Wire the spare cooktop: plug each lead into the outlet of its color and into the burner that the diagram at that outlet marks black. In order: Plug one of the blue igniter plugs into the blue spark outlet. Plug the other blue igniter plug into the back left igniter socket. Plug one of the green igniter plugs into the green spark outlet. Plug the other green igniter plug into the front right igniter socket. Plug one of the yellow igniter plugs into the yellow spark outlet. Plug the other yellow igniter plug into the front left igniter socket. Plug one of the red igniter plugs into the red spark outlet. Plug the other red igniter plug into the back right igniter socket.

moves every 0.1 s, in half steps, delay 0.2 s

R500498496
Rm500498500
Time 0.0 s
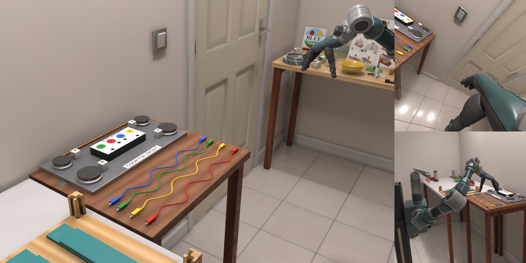C526 R614604591501600500428500569096t515488623i521606624m504606625r487607622l472604602e702599584

Ri498500500m500481499r500489501l500498501
Ri496500500m500456485r500458494l502476507
Ri495500500m502445462r502437467l506446496
Rm502459456r503449447l507439468
Ri498500500m502482469r502476456l505461455
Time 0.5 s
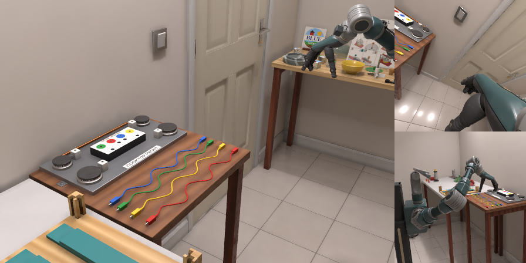C526 R614604591501600500428500569086t515488623i518605624m504573618r487577620l473589608e702598584

Rr501496479l501489465
Rm500499494l500501483
Rm500500495r500500498
R500500498r500501496l501500497
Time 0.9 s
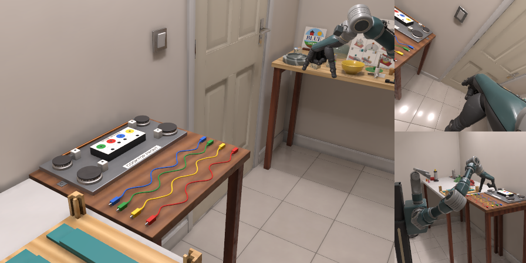C526 R614604591501600500428500569072t515488623i516605624m506544579r490539570l478539564e702598584

hold
Rr500500498e504498504
R500500496r500500499
Re506494506
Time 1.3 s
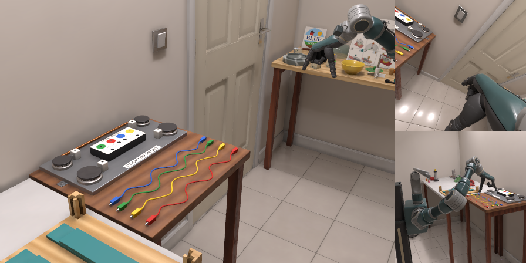C526 R614604591501600500428500569072t515488623i516605624m506544574r490540567l479539560e702599584

Re508492507
Re508488507
Re507490509
Re509488509
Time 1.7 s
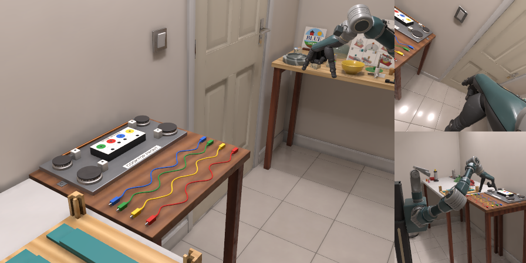C526 R614604591501600500428500569072t515488623i516605624m506544574r490540566l479539560e703597585

Re509484509
Re509484509
Re509482509
Re511480509
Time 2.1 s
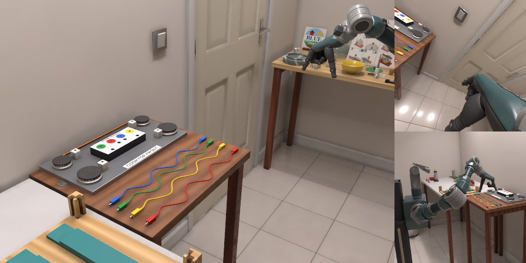C526 R614604591501600500428500569072t515488623i516605624m506544574r490540566l479539560e705594587

R498500498e511478509
Re511478509
Re509478509
Re509478509
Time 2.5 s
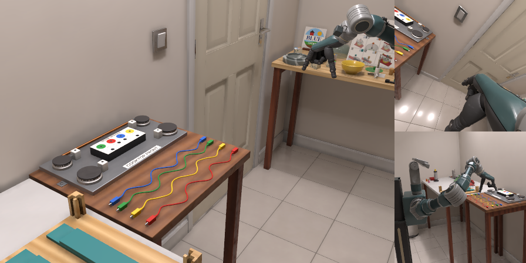C526 R614604591501600500428500569072t515488623i516605624m506544574r490540566l479539560e707589588

Re509478509
Re510476507
Re510478507
Re510478507
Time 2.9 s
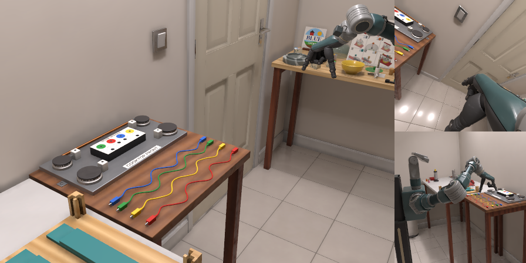C526 R614604591501600500428500569072t515488623i516605624m506544574r490540566l479539560e709584590

Re508476507
Re508474507
Re508474505
Re508476505
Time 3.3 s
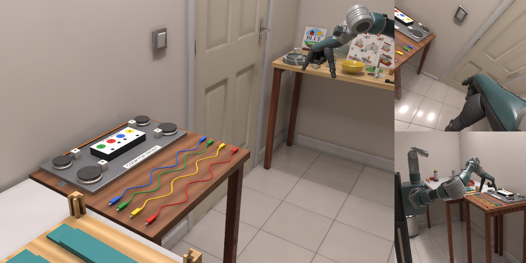C526 R614604591501600500428500569072t515488623i516605624m506544574r490540566l479539560e710578591

R500498498e506476504
Re506476504
Re506476504
Re506474504
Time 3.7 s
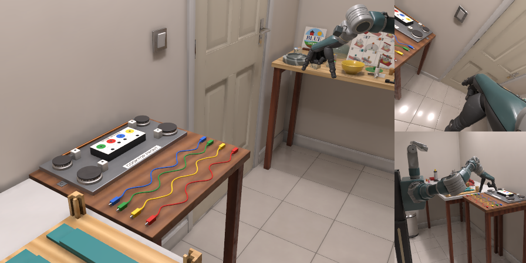C526 R614604591501600500428501569072t515488623i516605624m506544574r490540566l479539560e711573592

R500498496e504476504
Re504480502
Re504484502
Re502486502
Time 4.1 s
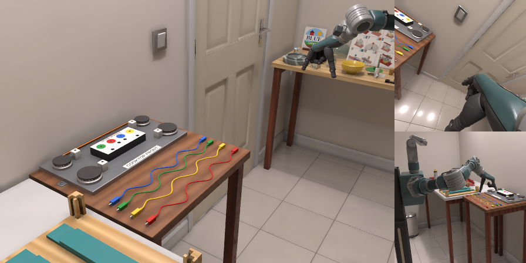C526 R614604591501600500428501569072t515488623i516605624m506544574r490540566l479539560e712567593

hold
Re502490500
hold
R500496496502500500500e502490500
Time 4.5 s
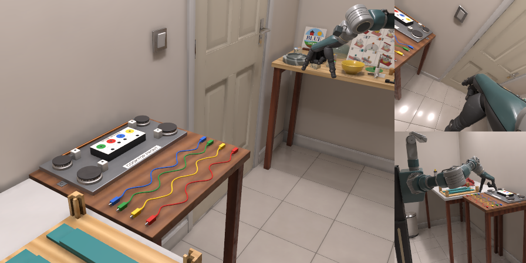C526 R614604591501600500428501569072t515488623i516605624m506544574r490540566l479539560e713564594

R500498496
hold
R500498498
hold
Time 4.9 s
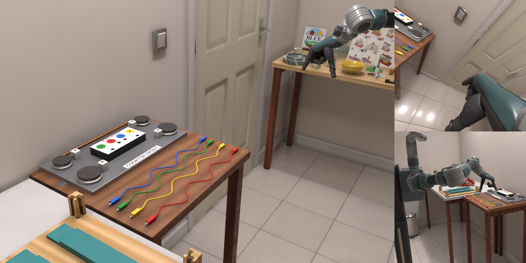C526 R614604591501600501428500569072t515488623i516605624m506544574r490540566l479539560e713562594

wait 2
B502500502
B507501508
B514502517
B521504525
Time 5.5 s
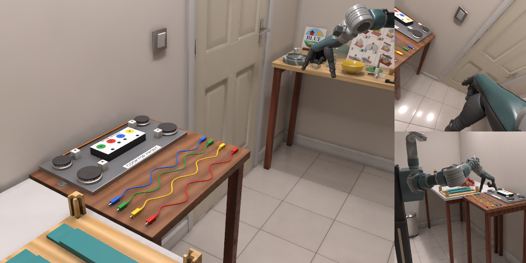C526 R613604591501600501427500569072t515488623i516605624m506544574r490540566l479539560e713562594

B528505532
B534506538
B539507545
B543509550
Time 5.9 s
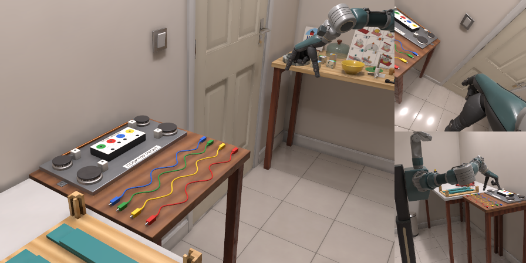C526 R596604590501600501422500563072t515488623i516605624m506544574r490540566l479539560e697562600

B546510555
B550511559
B552511562
B554511564
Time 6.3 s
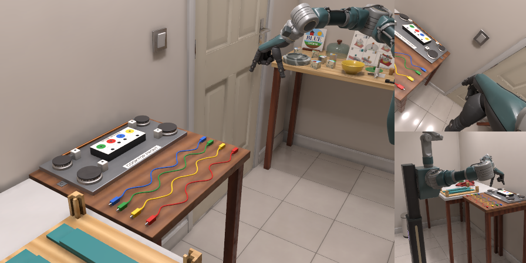C526 R562604585501600501414500550072t515488623i516605624m506544574r490540566l479539560e663562610

B555512565
B556512565
B555512564
B553511563
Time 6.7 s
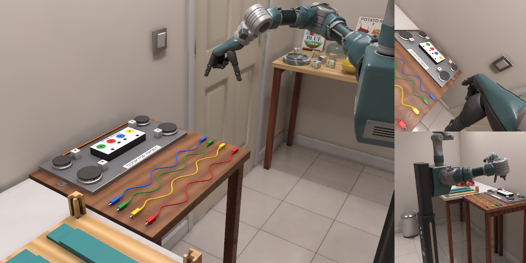C526 R522604572500600501406500533072t515488623i516605624m506544574r490540566l479539560e617562615

B550510560
B547510556
B544509551
B540508546
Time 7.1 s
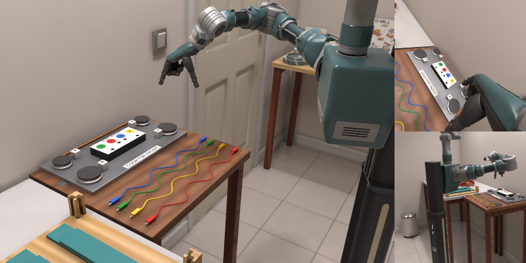C526 R487604552500600501401500515072t515488623i516605624m506544574r490540566l479539560e571562611

B535506541
B529505534
B522504527
B516503519
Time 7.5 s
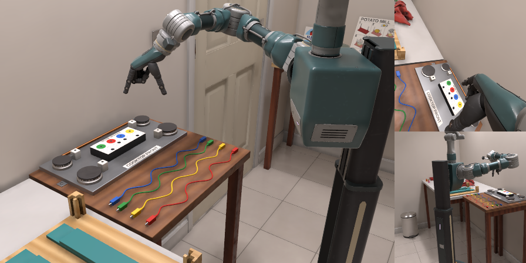C526 R464604533500600501400500502072t515488623i516605624m506544574r490540566l479539560e538562603

B509501511
hold
hold
hold
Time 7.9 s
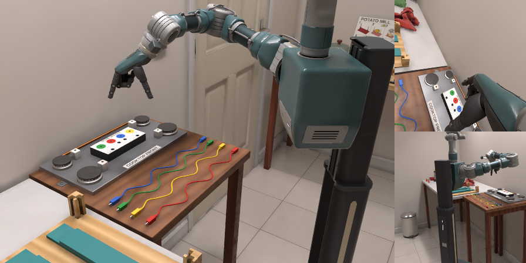C526 R456604525500600501400500497072t515488623i516605624m506544574r490540566l479539560e524562598

hold
hold
R504502500498494500500t500504501i500497501
R514506507496486500500t500509501i500491501
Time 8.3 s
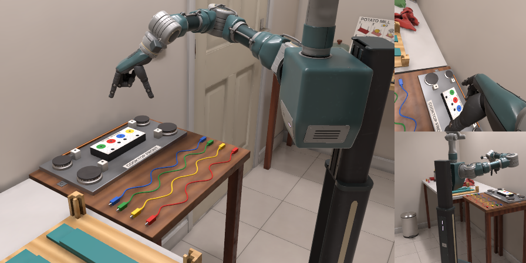C526 R456604526500600501400500497072t515488623i516605624m506544574r490540566l479539560e524562598

R525514516492474497500t500511501i500489501
R532524522488460495500t500513500i500488500
R538530529486450495500t500512500i500487500
R540534531484444495500t500513500i500487500
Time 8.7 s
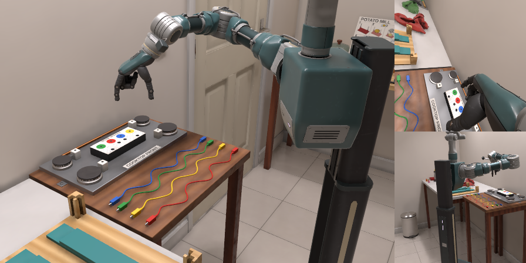C526 R459606528502600497401501483057t515498624i516595625m506544574r490540566l479539560e528565602

R544536531484440493500t500514500i500487500
R544538531485438491500t500513500i500488500
R544540531485438489500t500510500i500488500
R544540531487436487500t500509500i500489500
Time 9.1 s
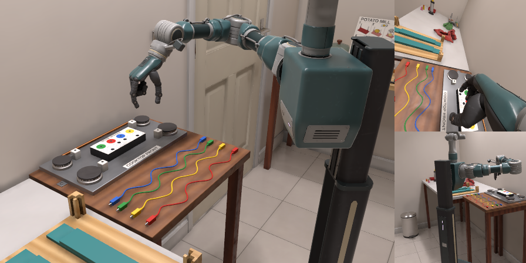C526 R468614535510599488417502445032t515514624i516579625m506544574r490540566l479539560e541573611

R546540531489436485500t500508500i500496500
R544538529489436483500t500502500i499496500
R542538527491438483500t500503500i499497500e475508490
R542536525493440483500i500498500e469506488
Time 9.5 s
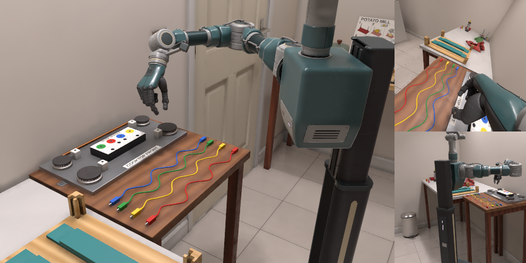C526 R478623542526596487450502413016t515525624i516568625m506544574r490540566l479539560e546578613

R542536525497440484500t500510498i501491498m500500498r500501498l500500498e463508483
R544538527499440482500t500501500i500499500m500500501r500501500l500500499
R544538525501438480500t501507498i501492498m500500499r500500499
R546540525503438480500t500497501i499503501m500500501r500500501l500500501
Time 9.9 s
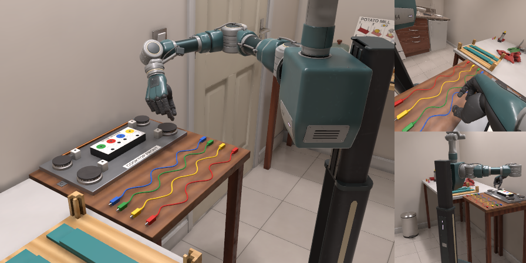C526 R487630548542591498492501400008t515530624i516562625m506544573r490540565l479539559e540580610

R546540525505438482500
R546540525507438482500i499505501
R548540526509436485500t500499500e468510478
R548540524511438485500
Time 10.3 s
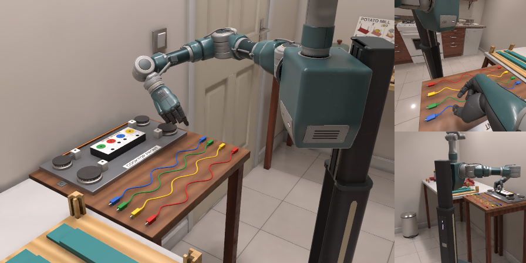C526 R497639555550584520537501407010t515529624i515564625m506544574r490540566l479539559e531583606

R545538521513444487500e473506480
R541540519511450489500e473498480
R533538514509460493500e477494482
R523536510504472494500e481498485
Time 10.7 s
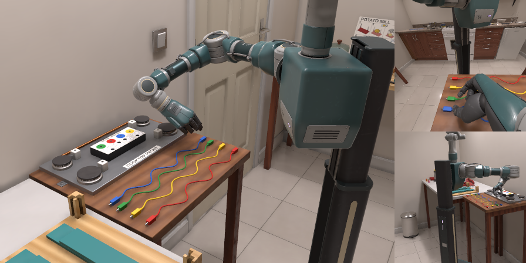C526 R506647562544576547573501431011t515529624i515565625m506544574r490540566l479539560e525586601

R514528505502486496500e487500489
R506518500
R502508498
hold
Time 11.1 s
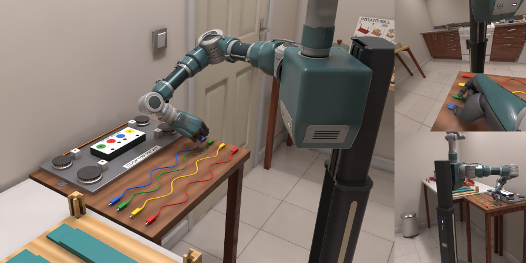C526 R510654564538573557584499445011t515529624i515565625m506544574r490540566l479539560e521585598

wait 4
R504498496
hold
hold
hold
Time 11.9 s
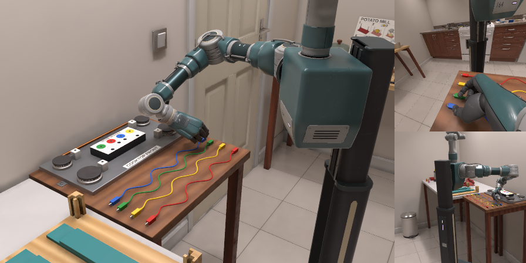C526 R510655564538573557583499445011t515529624i515565625m506544574r490540566l479539560e521585598

R504504502
R504510504
R505520508
R507526513502502502500
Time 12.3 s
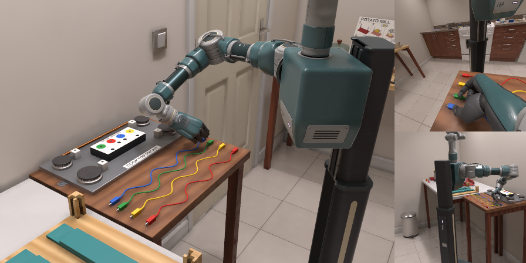C526 R511655565538573557583500445011t515529624i515565625m506544574r490540566l479539560e521585598

R507526511
R506524506
R504524502
R504522502
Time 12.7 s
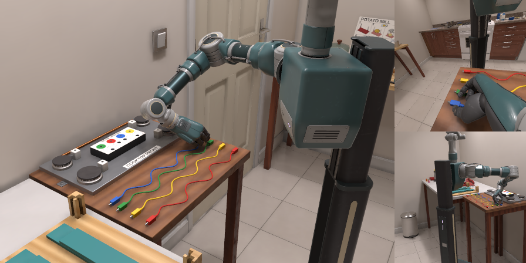C526 R511660567538573557583501444011t515529624i515565625m506544574r490540566l479539560e522587598

R504518502
R504520504t497500500
R504520504i498502501
R504520504500500502500i498502500
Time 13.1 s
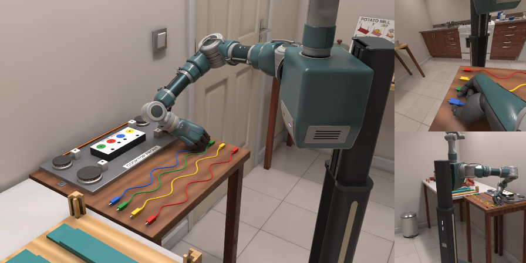C526 R512662567538573557583500444010t518528624i517564625m506544574r490540566l479539560e522589598

Rt498507499i499496499m500500499r500500499l500500499
Rt498513497i500490497m500500497r500500497l501500497
Rt499518495i501484495
R504510506t498518494i501481494m500500497r500500497l501501497
R502502506i501482494m500500497r500500497l501500497
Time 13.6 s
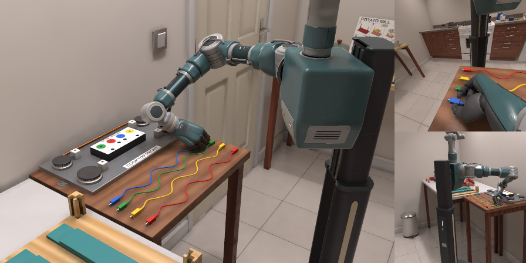C526 R512662567539573556583499444006t519533624i517563625m506544573r490540565l479539558e521589598

Rt500513495i502482494m500500497l500500498
R502502502t501515494i503481493m500500497r500500497l500500498
Rm500500497r500500497l500500498
R502496500m500500497l500501498
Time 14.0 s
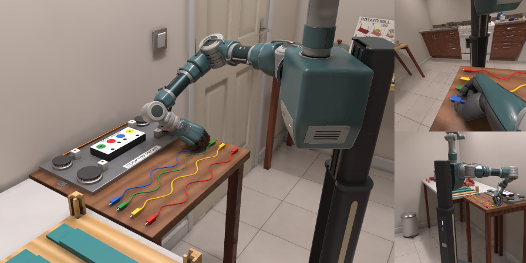C526 R512662567539573556583499444000t517538622i517560624m506544569r490540561l479539555e522589598

R502482498m500500497r500501498l500501498
R500468494t500512495i501484494m500500497r500501498e500482502
R499460492t500506498i499491497l500501499
R499460492t500504499i499494498m500501498r499501499l500501499
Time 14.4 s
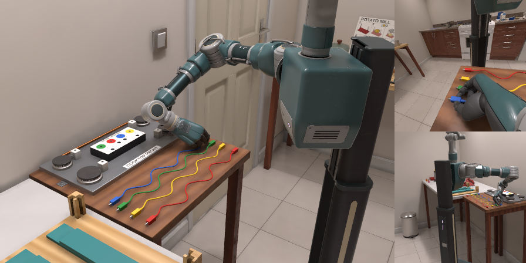C526 R512661568538573557583500444000t517538622i518560624m506544565r490540558l479540552e523588599

R500474494r499501499
Rt501507498i501493498
Rr500502499
hold
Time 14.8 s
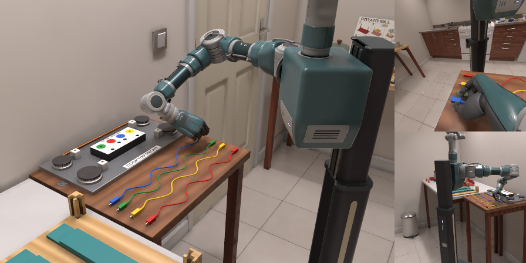C526 R511654567538573557583500444001t516536623i516560624m506545563r490542557l478541551e523585600

R502498498
R502490498
R500482498
R496474498498504502500
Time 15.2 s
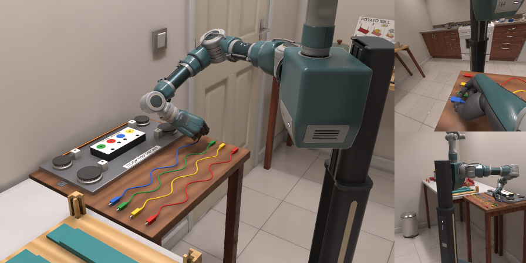C526 R511654567538573557583500444001t516536623i516560624m506545562r490543556l478541551e523585600

R490468497494512506500
R478468498489522511500
R464472495485532517500
R454478495480540521500
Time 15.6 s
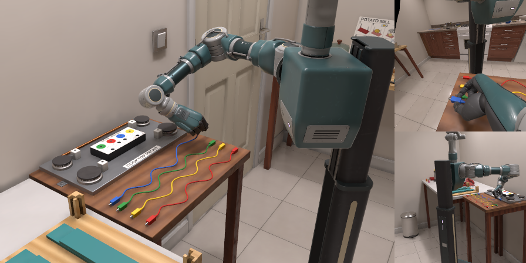C526 R510649566539575554581501441001t516536623i516560625m506545562r490543556l478541551e525583601

R450484494476546524500
R448488496476548528500e538492525
R446490496478550530500t500508498i501492498e538492523
R446490494482552533500t500510497i502489497
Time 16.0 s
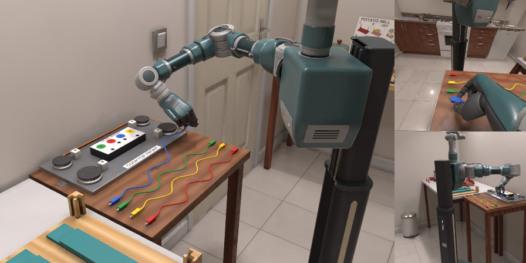C526 R500645565539587531561501421001t516536623i516560625m506545562r490543556l478541551e531581605

R448490492486552533500t500512496i502487496
R451490490487548535500t501514495i502485495
R453492491489548535500t502516493i503483493
R453492491493548536500t502519492i503481492
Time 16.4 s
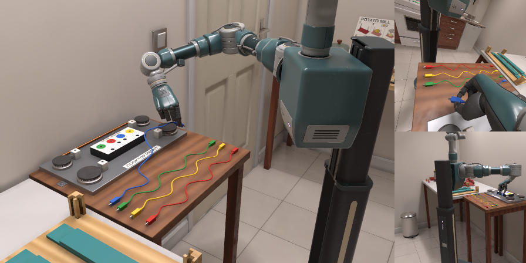C526 R488643563524597506527499404001t516537623i516560625m506545562r490543556l478541551e540580610

R451492488497550538500
R451492486501552538500i503481492
R451494484505552538500
R451494484507550537500
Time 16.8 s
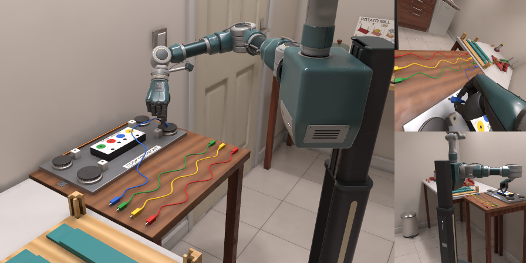C526 R476642561499600497493497400000t515537623i516559625m506545562r490543556l478541551e550580614

R453494485510546535500
R457494483510542531500
R463496483512538527500
R463496481512536525500
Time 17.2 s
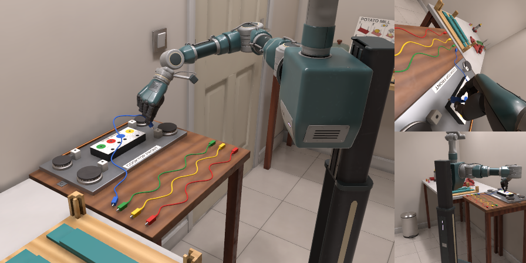C526 R464640559474596507458496409000t515537623i517559625m506545562r490543556l478541551e556580616

R463496481516536523500e463498491
R461496483518538523500
R455494485520540524500
R453496483520544524500
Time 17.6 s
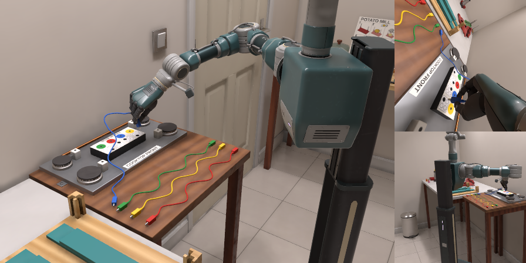C526 R455640557462589525436494423000t515537623i517559625m506545562r490543556l478541551e551580614

R453500483520542524500
R459508485519536521500
R473514490515528515500t503519492
R486520493509516509500
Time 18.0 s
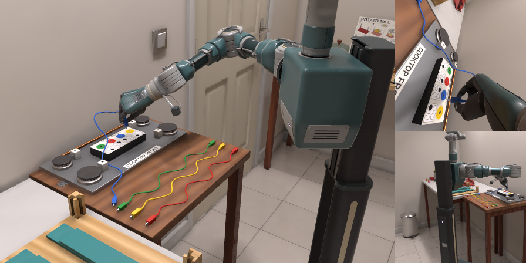C526 R445639555459577549418491444000t515538623i517559625m506545562r490543556l478541551e536583608

R496520498506506504500t503512496i501487496
R500516500t503507498i500493498
R502512498
R502504496500500500500
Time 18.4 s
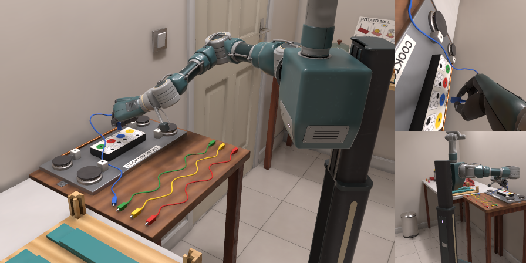C526 R440642554460570560412488455000t515537623i517560625m506545562r490543556l478541551e527587602

Rt501507498
R502498498
hold
R504500498t501511496i502488496
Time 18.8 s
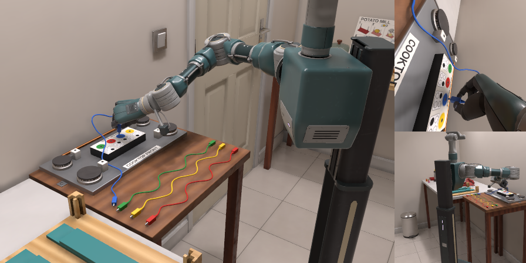C526 R441644554461570560411488455001t517537623i516560625m506545562r490543556l478541551e527588602

R508504499t501512496
R510506499
R506508498
R502510498
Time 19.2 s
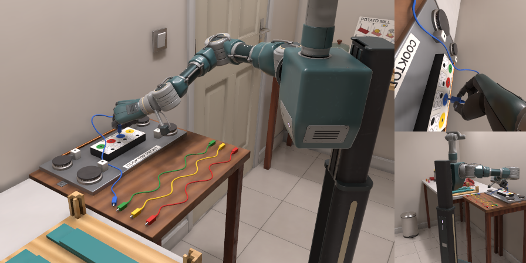C526 R441644554460570560412488455000t517537623i516560625m506545562r490543556l478541551e527588602

R502512498
R504512498
R504514500t502514495i502484494
R502514502t503517494i503481493
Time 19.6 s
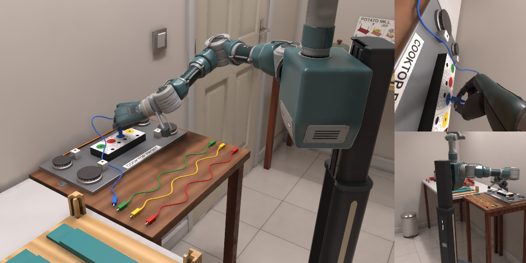C526 R442646554460570560412488455000t516537623i516560625m506545562r490543556l478541551e527589602

R502512502t504520492i503478491
Rt505523490i504475489
Rt506525488i505473487
Rt507526487i506471486
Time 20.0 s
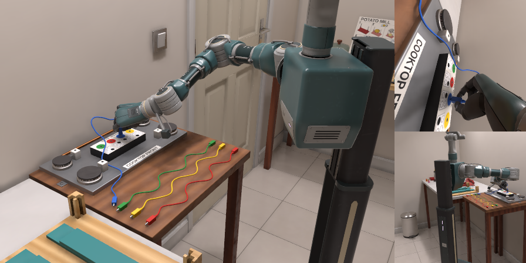C526 R441647554460569560412488455000t514538623i515560625m506545562r490543556l478541551e527590602

Rt506525488
hold
hold
R504512500t507530485i507467483
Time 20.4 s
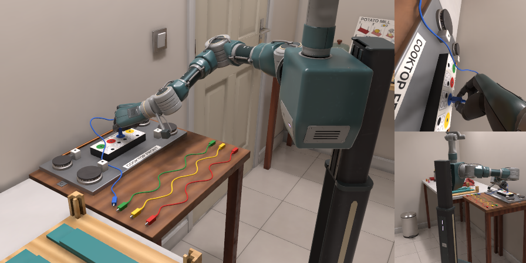C526 R441647554460569560412488455000t514539622i516560625m506545562r490543556l478541551e527590602

R506514500t508534481i508463479
R506518502i508462478
R508520505t509534480
R508522505
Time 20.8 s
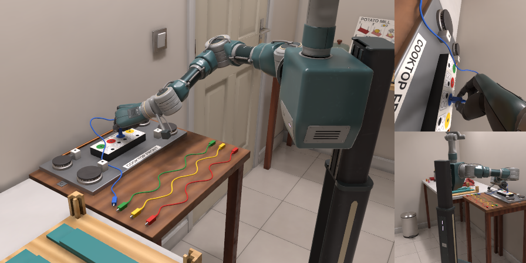C526 R442647554460569560412487455000t513539622i516560625m506545562r490543556l478541551e527590602

R508526503e500500500
R508528505t510532482i509460477
R510528505t508531483
hold
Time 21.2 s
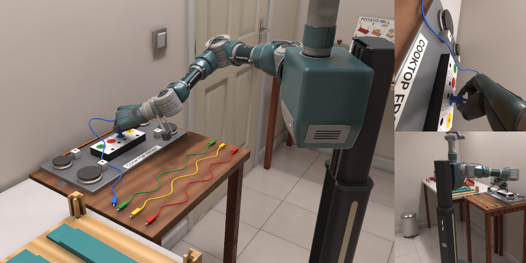C526 R442648554459569560412487455000t512542621i515563625m506545562r490543556l478541551e527590602

R508524507
hold
hold
R509524509
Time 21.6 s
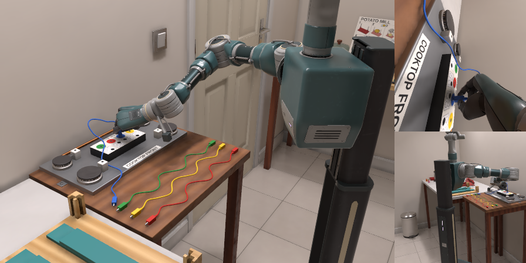C526 R442649554459569559412486455000t509545620i515564626m506545562r490543556l478541551e527590602

R511528509
R513530511
R513530511500502494500
R511530511t511524486
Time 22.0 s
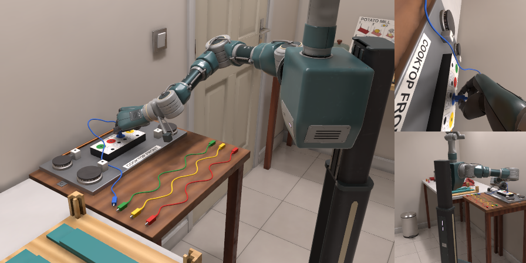C526 R443650554458569559412486454000t508547619i515566626m506545562r490543556l478541551e527590602

hold
R509526509
hold
R507524509t509517491i507462484
R504518506t503506498i502486497
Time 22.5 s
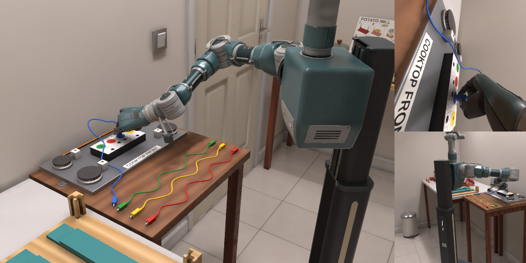C526 R443650554458569559412486455000t507550617i514568626m506545562r490543556l478541551e528591602

R500510502t500499500i500501500
R494502500t501499500
R486490495t501498500i500502500
R486484493
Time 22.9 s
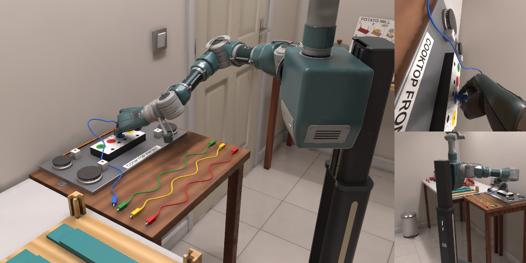C526 R443651555460570559411488455000t506548618i514570626m506545562r490543556l478541551e528591602

R490490493498500498500
R494494496489498491500t501502499i500499500
R496494500479498486500t501503499i500497500
R496492504473498482500t501504498
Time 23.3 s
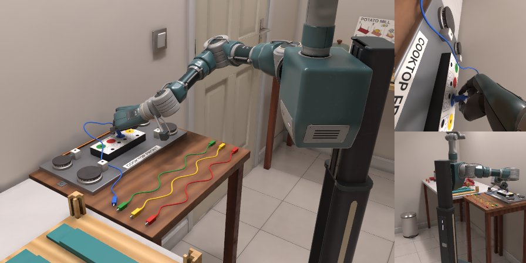C526 R440650554462571559411489455000t506544619i514571626m506545562r490543556l478541551e526590601

R496492504469498480500t501505498
R496488502466498477500t501506498i500499500
R496482502464498475500
R496480502466496475500t502507497
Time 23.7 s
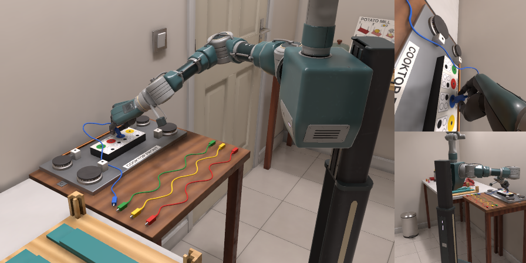C526 R440649554472586543410492456000t506544619i514569626m506545562r490543556l478541551e529587604

R496478504466496477500
R498478506466498477500e508478507
R498476504466498477500i500497499e502484502
R498480502471498482500
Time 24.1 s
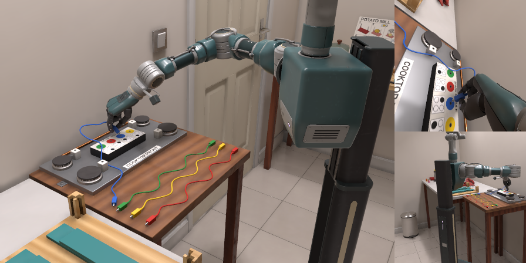C526 R439646554487597519411497455000t507548617i514570627m506545562r490543556l478541551e532583606

R500486500481498487500i500496499
R502494498490500493500
Ri500495499
R502500498
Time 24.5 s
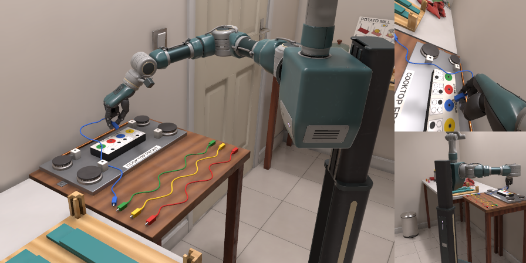C526 R439642555499600501411500455000t507548617i514570626m506545562r490543556l478541551e532581606

hold
Rt509489506i501493499m500499512r500497510l501498509
R504500496506500502500t508490506i501492498m500499510r500497508l501498507
R504500496514500505500i501494499m500500506r500499505l500499504
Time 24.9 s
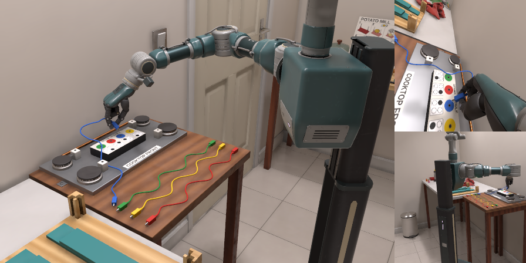C526 R439642555499600500411500455000t507547617i514569626m506545563r490543556l478541551e532581606

R507500492521500510500t501499501i501496499m500501499r500500499
R507502490527500514500m500500497r500501498l500501498
R507504490531500516500r500500498
R507504492535500517500
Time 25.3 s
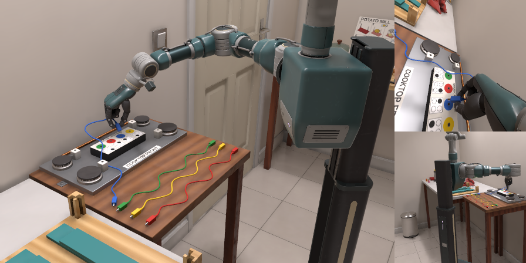C526 R439643554494599512411500455002t514537623i516563625m506544570r490541562l478540557e531581606

R507504490537500519500l501500499
R507504490537500519500
R507504492537500519500
R507504492533500516500e481504487
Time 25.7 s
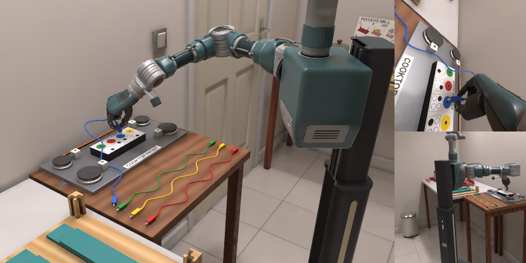C526 R440643554482592536411500455001t514537623i516563625m506544569r490541561l479540555e529581604

R504502494525500512500e485502489
R504500494515500509500
R504500496508500505500
R502500498
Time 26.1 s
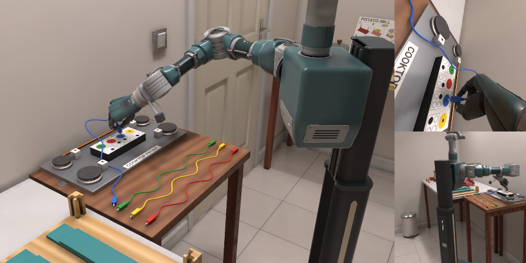C526 R440644554473580554411500455001t514537623i516563625m506544569r490541561l479540555e525582602

hold
hold
R504498500498500506500
R508498503495500514500
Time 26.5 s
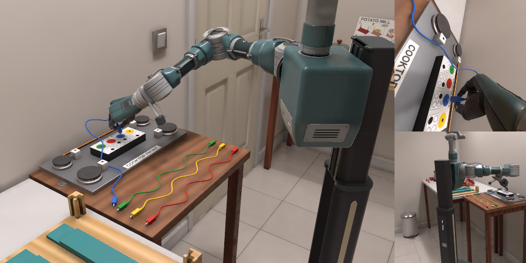C526 R440644554472578555411500455001t514537623i516563625m506544569r490541561l479540555e525583601

R512500505490500521500
R512500505488500525500
R510500505490502523500
R508500503493500518500
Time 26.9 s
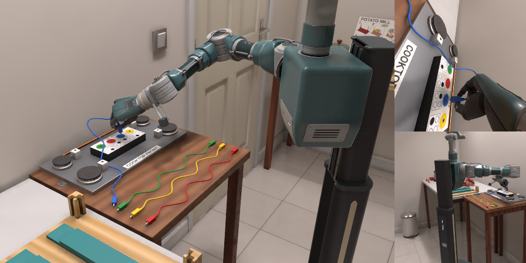C526 R441644554463578551411488455001t514537623i516563625m506544569r490541561l479540555e528584603

R504498500497500510500
hold
hold
hold
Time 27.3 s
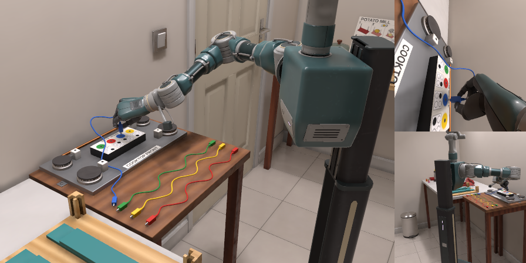C526 R442644555455575548413477456001t514537623i516563625m506544569r490541561l479540555e533587606

R504506498500500506500m500500499
R504510498501500510500t500502500r500501499
R504512498501500508500t500503499l500500499
R502510498i500498500
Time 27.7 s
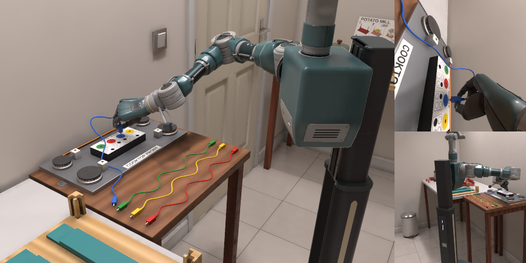C526 R442645555453574548414474456001t514537623i516563625m506544568r490541561l479540555e533588606

R502506498
R502506498m500500499
Ri500497499
hold
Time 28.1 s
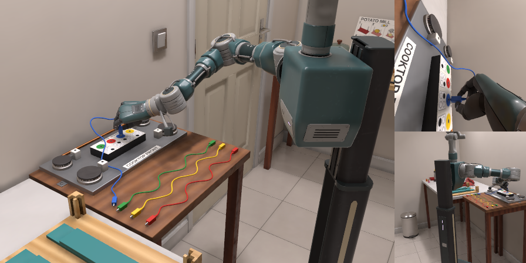C526 R442646555452573549414472456000t513538623i516564625m506544568r490542560l479540554e533589606

hold
R500500498t501507498i501495499
R496500498t500513495i501491498m500501498r500500498l500501499
R498502494t500514495l500501498
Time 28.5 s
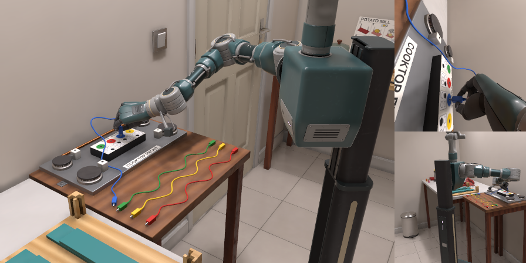C526 R442647555452573549414472456000t513538623i515563625m507544567r490542560l479540554e533590606

R503502490m500500497r500501497
R507502492i502489497m500501498l500501498e496494500
R510502499
R508504505m500501499r499501499
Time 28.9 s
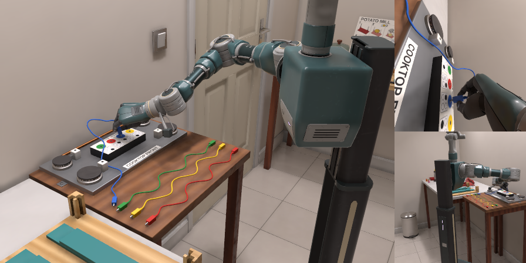C526 R441647554452573549414472456000t510542621i515564626m507544564r490542557l478541552e532590605

R503506508t503514494i502486496
R502508504t503517492i502482494
R502508498t504519491i503479493
R502506494t505520490i503476491
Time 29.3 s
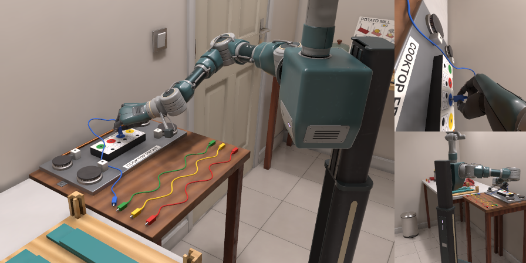C526 R442648555451573549415472456000t509544621i516565626m507545563r490543556l478542551e532589606

Rt507522489i505473489
Rt508523488i505471488
hold
hold
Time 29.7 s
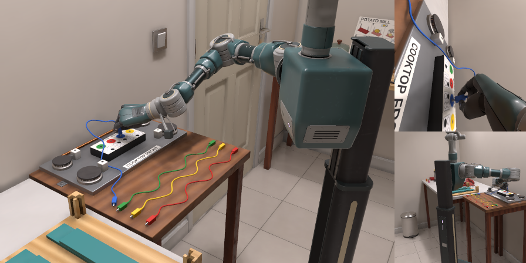C526 R442649554451573548415472456000t506546619i515564626m507545563r490543556l478542551e532590605

Rt512519491i501480492r500500499
Rt515509499m500500499l500500499
Rt515503502i499490497
Rt516505501
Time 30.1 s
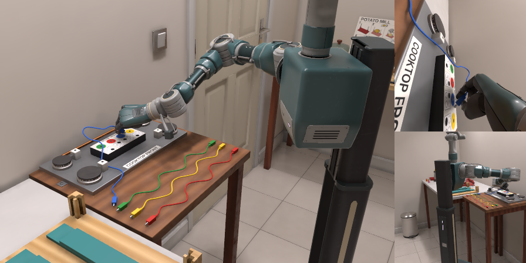C526 R442649555452573549414473456000t500547618i518558624m507545563r490543556l478542551e532590605

Rt514510499
Rt513513497i502488496
Rt512517495i502485494
R502498498t512515495
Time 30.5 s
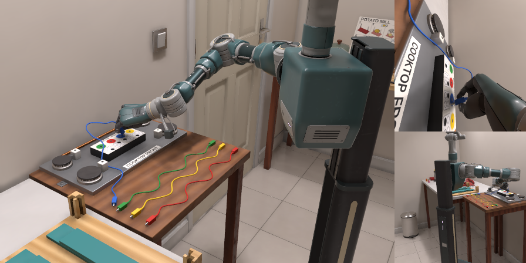C526 R442649555452573549414472456000t503541622i516558625m507545562r490543555l478542550e532590605

R502492498t511514496i501486495
R502488496t511513496
R502486496t510507499i501493498
R502490498t509504500i501496499m500500501l501500501
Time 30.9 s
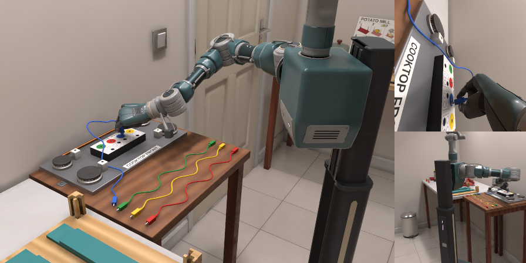C526 R442648555452573549414473456000t503540622i516559625m507545562r490543555l478542550e532589605

R502494498t508504500m500500502r500500501
Rm500499502r500499502l501499502
Ri500495498m500499502
Rt504505498m500499502r500499502
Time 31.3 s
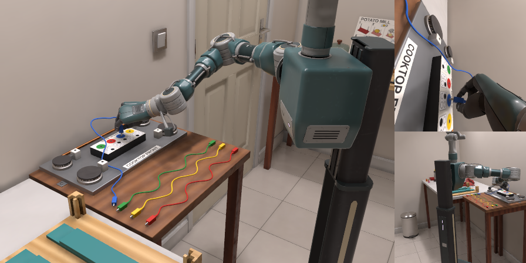C526 R442647554452573549414473456000t509538624i516561626m507545563r490543556l478542551e532589606

R502498498l500500501
hold
Rt503505499m500500501
hold
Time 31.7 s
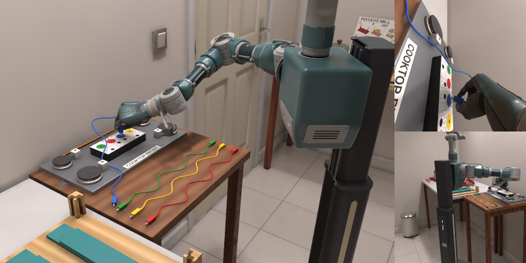C526 R442646554452573549414473456000t510537624i516561625m507544565r490542558l478541553e532589606

R502498498502500498500
R502496496509500493500
R502494494513500489500
R503492492515500485500
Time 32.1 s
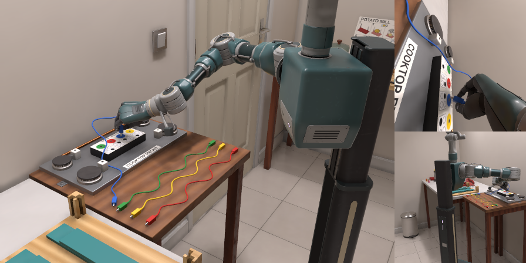C526 R442646554453573550414474456000t511537624i516561625m507544566r490542559l478541553e532589606

R504494494513502487500
R504494496509500493500
R502498498
hold
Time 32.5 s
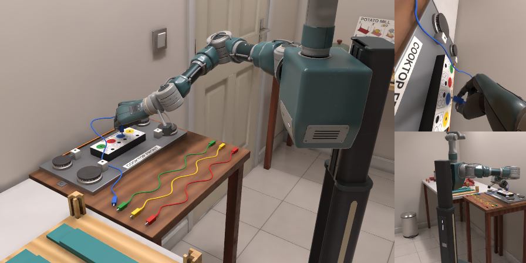C526 R443645554460572557412487454001t511537624i516561625m507544566r490542559l478541553e529587603

Rm500500501r500500501l501499501
R502500498502502496500
R498504498509502483500
R496508496514500477500
R498510496
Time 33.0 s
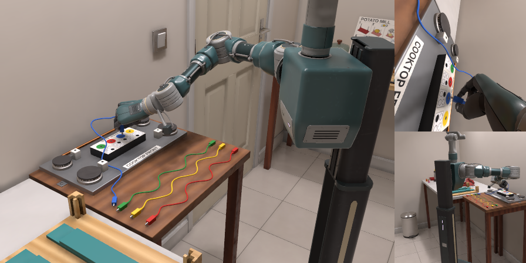C526 R443645554461572558412489454000t511537624i516561625m507544567r490542559l478540554e528586603

R502508498502500496500
R504506500
R502504498
hold
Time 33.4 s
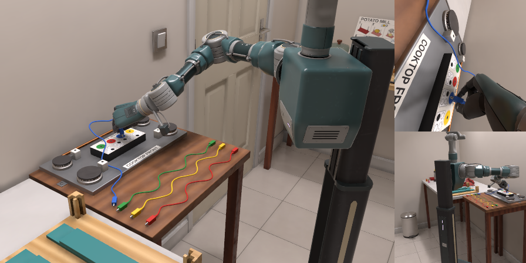C526 R442647554468572562411501454000t511537624i516561625m507544567r490542560l479540554e524586601

hold
hold
hold
hold
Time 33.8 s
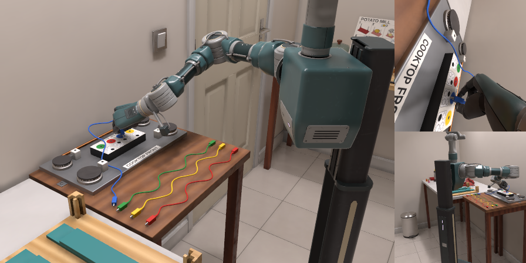C526 R442648554468572562411501454000t511537624i516561625m507544567r490542560l479540554e524586600

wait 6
R504502498t501507498i501494498
R504504498t499514495i502488496
R504504498t498521492i503482494m500501499r500500499l500501499
R502504498m500501498r500501498l500501498
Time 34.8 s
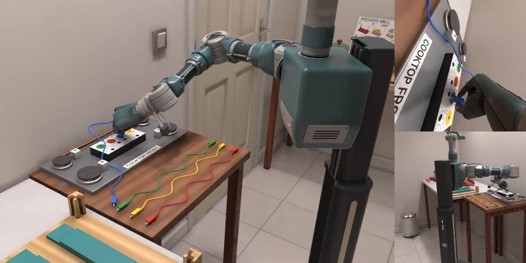C526 R442649554468572562411501454000t511537624i516560625m507544567r490542560l479540554e524586601

R502504498m500500497r500501497
R502504498t507516494i503484493m500500497l500501498
R504504498
R504504498t518515496i502486494
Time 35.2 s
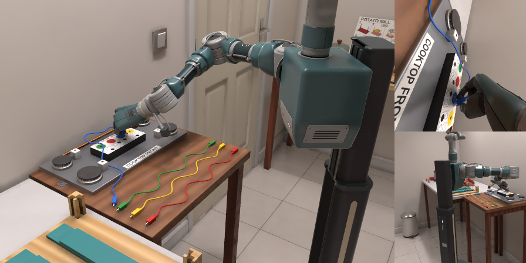C526 R442650554468572562411501454000t499543621i517556624m507544564r490542557l478541552e524587600

R504504498
hold
R504504498
R506506498t518516496i501487494r500501499
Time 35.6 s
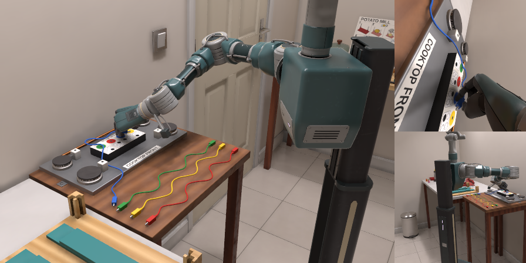C526 R443651554468572562411500454000t498546619i519550622m507545563r490543556l478542551e524587600

R506508500t519520493i502483491
R506510500t520524490i503479488
R508512503500500498500t521527487i504476485
Rt522530485i505475484
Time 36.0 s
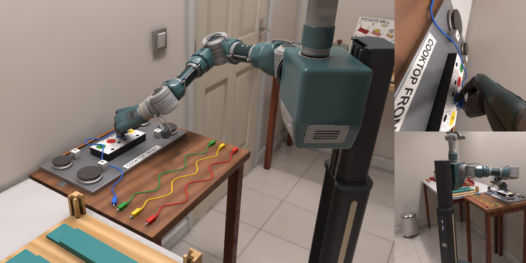C526 R443651554468572562411500454000t496548618i518549622m507545563r490543556l478542551e525587600

R510514503t522524489i504479487
R510516503t521518494i503484491m500500501r500499501
Rt520513497i501489494m500499502l501499501e500498500
R510516503t520508500i501494497m500499503r500499502l501499502
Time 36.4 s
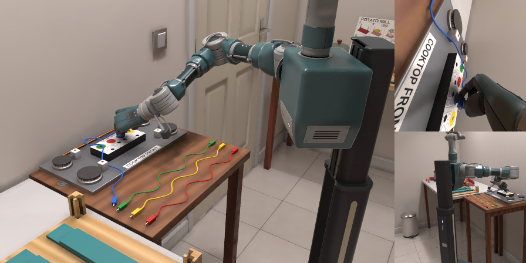C526 R443651554467572562411499454000t496550617i518547621m507545563r490543556l478542551e525587601

Rt519503502i499498499m500499504r500499503l501499502
Rt518498504i497503502m500499504r500499503l500499503
Rt518499503i498503501m500499504r500499503l500499503
hold
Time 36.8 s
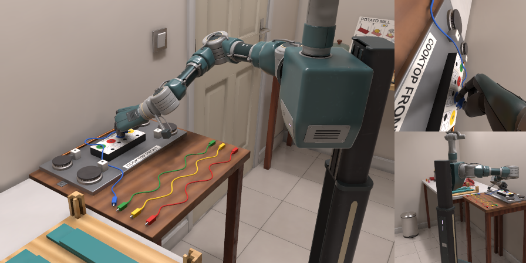C526 R443651554467572562411499454000t497546619i518549622m507545566r490542559l479541553e525587601

Rm499500503r500500502l501500502
Rt518509500
Rt516513498
Rt514516497i500499500
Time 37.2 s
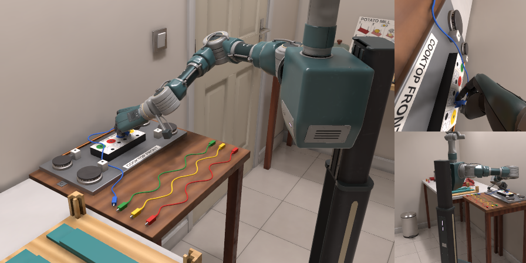C526 R444651554467572562411500454000t499537623i517551622m506544570r490541562l479540556e525587601

Rt513517496i500498500m500500499
R502516502t513518496i501497500l500500499
Rt513519495i501496499r500500499
Rt513520495i501495499
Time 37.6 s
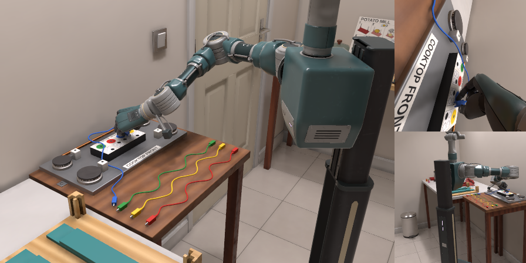C526 R444651554467572562411500454000t500536623i517551622m506544570r490541562l479540556e525587601

Rt516519495i501492497m500500499
Rt516520495
Rt516521494i501491496
Rt517522494i502490496m500500499r500500499l500500499
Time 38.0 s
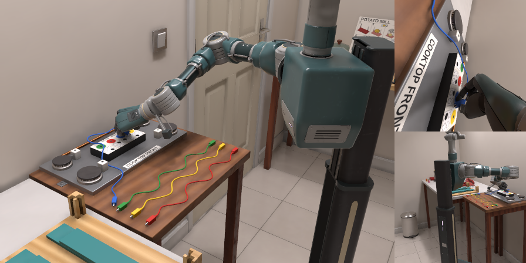C526 R444651554467572562411500454000t500538623i517550623m506544569r490541561l479540556e525587601

Rt517523493i502489495m500500498r500500498
R504512502t517524493m500500497r499501497l500501498
R504510500t517522493l501501498
R504506500t518519495i501492497m500500497r500501498l501501498
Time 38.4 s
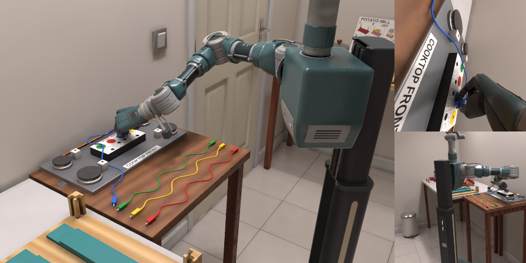C526 R444651554467572562411500454000t499539622i518550622m506544567r490541560l478540555e525587601

R504500498t519516497i501494498r500501498l500501498
R504494498t518510499i500499500m500501498
R504486496t517507500i499501500m500500501r499500500l500499500
R506480494t517508500i500499500r500499501
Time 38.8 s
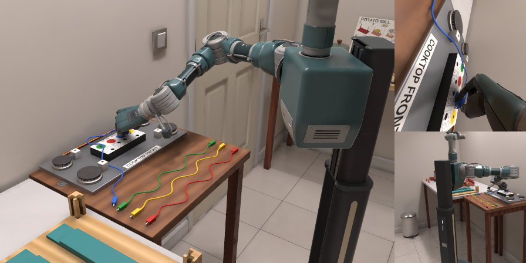C526 R444651554468572562411501454000t498540622i517550623m506544564r490543557l478541552e525587601

R506478494t513508500i500496499m500500501l501500500
R504482496t507508498i501495498l501500500
R504486496l500500501
Rt503508498m500500501r500500501l500500501
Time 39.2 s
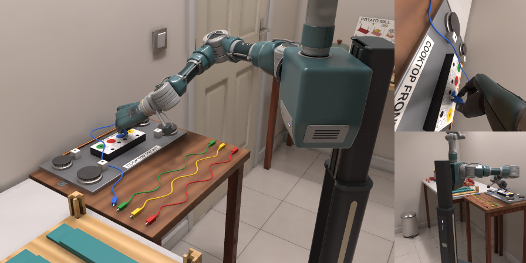C526 R445647554468572562411501454000t510537625i516559626m506545565r490542558l479541552e525585601

R502496498
hold
hold
R502494498500498500500
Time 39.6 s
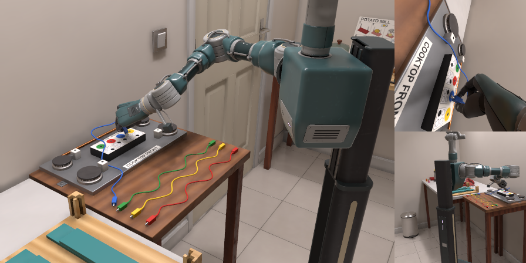C526 R445646553468572562411501454000t510537625i516559625m506545566r490542559l478541553e525585601

R506490496498496498500
R515490493494490496500
R525492492489482491500
R537498489483470487500
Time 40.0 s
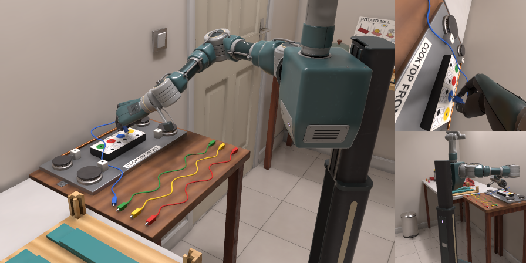C526 R445645553468573560412501452000t510537625i516559625m506545566r490542559l478541553e526584602

R547502487477462482500
R555508484476456476500
R558512480474450472500t503510497i501491497
R554512478476450470500t502511497i501490497m500500499r500500499
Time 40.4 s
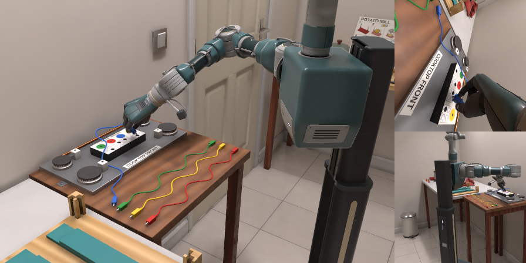C526 R453645550465584542426503433000t510537625i516559625m506545566r490542559l478541553e536582608

R552512480478454470500t501512496i501488496m500500498r500501498l500501499
R550512479482454469500t501513496i501487496l500501498
R552514480484454467500i502486495m500500498r500501498
R552514478486452465500i502487496
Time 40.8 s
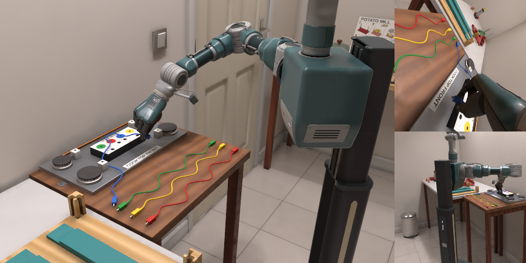C526 R465649546474595517454503411000t508537624i516559625m506545565r490542558l478541553e545579612

R552514476489452463500
R552516476493452463500
R550518475497452464500
R544520477498460468500t505512497i502490496
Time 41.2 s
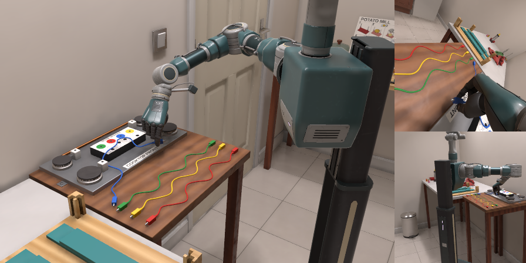C526 R476652541496600502487502401000t506537624i516558625m506545563r490543556l478542551e542580611

R531520482500470476500t504513496i502488495
R521522489501482486500t505511497i501491497
R510524495t507507499i501495499
R506524498500498498500m500500501r500500501l501499501
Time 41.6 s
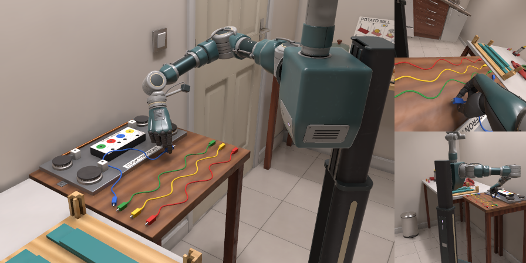C526 R484656537516599503514500401000t506537624i516557625m506545563r490543556l478542551e533583606

R502520498m500500502r500499502l501499502
R500514498i500494498m500499503
R502510498r500499502
R502506498
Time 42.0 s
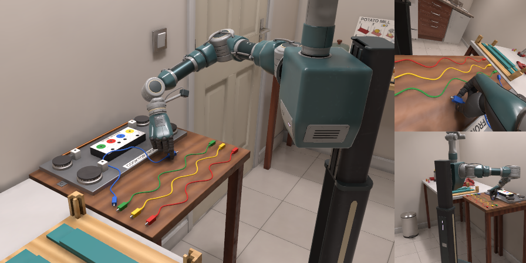C526 R485661537517598503516500401000t510536625i517559626m506545565r490542558l479541553e531585605

Rt503509498i501493498l500500501
Ri501492497
Rt502511497i501490497m500501499r500501499l500500499
hold
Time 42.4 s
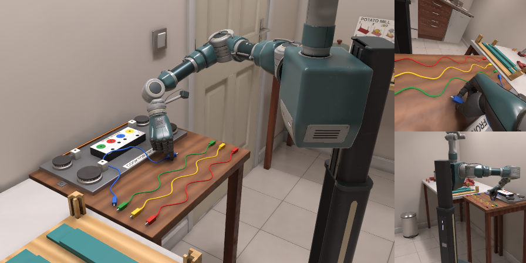C526 R485662537517599503516500401000t510536625i516559626m506544566r490542559l479541554e530586605

Rt501505499i501496499m500500499r500500499l500500499
Rt500499500i500501500m500499501r500499501l500500501
Ri500501500
Rt500498500i500502500
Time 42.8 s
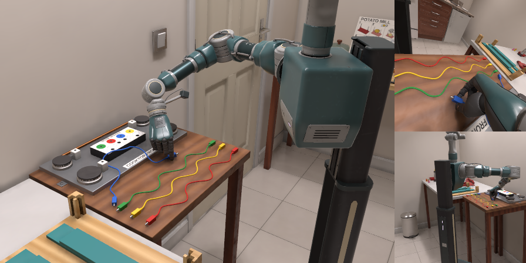C526 R485662537517599503516500401001t510536625i516559626m506544565r490542558l478541553e530586605

Rt500497500i500502500
Rt500495500i500503500
Rt502488499i499508499m500500502r500500502l500500502
Rt504487499m500499504
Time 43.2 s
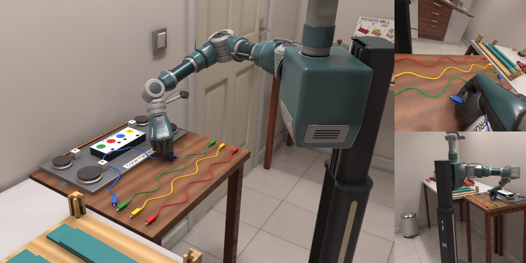C526 R485662537517599503516500401003t510535625i516563626m506543566r490541559l478541554e530586605

Rt505488500i499504500m500498504
Rt505494500m500500506r500499505l501498504
Rt502502500i500498500
Rt501513498i501491497m500502501r500500502l501499502
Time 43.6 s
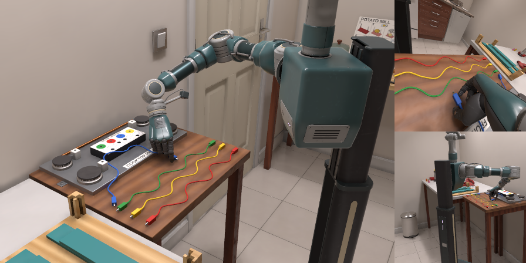C526 R485662537517599503516500401017t514523624i515569625m506542570r490541561l478541556e530586605

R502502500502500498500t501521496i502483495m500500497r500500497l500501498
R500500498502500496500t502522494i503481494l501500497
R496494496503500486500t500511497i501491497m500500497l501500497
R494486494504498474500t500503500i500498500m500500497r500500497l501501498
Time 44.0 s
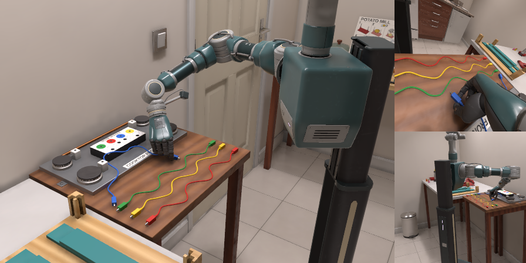C526 R485662537518598503516501401001t516535622i516560623m506543571r490541563l479539557e530586605

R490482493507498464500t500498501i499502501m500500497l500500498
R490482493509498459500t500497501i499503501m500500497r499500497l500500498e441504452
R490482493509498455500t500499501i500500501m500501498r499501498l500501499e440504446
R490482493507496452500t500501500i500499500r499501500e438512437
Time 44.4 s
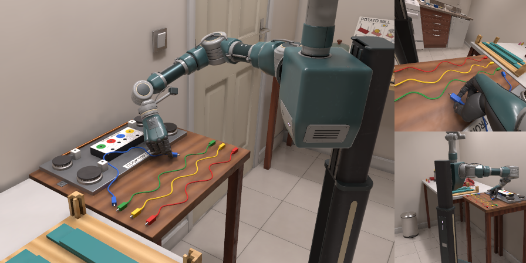C526 R484659536538592507517501401003t516534623i516562624m507543568r491540560l479540554e523587600

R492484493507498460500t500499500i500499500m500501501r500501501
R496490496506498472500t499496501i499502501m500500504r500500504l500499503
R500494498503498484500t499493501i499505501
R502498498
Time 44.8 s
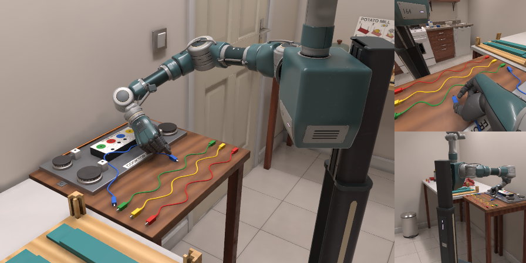C526 R483655536564576512518500402005t516533623i516562625m507544567r490541560l479541554e512588588

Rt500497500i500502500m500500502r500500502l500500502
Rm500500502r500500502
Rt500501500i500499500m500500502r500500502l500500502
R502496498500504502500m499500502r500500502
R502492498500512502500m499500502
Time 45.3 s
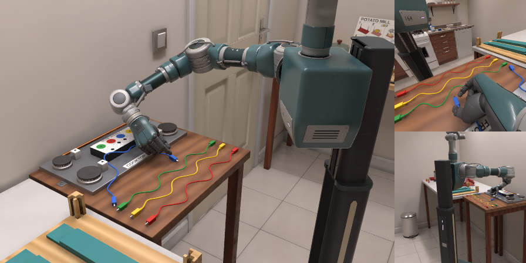C526 R483655536567573513519500402012t515527624i515566626m507544571r490541564l478540558e510590586

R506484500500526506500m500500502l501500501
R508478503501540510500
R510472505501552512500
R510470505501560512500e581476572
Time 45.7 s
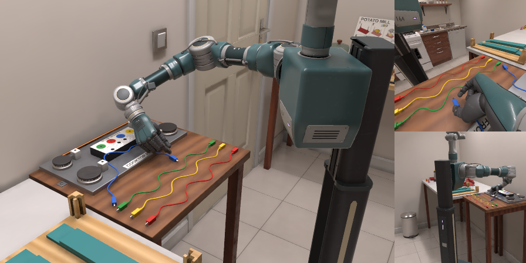C526 R483653535566575504506501400011t515528624i515566626m506543574r490541566l479540559e513589590

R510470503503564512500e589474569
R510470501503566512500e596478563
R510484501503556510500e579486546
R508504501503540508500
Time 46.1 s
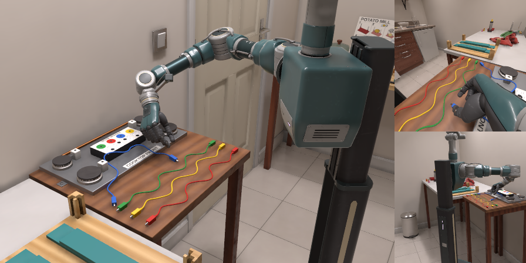C526 R484647536555581479463501407011t515528624i515566626m507543574r490541566l479540559e530583604

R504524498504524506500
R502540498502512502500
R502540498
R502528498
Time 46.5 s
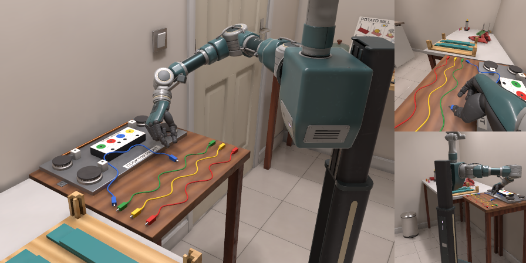C526 R485649535543584468440501420011t515528624i515566626m507543574r490541566l479540559e542582611

R502512498
hold
hold
R502504498
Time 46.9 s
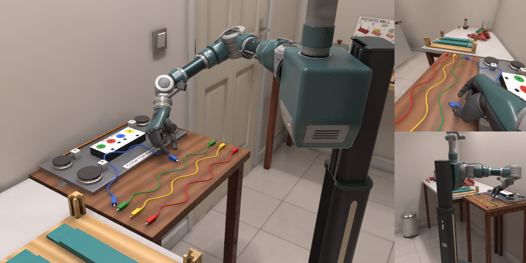C526 R485655535543584467439501421011t515528624i515566626m507543574r490541566l479540559e542584611

R502512498500498500500
R502522498500496500500
R502528496500494502500
R502528496
R502524498500498500500
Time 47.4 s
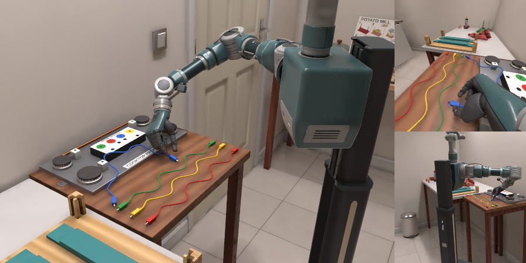C526 R485657535544584468440501420011t515528624i515566626m507543574r490541566l479540559e541585610

R502516498
R502510498l500499500
hold
hold
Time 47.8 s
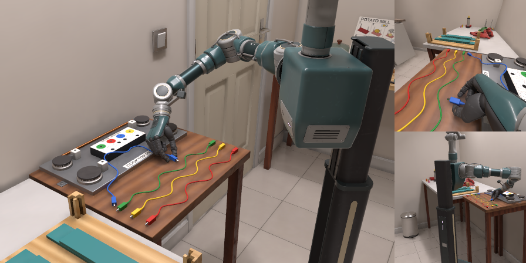C526 R485662535544584468442500419011t516528624i515565626m507543574r490541566l479540559e539587609

hold
R504506498t498505500i500495500
R506504498
Ri500494500
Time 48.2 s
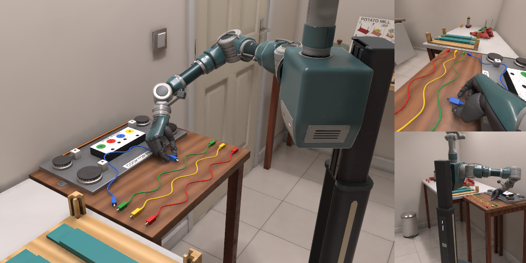C526 R485662535544584469442500419011t516528625i515565625m507543574r490541566l479539559e538587609

Rt499506500i501494500
R504502496t499506500i501494500
R504498496t499507500i501494500
R502486498t499507498i501494498e502488502
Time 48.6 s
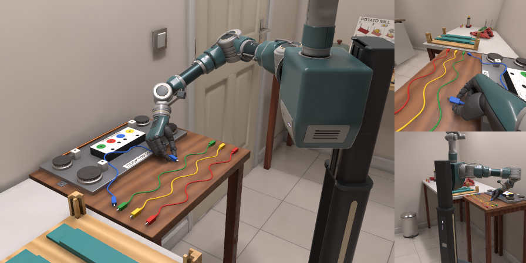C526 R485662535544584469442500419005t517532625i516559626m507543574r490541566l479539559e539587609

R500470500t499516495i502484495m500500498r500500498l500501498
R498456500t501521492i503479492m500500497r500500497l501500497
R500458500t500515495i502485495m500500497l501501497
R502472500t501514496m500500497r500500497l501501497
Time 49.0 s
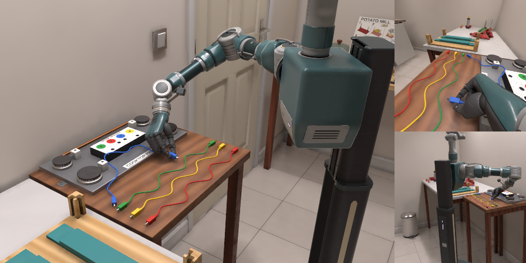C526 R484658536544584469442500419001t515534625i516557626m507544573r490541565l479539558e539585610

Rm500500497r500500497
Rm500500497l500500498
Rm500500497r500500497l500500498
R500498498
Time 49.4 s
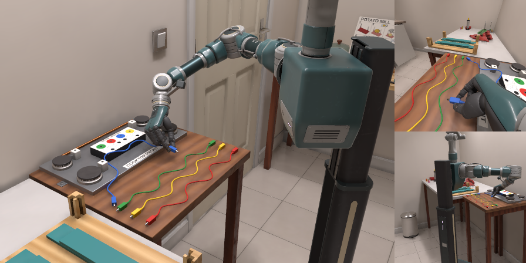C526 R484653536544584469442500419001t515534625i516557626m507544569r490541561l479540555e541583610

R502492498m500500497r500501497l500501498
R500482498
R498470500504502506500m500500497l500501498
R492464501507508511500m500501498r500501498
R481464507515516521500
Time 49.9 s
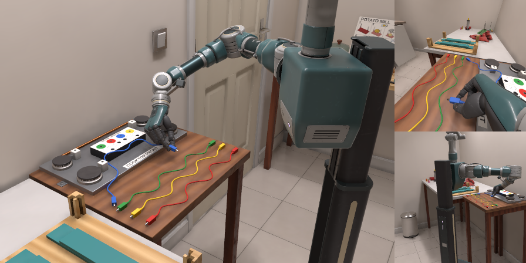C526 R484652536544584469442500419001t515534625i516557626m507544565r490541558l479541552e541583611

R471470512522524530500
R465478514528528534500
R461484513529530536500
R459486511531530536500t502516495i503485495m500500499r499501500
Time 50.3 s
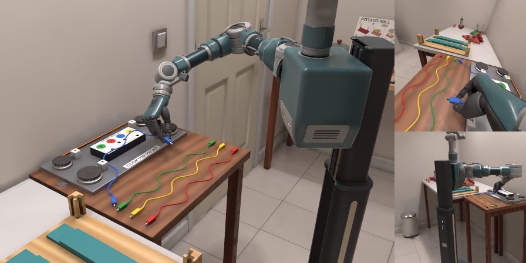C526 R479645538529592474433500425002t515534625i516557626m507545563r490542556l478541551e546580613

R457486511534530534500t502519493i503482493
R457488511538530533500t502521493i504479492
R455488513540532533500t502523491i504476490e465488485
R451490513542534533500t503526490i505474488
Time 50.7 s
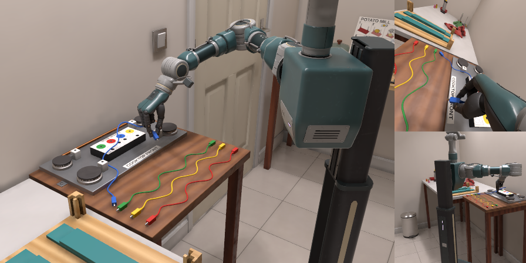C526 R469643542501600493419496441001t515535625i516557627m507545563r490543556l478541551e548577614

R449490512544534531500
R449492512546534529500i504474488
R449490512548534526500
R451492511549534522500e407500433
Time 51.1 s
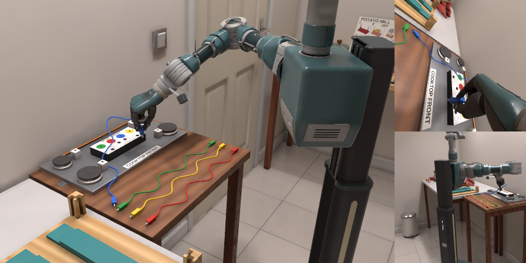C526 R458640546480595524409491459001t515535625i516557626m507545563r490543556l478541551e538575609

R453494511549534520500e409498427
R457498511543530517500e423504430
R465506510537526513500e435510433
R477518508528518508500
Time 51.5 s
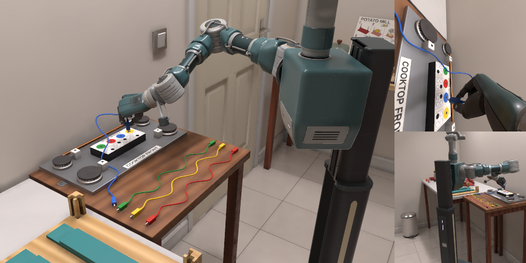C526 R447638550475577559403486478001t515535625i517557626m507545563r490543556l478541551e519575597

R488524503516510505500t503522492i503478491l500501500
R496522502508504503500t502515495i502485495
R500516500t502514496i501486495
R502508498
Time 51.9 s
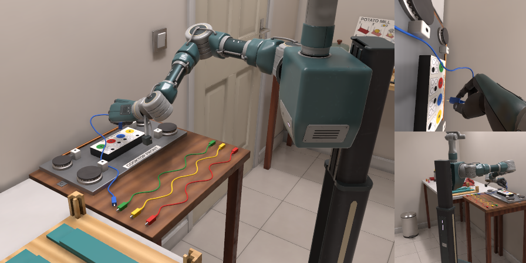C526 R441640552480562576402482488001t515535625i517557626m507545563r490543556l478542551e509578586

hold
Ri502486495
hold
Rt503515495
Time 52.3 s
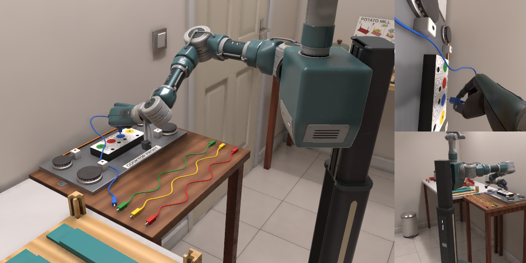C526 R441643553480561577402482488001t515534625i516557627m507545563r490543556l478542551e509579585

R504504500500500504500t503518494i503483494
R506510502499500508500i503482494
R506512504499500508500i503482493
R504510502
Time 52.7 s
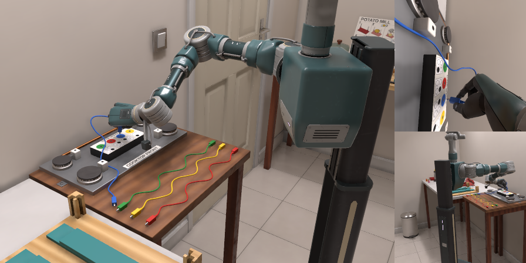C526 R441643553479561577402481488001t516535625i516557627m507545563r490543556l478542551e509580585

R502510498
R502508496
R502506498t503519494i503481493
R502506500t504522492i504478491
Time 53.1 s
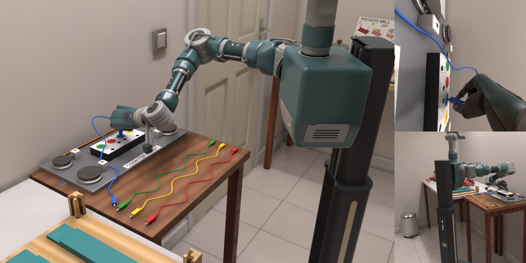C526 R441645553477560576403478488001t515535625i516557626m507545563r490543556l478542551e509582586

Rt504525490i504475489
Rt505527488i505472487
Rt506530487i506469485
Rt506532485i506465482
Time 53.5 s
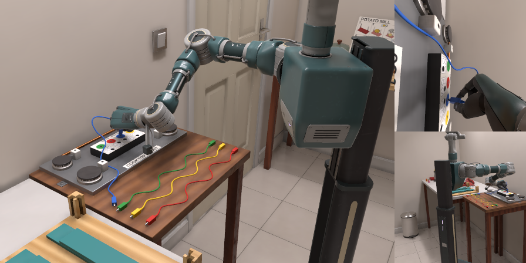C526 R441646553477560577403477488000t514536625i516557627m507545563r490543556l478542551e509582586

hold
R500506500t507532485
R498504502i507466482
R498506500
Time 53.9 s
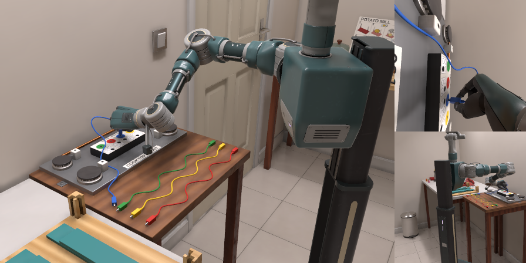C526 R441646553477560576403477488000t514536625i516558627m507545563r490543556l478542551e509582586

R500506496
R504508494
R510508497
R510508503
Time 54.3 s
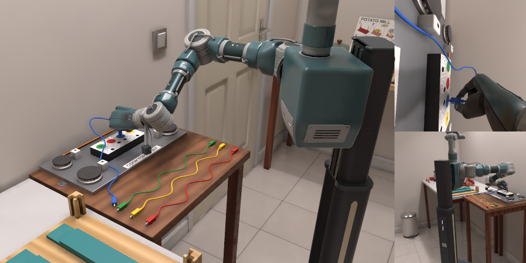C526 R441646553477560577403477488000t513537624i516557627m507545563r490543556l478542551e509582585

R505508508
R504510506
R502512500
hold
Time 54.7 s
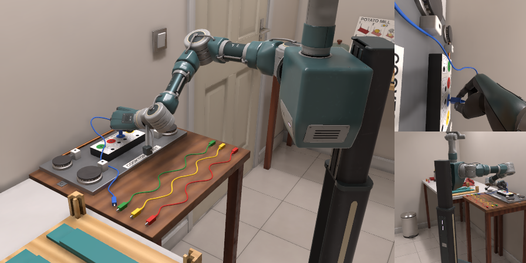C526 R441646553477560576403477488000t513537624i516558627m507545563r490543556l478542551e509582586

R504510498t509532485
R504510500
hold
Rt510533484i508464481
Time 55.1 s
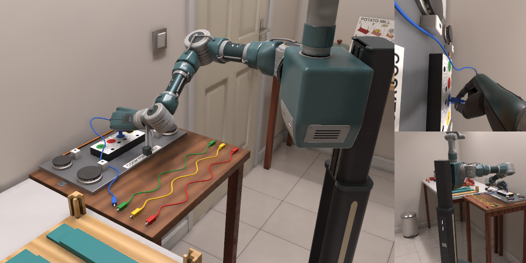C526 R441647553477560577403477488000t513537624i516558627m507545563r490543556l478542551e509583585

R504512500t511541477i510457473
R506516500t511541476e498500498
R508520501t512541476i511456472
R508522501t512539477i511455471
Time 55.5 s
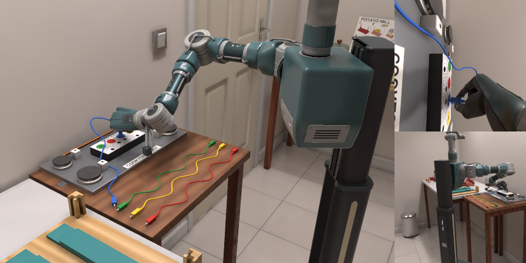C526 R441647553476560577403477488000t513537624i516558627m507545563r490543556l478542551e509583585

Rt513536480i512452470
Rt512533482i512449469
R506516502
hold
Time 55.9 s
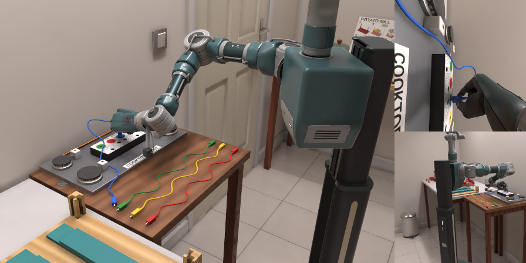C526 R441648553476560577404476488000t512543622i515563627m507545563r490543556l478542551e508583585

hold
R510518503t514531482i513448468
R516520503
R516522505t509534479i511450470
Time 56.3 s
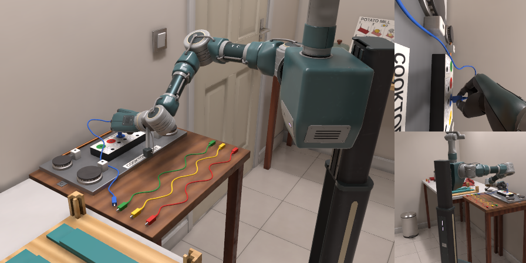C526 R442648553476560577404476488000t512544622i515564627m507545563r490543556l478542551e508583585

R514522505
hold
Rt510529482i512446469
hold
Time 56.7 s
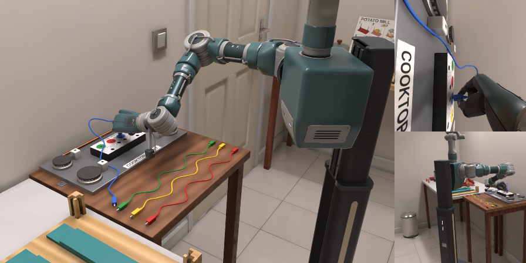C526 R443649553476560576404476488000t510548620i514567628m507545563r490543556l478542551e509583585

R508516503
Rt510525486i511449474
R506512502t504512495i504475493
R502508502t500499500i500501500
R496502502
R492496501t501499500i500502500
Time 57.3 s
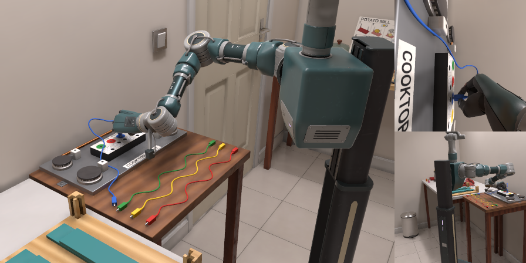C526 R443649553476560576404476488000t509547620i514567628m507545563r490543556l478542551e509584585

R492490499t502498500i500501500
R494490496t501497500i499503499
R496494496t503486502i500504498m500499505r500498503l501498503
R496496498t505481503i500501498m500499504r501497504l501497504
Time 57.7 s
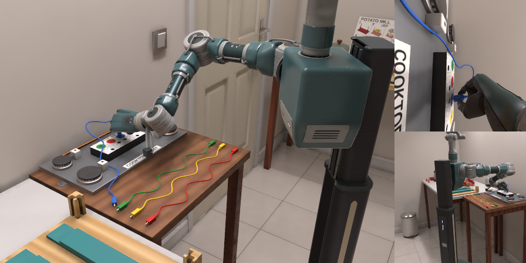C526 R441649554477560576403478488000t510544621i514570628m507545563r490543556l478542551e509583585

Rt506482503i501498499m500499509r500498506l500499504
Rt503492502i501497500l500499502
Ri501497500m499500506r500500502l500500502
Rr500500502
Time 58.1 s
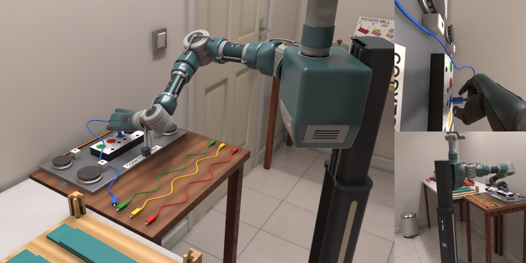C526 R440648554477560576403478488017t515525624i515571626m507543570r490540561l478540555e508583585

Rt500501500r500500502l501500502
R502498498492500497500r500500502
R500496500480498493500m500500501r500500502l500500502
R500494504469498490500r500500502l500500502
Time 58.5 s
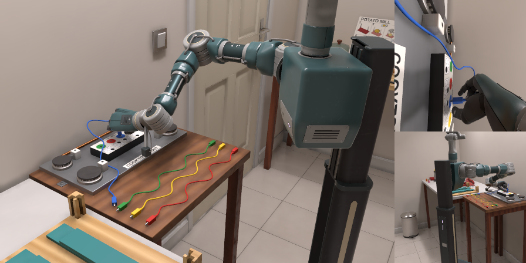C526 R440648553477561576403478488016t515525625i515569626m506543573r490540564l478540557e508583585

R500492506461496485500e537480545
R498490506455494485500e543478547
R496484506453494485500
R496482506453494485500
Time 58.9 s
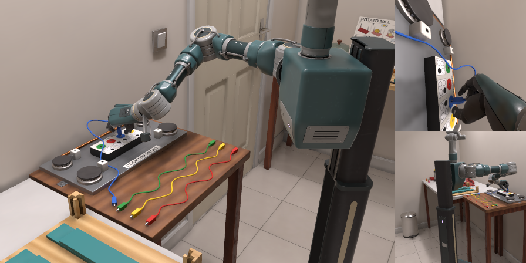C526 R440648554482579559402484491016t515525624i515569626m506543574r490540566l478539559e514580591

R496482506455494485500
R496480506457494485500m500501500
R495480508455496485500
R498484506459496485500
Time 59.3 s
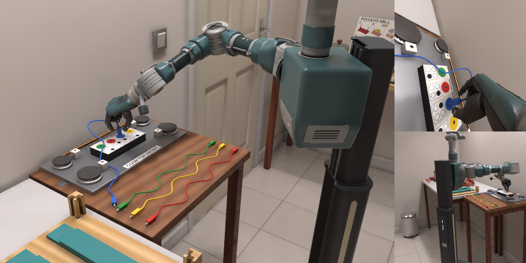C526 R439645554490595529401493491016t515525624i515569626m506543574r490540566l478540559e523578600

R500486504467496490500
R500490500480498495500i500499500
hold
R502500498i499499499
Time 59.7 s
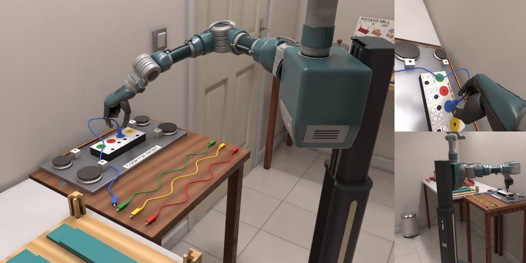C526 R438642555499600502401499489016t515525624i515569626m506544574r490540566l478540559e530577604

hold
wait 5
R502500500t500504500i500498501
R502502500t500505500i500497501
R502502500t500505500i500496500
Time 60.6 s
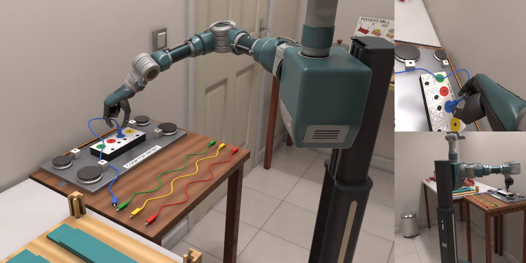C526 R438642555500600501401500489016t515525624i515568625m506544574r490540566l478540559e530577605

Rt500505500i501493500
Rt500504500i501494500
Rt500505500i501494500
Rt500499500i501494500
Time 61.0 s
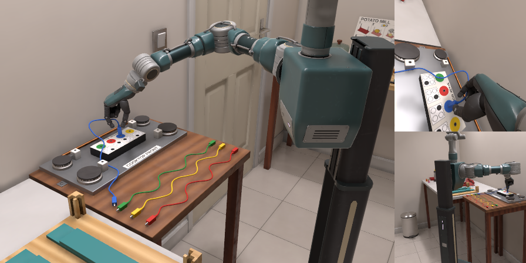C526 R438643555500600501401500489008t515531625i515564626m506544574r490540566l478540559e530577605

Ri500494500
R500500498i500494500
R502500498i501493499
R504500498i501493499
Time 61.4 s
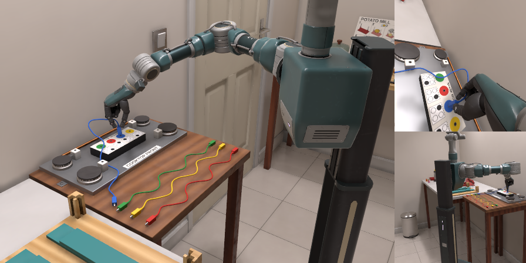C526 R438643555500600501401500489003t515532625i516556626m506544574r490540566l478540559e530577605

R506500498t500503499i501496499
R510502497t500509498i501493498m500500499r500500499l501500499
R512506497t500511497i501493497m500500497r500500497l501500498
R512510497t501510498l501500497
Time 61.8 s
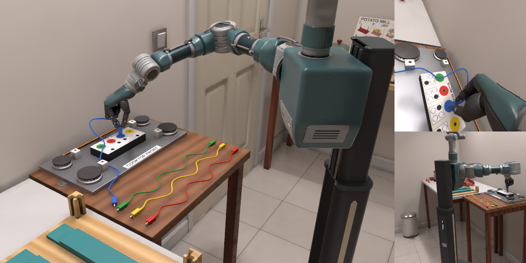C526 R438643555499600501401500489002t515530625i517550625m506544574r490540566l478540559e530578605

R510518497i501492497m500500497r500500497e502498500
R508524499m500500497r500500497l500500498
R506530500m500500497l500500498
R506536502
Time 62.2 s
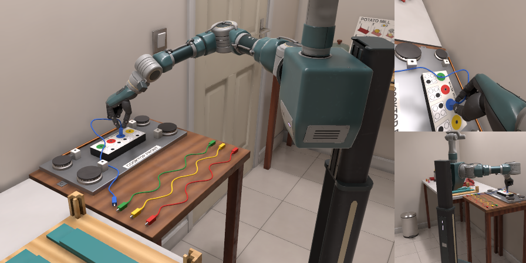C526 R440643555499600500401499489000t515532624i517550625m506544571r490540563l479540557e531577605

R506540502i501493498m500500498r500501499l500501499
R506544502
R504544502
Rt502513497i502488496r500501499
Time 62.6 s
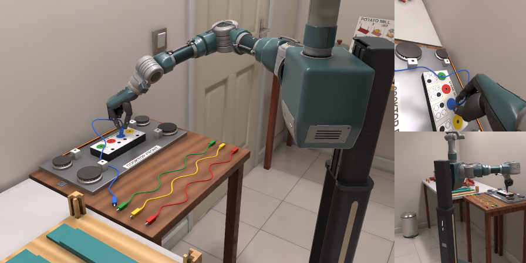C526 R440644555498600500401498489003t513530625i517551626m506544568r490540561l479540555e531578605

Rt501515496i502488496m501500500r500501498l500500499
Rt501517495i502487495m500500499l500500498
Rt502518495i503486495m500500498r500501498l500501498
hold
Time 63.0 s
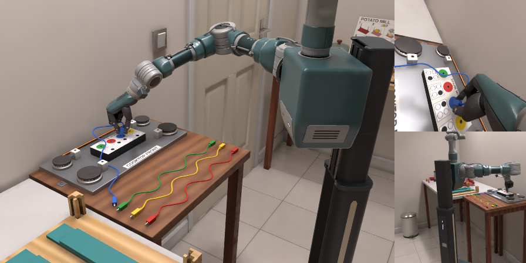C526 R440649555499600500401499489005t514529625i517552626m506544566r490541560l478541554e530579605

Rm500500498r499501498l500501499
hold
Rl500500499
R506506498t501514497i498489496m500499502r500500501l501499500
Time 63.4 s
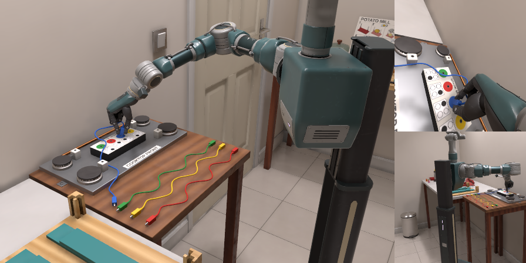C526 R440649555499600500401499489004t515529625i520552626m506545564r490542558l478542552e531579605

R504504498t501507498i497499498m500499506r500498504l500499501
R504502498t501501499i497509499m500499510r501497506l501497505
R504500498t501500499i498512499m500499509r500498507l501498507
R502496498i498513498m500500508
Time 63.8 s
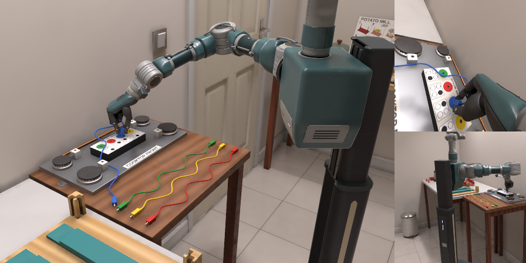C526 R440649555499600500401499489005t514529625i517552626m506544565r490542558l478541552e531579605

R500494496i498511498r500501503
R502490496i499508499m500500505r500500502l500500502
R502486496t500501500r500500501l500500501
R502480496
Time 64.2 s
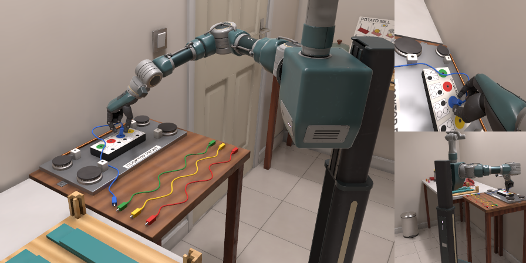C526 R440648556499600501401499489011t515529624i515565624m506544574r490540565l479539559e531578605

R502478494i499500501
R502480494i500499501
R502484496i500496501m500500498
Ri500495501
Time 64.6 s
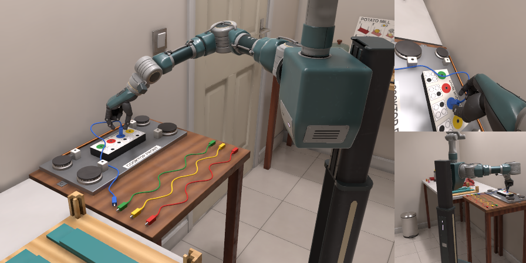C526 R440644555500600501401500489013t515529625i515570624m506544577r490540566l479539560e531577605

R502496498m500500498
Rm500500499
Ri500499500
Rt500501500i500497500
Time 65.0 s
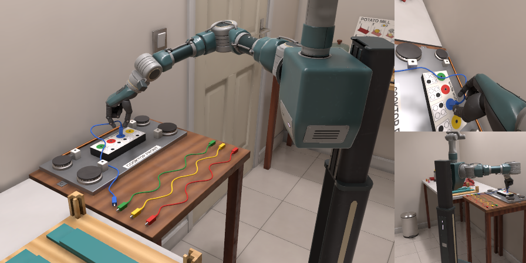C526 R440642555500600501401500489010t515529624i515566626m507544575r490540566l479539560e531577605

R504498500t500505500i501494500
R506500502i501494500
R506500502t500505500i501494500
R506502502t500505500i501494500
Rt500505500i501494500
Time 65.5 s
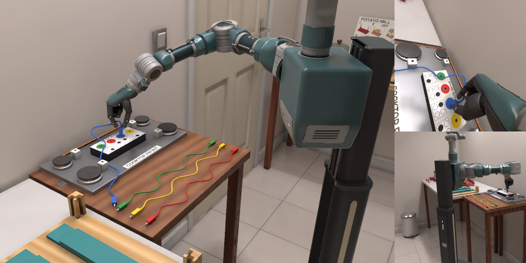C526 R441643555500600501401500489003t515533625i516559626m507544575r490540566l479539560e532577606

Rt500503500i500496500
Rt500506498i501493498m500500499
R502502498t501510497i502488496m500500497r500500498l500501498
R500504496r500500497l501500497
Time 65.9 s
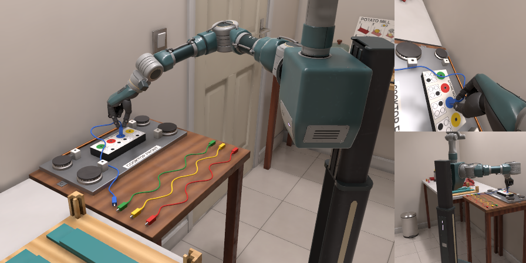C526 R441643556499600501401499489000t515536625i516556627m507544575r490540566l479539560e532577606

R499506492m500500497r500500497l501500497
R499510492t501511497i502489496m500500497r500500497l501500498
R500516494t501512496i502488496m500500497r500500497l500500498
R504522498t501513496i501487495m500500497r500500497l500500498
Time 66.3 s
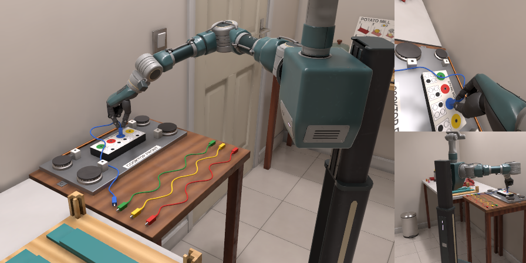C526 R440643555499600501401499489000t515537625i517554626m507544571r490540563l479539557e532577606

R506530500
R508536501i502486495m500500497r500501497l501501498
R508540501
R508538503t502513496m500500497r500501497l500501498
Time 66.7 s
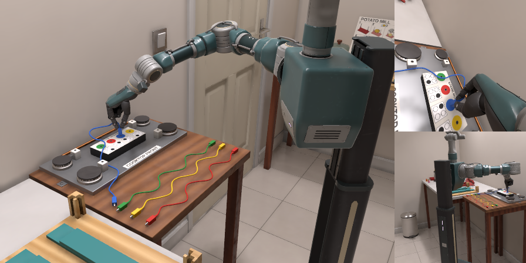C526 R440644555498600500401498489000t514538624i516554626m507544568r490540560l479539554e531578605

R508542503
R508544503m500501497r500501498l500501498
hold
hold
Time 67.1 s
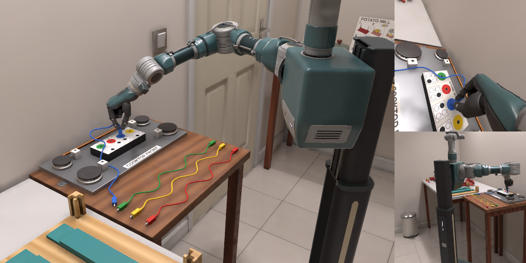C526 R440644555497600500401497489000t515538624i518554626m507544565r490541557l479540552e531578605

R506540502t501512496i501488495r499501500l500501500
R506536500t501505498i500496498m500499504r500500503l500500502
R504526500t500495499i498506499m500500507r500499504l501498507
R504516498t500491500i498511500m500499510r500498508l501498505
R502506498t500490501i497512500l500499503
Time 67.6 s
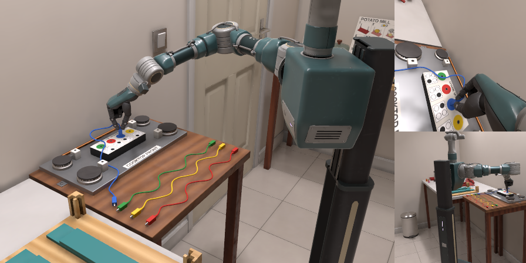C526 R440644555497600500401497489000t515537624i517554626m507544565r490542558l478541552e531579605

R502492496t501491501i498510500l500500502e500488498
R502476494t500497500i498507499m500500502r500500502
R504474494l500500502
R502470496t500501500
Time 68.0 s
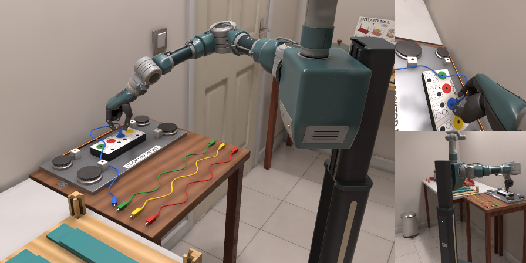C526 R440645555500600501401500489013t515527624i515566625m507543574r490540565l479540557e531578605

R503464490498498500500t500501500i499500500
R504464470492498499500i500499500l500499501
R508472448488498497500i500497501
R512490423484498497500
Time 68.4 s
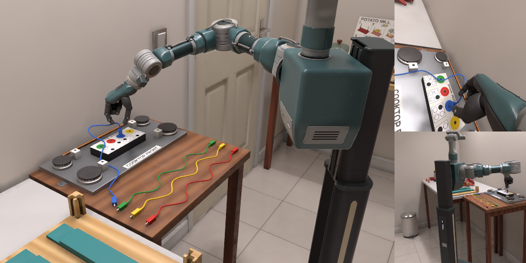C526 R440638553500600499401500488014t515528624i514569625m507543575r490540566l478540559e531576605

R513508405480498497500i500497500
R514522391476496496500e468512478
R514526383472496496500e460516471
R517530379472496496500e458520467
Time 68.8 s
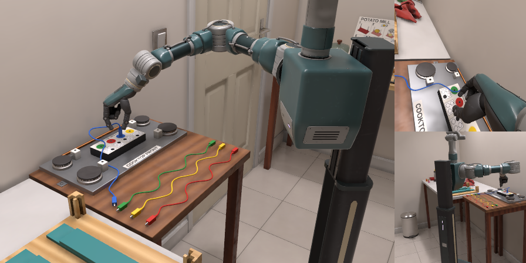C526 R442637536502599487401500487012t515528624i515566625m507543575r490540566l478539560e527576603

R517530379472496498500
R519530379472496496500
R517528379472496496500
R516532385474496496500
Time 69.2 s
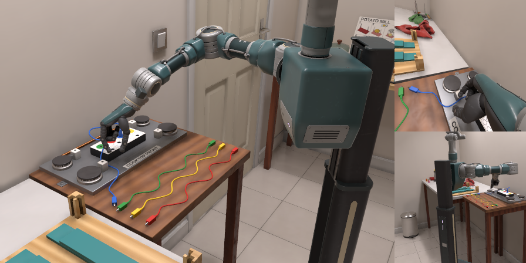C526 R445643510506594467401500484012t515528624i515566625m507543575r490540566l478539560e518580596

R514534395476496496500e467540456
R512534421482498497500
R508532446488498499500
R506526472492500499500
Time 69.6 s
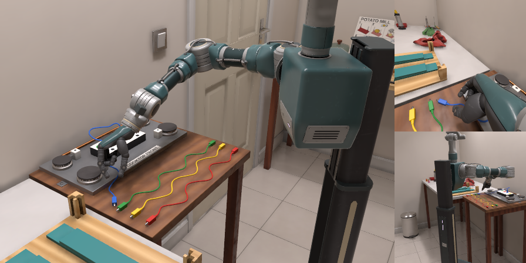C526 R448650486510586451402500480012t515528624i515566625m507543575r490540566l478539560e510589586

R503518488
hold
hold
R502500498
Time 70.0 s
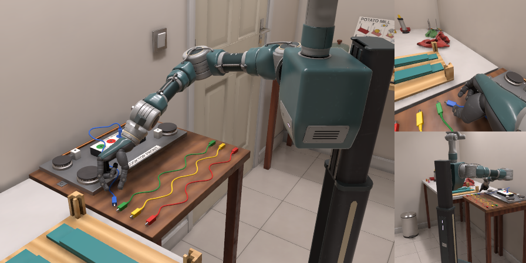C526 R449655481511584447402500480012t515528624i515566625m507543575r490540566l478539560e508595582

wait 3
R502504496500498500500
R503510492500496500500
R503518486500494500500
R503524484
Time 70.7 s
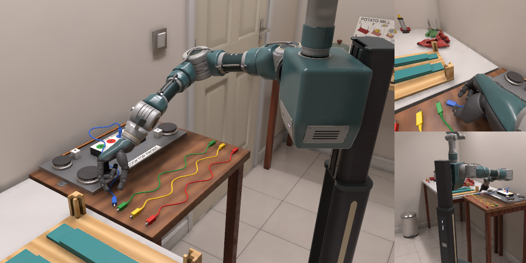C526 R449655480511584447402500480012t515528624i515566625m507543575r490540566l478539560e508595582

R503526488500496500500
R505524490
R504516494
R502510496
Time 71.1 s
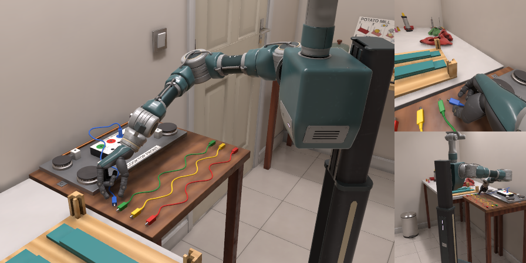C526 R449660478513584447403500476012t515528624i515566625m507543575r490540566l478539560e507598579

hold
Rt499501500i500499500
Rt500508498i501492498m500500498r500501499l501501499
Rt501516496i503485496m500500497r500500497l501500497
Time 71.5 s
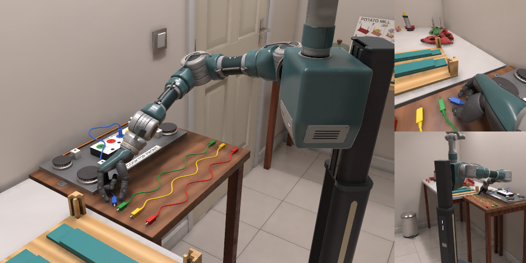C526 R449662477513584447403500476012t516528624i515566625m507543575r490540566l478539560e507599578

Rt501520494i503482494m500500497l501501497
Rt500517494i502485494m500500497r500500497
R502500500t500517494i502485494m500500497r500500497l501500498
Rm500500497l500500498
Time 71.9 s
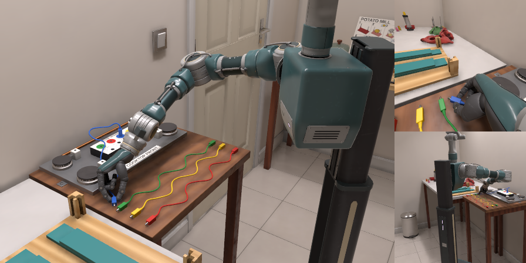C526 R449662477513584447403500476001t517535623i516558623m507543572r490540563l479539557e506599578

Rt500517494i503484494m500500497r500500497l500500498
R502498500t500515495i503486495m500500497l500500498
R502494500t499508498i501492498m500500497r500501497l500501498
R502480500t499504499i500495499m500500497l500501498
R502466500m500500497l500501498
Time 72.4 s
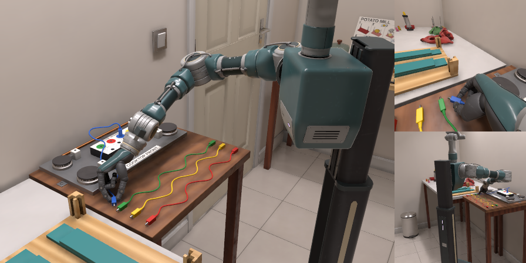C526 R449662477513584447403500476000t517536623i517558624m507544567r490540560l479540554e507599578

R502458502t501507498i501492498m500501498r499501498e497470508
R502460502t501508498m500501498l500501499e498472506
R502474500e500478506
R502490498r500502499e500492502
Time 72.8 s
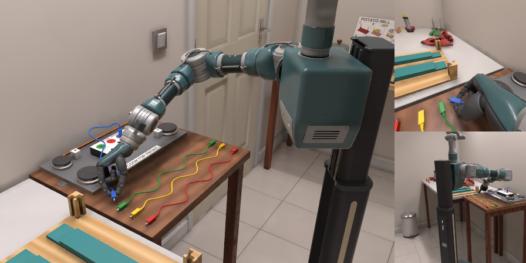C526 R449657478513584447403500476002t516535623i516558625m507544564r490541557l478541552e507595580

R502498498
hold
R502498498
R502492498
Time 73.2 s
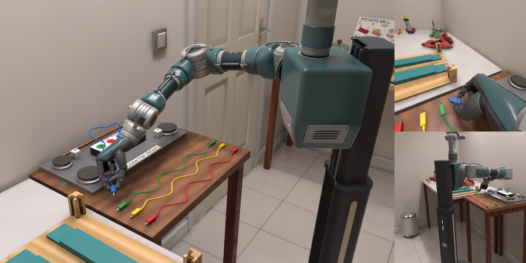C526 R449653478513584447403500476002t516535624i516558625m507545563r490543556l478542551e506593580

R502482498502500502500
R498472504506502502500
R491466511514502503500
R478464525528504508500
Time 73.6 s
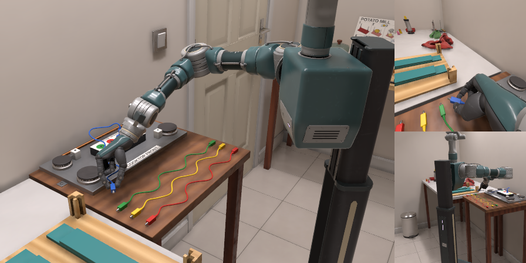C526 R449651479512584448403500476002t516535624i516558625m507545563r490543556l478542551e506592581

R467468536539506513500
R459474547551506516500t501509498i501491497e482446477
R452480555559508516500
R448482556561510516500t502512497i502488496
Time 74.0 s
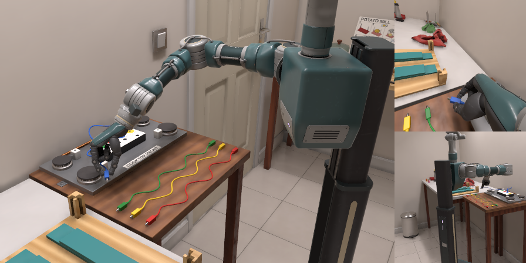C526 R442645486505594467402498480002t516535624i516558625m507545563r490543556l478542551e505585580

R448486556561510516500t502514495i502486495e475458450
R448486554561508516500t502516494i503484494e476460444
R450488555559508516500t502518493i503482492
R450490557559508514500t502520492i504480491
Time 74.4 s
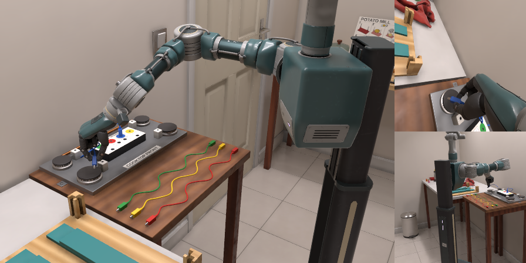C526 R431642500493599511401494484001t517535624i516558625m507545563r490543556l478542551e500574571

R448492558563510515500
R446494558563510515500e479496428
R448496556561508514500i498480491e479506426
R454502549553506512500t506519493
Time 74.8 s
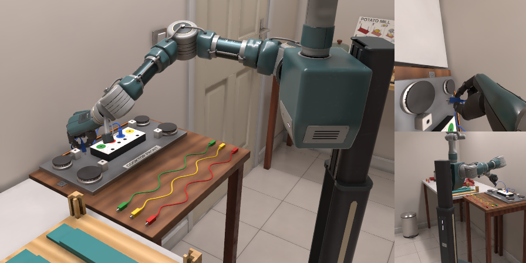C526 R419639515485583553401491487000t515536623i522557625m507545563r490543556l478542551e495570559

R467512540541506509500e487538453
R480520525526504506500e494544475
R493522512514502503500e497542490
R500520504t502513495i502487495e496526496
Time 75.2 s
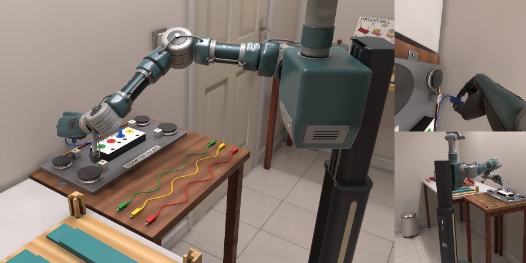C526 R409639526483559579401487489001t517536624i516558625m507545563r490543556l478542551e492573547

R502516498t501507498i501493498l500500499
Rt500507498
hold
Rt499509497i501491497
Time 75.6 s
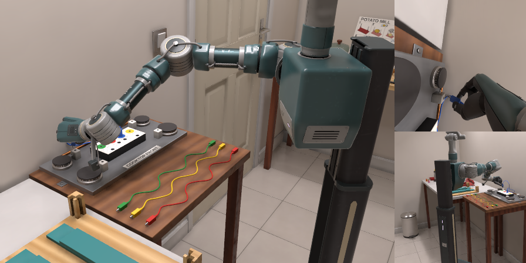C526 R409643527483556581401487489001t519535624i516558625m507545563r490543556l478542551e492579545

hold
R502500500500500498500t500511497i502489496
R502504500501498486500t500512496i502487495e500512500
R502510502502498476500t500513496
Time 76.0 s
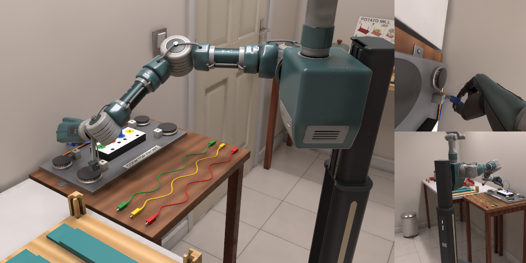C526 R409643527483556581401487488001t518535624i516558625m507545563r490543556l478542550e492579545

R502512502501500482500e498520494
R502510498503500492500e500516494
R504510498e500514496
R504510500500500500500
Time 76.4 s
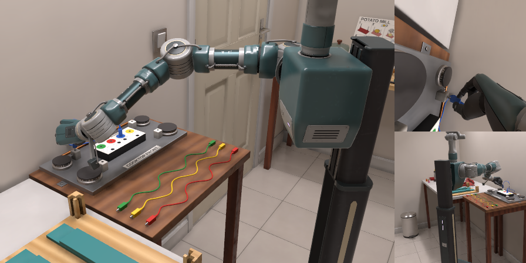C526 R409645527490557582401499488001t518535624i516558625m507545563r490543556l478542550e492581545

R504512500t501514495i502485495
R502514500t502517494i503482493
Rt503520492i504479491
R504510500t503523491i505476489
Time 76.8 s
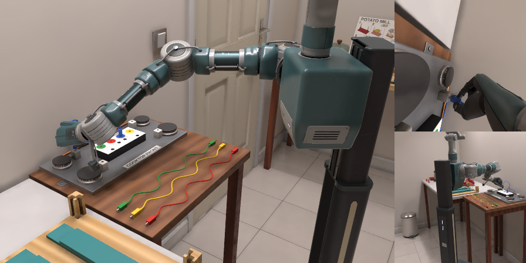C526 R409646527490557582401499488001t517536624i516558625m507545563r490543556l478542550e492582545

Rt504526489i505474487
Rt504528487i506471485
Rt505533484i507467482l501500501
R506512500t505537480i508464478
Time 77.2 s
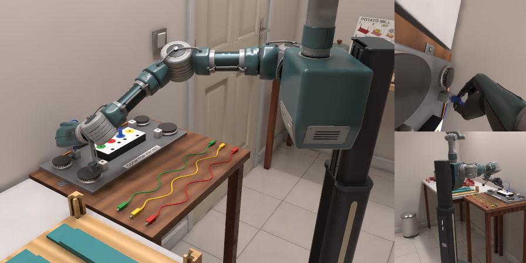C526 R409647527490557582401499488000t516536624i516558625m507545563r490543556l478542550e491583545

R506518500i509463477
R506522500t506537479
R508524503i509462476
R508526503
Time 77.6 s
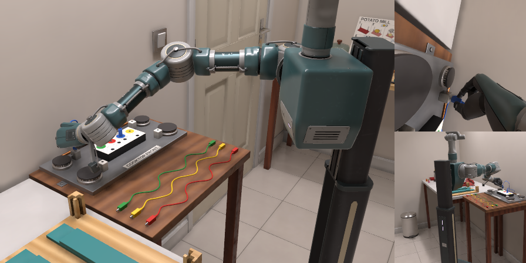C526 R409647527489556582401499488000t516537623i516558625m507545563r490543556l478542551e491583545

R510524503
Rt507534481
Rt506535480i509461477
hold
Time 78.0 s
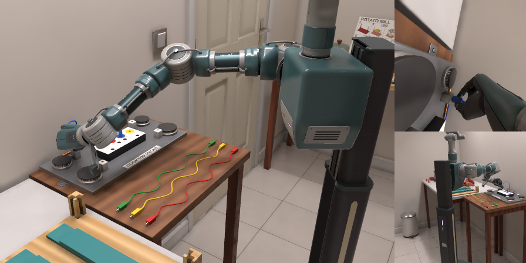C526 R409649527489556582401498488000t514539622i516560625m507545563r490543556l478542551e492584544

hold
R506516502t505527487i506468485
R506512502t502510497i502488497
R504506500t501500500i500501500
R502500498t501499500
R502492496t501498500i500501500
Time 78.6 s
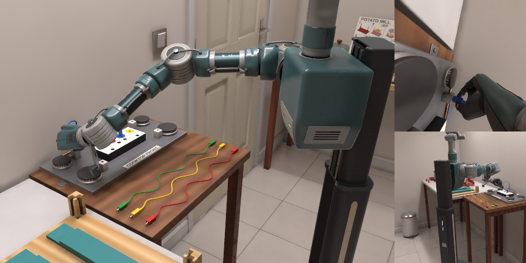C526 R409649527489556582401499488000t512539622i515562626m507545563r490543556l478542551e492585544

R505482492t501498500i500501500
R507472484t501494500i500504499m500500502r500499501l500499501
R510466475496502500500t501493501i500504499r500499502l500500503
R519466461486506499500m499499507r500498506l500499503
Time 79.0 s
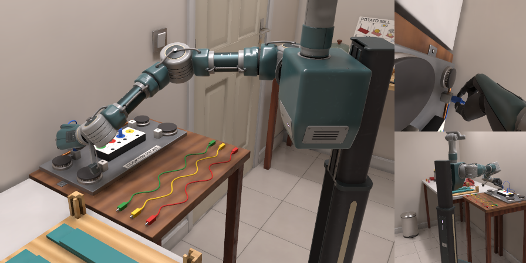C526 R409647526490557582401500488003t513536623i515564626m507545563r490543556l478542551e492584544

R529470452474510500500t501496501i500499500m499500506r500499504l501498506e498480498
R542482449460516499500t501498501m500499504r500499506e501484512
R552492450450520498500m500500502r500499505l500500503e502494526
R558502450444522500500m500500502r500499503l500500502e507504541
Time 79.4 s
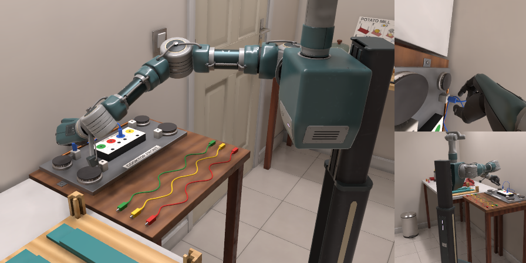C526 R414641517494567574400499493011t514529624i515567625m506544569r490541561l479540556e491580544

R560506450442522502500m500500502r500500502
R562508450441524506500m500500502
R564508452441524508500m500500502
R564510452441522510500m500500502l500500501
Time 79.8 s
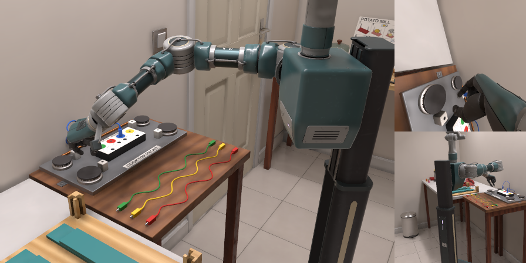C526 R426643506502591540400498510011t515529624i515566625m507543571r490540565l478539559e493579552

R564512452441522512500m500500502e520536552
R566514451443524514500e523542548
R566514451443524518500e525550544
R566516449442524520500e526560534
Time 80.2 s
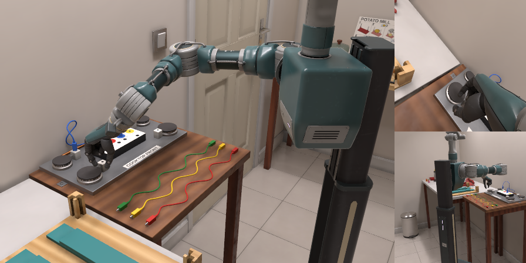C526 R439646494497600498404498527011t515529624i515565625m507543573r490540566l478539560e497586564

R566518449444524522500e526568524
R564522450448522524500e527574514
R559524454452520523500e526574504
R547528465463516517500e524566498
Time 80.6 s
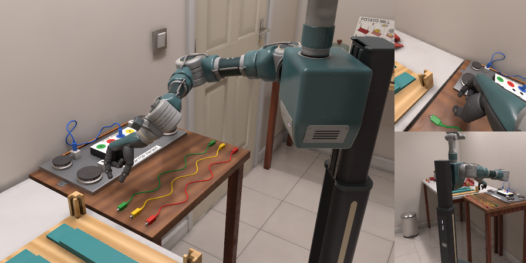C526 R452649482479589460410498544011t515529624i515565625m507543574r490540566l478539560e502598571

R532530476475512512500e520552495
R517526487487506507500e512532495
R507518492496502504500e506516498
R502510498e502504500
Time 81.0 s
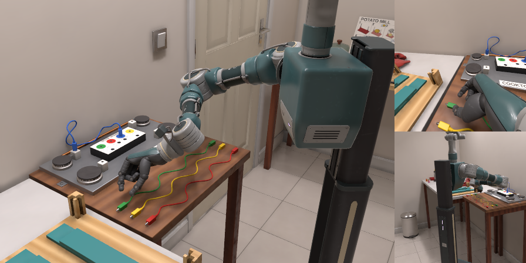C526 R460654475464574443416500554011t515529624i515565625m507543574r490540566l478539560e507612570

R502502498500500500500
hold
hold
hold
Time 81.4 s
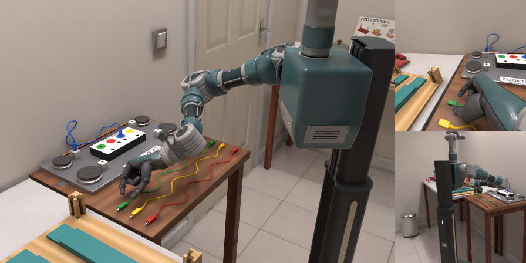C526 R460655474463573443416500554011t515529624i515565625m507543574r490540566l478539560e508614570

hold
R500500498
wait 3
R500504494
R497510492500502500500
R493516487
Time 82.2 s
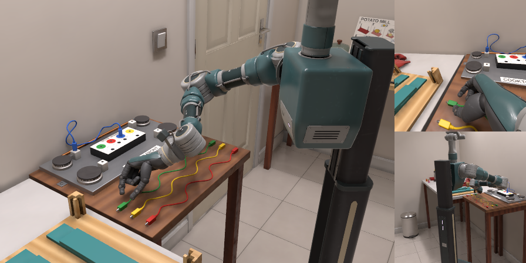C526 R460655474463573443416500554011t515529624i515565625m507543574r490540566l478539560e507614570

R493520485500502500500
R495524488
R497522492
R498516496
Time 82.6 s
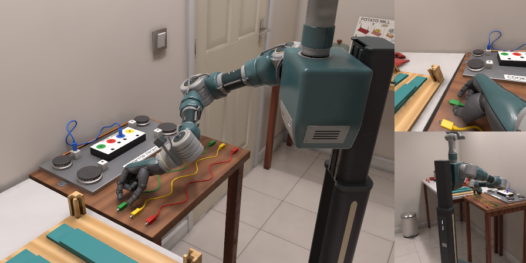C526 R458659472463573443416500555011t515529624i515565625m507543574r490540566l478539560e507616567

R500510496500502502500
hold
Rt499499500
Rt498499500
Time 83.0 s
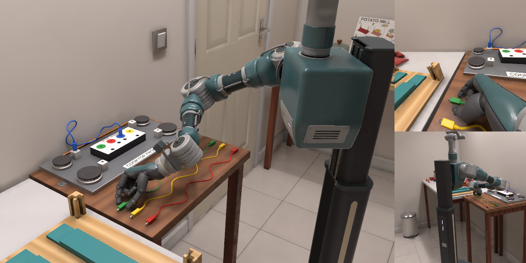C526 R458662471461573443417499556010t516529624i515565625m507543574r490540566l478539560e508618566

hold
Rt498502500i500499500
R502504498t498504500i500497500
R502502498
Rt498505500i500496500
Rt498505500i500496500
R502500498t498505500
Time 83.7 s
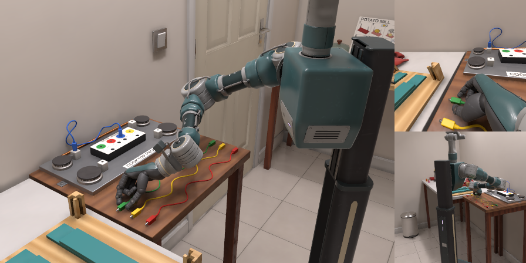C526 R458662471462573443417500556008t517530625i516563625m507543574r490540566l478539560e508618566

R502496500t498505499i500496500
R504484500t498506499i500496500e494486504
R504470502t500506498i501495498
R506458502t502512496i502488496m500500497r500500497l501500497
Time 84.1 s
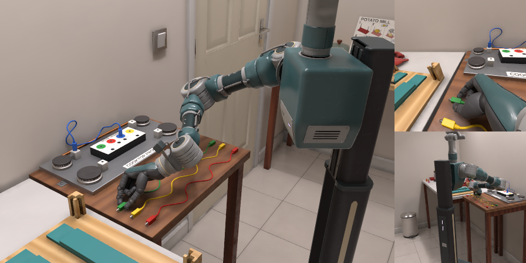C526 R458662471462573443417500556002t516534625i515560625m507543574r490540566l478539560e508618566

R506460502t502510496i502490496
R504474502t501510497m500500497r500500497
R502490500i502490497m500500497r500500497l501501498
R502498498m500500497l501501498
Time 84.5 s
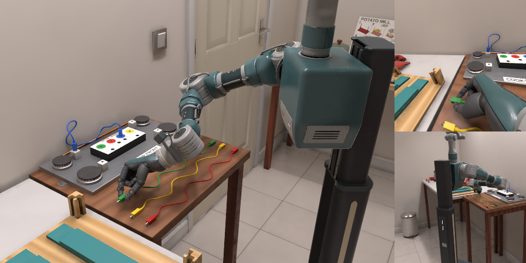C526 R458654472461573443417499556000t516536624i516559625m507544572r490540564l479539558e506615567

Rt501510497m500500497r500500497l500500498
Rm500500497r500500497l500500498
R502498498
R502492498m500500497r500501497l500501498
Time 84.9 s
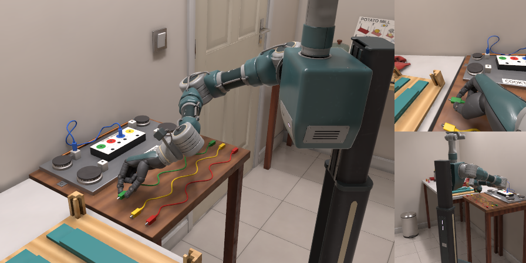C526 R458653472461573443417499556000t516536624i516559625m507544568r490540561l479540555e506614567

R502482500502498500500
R498470506506496496500e491472509
R491464515512492495500t502510497m500501498r499501499l500501498e489458515
R482464533525484492500e490442525
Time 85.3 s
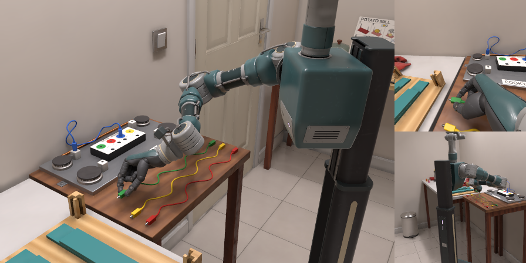C526 R458652472462573443417499555001t516536624i516559625m507544565r490541557l479541553e506613568

R474470548535478486500e493432536
R468474556541474485500t502511496i501489496r500501499e494428530
R466482560547472485500t502510497i501490497e496432526
R463484564551470488500t501510497e497436518
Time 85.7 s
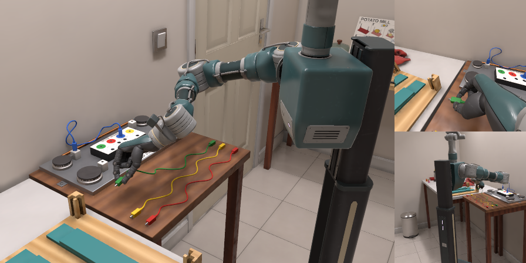C526 R455645480472584453411496546001t517536624i516559625m507545563r490542557l478542551e504602573

R461486565553468490500e497440512
R463486568555468494500
R465486568556468498500t500511497i501489496
R465488568556468502500t501513496i502487495
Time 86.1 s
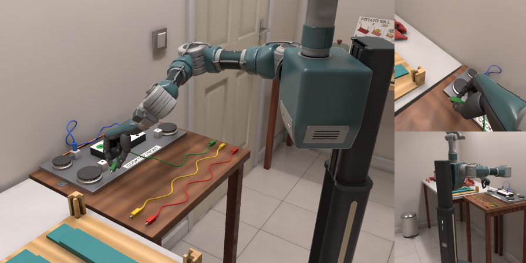C526 R447643494488598482403493524001t518536624i516559625m507545563r490543556l478542551e503588577

R465490568556468504500t501516495i503485494
R467490568555468510500t501518493i503483493e505466508
R471490566555468514500t501520492i503481492
R473492564551470516500t501522491i503479491
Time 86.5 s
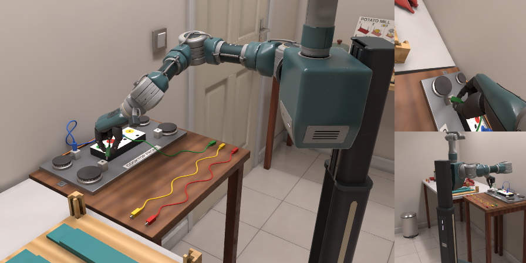C526 R439640511488597520401489496001t518536624i516559625m507545563r490543556l478542551e504580578

R474494560547472517500t501519492i504481492r500501500
R478502555539474517500t500512496i502487496
R483510545533478514500t500509497i502491497
R490518529521486510500i500490496e507504511
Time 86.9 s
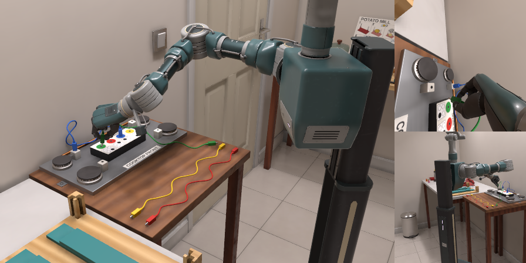C526 R432638526471582549406485469000t518537624i516559625m507545563r490543556l478542551e506576581

R495522516512492505500
R498520504
R500516500
hold
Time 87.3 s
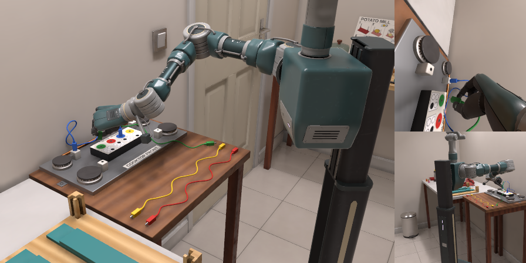C526 R429641534459570558412484456001t518536624i516559625m507545563r490543556l478542551e508576584

hold
hold
hold
hold
R504498498
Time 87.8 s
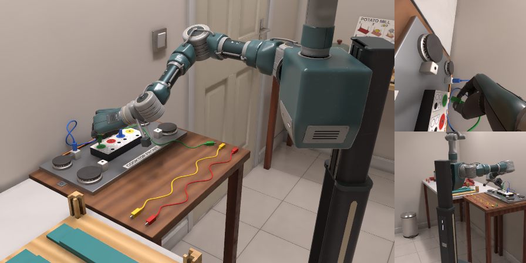C526 R429643534458570558412485456001t518536624i516559625m507545563r490543556l478542551e507578584

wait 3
R502504500507500492500t500513496i502487496
R502508500511500487500i502486495
R502510500509500489500
R502510498
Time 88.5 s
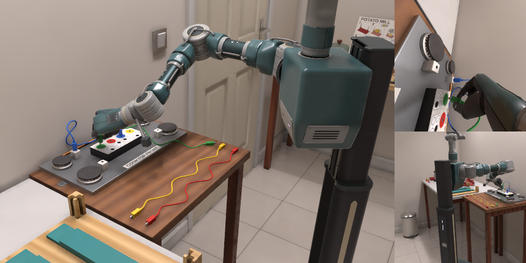C526 R429644535461570560411489455001t518536624i516559625m507545563r490543556l478542551e507577583

R502512500
R502512500
R504512500t501515495i503485495
R504512498t501518493i503482493
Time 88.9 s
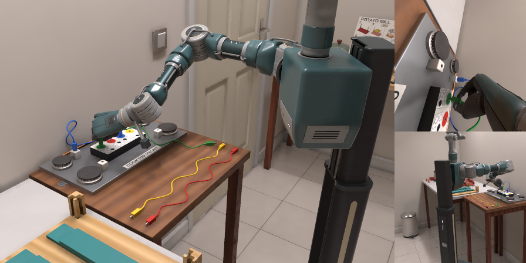C526 R429646535463569562411493455001t517536624i516559625m507545563r490543556l478542551e506578582

R502512500t502521492i504479491
Rt504524490i505476489
Rt505526489i505473487
Rt505529487i505471485
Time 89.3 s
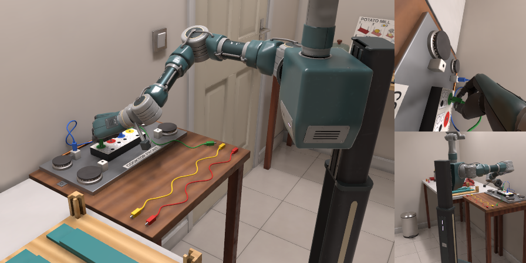C526 R429647535463569562411493455000t515537624i517559625m507545563r490543556l478542551e506578582

hold
Rt507534483i507467482
R506510498t508538479i508463478
R508514497t508539478i509463477
R508518495
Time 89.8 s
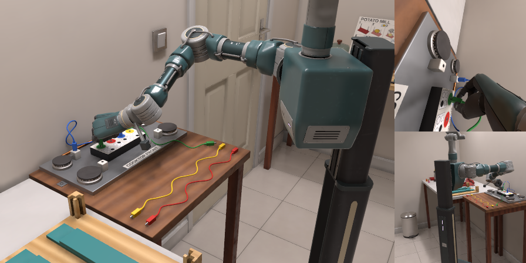C526 R429647535463569562411493455000t515537624i516558625m507545563r490543556l478542551e506579582

R508520497t508538479
R508522499
R508524503e498502498
R510526505t510537479i509461476e500502500
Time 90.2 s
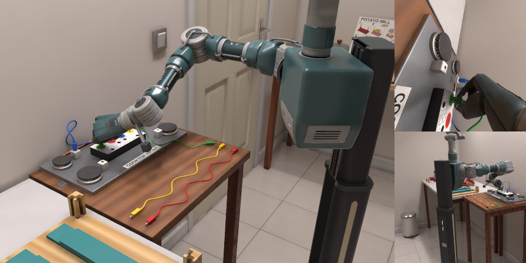C526 R429648534462569562411492455000t514538624i516559625m507545563r490543556l478542551e506579581

R510526507t508538478i509462477e502510502
R510526507
hold
hold
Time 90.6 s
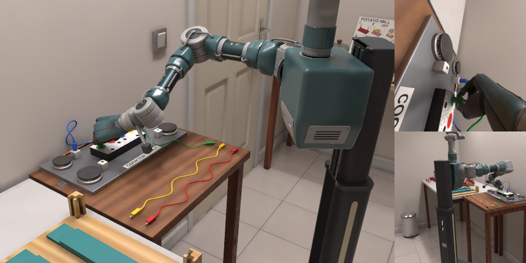C526 R430649534462569562411492455000t511540622i515561625m507545563r490543556l478542551e505579581

Rt511534480i509459476
hold
hold
R509520511
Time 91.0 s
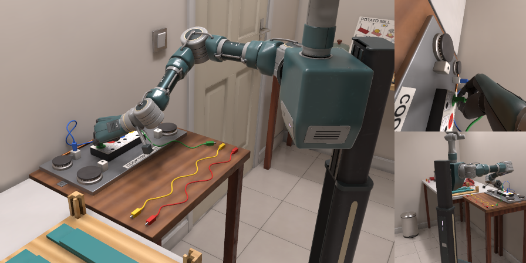C526 R430649534462569562411491454000t508542621i515562625m507545563r490543556l478542551e505580581

R511522513
R511524515t513532482
R511526515
R511528515
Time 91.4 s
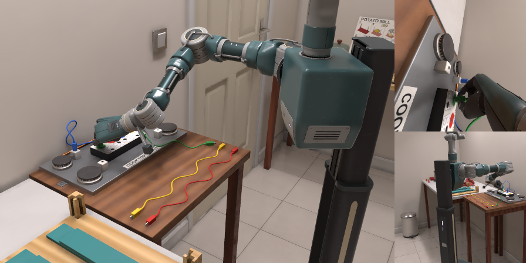C526 R430650534461569561412491454000t507544620i515564626m507545563r490543556l478542551e506580581

R511528515
R511528515
hold
hold
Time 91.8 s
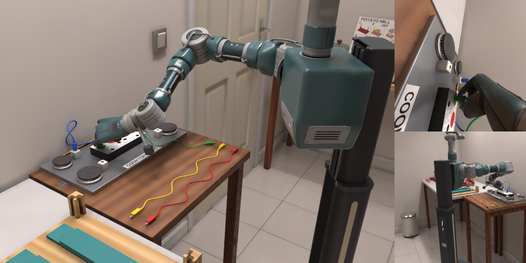C526 R431650534461569561412491454000t506547620i515566626m507545563r490543556l478542551e506580582

hold
R505518510t507515493i504475491
R500512506t500499500i500499500
R496502504i500501500
R492494499t501499500i500502500
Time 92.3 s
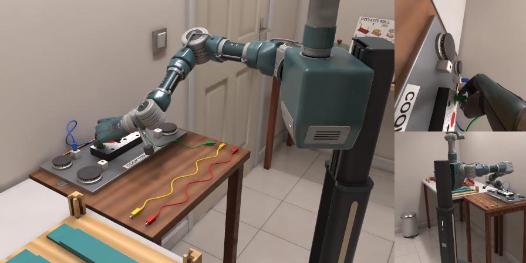C526 R431650534461569561412491454000t505547619i515566626m507545563r490543556l478542551e506580582

R492486495t501499500i500501500
R494488494t500498500i500502500
R496494496t504486502i500504499m500499504r500498503l500499503
R496496496t508482503i500502499m500498507r500499503
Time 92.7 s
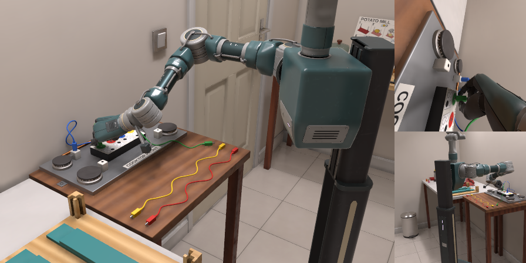C526 R429650535464569562411493455000t505543620i515569626m507545563r490543556l478542551e506580581

Rt511481503i500499499m500498507r500498506l501498506
Rt506492502i500497500m499500506l500499504
Rt502499501m500500502l500500503
Rm500500502r500500502l500500502
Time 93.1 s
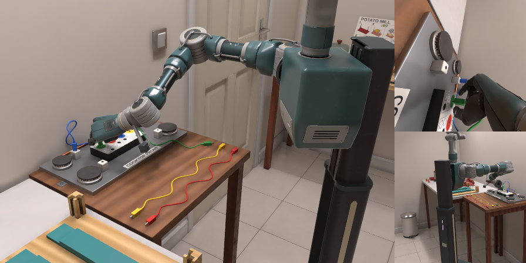C526 R428649534463569562411493455017t514524623i515570625m507542570r490541561l478540555e505579581

Rm500500502r500500502
Rr500500502
R502502500r500500502l501500501
Rm500501501
Rr500499501
Rl500499501
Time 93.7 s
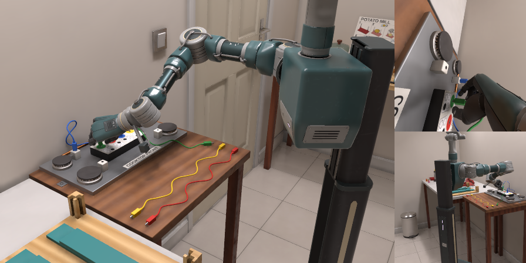C526 R428649534463569562411493455015t515525624i515569625m506543573r490541565l478540558e505579581

hold
hold
R502496498492500495500i500499500
R500496500483500489500t501504499i501495499l500501499
R498494504473498484500t500501500i500498500l501500500
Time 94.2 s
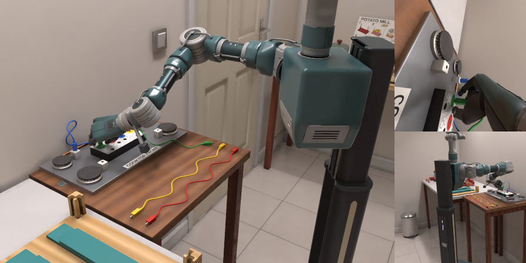C526 R428650534464570562411493455016t515525624i515569625m507543574r490540566l478539560e505580581

R498494504467498480500t500501500i500498500
R498488506464498477500t500504499i500496499m500500499r500501499l500500499
R496482506464498477500t500499500i499500500m500500501r500501500l500501500e520478524
R496478504463498479500t500503500i500497500m499500500e515476517
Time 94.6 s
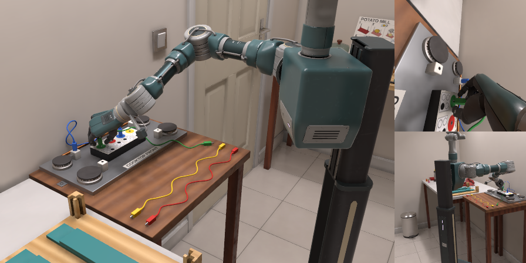C526 R428649535473585546411496455013t515527624i515566625m507543574r490540566l479539559e509578585

R496476504465500479500t500499501i500501501m500500501r500500501l500500501e517482517
R496476506465500479500t500501500i500498500
R498476506464498477500t500499500i500501500
R498478504469498482500
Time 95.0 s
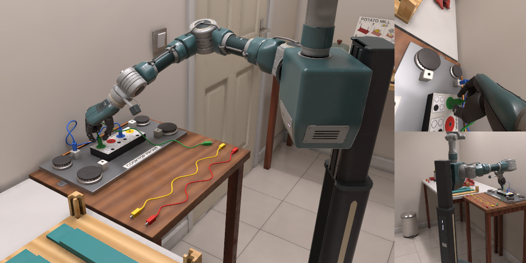C526 R427646535488597522410498456010t515529624i515564625m506543574r490541566l479539559e513574590

R498486502477500486500
R500492498486500493500
hold
hold
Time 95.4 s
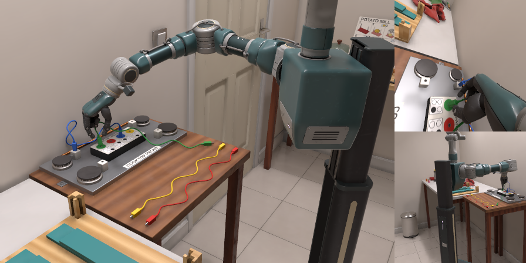C526 R426642536499600501411500455011t515528624i515565625m507543574r490540566l478539560e515574592

hold
R504500498
Rt500501500i500498500
R502502500t500504500i500496500
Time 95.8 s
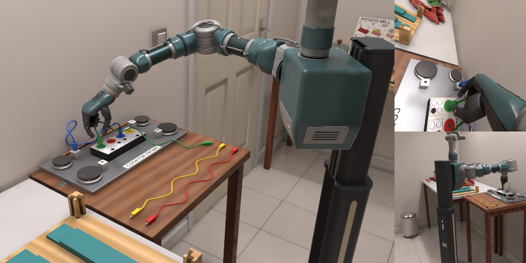C526 R426642536499600500411500455011t515528624i515565625m507543574r490540566l478539560e515575592

R500504502i500496500
R500506502i500495500
R502504500t500503500i501495500
R502502500i501495500
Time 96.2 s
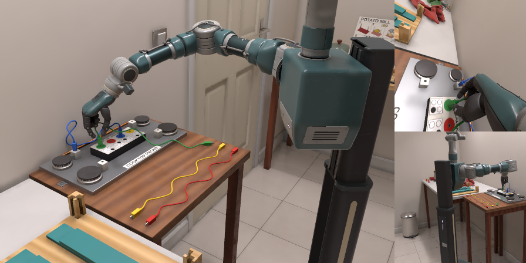C526 R426642536499600500411500455006t515531624i515561625m507543574r490540566l478539560e515575592

Rt500503500i501495500
R502500498t499503500i500495500
Rt500503500
Rt500501500i500498499
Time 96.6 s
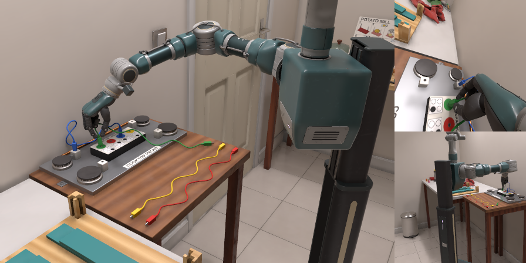C526 R426643537499600500411500455001t515534624i516556626m507543574r490540566l478539560e515576592

R504502496t500505499i501493498m500500499r500500499l501500499
R506502496t501508498i502491497m500500497r500500497l501500497
R510504495
R510504495m500500497r500500497
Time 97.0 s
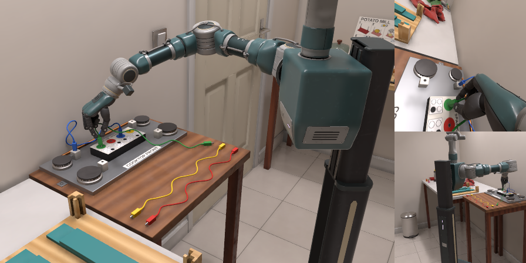C526 R426643536499600500411500455000t515535624i516554626m507543574r490540566l479539559e515576592

R510504495t501508498i501491497m500500497r500500497l500500498
R508506497500500498500t501510497i501490496m500500497l500500498
Rt501511497i501489496m500500497r500500497l500500498
Ri502488495m500500497r500500497l501501498
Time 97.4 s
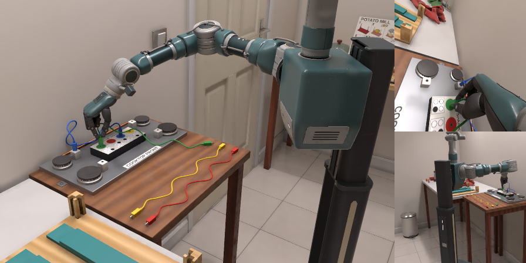C526 R427643536499600500411499455000t515535624i517553626m507543569r490540562l479539556e515575593

hold
Rt502512496m500500497r500501498l500501498
hold
R504508500
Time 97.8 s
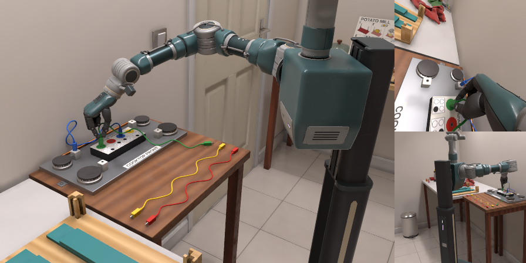C526 R427643535499600500411500455000t514535624i517552625m507543566r491540559l479540553e515575593

R504512500m500501498r499501498l500501499
R504516500
R506522500
R506528502
R506532502i502489496m500501500r500502499l500500499
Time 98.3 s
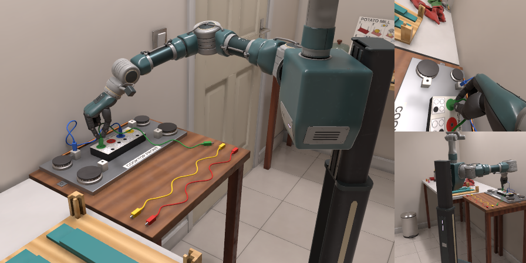C526 R427643535499600500411499455000t514535624i517552625m507544563r490542556l478541552e515576593

R506536504
R508536503
R510540503
R508544503
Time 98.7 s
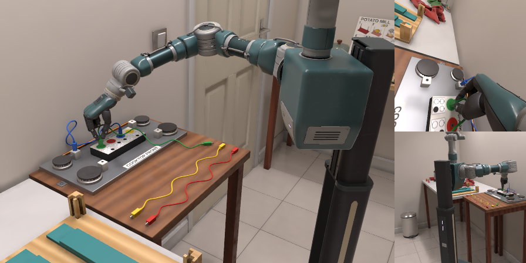C526 R427645536498600499411498455000t514536624i517552625m507545563r490543556l478542551e515577593

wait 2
R508540503
R508536503t502508498i501493498m500499501r500499502l500500501
R508528503t502500499i500503499m500497504r500498505l501498505e498498498
R506520500t501494500i498512500m500498507r500499506l501497506e498494498
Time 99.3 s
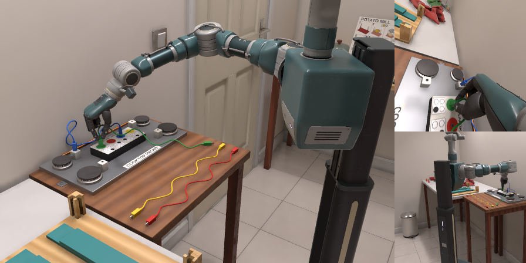C526 R427645536498600499411498455000t514536624i517552625m507545563r490543556l478542551e515577593

R504510498t501493501i498513500m499499510r500498508l501498506e500502500
R504498498t501492501i498514501m499501509
R502482496i499506501m499501507l500500503
R504476494t500499500i500501500m500501505
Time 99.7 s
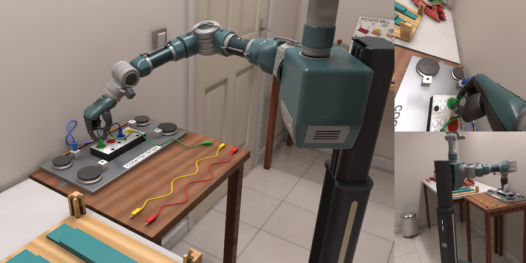C526 R427646536500600500411500455006t515531624i515561625m507543569r490541562l479539557e515576592

R504466494m500501503r500500501
R504456498m500501501
R510448501500496500500m500500498
R520448505498492498500e515482513
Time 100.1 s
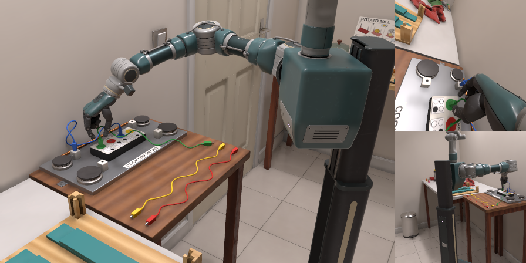C526 R427641535500600500411500455012t515528624i515566625m506544577r490540566l478539559e515575593

R539458511492482493500e526492524
R563480519487472489500e541508537
R586504528481462485500m500500499
R604522533479454480500
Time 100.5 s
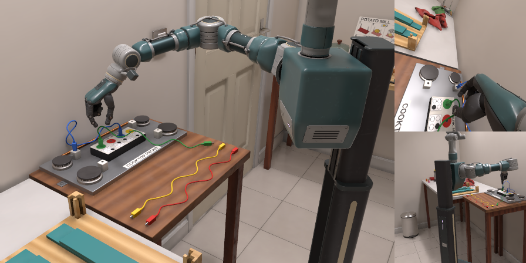C526 R431631537502600498414501449012t515528624i515566625m506544575r490540566l478539560e519572596

R612532536479450478500
R612534534480448476500
R608532532482450475500e531524518
R604532529486452475500e521516512
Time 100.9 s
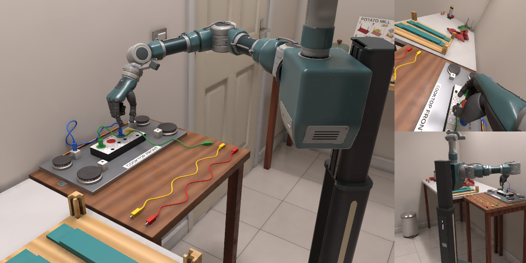C526 R452635543517598487434502425012t515528624i515565625m506544574r490540566l478539560e531578605

R606534532488450473500e514514507
R610536532490448471500
R612534532494448470500
R612536530496450468500
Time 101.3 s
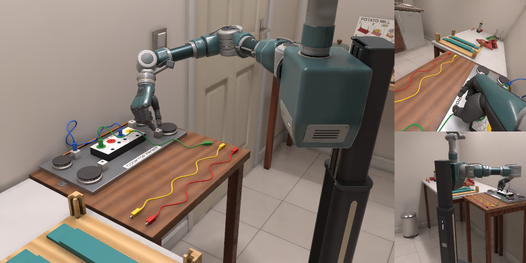C526 R475641550539591487465501406012t515528624i515565625m506544574r490540566l478539560e537582609

R606538528498452470500
R594540525500456472500e492512495
R571538517502466478500
R547532509503478486500
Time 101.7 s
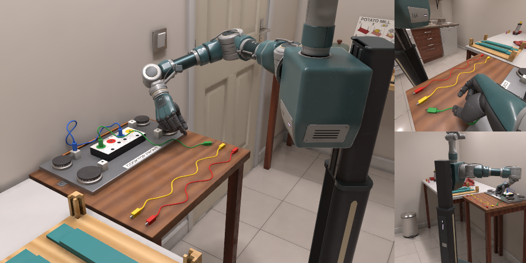C526 R498648557559580501500501400012t515528624i515565625m506544574r490540566l478539560e539586609

R526526504
R512520501502496498500
hold
hold
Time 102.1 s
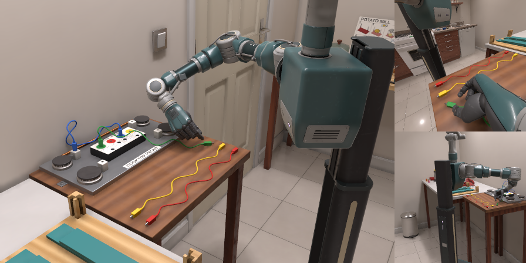C526 R509654561567573512518500402012t515528624i515565625m506544574r490540566l478539560e538588609

hold
hold
R506504498
R510510501
R516516501
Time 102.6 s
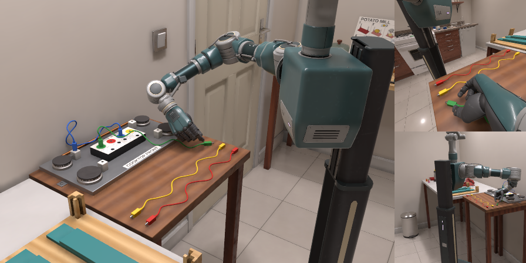C526 R510656561567573513518501402012t515528624i515565625m506544574r490540566l478539560e537588608

R518520501
R516524499
R512522499
R508516499
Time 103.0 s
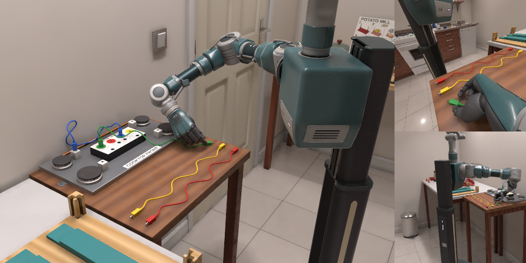C526 R513660561567573513518501402012t515528624i515565625m506544574r490540566l478539560e538589609

R504508500
R504506500
hold
Rt498500500
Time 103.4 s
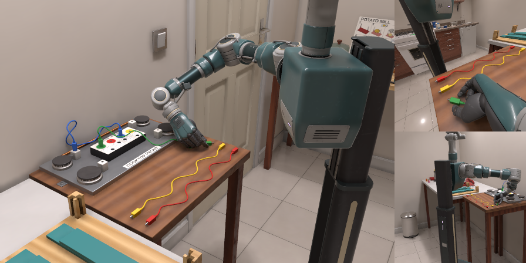C526 R514662561567573513518501402011t516528624i516565625m506544574r490540566l478539560e538590609

hold
Rt499505499i500497499
Rt500512497i501489497m500500497r500500497l501501498
R504504498500500500500t501520494i503481494
Rt500519493i502482494m500500497r500500497l501501497
R502500498t500517494i502485494m500500497r500500497
R502498498i502485494m500500497r500500497l500500498
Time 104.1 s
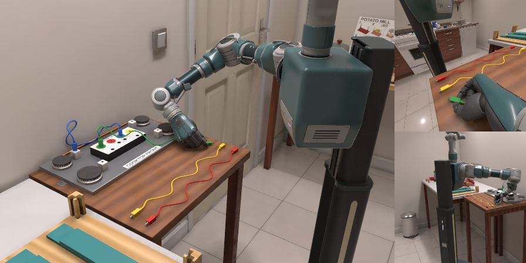C526 R514663561567573513518500402001t518535623i517558623m506544572r490540564l479540558e538590609

R500494498t500517494m500500497r500500497l500500498
R500482498t500518493i503484494m500500497r500500497l500500498
R498468498t500511496i502490497m500500497l500501498
R496458498t500506499i501495499m500500497r500501497l500501498
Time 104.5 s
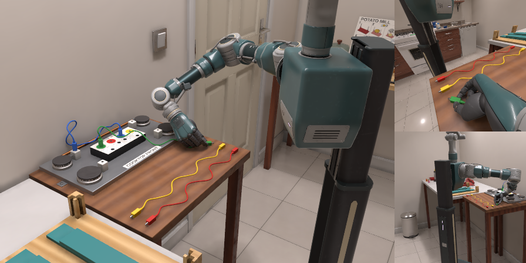C526 R514662561567573513518500402000t517536623i516558623m506544568r490540560l479540555e538590609

R496458496m500500497l500501498
R498474496m500500497l500501498
Rt500507498i501492498m500501498r500501498l500501498
hold
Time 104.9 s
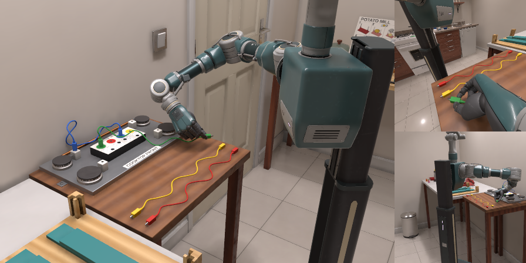C526 R513654561567573513518500402001t516536624i516560624m506544564r490541557l478541552e540588610

hold
R502490498t500508498r499502500
R502482498
R498472500498500506500
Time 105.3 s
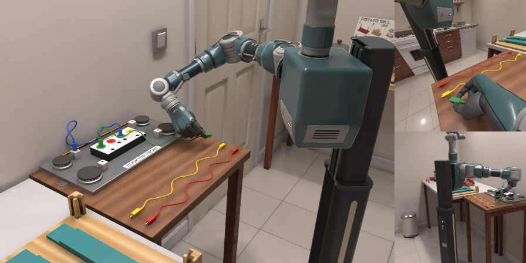C526 R512654561567573513518500402002t516536624i516559625m506545563r490542556l478542551e540588610

R492466501497500514500
R480462505494500528500
R470466506489500539500
R459472509484500551500
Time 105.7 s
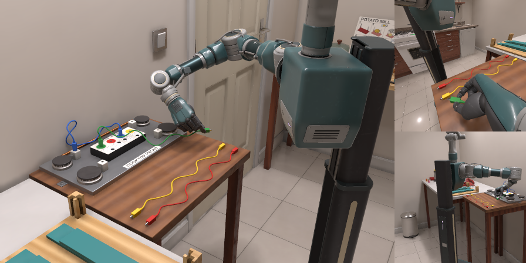C526 R511648561562578512518500402001t516536624i516560625m506545563r490543556l478542551e542586611

R453478511482500559500
R453482511484500561500
R455486509484500559500
R455486509482500559500
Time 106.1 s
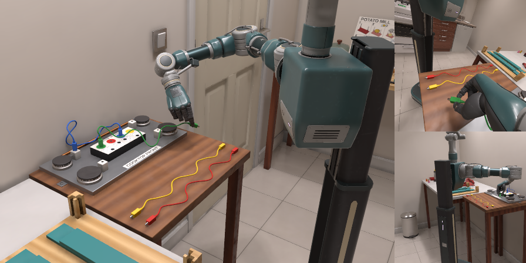C526 R500643563528596501519496402001t516536624i516560625m506545563r490543556l478542551e551583614

R453486511480500561500t500510497i501490497
R453486511480500559500
R455490511482500557500
R453490511482500559500t501508497i502491497
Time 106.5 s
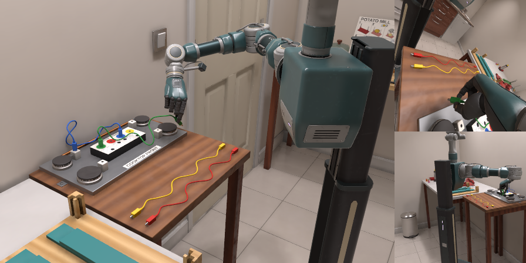C526 R488640565484598488522492403001t516536624i516560625m506545563r490543556l478542551e562581617

R455492511480500559500
R461502511482500551500t501509497i502490497
R467512508485500539500t501508497i501491497
R480518503492500526500
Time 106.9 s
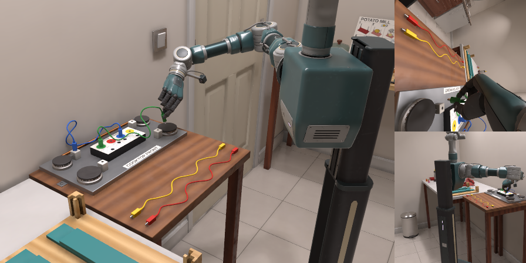C526 R477638567447581475526488404001t516536624i517559625m506545563r490543556l478542551e569580618

R492520501497500514500
R500518498
R502512498
R500506496500500502500
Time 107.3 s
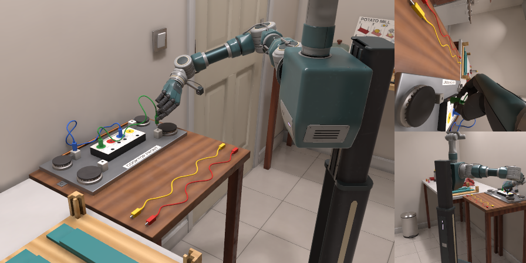C526 R472642569435570471528487405001t516536623i516559625m506545563r490543556l478542551e569580618

hold
hold
R504498498
hold
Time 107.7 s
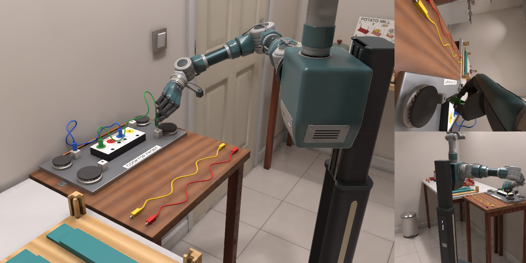C526 R472643568434569471528487405001t516536623i516559625m506545563r490543556l478542551e569581618

hold
hold
hold
R502504500496500498500
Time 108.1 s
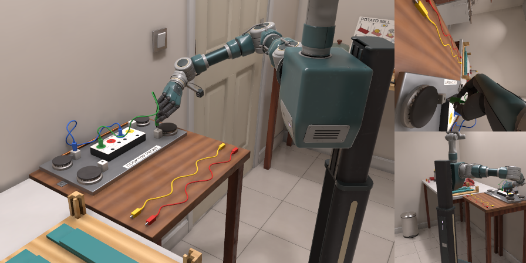C526 R472643568434569471528487405001t516536623i516559625m506545563r490543556l478542551e569581618

R504508500492500495500t500512496i501489496
R502510500492500495500i502488496
R502510498
R502512498t501512496
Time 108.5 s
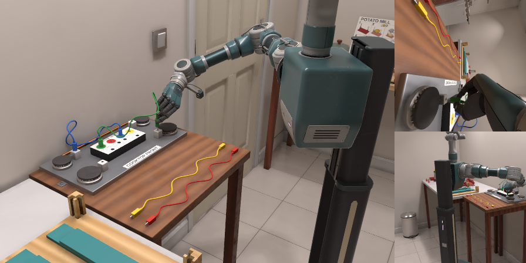C526 R472645569436570469528483405001t516536623i516559625m506545563r490543556l478542551e568581618

R502512498
R502512498t502514496i502486495
R502510498t503516494i502483493
R502508496t504519493i503480492
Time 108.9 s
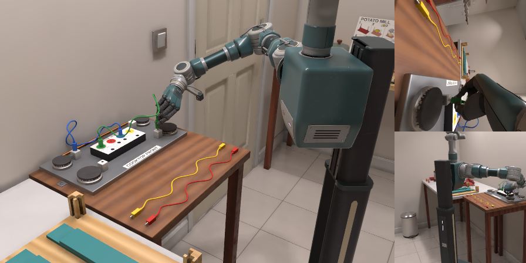C526 R472647569436570468528482406001t514536623i517559625m506545563r490543556l478542551e567582618

Rt505522491i504478490
Rt505524490i505475489
Rt506527488i505472487
hold
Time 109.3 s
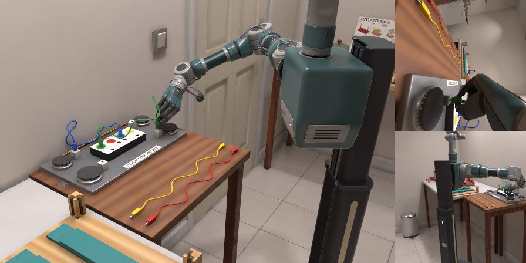C526 R473647569436570468528482406000t513537623i516559625m506545563r490543556l478542551e567582618

hold
Ri506472486
hold
hold
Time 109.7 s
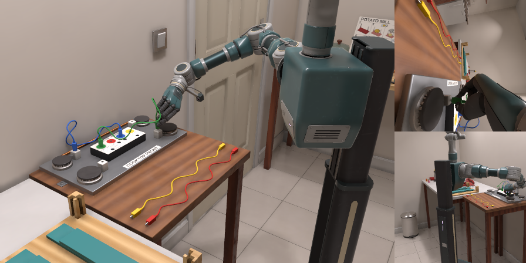C526 R473647569436570468528482406000t512538623i516559625m506545563r490543556l478542551e567582618

R502508500t508531484i507468482
R502512500t509535481i508464479
R502514500t509536480i508463478
R502516502
R502518502
R500520502502500498500
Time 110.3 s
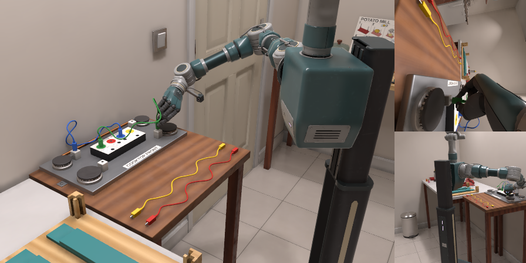C526 R473648569436569467528482406000t511539623i516559625m506545563r490543556l478542551e567582618

R498520504
R500518504
hold
Rt512533482i509461477
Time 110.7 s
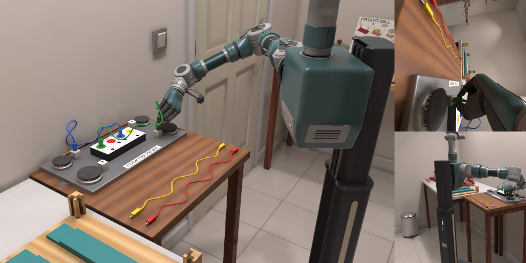C526 R473649569436569467528481406000t510540622i516560625m506545563r490543556l478542551e566582617

R500516502
hold
Rt510525488i507469485
R500512500t504509497i502489496
R500508500t500499500i500501500
R502504500t500499500i500501500
R502496496t501498500i500501500
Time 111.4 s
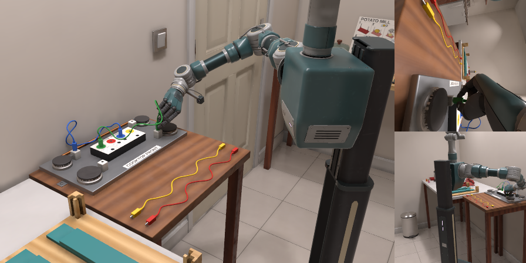C526 R473650569436569467528481406000t509540622i515561625m506545563r490543556l478542551e566582617

R504486496t501497500
R508480499t501495500i500502499
R514474501i500503499
R520468503502498498500t500498500i500502500
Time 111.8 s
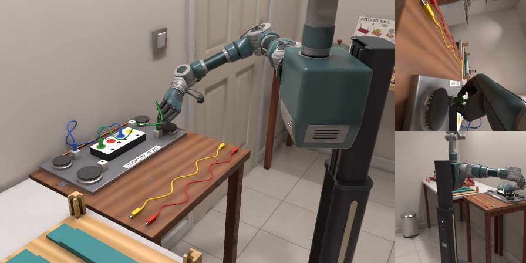C526 R473649569436570468528482406002t509538622i515564626m506545563r490543556l478542551e567582618

R530466500505494490500t502496501i500500501m500499505r500500503l500499501
R538468495509488481500t503495502m500498507r500498506l501498505
R545480487514482471500t504495502m500499507r500499504l500498504
R547494481521476463500r500498505l501499506
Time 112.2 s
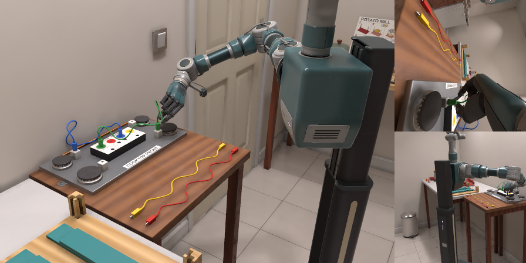C526 R477643570439572468529483406007t510534622i515566625m506545564r490543557l478542551e571580618

R552504476525472456500t502499501m500501503r500498503
R554508472529470452500m500500502r500498503l501499504
R556510470533470452500m500500502r500500502l500500502
R556510470535470454500m500500502r500500502l500500501
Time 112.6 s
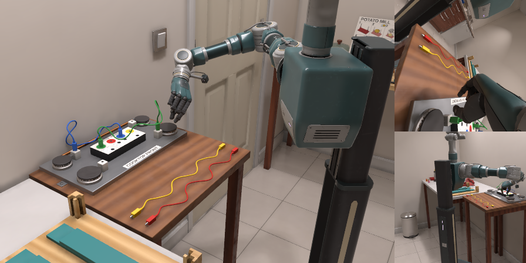C526 R488642567465589471540487409011t514529624i515566626m507544571r490541563l478540557e569580618

R554512470535470456500
R552514470537472459500m500500502e429514481
R554514468539472461500e427510477
R557514464541470461500
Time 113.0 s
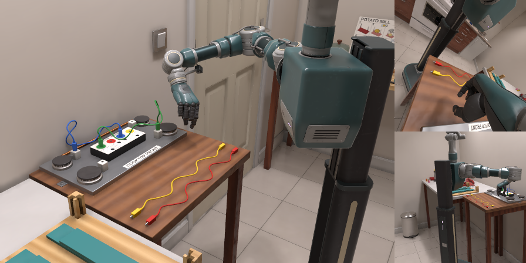C526 R501645562501600491556492418011t515529624i515566626m507544573r490540566l478539559e556584616

R559516464543470463500
R557518466542472467500
R554520468540474471500
R550524472538476475500
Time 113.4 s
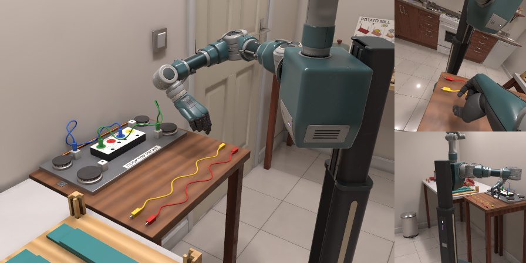C526 R513648557527593524571497430011t515529624i515565626m507544575r490540566l478539559e540587610

R540526477529482482500
R527526484519488487500
R515524491511494493500
R506518496
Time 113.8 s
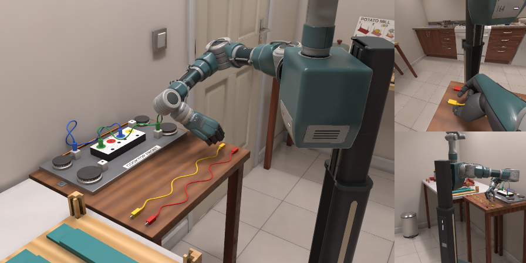C526 R523652552536577553582500443011t515529624i515565626m507544575r490540566l478539559e527593601

hold
R502502498
R502500498
hold
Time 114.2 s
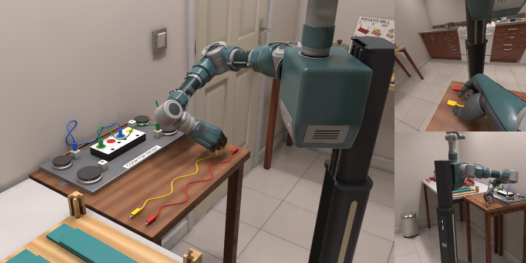C526 R525656552537573557584500445011t515529624i515565626m507544575r490540566l478539559e525596599

R502500498
R504504500
R506508504
R509516509500502500500
R511522511
R509524509
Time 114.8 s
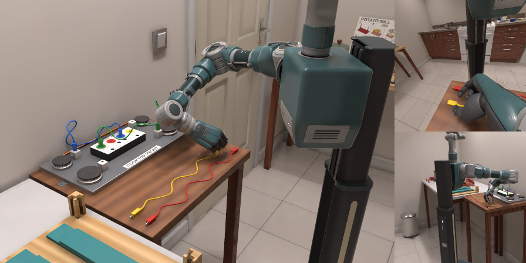C526 R526657552537573557584500445011t515529624i515565626m507544575r490540566l478539559e525596599

R506522506
R504516502
R504508500
Rt499499500
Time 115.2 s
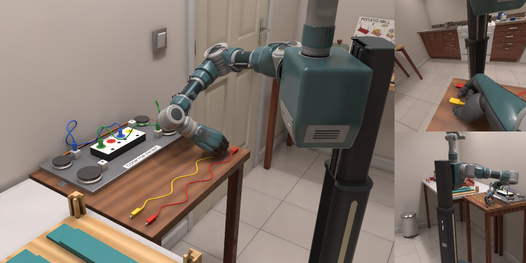C526 R527662554538573557583500445011t515529624i515565626m507544575r490540566l478539559e527597600

R502506500t498499500
Ri499501500
hold
Rt498502500i499497500
Rt498505500i499495500
R502504500
Rt498505500i500493500
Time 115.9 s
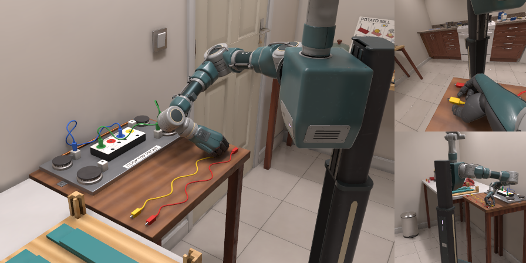C526 R527662554538573557583500445010t517529624i516565626m507544575r490540566l478539559e527598600

Rt499505500i501493500
R502504502t499505500i501491499
R502500500t499506500i501490499e500492502
R502486498t499505498i501492497
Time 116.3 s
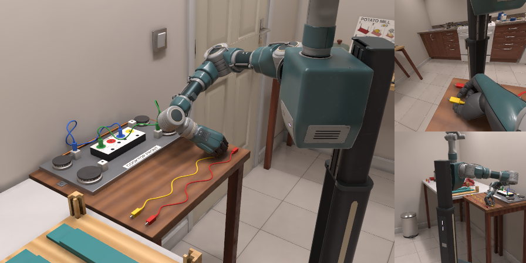C526 R528662554538573557583499445004t516534625i516562627m507544575r490540566l478539559e527598600

R500470496t500513495i502484494m500500497r500500498l501500498
R499460492t502519493i503481492r500500497
R499460492t502513496i502488496m500500497l501500497
R500474494m500500497r500500497
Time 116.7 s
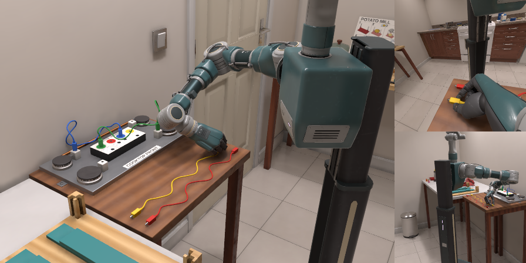C526 R527659554538573557583500445001t515534625i516558626m507544574r490540565l479539559e527596601

Rm500500497r500500497l501500498
R502498498m500500497l500500498
Rm500500497r500500497l500500498
R502498498
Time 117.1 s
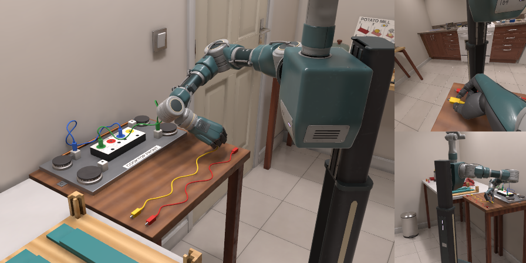C526 R527654553538573557583500445001t516535625i516558626m507544570r490540562l479539556e527594601

R502490498m500500497r500501497l500501498
R500482498500502502500
R494470500498506504500m500500497r500501498l500501498
R488458501496514506500
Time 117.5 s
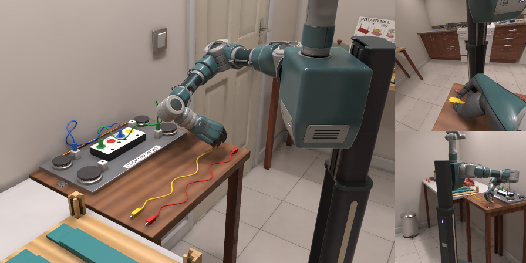C526 R527652553538573557583500444001t516535625i516558626m507544566r490540558l478540553e527594601

R476452504491528511500
R463452507487540517500m500501499r500501499l500501499
R455454511482548521500
R449458510480552523500
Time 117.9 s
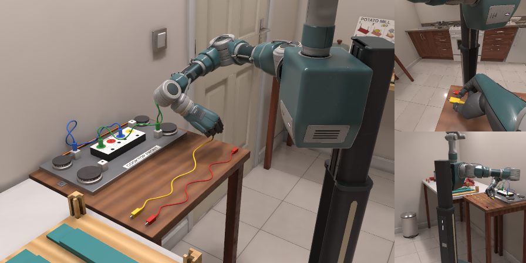C526 R523644554541578547574502433001t516535625i516558626m507544564r490541557l478541552e531590605

R449462510480554523500r500502499
R451464509482552523500
R453466509486552525500t503515495i502486495
R451470509490554527500t502513496i501489496
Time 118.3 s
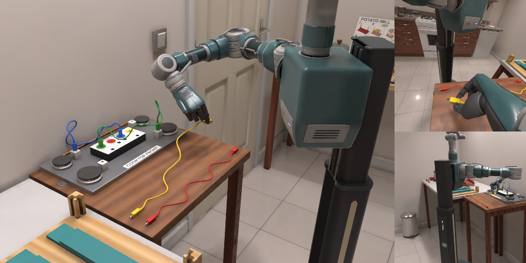C526 R512636555540590520543501410001t516535625i516558626m507545563r490543556l478542551e543584611

R451476507494556532500t502515495i501486495
R452480505498556532500t502517494i502484494
R454480505500556532500t502519493i503481493
R452482505500556532500t503521492i504479492
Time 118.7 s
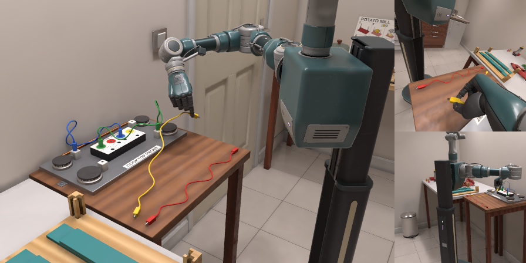C526 R500630557524597500504499400001t516535625i516558626m507545563r490543556l478542551e556581616

R452488505502556532500t503523491i504477490
R452494503506556530500t503523490i504476489
R452502501512558529500i500475489
R452508501516558527500
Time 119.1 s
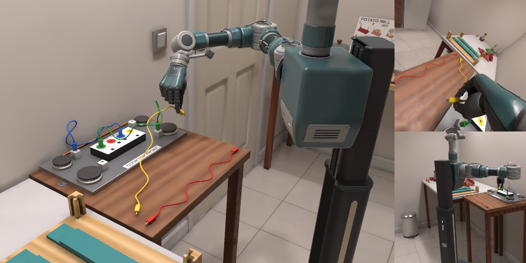C526 R488627558500600496464497407000t516536624i520558627m507545563r490543556l478542551e567579618

R452514499520556528500
R450516498520556526500
R450518496522556526500t502522491i502474488
R448518496524556524500
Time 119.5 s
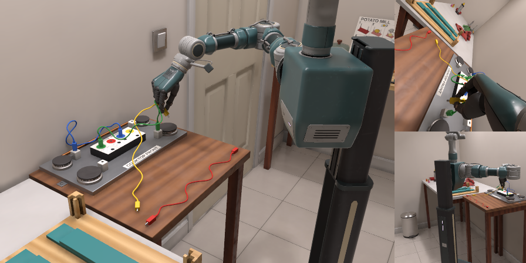C526 R477629559482598512430496429000t515537624i519558627m507545563r490543556l478542551e570579618

R446516496527556520500e407518481
R444516498527558516500e388520468
R444512498529556512500e379522455
R446514496531554508500e376522443
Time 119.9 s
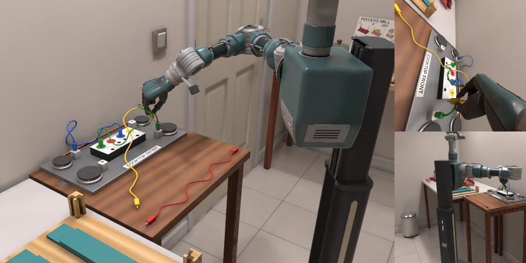C526 R465632560478591536408493461000t513537624i516558626m507545563r490543556l478542551e556582616

R446514498531554508500
R446514498532556506500
R454518497530550504500
R464522495526540504500
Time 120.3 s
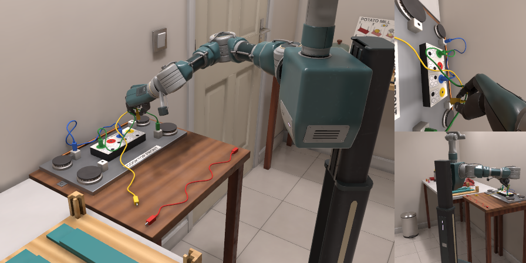C526 R454635562492580560400491498000t513537624i516558626m507545563r490543556l478542551e530587605

R478526498516526503500t504519493i504477491m500500499
R488526499508514503500t504517494i503480492
R498522500t503510497i502487495
R500516498502500500500i502486495
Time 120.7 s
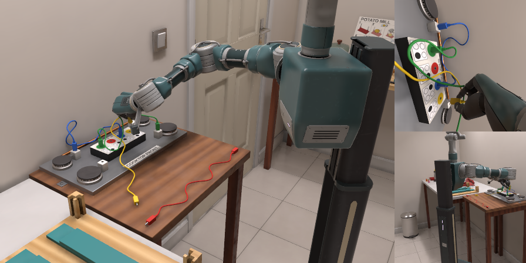C526 R447640562507570571403488522000t513536624i516558626m507545563r490543556l478542551e515592591

Rt502512497
Ri502487496
hold
hold
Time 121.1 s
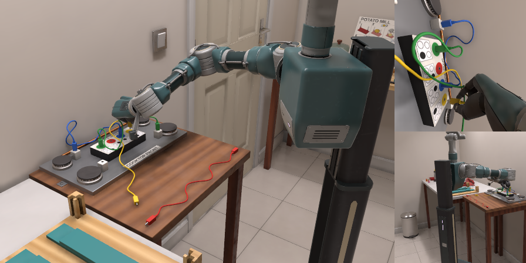C526 R447643562508569572403487523002t514534625i516557626m507545562r490543556l478542551e514594589

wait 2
R504504498503500510500t503517495i503484494
R504510498507500517500t503517494i503483493
R504514500505500512500
R502512500t503517494
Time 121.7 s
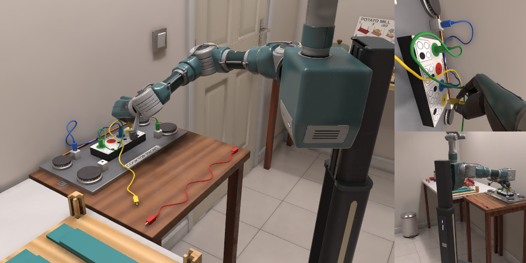C526 R447643562506569572404484522002t514534625i516557626m507545562r490543556l478542551e514594589

R502510500
R502510498
R502512498t503519494i503481493
R502512500t504522492i504478491
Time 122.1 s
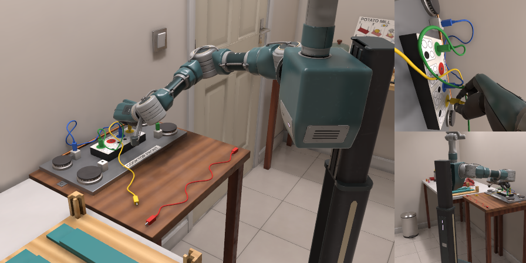C526 R447645563502568574405478522001t514534625i516557626m507545562r490543556l478542551e514596589

Rt505525491i505475489
R504510500t506527489i506472487
R504508500t506530487i506469485
Rt507532485i507466482
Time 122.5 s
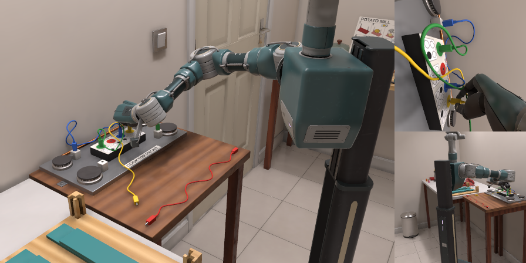C526 R447646562501568574405478522000t512536624i516557626m507545562r490543556l478542551e514597589

Rt508536481i508462478
R506512498t509540478i509458474
R506516498t510541477i510458473
R508518497i510457472e498502498
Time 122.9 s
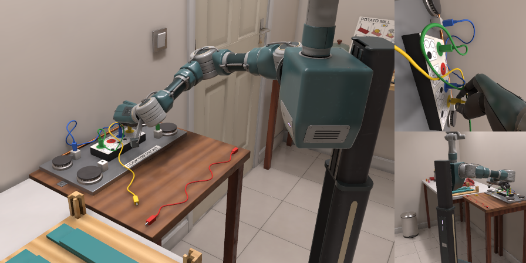C526 R447646563501568574405478522000t511537624i516557626m507545562r490543556l478542551e514597589

R508520497e498502498
R508522497
R510524499
R510522499t512534480
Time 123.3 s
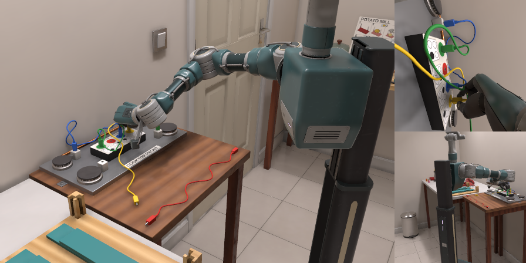C526 R447648562501568574405477522000t509542622i515561627m507545562r490543556l478542551e514597588

hold
hold
hold
R506514500t512527485i510453475m500500501r499499501
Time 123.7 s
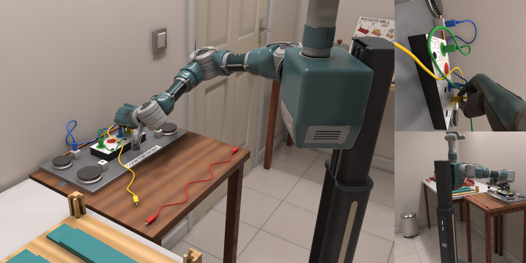C526 R447648562500568574405476522000t507546620i515564627m507545562r490543556l478542551e514597588

R504508502t510510495i506470488m500500502r500498504l501498502
R502502502t508490503i501492497m500499507r500498507l500499505
R500498502t508484503i500502498m499499510r500498508l500498505
R500498502t508485503l500499504
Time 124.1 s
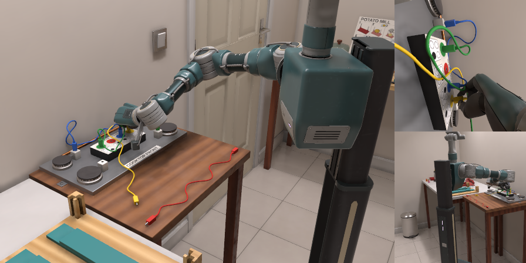C526 R447648562501568573405477522000t508543621i515563627m507545564r490542558l478540552e514597588

R500496502t505488501i499506499m500500505r500499503l500500502
Rt501496501i500505500m500500502r500500502l501500502
R500496500t499501500i500505500
Ri500504501m500500501l501500502
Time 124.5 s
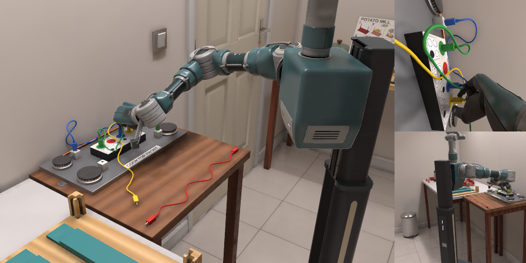C526 R447648563502568574405478522013t517526624i515564624m506544573r490540565l478539557e514597589

hold
Ri499503501l500500501
hold
R502498498498500500500
R502498500490500499500
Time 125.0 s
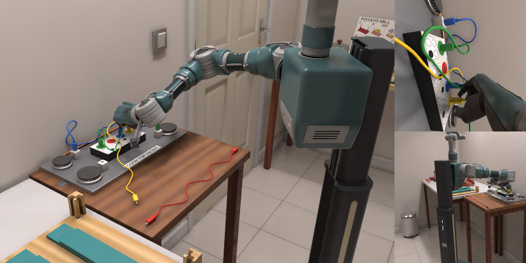C526 R446647563502568574405479522012t515528624i515567625m507544574r490540566l479539559e514597589

R500496502480498501500i500501501
R500494504468496500500
R502492506460496499500i500500501
R502490506456496499500e543482543
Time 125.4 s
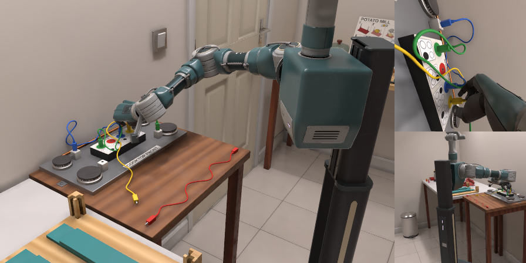C526 R446647563501575566405481523012t515528624i515567626m507544574r490540566l479539559e516596591

R499488508456496499500i500500499e545482541
R500482506456496499500i500500499e545480539
R500482506458496499500
R499482508458496501500
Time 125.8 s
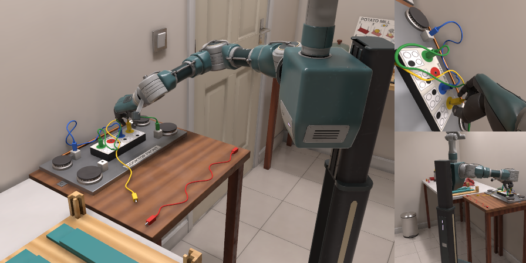C526 R446646564501592539404490525011t515528624i515565626m507544574r490540566l479539559e524593599

R499484510458494501500
R499484508464496501500
R500486504472498500500
R500492500484498499500
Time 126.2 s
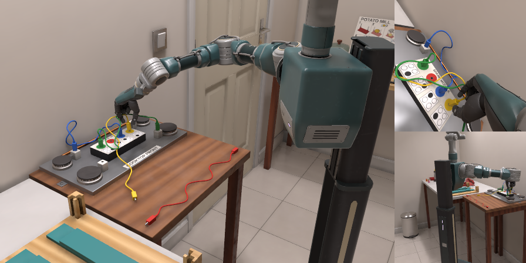C526 R445643565500600510403497524011t515528624i515565625m507544574r490540566l479539559e534590606

hold
hold
Ri500502501
hold
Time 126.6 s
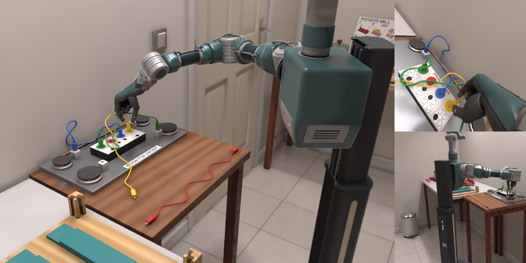C526 R445642565500600500403500523011t515528624i515565625m507544574r490540566l479539559e538589608

Rt500502500i500499500
R502500500t500505500i500494500
R500502502i500494500
R500504502t500504500i501495500
Rt500504500i501494500
Rt500504500i501494500
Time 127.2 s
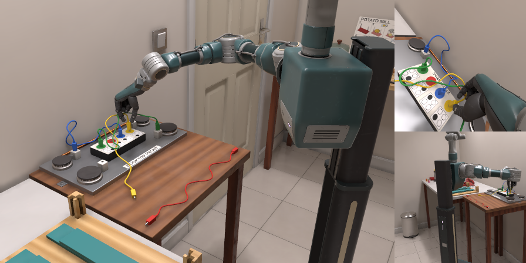C526 R445642565500600500403500523005t515532624i516561626m507544574r490540566l479539559e538589608

R502500498t500505500i500494500
Rt500505500i501494499
Ri500497499
R502502498t500506498i501493498m500500499
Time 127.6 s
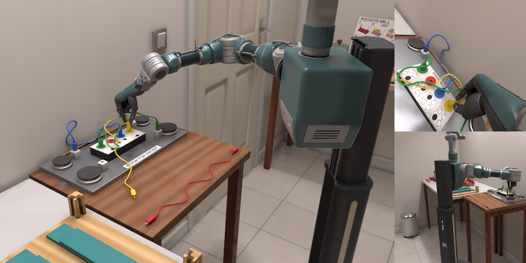C526 R445643565500600500403500523000t515535625i516554626m506544574r490540566l479539559e538589608

Rt501511496i502489496m500500497r500500497l500500498
R506504494t501514495i502485495l501500497
R509504493i502486495m500500497r500500497
R511504493m500500497r500500497l501501498
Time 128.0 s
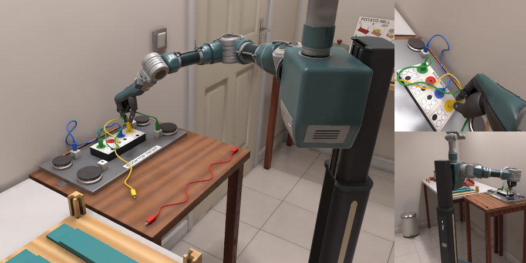C526 R445643565500600500403500523000t515536625i517553626m506544573r490540566l478539559e538589608

R510506495m500500497r500500497l501500498
Rm500500497r500500497l500500498
hold
Rt503514496i502488495m500500497r500501497l500500498
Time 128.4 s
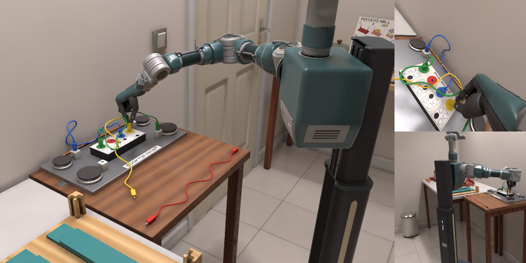C526 R446643565500600500403500523000t514537624i517550625m507544569r490540562l479540555e538589609

hold
Rm500500497r500501497l500501498
R504508498
R504512496m500501498r500501498l500501499
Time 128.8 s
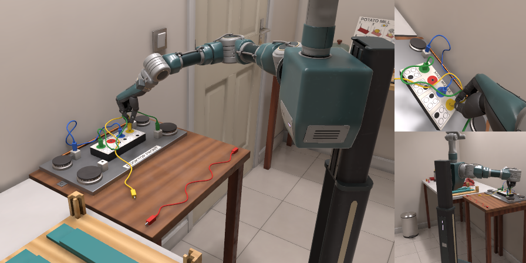C526 R446643564499600500403499523000t513537624i517550625m507544566r490541558l479540553e538589609

R504518496
R504524494
R504528496m500500499r499502499l500501499
R504534496
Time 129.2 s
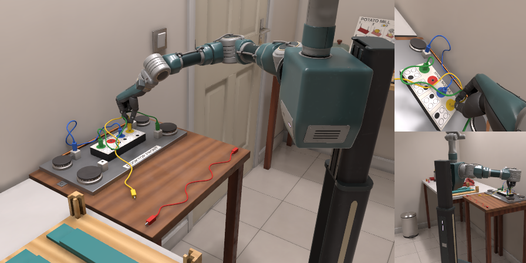C526 R446643564499600500403499523000t513538624i517550625m507545564r490542556l478541552e538590609

R504536496
R506536498
R506540500
R506542500
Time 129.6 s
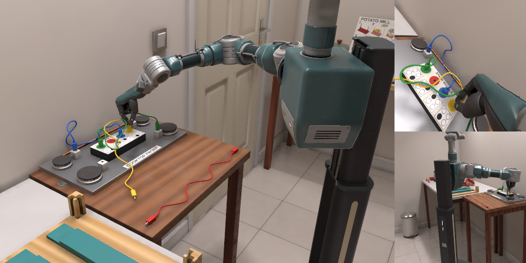C526 R446644563498600500403498523000t514538624i517550625m507545563r490543555l478542551e537590608

hold
hold
R504540500t503512496i502490496m500500501r500500501l500500501
R504534500t502503498i500500499m500499505r500498504
R504526500t502494500i499512501m500501507r500498508l501498505
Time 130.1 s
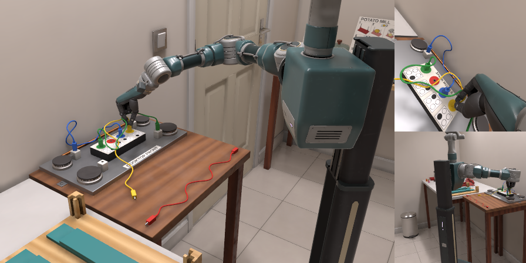C526 R446644563497600500403498523000t514538624i517550625m507545563r490543555l478542551e538591608

R504516498t501491500i498516500m500499509r500498508l501497507
R504506498t502491501i498518501m500499507l501498506
R502494498t501492501i497518502r500499503l501499504
R500484496t500498500i498512501
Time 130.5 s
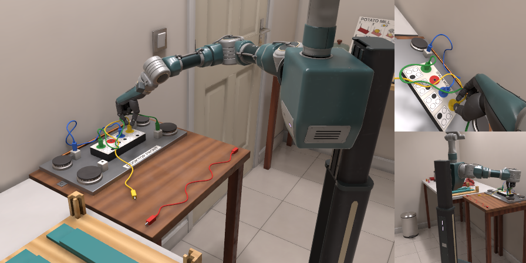C526 R446645563499600500403499523003t515531624i517555623m507544571r490541564l478539557e537591608

R502476496i499508500r500500501l500500501
R504466496i499505500
R502456496t500501500i500502500
R503448490498498502500i500500501e500480502
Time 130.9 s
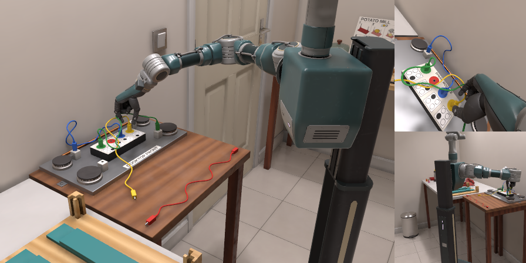C526 R446642563500600500403500523014t515527624i515570625m507543574r490540566l479539559e537590608

R506446478494496502500i500499501
R511462457488490501500i500498501
R515486433482484503500i500497500
R519510409474480504500i500497500
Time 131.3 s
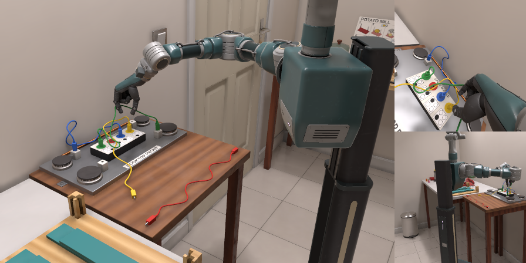C526 R446631560499600497402500521014t515528624i515570626m507543574r490540566l478539560e537587609

R522528395468478504500i500497500
R524538387466476502500i500497500
R522538387466474502500i500498499e487524489
R524538387466474500500
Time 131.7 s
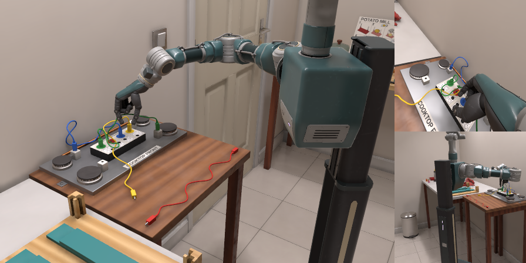C526 R450635540499597477400500506012t515528624i515567626m507543574r490540566l478539560e536589608

R524536389466476498500
R522536391466478496500
R519536397468478496500
R519538401470478496500
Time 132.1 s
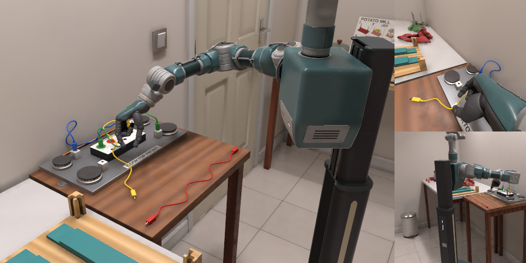C526 R455642516506589454401501488011t515528624i515565625m507543574r490540566l478539560e532596604

R519540405472480496500e471538464
R515540425478484496500
R512538449484488497500
R506530472
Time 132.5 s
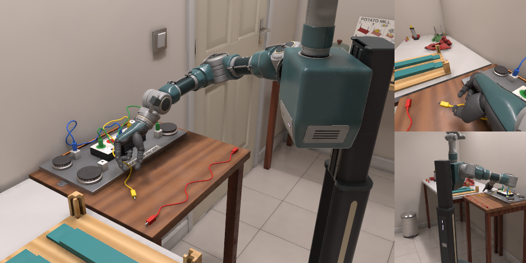C526 R459650495518577438404500472011t515528624i515565625m507543574r490540566l478539560e526604597

R505520488
R502508496500500500500
hold
hold
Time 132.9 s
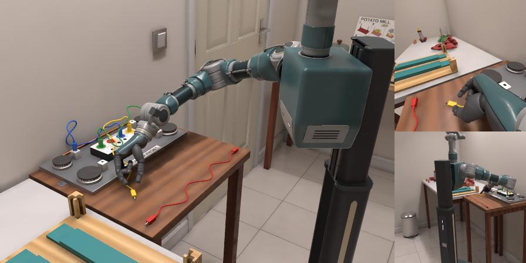C526 R460655489521573435405499469011t515528624i515565625m507543574r490540566l478539560e524609593

hold
R504504496
R505508490
R505516486
R507522482500502500500
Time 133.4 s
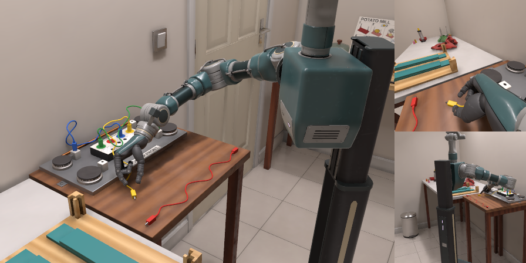C526 R460656489521573435405500469011t515528624i515565625m507543574r490540566l478539560e524609593

R507524484
R505520490
R502516494
R502510496
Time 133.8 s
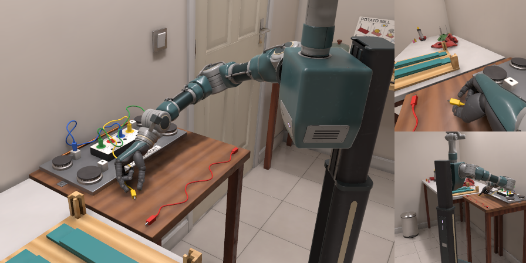C526 R461660487521573435405500469011t515528624i515565625m507543574r490540566l478539560e523612591

hold
hold
Rt498505500i500497501
hold
R504502496i501496500
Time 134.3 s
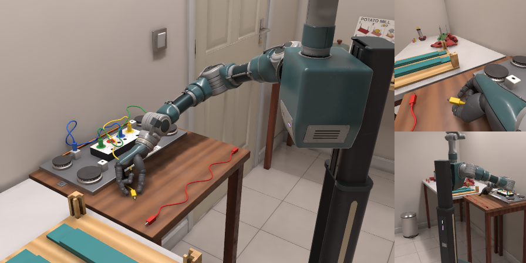C526 R461662486520573435405499470011t516528624i515565625m507543574r490540566l478539560e523613591

Rt499505500i501493500
Rt499505500
R502498498t499505500i501494500
R502484500t499507498i501493498
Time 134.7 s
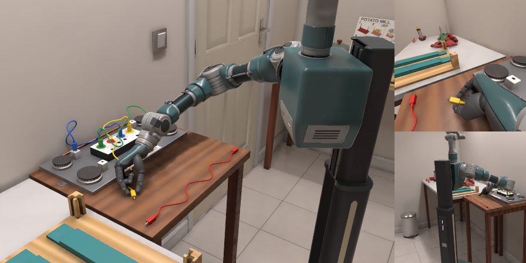C526 R461662486520573435405500470004t516533625i516560626m507543574r490540566l478539560e523613591

R502468502t500516495i502483494m500500498r500500498l501501498
R502458504t501520493i503480492m500500497r500500497
R502460504t501513496i503486496m500500497l501500497
R502474500m500500497r500500497l501500498
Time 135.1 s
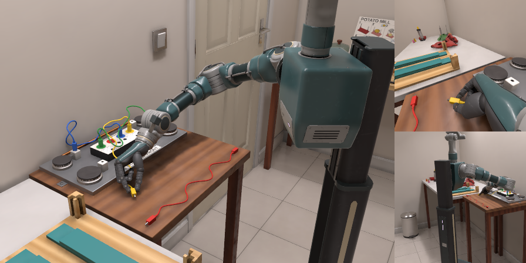C526 R461659486521573435405500470001t515535625i516558626m507543574r490540566l479539559e523612591

Rm500500497r500500497l500500498
R502498498i501486495m500500497l500500498
Rm500500497r500500497l500500498
R502498498
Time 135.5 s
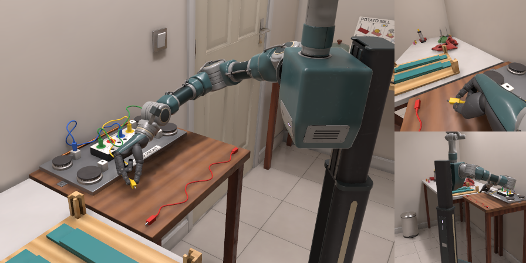C526 R461654487520573435405500470001t515535625i517558627m507543570r490540562l479540556e523610593

R502492498i502487495m500500497r500501497l500501498
R502482498
R498470500506502502500
R496464504516504507500m500501498r500501498l500501498
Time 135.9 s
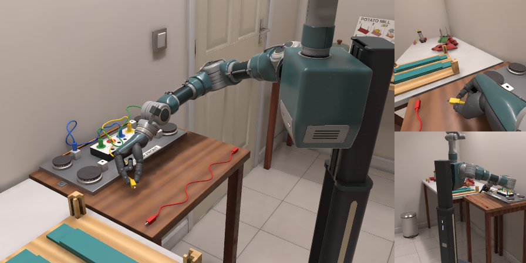C526 R460653487521573435405500469001t515535625i516557626m507543566r490540559l479540554e523609593

R487464509529506510500e480468497
R481468513539508515500e473464490
R475472516549510520500t501515495i502486495m500501499r500502499
R471478520555512520500t501514496i502487496
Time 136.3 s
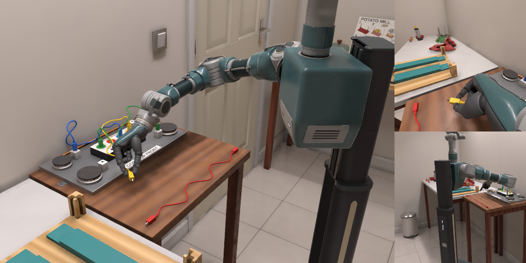C526 R459647489516581443404499472001t515535625i516557626m507544564r490542557l478541551e521605593

R468482522559512520500t502515495i503486495
R469484520561514520500t502517495i503483494
R469484520561514520500t502519493i503480492
R469486520561512520500t502521492i503478491e452468440
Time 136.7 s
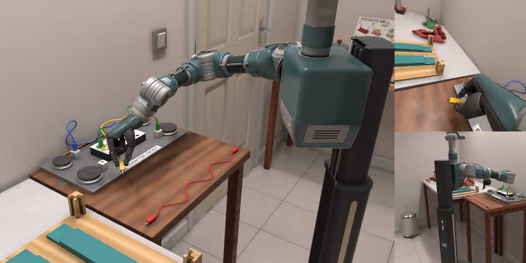C526 R451643495500597477402495479001t515535625i516558626m507545563r490543556l478541551e513599587

R469488520561512518500t503523491i505476490e454468437
R469488520561514516500t503525490i505474488e457470431
R469490520561514514500e461476427
R469492520559512514500e467478429
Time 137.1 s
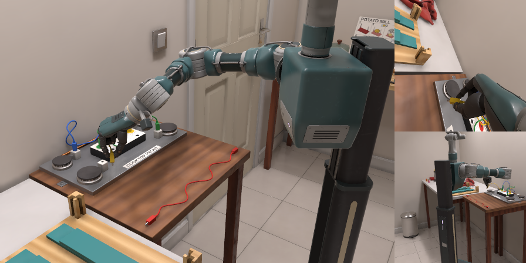C526 R444640502485597521402488484001t515536625i516558626m507545563r490543556l478541551e503592575

R473500518551510514500i505475489
R479508515541508511500t503521492i504478491
R487518509526506506500t502515495i503484494m500500499
R496524504514504503500t502512496i503487495
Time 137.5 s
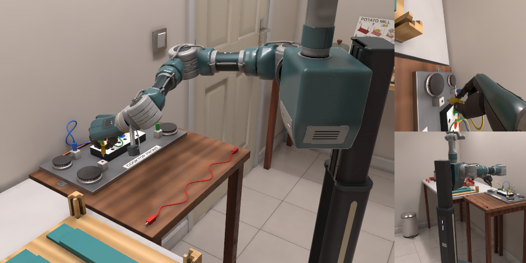C526 R436637508480578559402484488001t515536625i516557626m507545563r490543556l478541551e496588561

R500522500
R502514498i502487495
R502508498
hold
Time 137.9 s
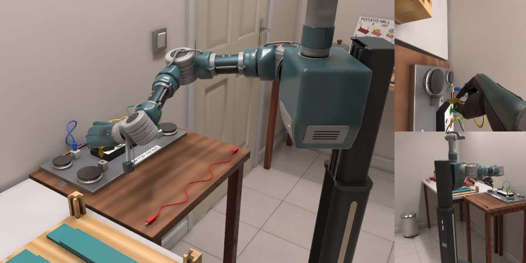C526 R434641510480569570402482489002t515535625i517557626m507545562r490543556l478541551e494590555

hold
hold
R504502498500500504500t502516495i502484495
R508508501501500508500t502517494i502483494
R508512501
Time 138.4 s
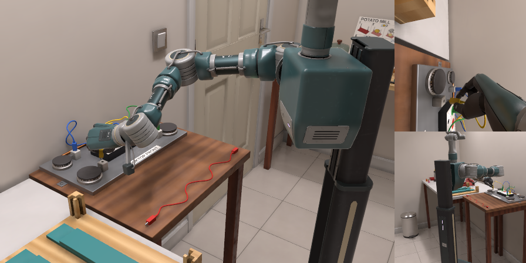C526 R434643510480569569402482489002t515535625i517558626m507545562r490543556l478541551e494591555

R504510498500500504500
R502510498
R502512500
R502512500
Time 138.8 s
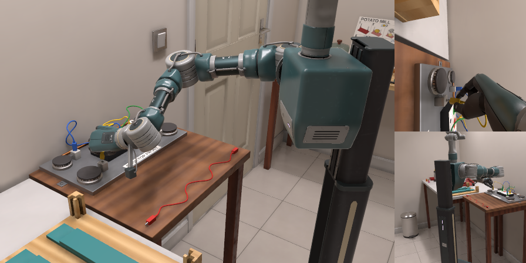C526 R435645510477568570403478489001t515535625i516557626m507545562r490543556l478541551e495592556

R502512500t504520493i504479492
Rt505523492i504476490
Rt506525490i501473487
Rt508525489i495470484
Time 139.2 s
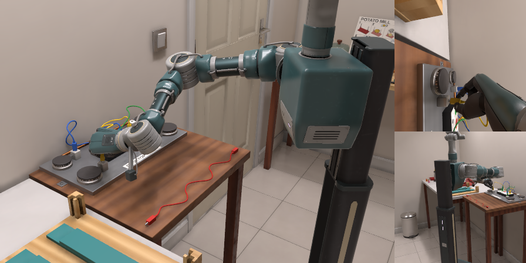C526 R435646510476568569403478489000t513536624i520557627m507545562r490543556l478541551e495593555

Rt512529487i503467482
Rt513531485
Rt513532485
Rt514532485i506468483
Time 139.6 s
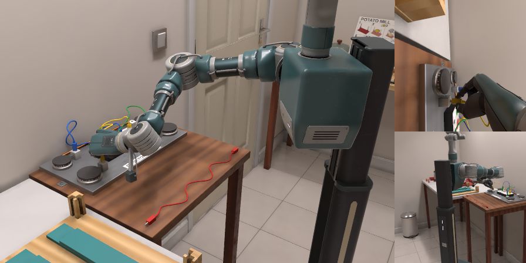C526 R435647510476568569403478488000t510537624i517557626m507545562r490543556l478541551e495594555

Rt514533484i506467482
R502502500t515541477i509460475m500500501
R504508500t515542476i509459474
R506512500
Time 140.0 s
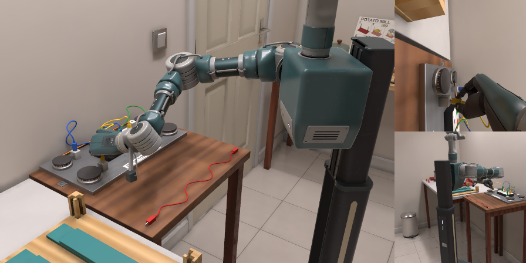C526 R435647510476568569403478488000t511537624i516557626m507545562r490543556l478541551e495594555

R506514500t516541476e500502498
R506518502e500502498
R506520502
R506522502t516538478
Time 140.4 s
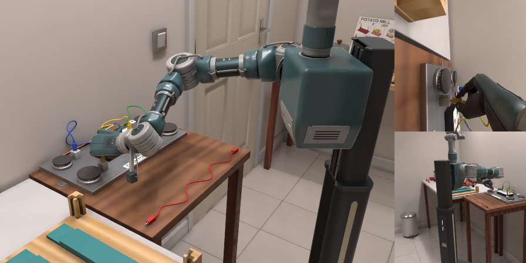C526 R435648509476568569403477488000t510539623i516559627m507545563r490543556l478541551e495594555

R508522505t515536480i510455473
R508520505
Rt516533481i511453472
R506518504
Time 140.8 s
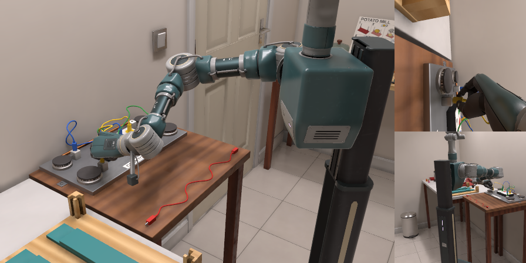C526 R436649509475568569403477488000t511543622i516562627m507545563r490543556l478541551e495595555

hold
Rt516528484i510456476
R504516504t508513495i504478493
R504512502t500499500i501500500
R504506500i500501500
R502500498t500499500i499502500
R502488494t500498500
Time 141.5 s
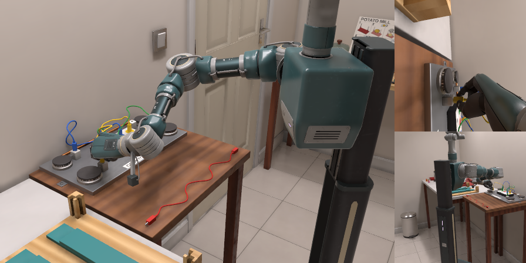C526 R436649509476568569403477488000t510543622i516564627m507545563r490543556l478541551e495595555

R505482492t500497500i499503499
R507474486t502488501i499506498m500498503r500498504l500500503
R510466479498500500500t504487502i500505498m500499503r500499503l500499503
R518464467490504497500i500501499m500499507r500498507l501498506
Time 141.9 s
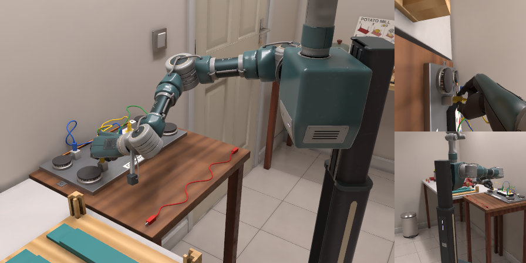C526 R436648509477568569403478489001t510540622i515567627m507545563r490543556l478541551e495594555

R529468458478508496500t503495501i501497500m499500506r500499504l500499504
R540480451464512495500m499500506r500500504e499504492
R550494449452516495500m500500502r500500502l500500502
R558504446442520496500m500500502r500500502
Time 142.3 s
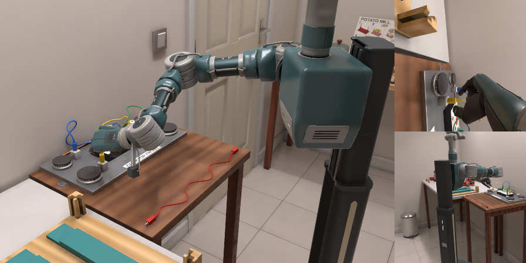C526 R440642503479574564403479493014t514527624i515570626m507544570r490541562l478540556e494593553

R564508444436522497500m500500502
R566512443434522499500r500500502l501500501
R564514446436520503500r500499501e523558516
R564514446439520508500m500500501r500499501e525556516
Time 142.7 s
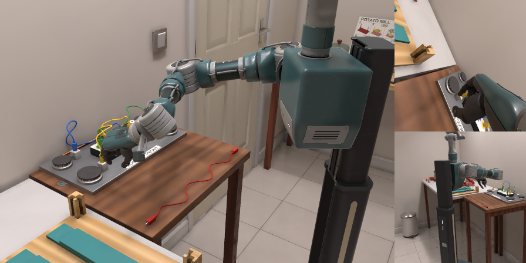C526 R451643490488594532402483514014t515527624i516568626m506543573r490541564l478540558e496600554

R564516446439520510500l500499501e529562512
R564520446439520512500e533568508
R564520446441520516500
R562522448445520518500
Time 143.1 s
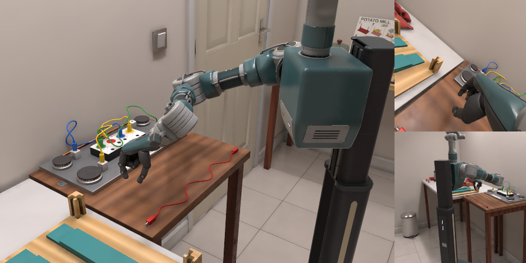C526 R465646477485598488407490535014t515527624i516568626m506543574r490540566l479539559e501612557

R560526450449518518500
R549528459459514517500
R536530471469510512500
R519526481481506507500e520524497
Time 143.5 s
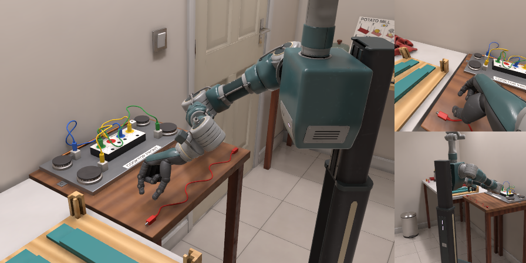C526 R477650465470583453414497550014t515527624i516568626m506543574r490540566l479539560e510628556

R509522491
R502512496
hold
hold
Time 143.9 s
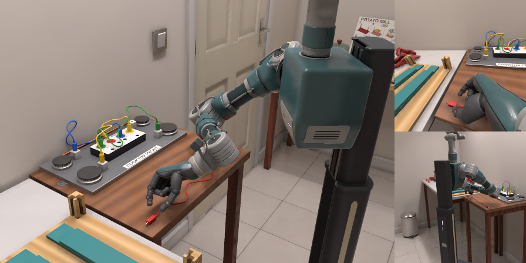C526 R481655460462573443416500555014t515527624i516568626m506543574r490540566l479539560e515635555

hold
R498504496i499498500
R497510492500502500500t501506499i501493498m500500499r500500499l500501499
R495518488t500502500i500498500m500501500r499500500l500501500
R493522485500502502500t501507498i501493498m500500499l500500499
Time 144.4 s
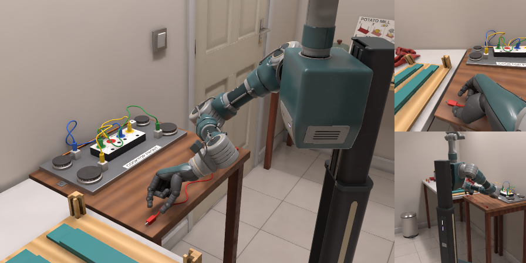C526 R481656460462573443416500555014t515527624i515568626m506543574r490540566l479539560e515635555

R493522489t500498501i499502501m500500501r500500501l501500500
R497522492
R498516494
R500510496t500499500
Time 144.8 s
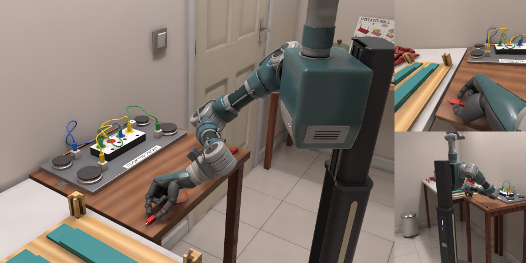C526 R479660458461572443417499556006t516532623i516562624m506543574r490540566l478539559e516637553

Rt499499500
hold
Rt498499500
hold
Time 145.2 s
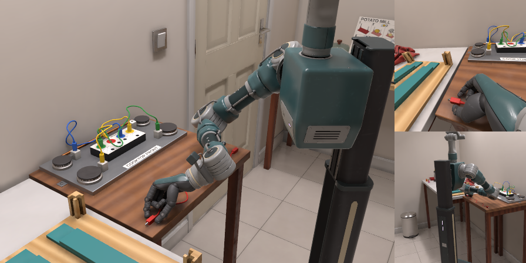C526 R479661458461572443417499556011t516529624i515565626m506543574r490540566l479539559e517637553

Rt498502500i500497500
Rt498505500i500495500
R502504498t499505500i500494500
Rt499505500i501493500
Rt499505500i501493500
R504502498t499505500i501493500
R504498498t499504499i501494498e494492500
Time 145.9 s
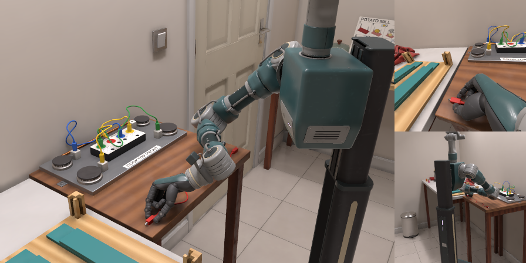C526 R479661458461572443417499556004t517533625i516559626m506543574r490540566l479539559e517637553

R504486500t500512495i502486494m500500498r500500498l500500499
R504470502t501520492i504479490m500500497r500500497l500500497
R506460504t501514495i502487495m500500497
R506460502t501511497i502490497m500500497r500500497l501500497
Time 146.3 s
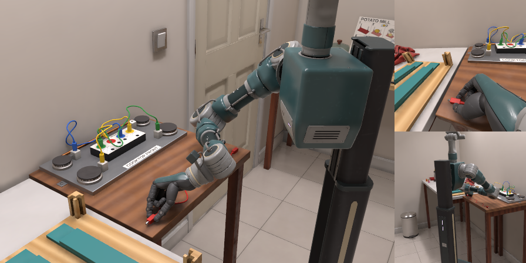C526 R479660458461573443417500556001t516534625i516557626m506543573r490540565l479539559e516636553

R504474500i501490497m500500497r500500497
R502490498m500500497r500500497l501501498
R502498498i501489496m500500497r500500497l500500498
hold
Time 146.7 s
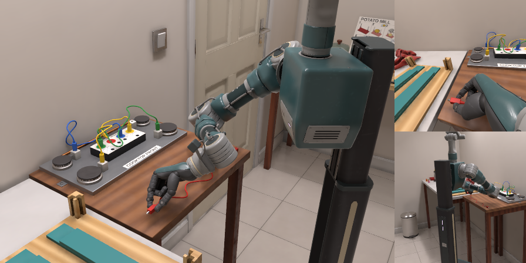C526 R480653459461573443417499556001t516534624i516557626m506544570r490540561l479539555e515635553

Rm500500497r500501497l500500498
R502492498
R502482500m500500497l500501498e490488499
R497470508506496498500m500500497r499501499
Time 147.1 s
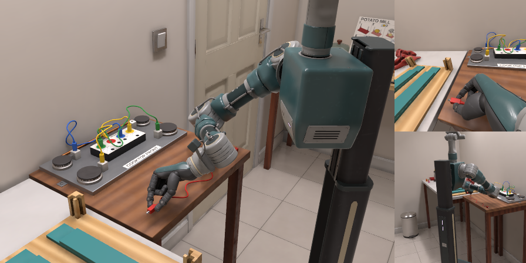C526 R480653459461573443417499556001t516534624i516557626m506544566r491540558l479540553e515635552

R491462519512488495500
R481460541523478492500
R474462560535468488500m500501499r500501499l500501499e473428568
R469466574541460489500e478414581
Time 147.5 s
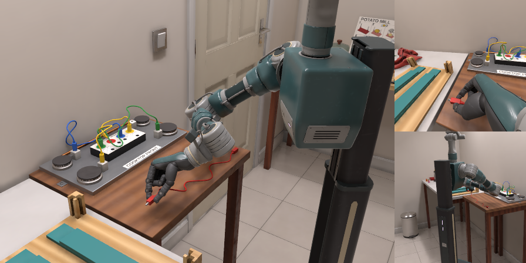C526 R478647462466577446414498551002t516534624i516557626m507544563r490541557l479541551e512631554

R467472576545458489500t502512496i502488496r500501499e486412579
R466476578547458491500t502511496i502490496r500501499
R467476576546458495500
R469478576548456499500t501511497
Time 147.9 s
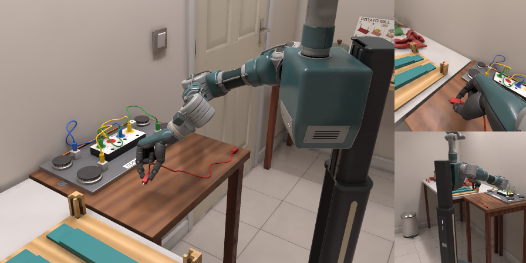C526 R472641479486593465403494524002t516534624i516557626m507545563r490542556l478542551e508614570

R471478576548456503500
R470480578547458509500i502488496
R470482578547458513500i501489497e526448554
R470482580547456517500t501512496i502488496e534452555
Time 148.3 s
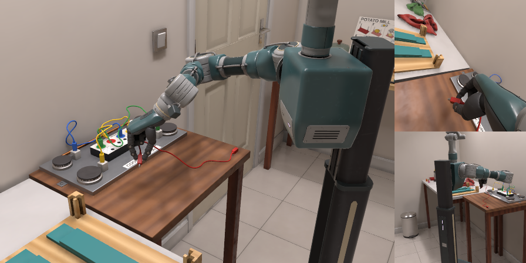C526 R465637497492600496401491489002t517534624i516557626m507545563r490543556l478542551e509600582

R470482582547454521500t500510497i501489496e544460557
R472482582544454525500t501511496i502488495
R474484580540456529500t501514496i502486495
R474486580536458531500t501516494i503484494
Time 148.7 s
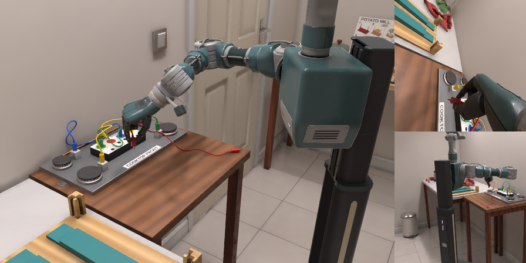C526 R458633515475594524412488455002t517534624i516557626m507545562r490543556l478542551e516590593

R472488580532460530500t501519493i503482493
R465494574526466528500t502520492i504479491
R453504563519474521500t502522492i504477490
R445516546511484513500
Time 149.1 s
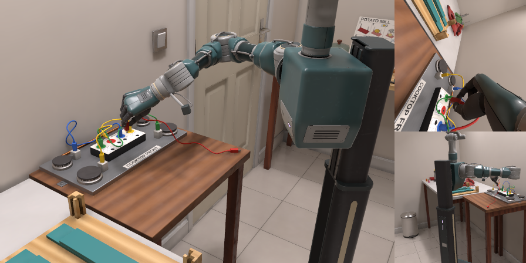C526 R450630533447578534433486428001t517535624i516557626m507545562r490543556l478542551e531587605

R441524534t501515495i503484494
R454534521502498502500t500509497i501489496e488506493
R471540510e487510491
R488540503e492516493
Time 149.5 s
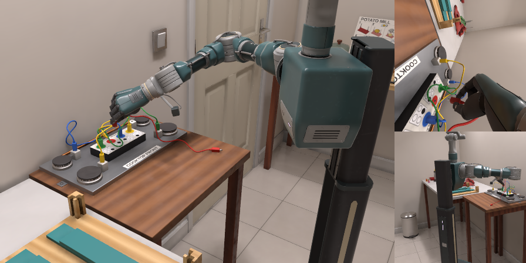C526 R438634543438571534441486420001t517535624i517557626m507545562r490543556l478542550e536587608

R496534500e496518496
R500522498e498510498
R500514498
R502506498
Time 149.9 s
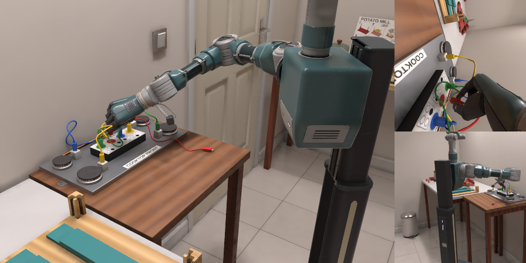C526 R435642544438571533441486420002t517534624i516557626m507545562r490543556l478542550e534590606

hold
hold
hold
R504504500502500498500t500512496i502487495
R504510500t500514496i502485495
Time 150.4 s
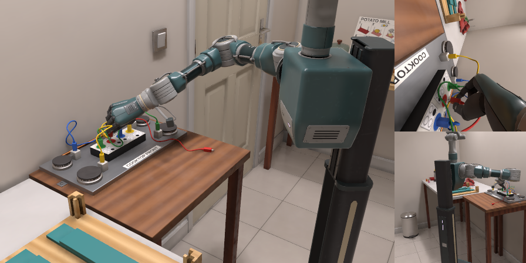C526 R435643544438571534441486420002t517534624i516557626m507545562r490543556l478542550e534591606

R504512500i502485494
R504510498
R502510498
R502512498
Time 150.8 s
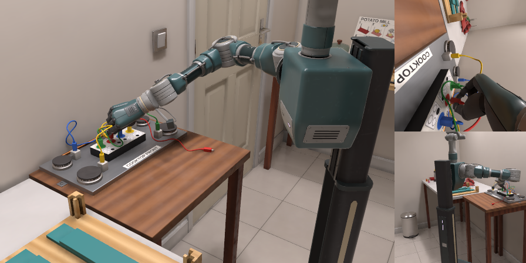C526 R436645544438571534441487420002t516534624i516557626m507545562r490543556l478542550e534591606

R502514500t502517494i503484494
R502514500t503520493i504481492
Rt503523491i504478490
R502510500t504524490i502475488
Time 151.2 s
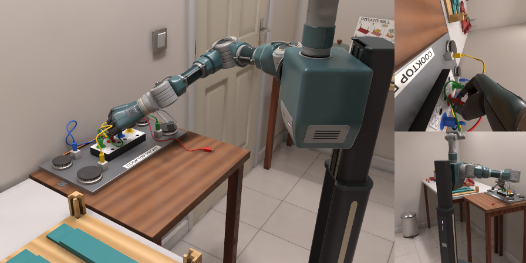C526 R436647544438570534441487420001t515534624i516557626m507545562r490543556l478542550e534592606

Rt505526489i498472486
Rt507529487i503469484
hold
hold
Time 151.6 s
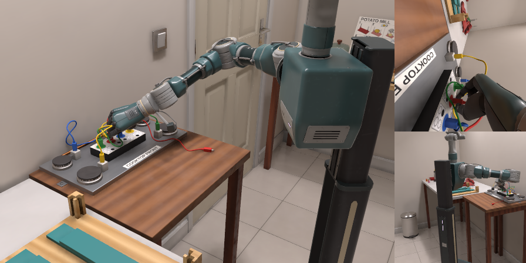C526 R436648544438571534442487420000t510536623i517557626m507545562r490543556l478542550e534593606

R502506504
R504510506t510537481i508462477
R504514506t511539479i508460475
R503518508i508459474
R503520510i509459474
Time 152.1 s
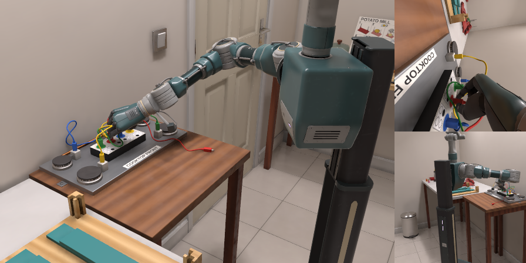C526 R436648544438571533442486420000t509537623i516557626m507545562r490543556l478542550e534593606

R505524512
R505526514
R505526514
R503526514
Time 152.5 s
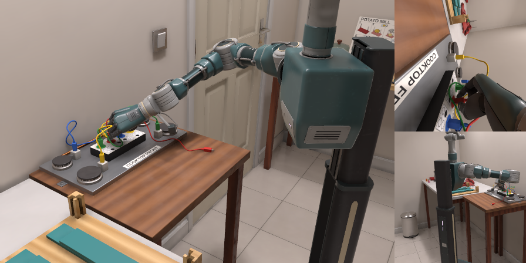C526 R437649544437570533442486419000t506542621i516560626m507545562r490543556l478542550e534594606

hold
Rt515532482i510454472
hold
R501520512t512524488i507463482
R499516508t504508497i502486496
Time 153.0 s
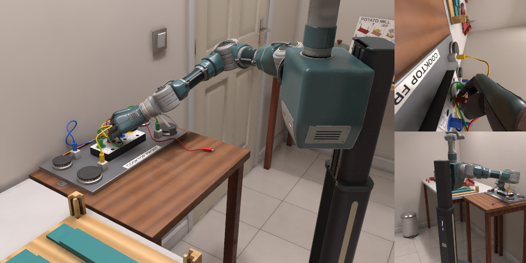C526 R437650544436570532443485420000t504544620i516562627m507545562r490543556l478542550e535594606

R498510506t500499500i500501500
R496502502t501499500
R492492495t502498500i500501499
R494488494t501497500i500501499
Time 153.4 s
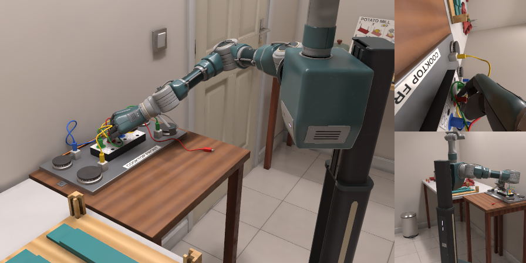C526 R437651545438571533442486420000t503543620i516564627m507545562r490543556l478542550e535594606

R496488494t502493501i499504499m500500502r500499501l500499501
Rt507490503i499503499r500499502l501497503
R500496496t509490503i499501499m500498507r500500505l500499504
Rt508494503i500499500m500499505r500499504l500499503
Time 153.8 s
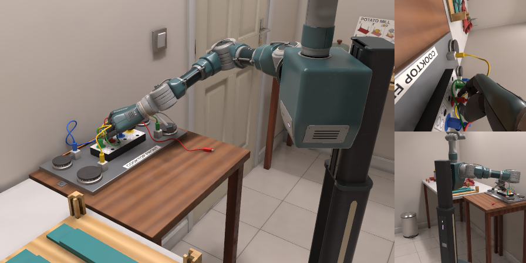C526 R435649544438571534441487420003t505537621i515566626m507545563r490542556l478541551e533594605

Rt505499502i500499500m500499509r500498508l500500507
Rt503505500i501495499m500500505r500499505l501499505
Rt502510498i501490498m500500501r500500501l501500501
Rt501510497i501490497m500500497r500500497l501501497
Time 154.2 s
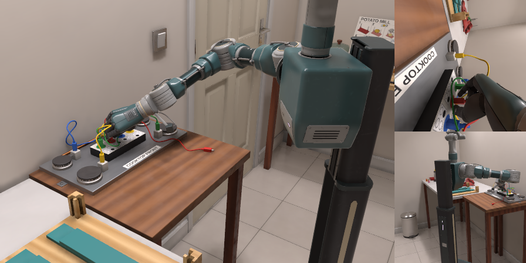C526 R435649544438571534441487420009t514530624i515566625m507543572r490540563l478539557e533593605

Rt501506498i501495499r500500497
Rt500499501i500502501m500500497r500500497l501500498
R500498496496504494500t500498501i499504501r500501498l500500499
R498496496493510485500m500501500r500501500l500500501
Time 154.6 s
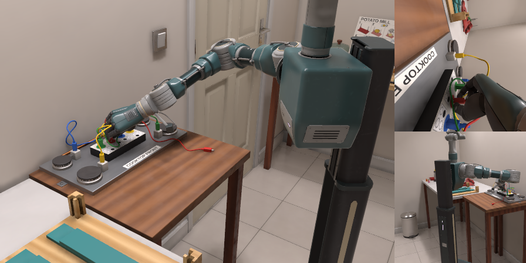C526 R435649544438571534441487420002t515535623i516560624m507543570r490540562l479540556e533593605

R494494498486516477500t500501500i499501500m499500502r500500502
R494494498480522469500m499500503r500500503l500500502
R492490497476526466500
R492486497474526466500m500500502l500500501e475472486
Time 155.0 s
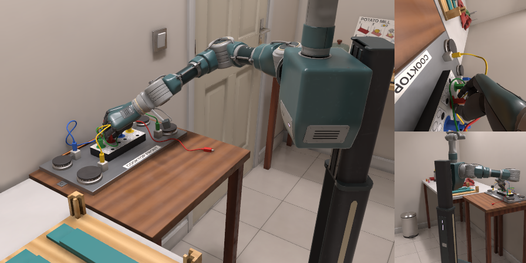C526 R434649544451580533433489426006t515532624i515563625m506543570r490541562l479540556e530592604

R494480498472524470500r500500501
R494478500472524472500t501497500i500502501m500500502r499500502l500500502
R496478502470524474500t501496500m500500502r499500503
R494476502470524474500
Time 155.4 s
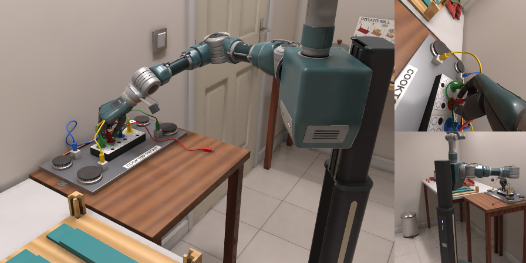C526 R434647543477595523419494442006t515532625i515563625m506543572r490541564l479540558e526587601

R496480502472522478500t500499500m500501501r500499501l500499501
R498486500477518482500i499501500
R500492500485512489500
Rl501500500
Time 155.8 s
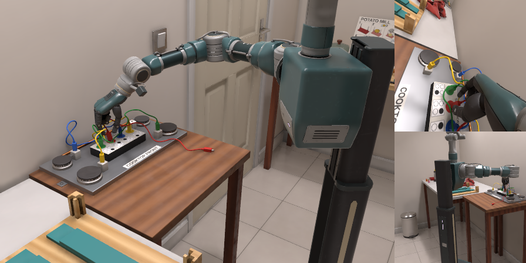C526 R433643543496600504410499457010t515529625i515564626m506543574r490540566l478539560e524585600

R502498498
hold
Rt500502500i500498500
R500500500t500506500i501493500
R498500504
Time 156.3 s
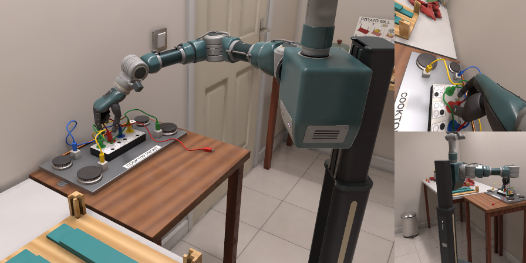C526 R433642543500600500408500460010t515529625i515565626m506544574r490540566l479539560e524585600

R496500506t500506500i501493500
R495500508t500505500i501493500
R496500506t500505500i501494500
Rt500506500i501493499
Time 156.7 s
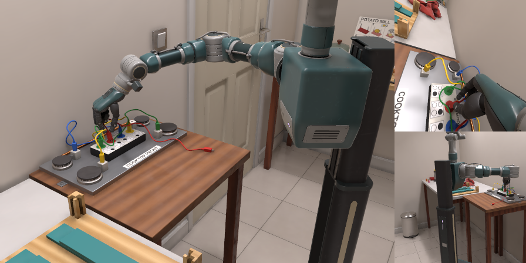C526 R432642545500600500408500460000t515535625i516557626m506544574r490540566l479539560e523585600

R500502500t499507499i501493498
Rt499508499i500498499
R504504498t500508499
Rt500507499
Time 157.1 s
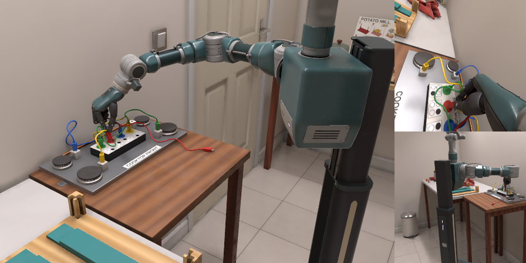C526 R431642546500600500408500460000t515539625i517550625m506544574r490540566l479539560e523585600

R508504497t500504498i500496499
R512504497t501508496i502490497m500500498r500501498l500500498
R514504497t502512495i503485495m500500497r500500497
R514506497m500500497l501500497
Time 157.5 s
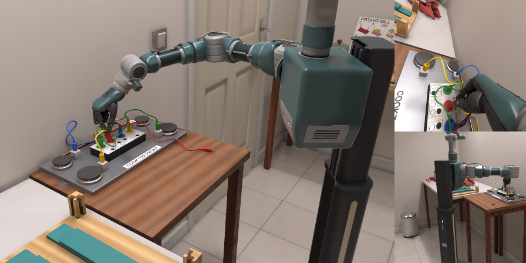C526 R432642545500600500408500460000t514542625i516554626m506544574r490540566l479539560e524585600

Rm500500497r500500497
Rm500500497r500500497l501501497
Rm500500497r500500497
Rm500500497r500500497l500500498
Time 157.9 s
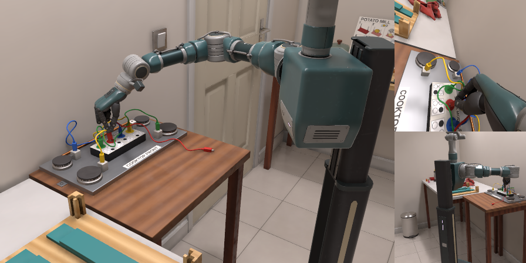C526 R433642545499600500408499460000t515542625i518551626m506544570r490540563l479539556e525585601

Rm500500497r500501497l500500498
R506510498m500500497l500500498
R508512499m500500497r500501498l500501498
R510518499r500501498
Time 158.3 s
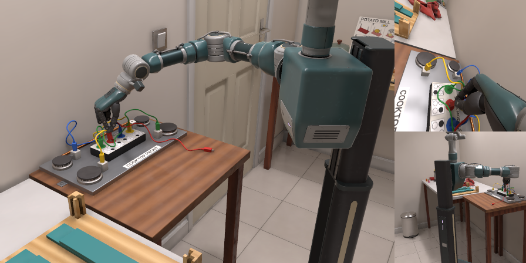C526 R433642545499600500408499460000t515542625i518551626m506544566r490540559l479540553e525585601

R510524499m500501498l500501499
R512530499r500501499l500501499
R514534499
R516540501r499501499l500501499
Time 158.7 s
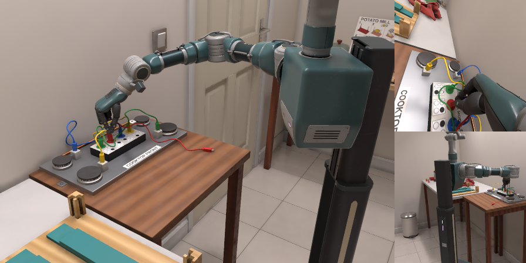C526 R434643545498600499408498460000t515542625i518552626m506545563r490541557l478541552e525586601

R516546503r499501499
R510540503t501513495
R510544503
R510544503r500501500
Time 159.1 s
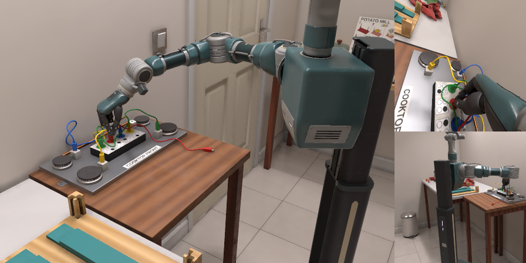C526 R435644544497600499408497460000t515542624i518551626m506545563r490542556l478542551e526587601

hold
R510544505
hold
Ri501488495
R508540507t503509497i500492497m500500501r500499501l501499501
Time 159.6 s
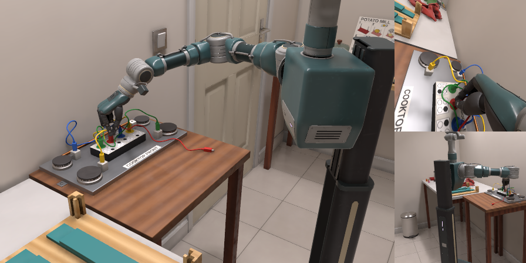C526 R435644544497600498408497460000t513542624i518551626m506545563r490543556l478542551e526587601

R500510504t503498499i499502499m500499506r500500503l501498503
R500498504t503489500i498513501m500497509r500498508l501497506
R498490504t502488500i498517501m500499508r500499505l500499505
R498480502i497519501m500500507l500499503
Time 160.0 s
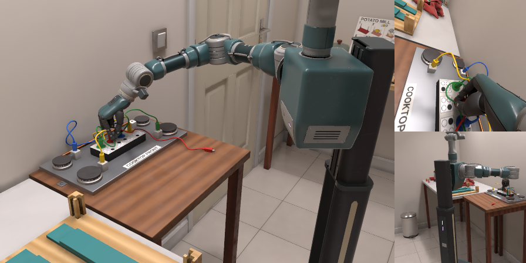C526 R436648543500600499409499460000t513539624i519549625m506545566r490543558l478540553e526588601

R496474502i497519501m500500506r500500502l500500502
R500478498i496511499
R502480494i496506499r500500502l501500502e498486500
R502472494i497502500m500500499r500500502
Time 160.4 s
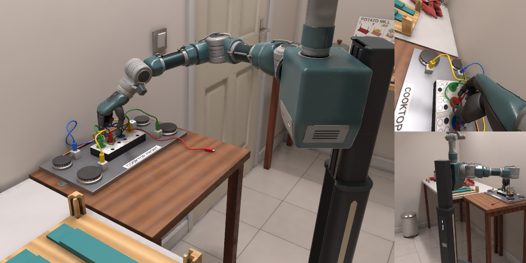C526 R435645545500600500408500460013t515529624i516569625m506544576r490541563l478539557e526587601

R502458496i498500501
R510450499500498500500i498498501m500500498r500499501l500500501
R518444501496494498500i500495500m500500498
R538456505490486493500i501494500
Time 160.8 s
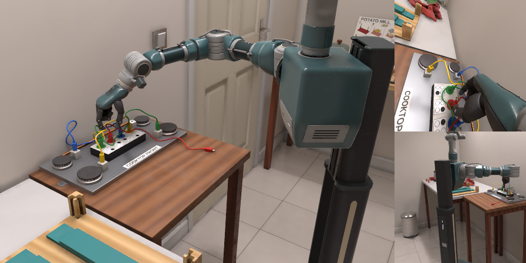C526 R435638544500600500408500460015t515528624i514572625m506544576r490541565l479539559e525584602

R562478506485476491500i501495500
R584504510481470487500
R597522513477464484500i500498500
R605534512475460480500
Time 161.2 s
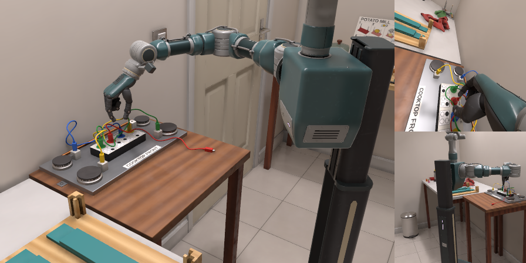C526 R445631545505600492414500449012t515528624i515567626m507544574r490540566l478539560e531582605

R611538512476458476500
R613538512476458474500
R613538512478456472500e533508512
R613540512480456471500e522504508
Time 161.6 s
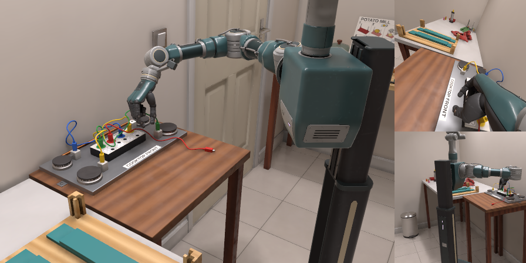C526 R468638547524595479432501426011t515528624i515566626m507544574r490540566l478539560e544585612

R614540510482456469500
R610542510486458469500
R604544507488460471500
R586544506492468475500
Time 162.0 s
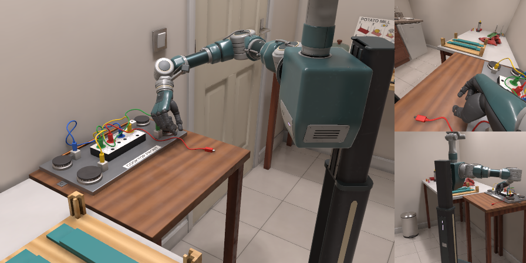C526 R493645550549584478459500409011t515528624i515566626m507544574r490540566l478539560e550587614

R562540504495478482500
R534532500499486488500
R516524499
R504514498
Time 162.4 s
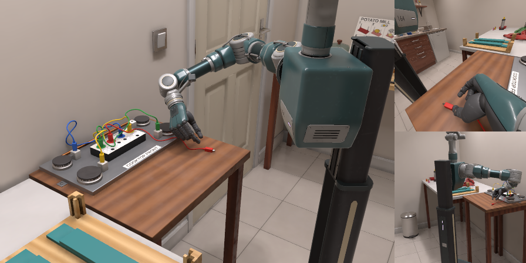C526 R509653552565574485478500402011t515528624i515566626m507544574r490540566l478539560e550590613

R502504498500500500500
R502500498
hold
hold
R506502498500504500500
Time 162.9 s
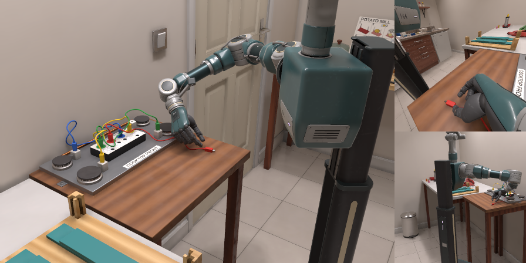C526 R510656552567573486480500402011t515528624i515566626m507544574r490540566l478539560e549591613

R510506499500510500500
R518514499500516500500
R522520498500520502500
R520524497500518502500
R514522497500510500500
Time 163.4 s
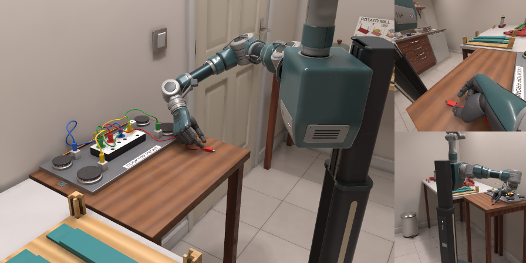C526 R512658552566573482473500404011t515528624i515566626m507544574r490540566l478539560e552591614

R508518497
R504512496
R504508498
hold
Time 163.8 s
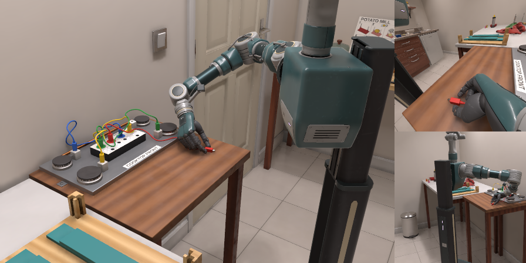C526 R514662551564573476465500406011t516528624i515565626m507544574r490540566l478539560e555590615

hold
Rt498504500i500496500
Rt498505500i500495500
R506506498
R506506500502500500500t498506500i500493500
R506504500t498506500i500493500
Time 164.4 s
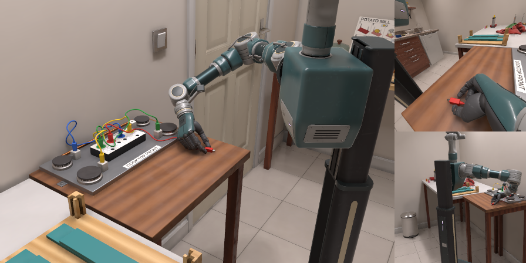C526 R514662551564573476465499406009t517530625i516564626m506544574r490540566l478539560e555590615

R504500500i500492499
R502488500t499504500i501490499
R500472500t500509497i502488496m500500499l501500499
R498460500t502519493i503482493m500500497r500500497l501500497
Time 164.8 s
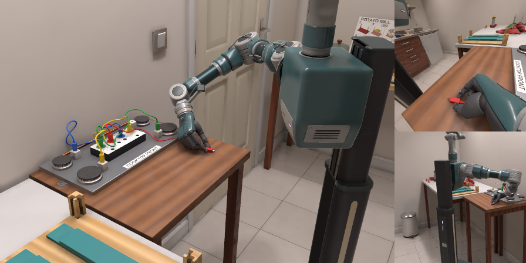C526 R514662551564573476465500406002t516534625i515559627m506544574r490540566l478539560e555590615

R496458500t502517494i503486495
R498474500t501514495i502489496m500500497r500500497l501500497
R500490498t501512496m500500497r500500497l501500497
Rm500500497
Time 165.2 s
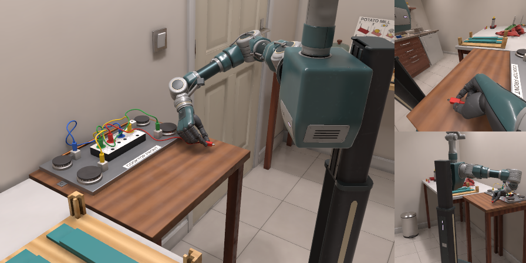C526 R514655552564573476465500406001t515535625i516557626m506544572r490540564l479539557e557588616

Rm500500497r500500497l500500498
Rm500500497r500501497l500500498
hold
R502494498t502512496m500500497r500501497l500501498
R502486498
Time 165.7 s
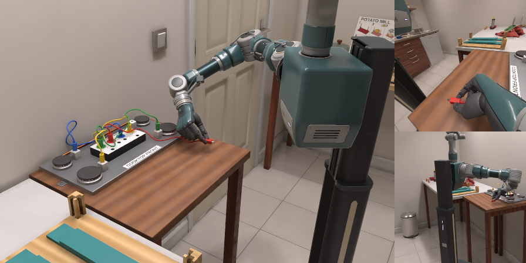C526 R513654552564573476465500406001t515535625i516558626m507544567r490540559l479539554e557588616

R498476502502500504500
R490464505503500510500m500501498r500501499l500501499
R477456516504498522500
R460454527509498537500
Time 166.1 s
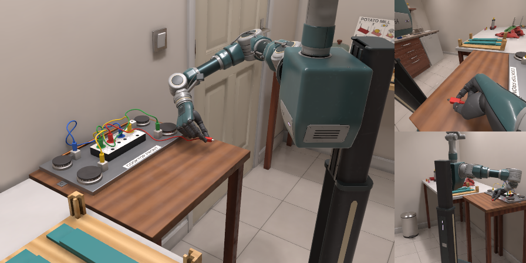C526 R513651552563574477465500406001t516535625i516558626m507544565r490541557l479540552e558587616

R447456536513498547500
R437460544514496555500
R432464547514496561500
R430466547514496563500
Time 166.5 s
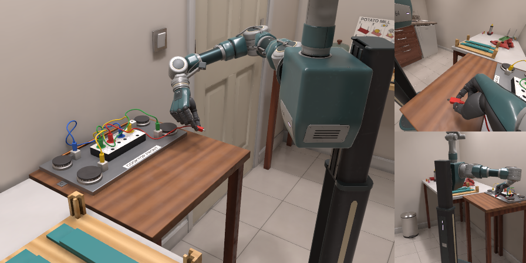C526 R504643558544588482467498406001t516535625i516558626m507545563r490542556l478541551e563583617

R433468545512496563500
R431468545512496563500
R428470547512498563500
R426472549509496565500
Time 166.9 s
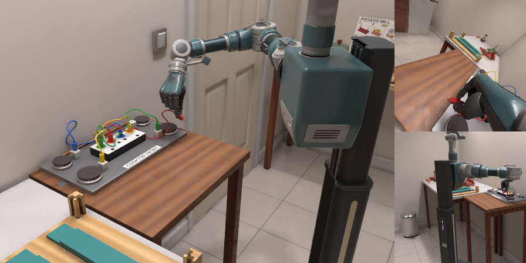C526 R488636569501600492472493404001t516535625i516558626m507545563r490542556l478541551e568580618

R424482547510496563500t502513496i502487495r499501499l500501500
R425496541508498557500t502516495i502485494
R425512533505498546500t503518494i503482493
R426524527503498538500t503520492i504481492
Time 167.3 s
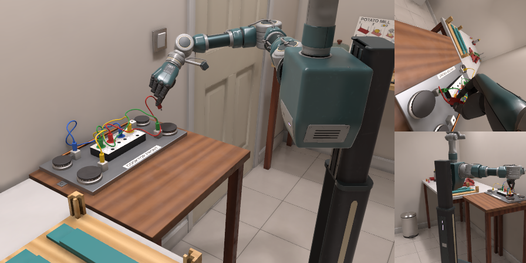C526 R470631579457590498479488403001t516535625i516558626m507545563r490542556l478541551e572578618

R433534517504498530500t503522491i504479491
R447538506505498520500t502515495i501485495
R466536498503500514500t502517494i500482493
R483532491t502511497i501488496
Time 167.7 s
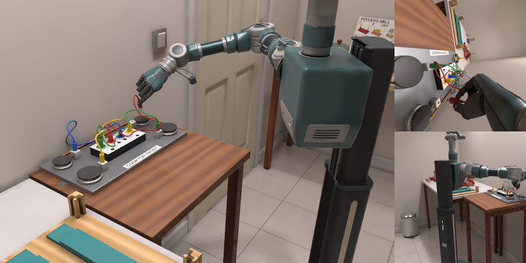C526 R453635586433574500484486402000t516536624i519557626m507545563r490543556l478542551e566581617

R493526489e482504499
R497518490
R498506494t502512496
hold
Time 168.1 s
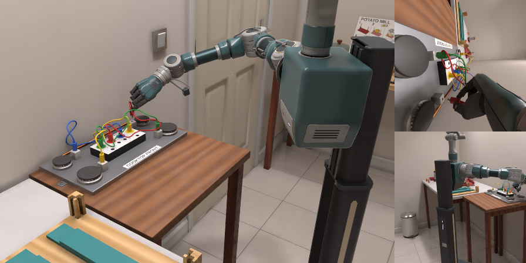C526 R447642585429570501485486402001t516535625i516558626m507545563r490543556l478542551e560584617

R502498498
hold
hold
hold
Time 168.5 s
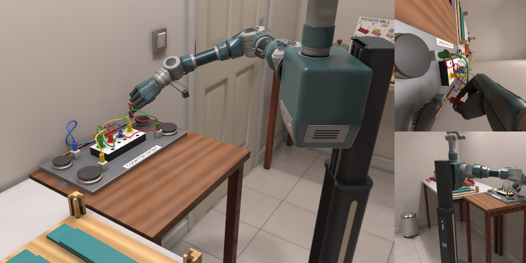C526 R447643585429570501485486402001t517535624i516558626m507545563r490543556l478542551e560584616

hold
R502496496
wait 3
R502502500t501515495i503485494
R504508502502500500500t501516495i503484494
R504510502
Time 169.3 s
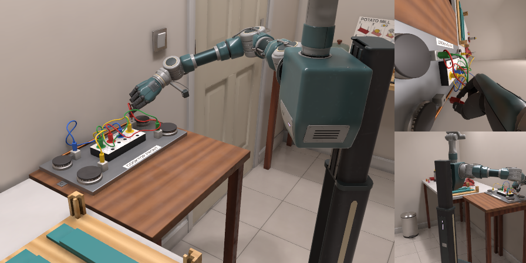C526 R447643585429570501485486402001t517535624i516558626m507545563r490543556l478542551e560584616

R502510500
R502510498
R502510498
R502512498t502518494i502483494
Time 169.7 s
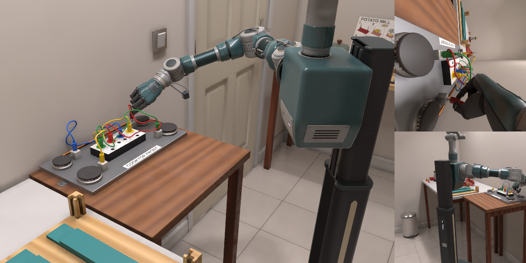C526 R447645585429570501485487402001t517535625i516558626m507545563r490543556l478542551e559585616

R502514498t503521492i503479492
Rt504523491i504476490
Rt505525489i505473487
Rt505528487i506470485
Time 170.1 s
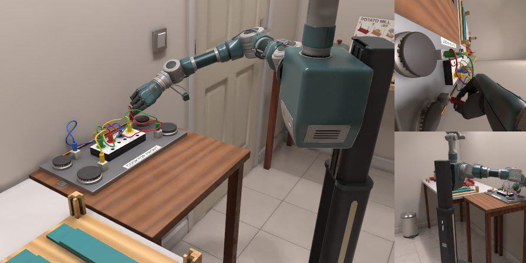C526 R447647585428570501485487402000t515536624i516558626m507545563r490543556l478542551e559585616

Rt505530486i505467483
Rt506535482i507463479
R502512500t507539478i509460475
R502516500t508540477i509459474
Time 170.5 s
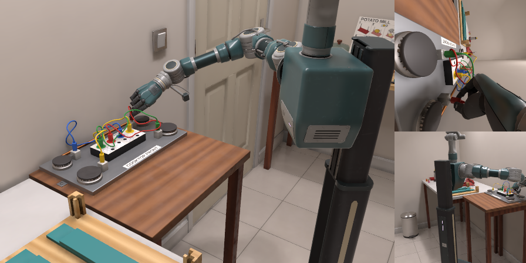C526 R447647585428570501485486402000t515537624i516558626m507545563r490543556l478542551e559585616

R504518500
R504522500t508538478i510457473
R504524500
R502524502t509536480
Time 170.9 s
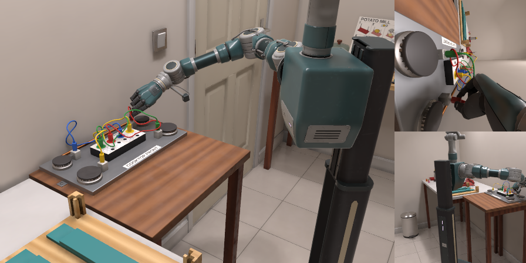C526 R447647585428569501485486402000t514539623i516559626m507545563r490543556l478542551e559586616

R502518502
hold
Rt510534480i511454471
hold
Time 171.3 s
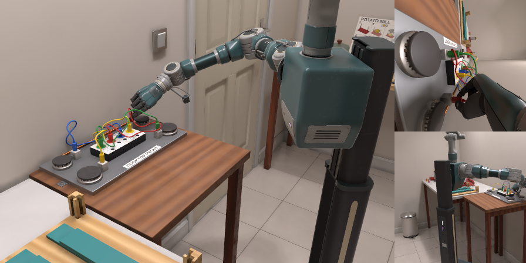C526 R447649585428569501485486402000t514540623i515561627m507545563r490543556l478542551e559586616

Rt508527487i508463481
R502514500t502510497i502486496
R502510500t500499500i500501500
R502504500t500499500
R502496498t501498500i500501500
R504484496t501498500i500501500
R508478497t501494500i500504499m500500502r500499501l500499501
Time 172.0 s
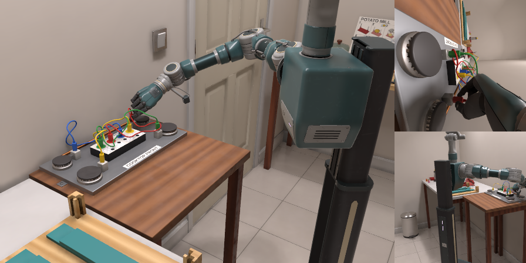C526 R448650586429570501485486402000t513539623i515564627m507545563r490543556l478542551e559586616

R514468497t501488501i500508498m500500504r500499502
R520458497t501483501i500511498m500499504r500498506l501498505
R522438496t501481501i500514499m500499507r500499504l501499503
R523422490t501482500i500513500m500499507r501498504l501499506
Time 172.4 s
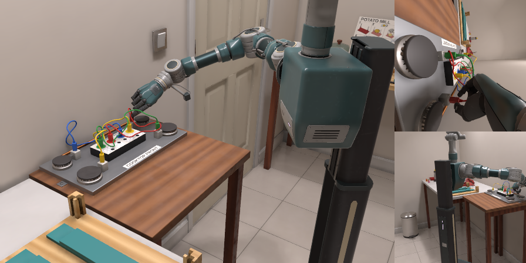C526 R449646585429570501485487402008t514533623i515567626m507545565r490542557l478541552e561585617

R524420472t500488500r501498503
R524430452502498500500m500500503r500499503l501499504
R526452422506498498500l500500502
R529470398508500499500r500500502l500500501
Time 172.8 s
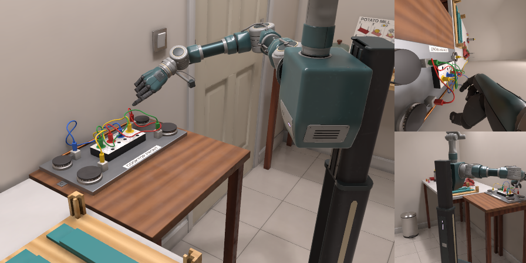C526 R453631583429570502485487402037t515511624i515583625m507543573r490539562l479539558e568580618

R534482382508500499500r500500502
R539488378506500498500r500501501
R539492374506500498500r500501501
R537492376508500499500
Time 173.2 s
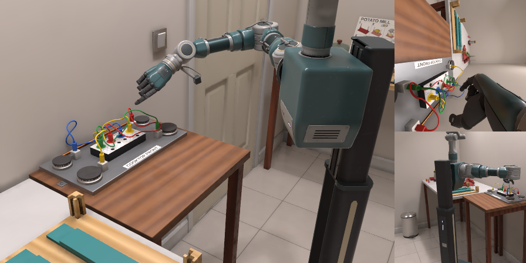C526 R459624564429570505486492401040t515509624i515584625m507543574r490539565l478539559e569579618

R532492386508502499500
R527492400506502500500
R521496427504500500500e453508489
R515496455
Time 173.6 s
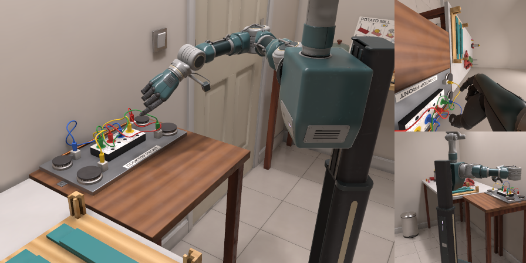C526 R466622539430571509485498401040t515509624i515584625m507543574r490540566l479539559e559583616

R510498479
R505500492
hold
hold
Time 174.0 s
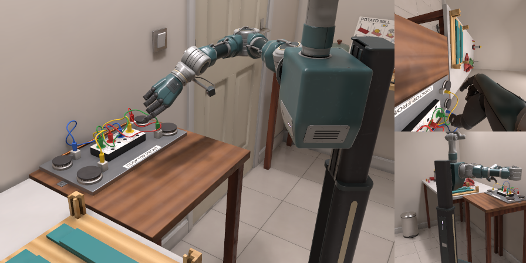C526 R469621528430570510485500401040t515509624i515584625m507544574r490540566l479539559e552584614

hold
hold
R502500496
hold
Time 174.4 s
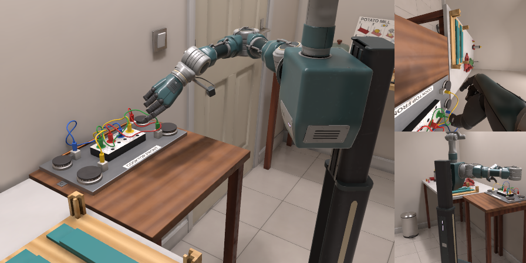C526 R469621528430570510485500401040t515509624i515584625m507544574r490540566l479539559e551584614

hold
R502500498
hold
hold
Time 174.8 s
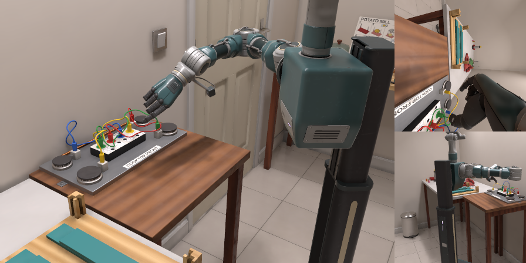C526 R469621528430570510486499401040t515509624i515584625m507544574r490540566l479539559e551584614

done
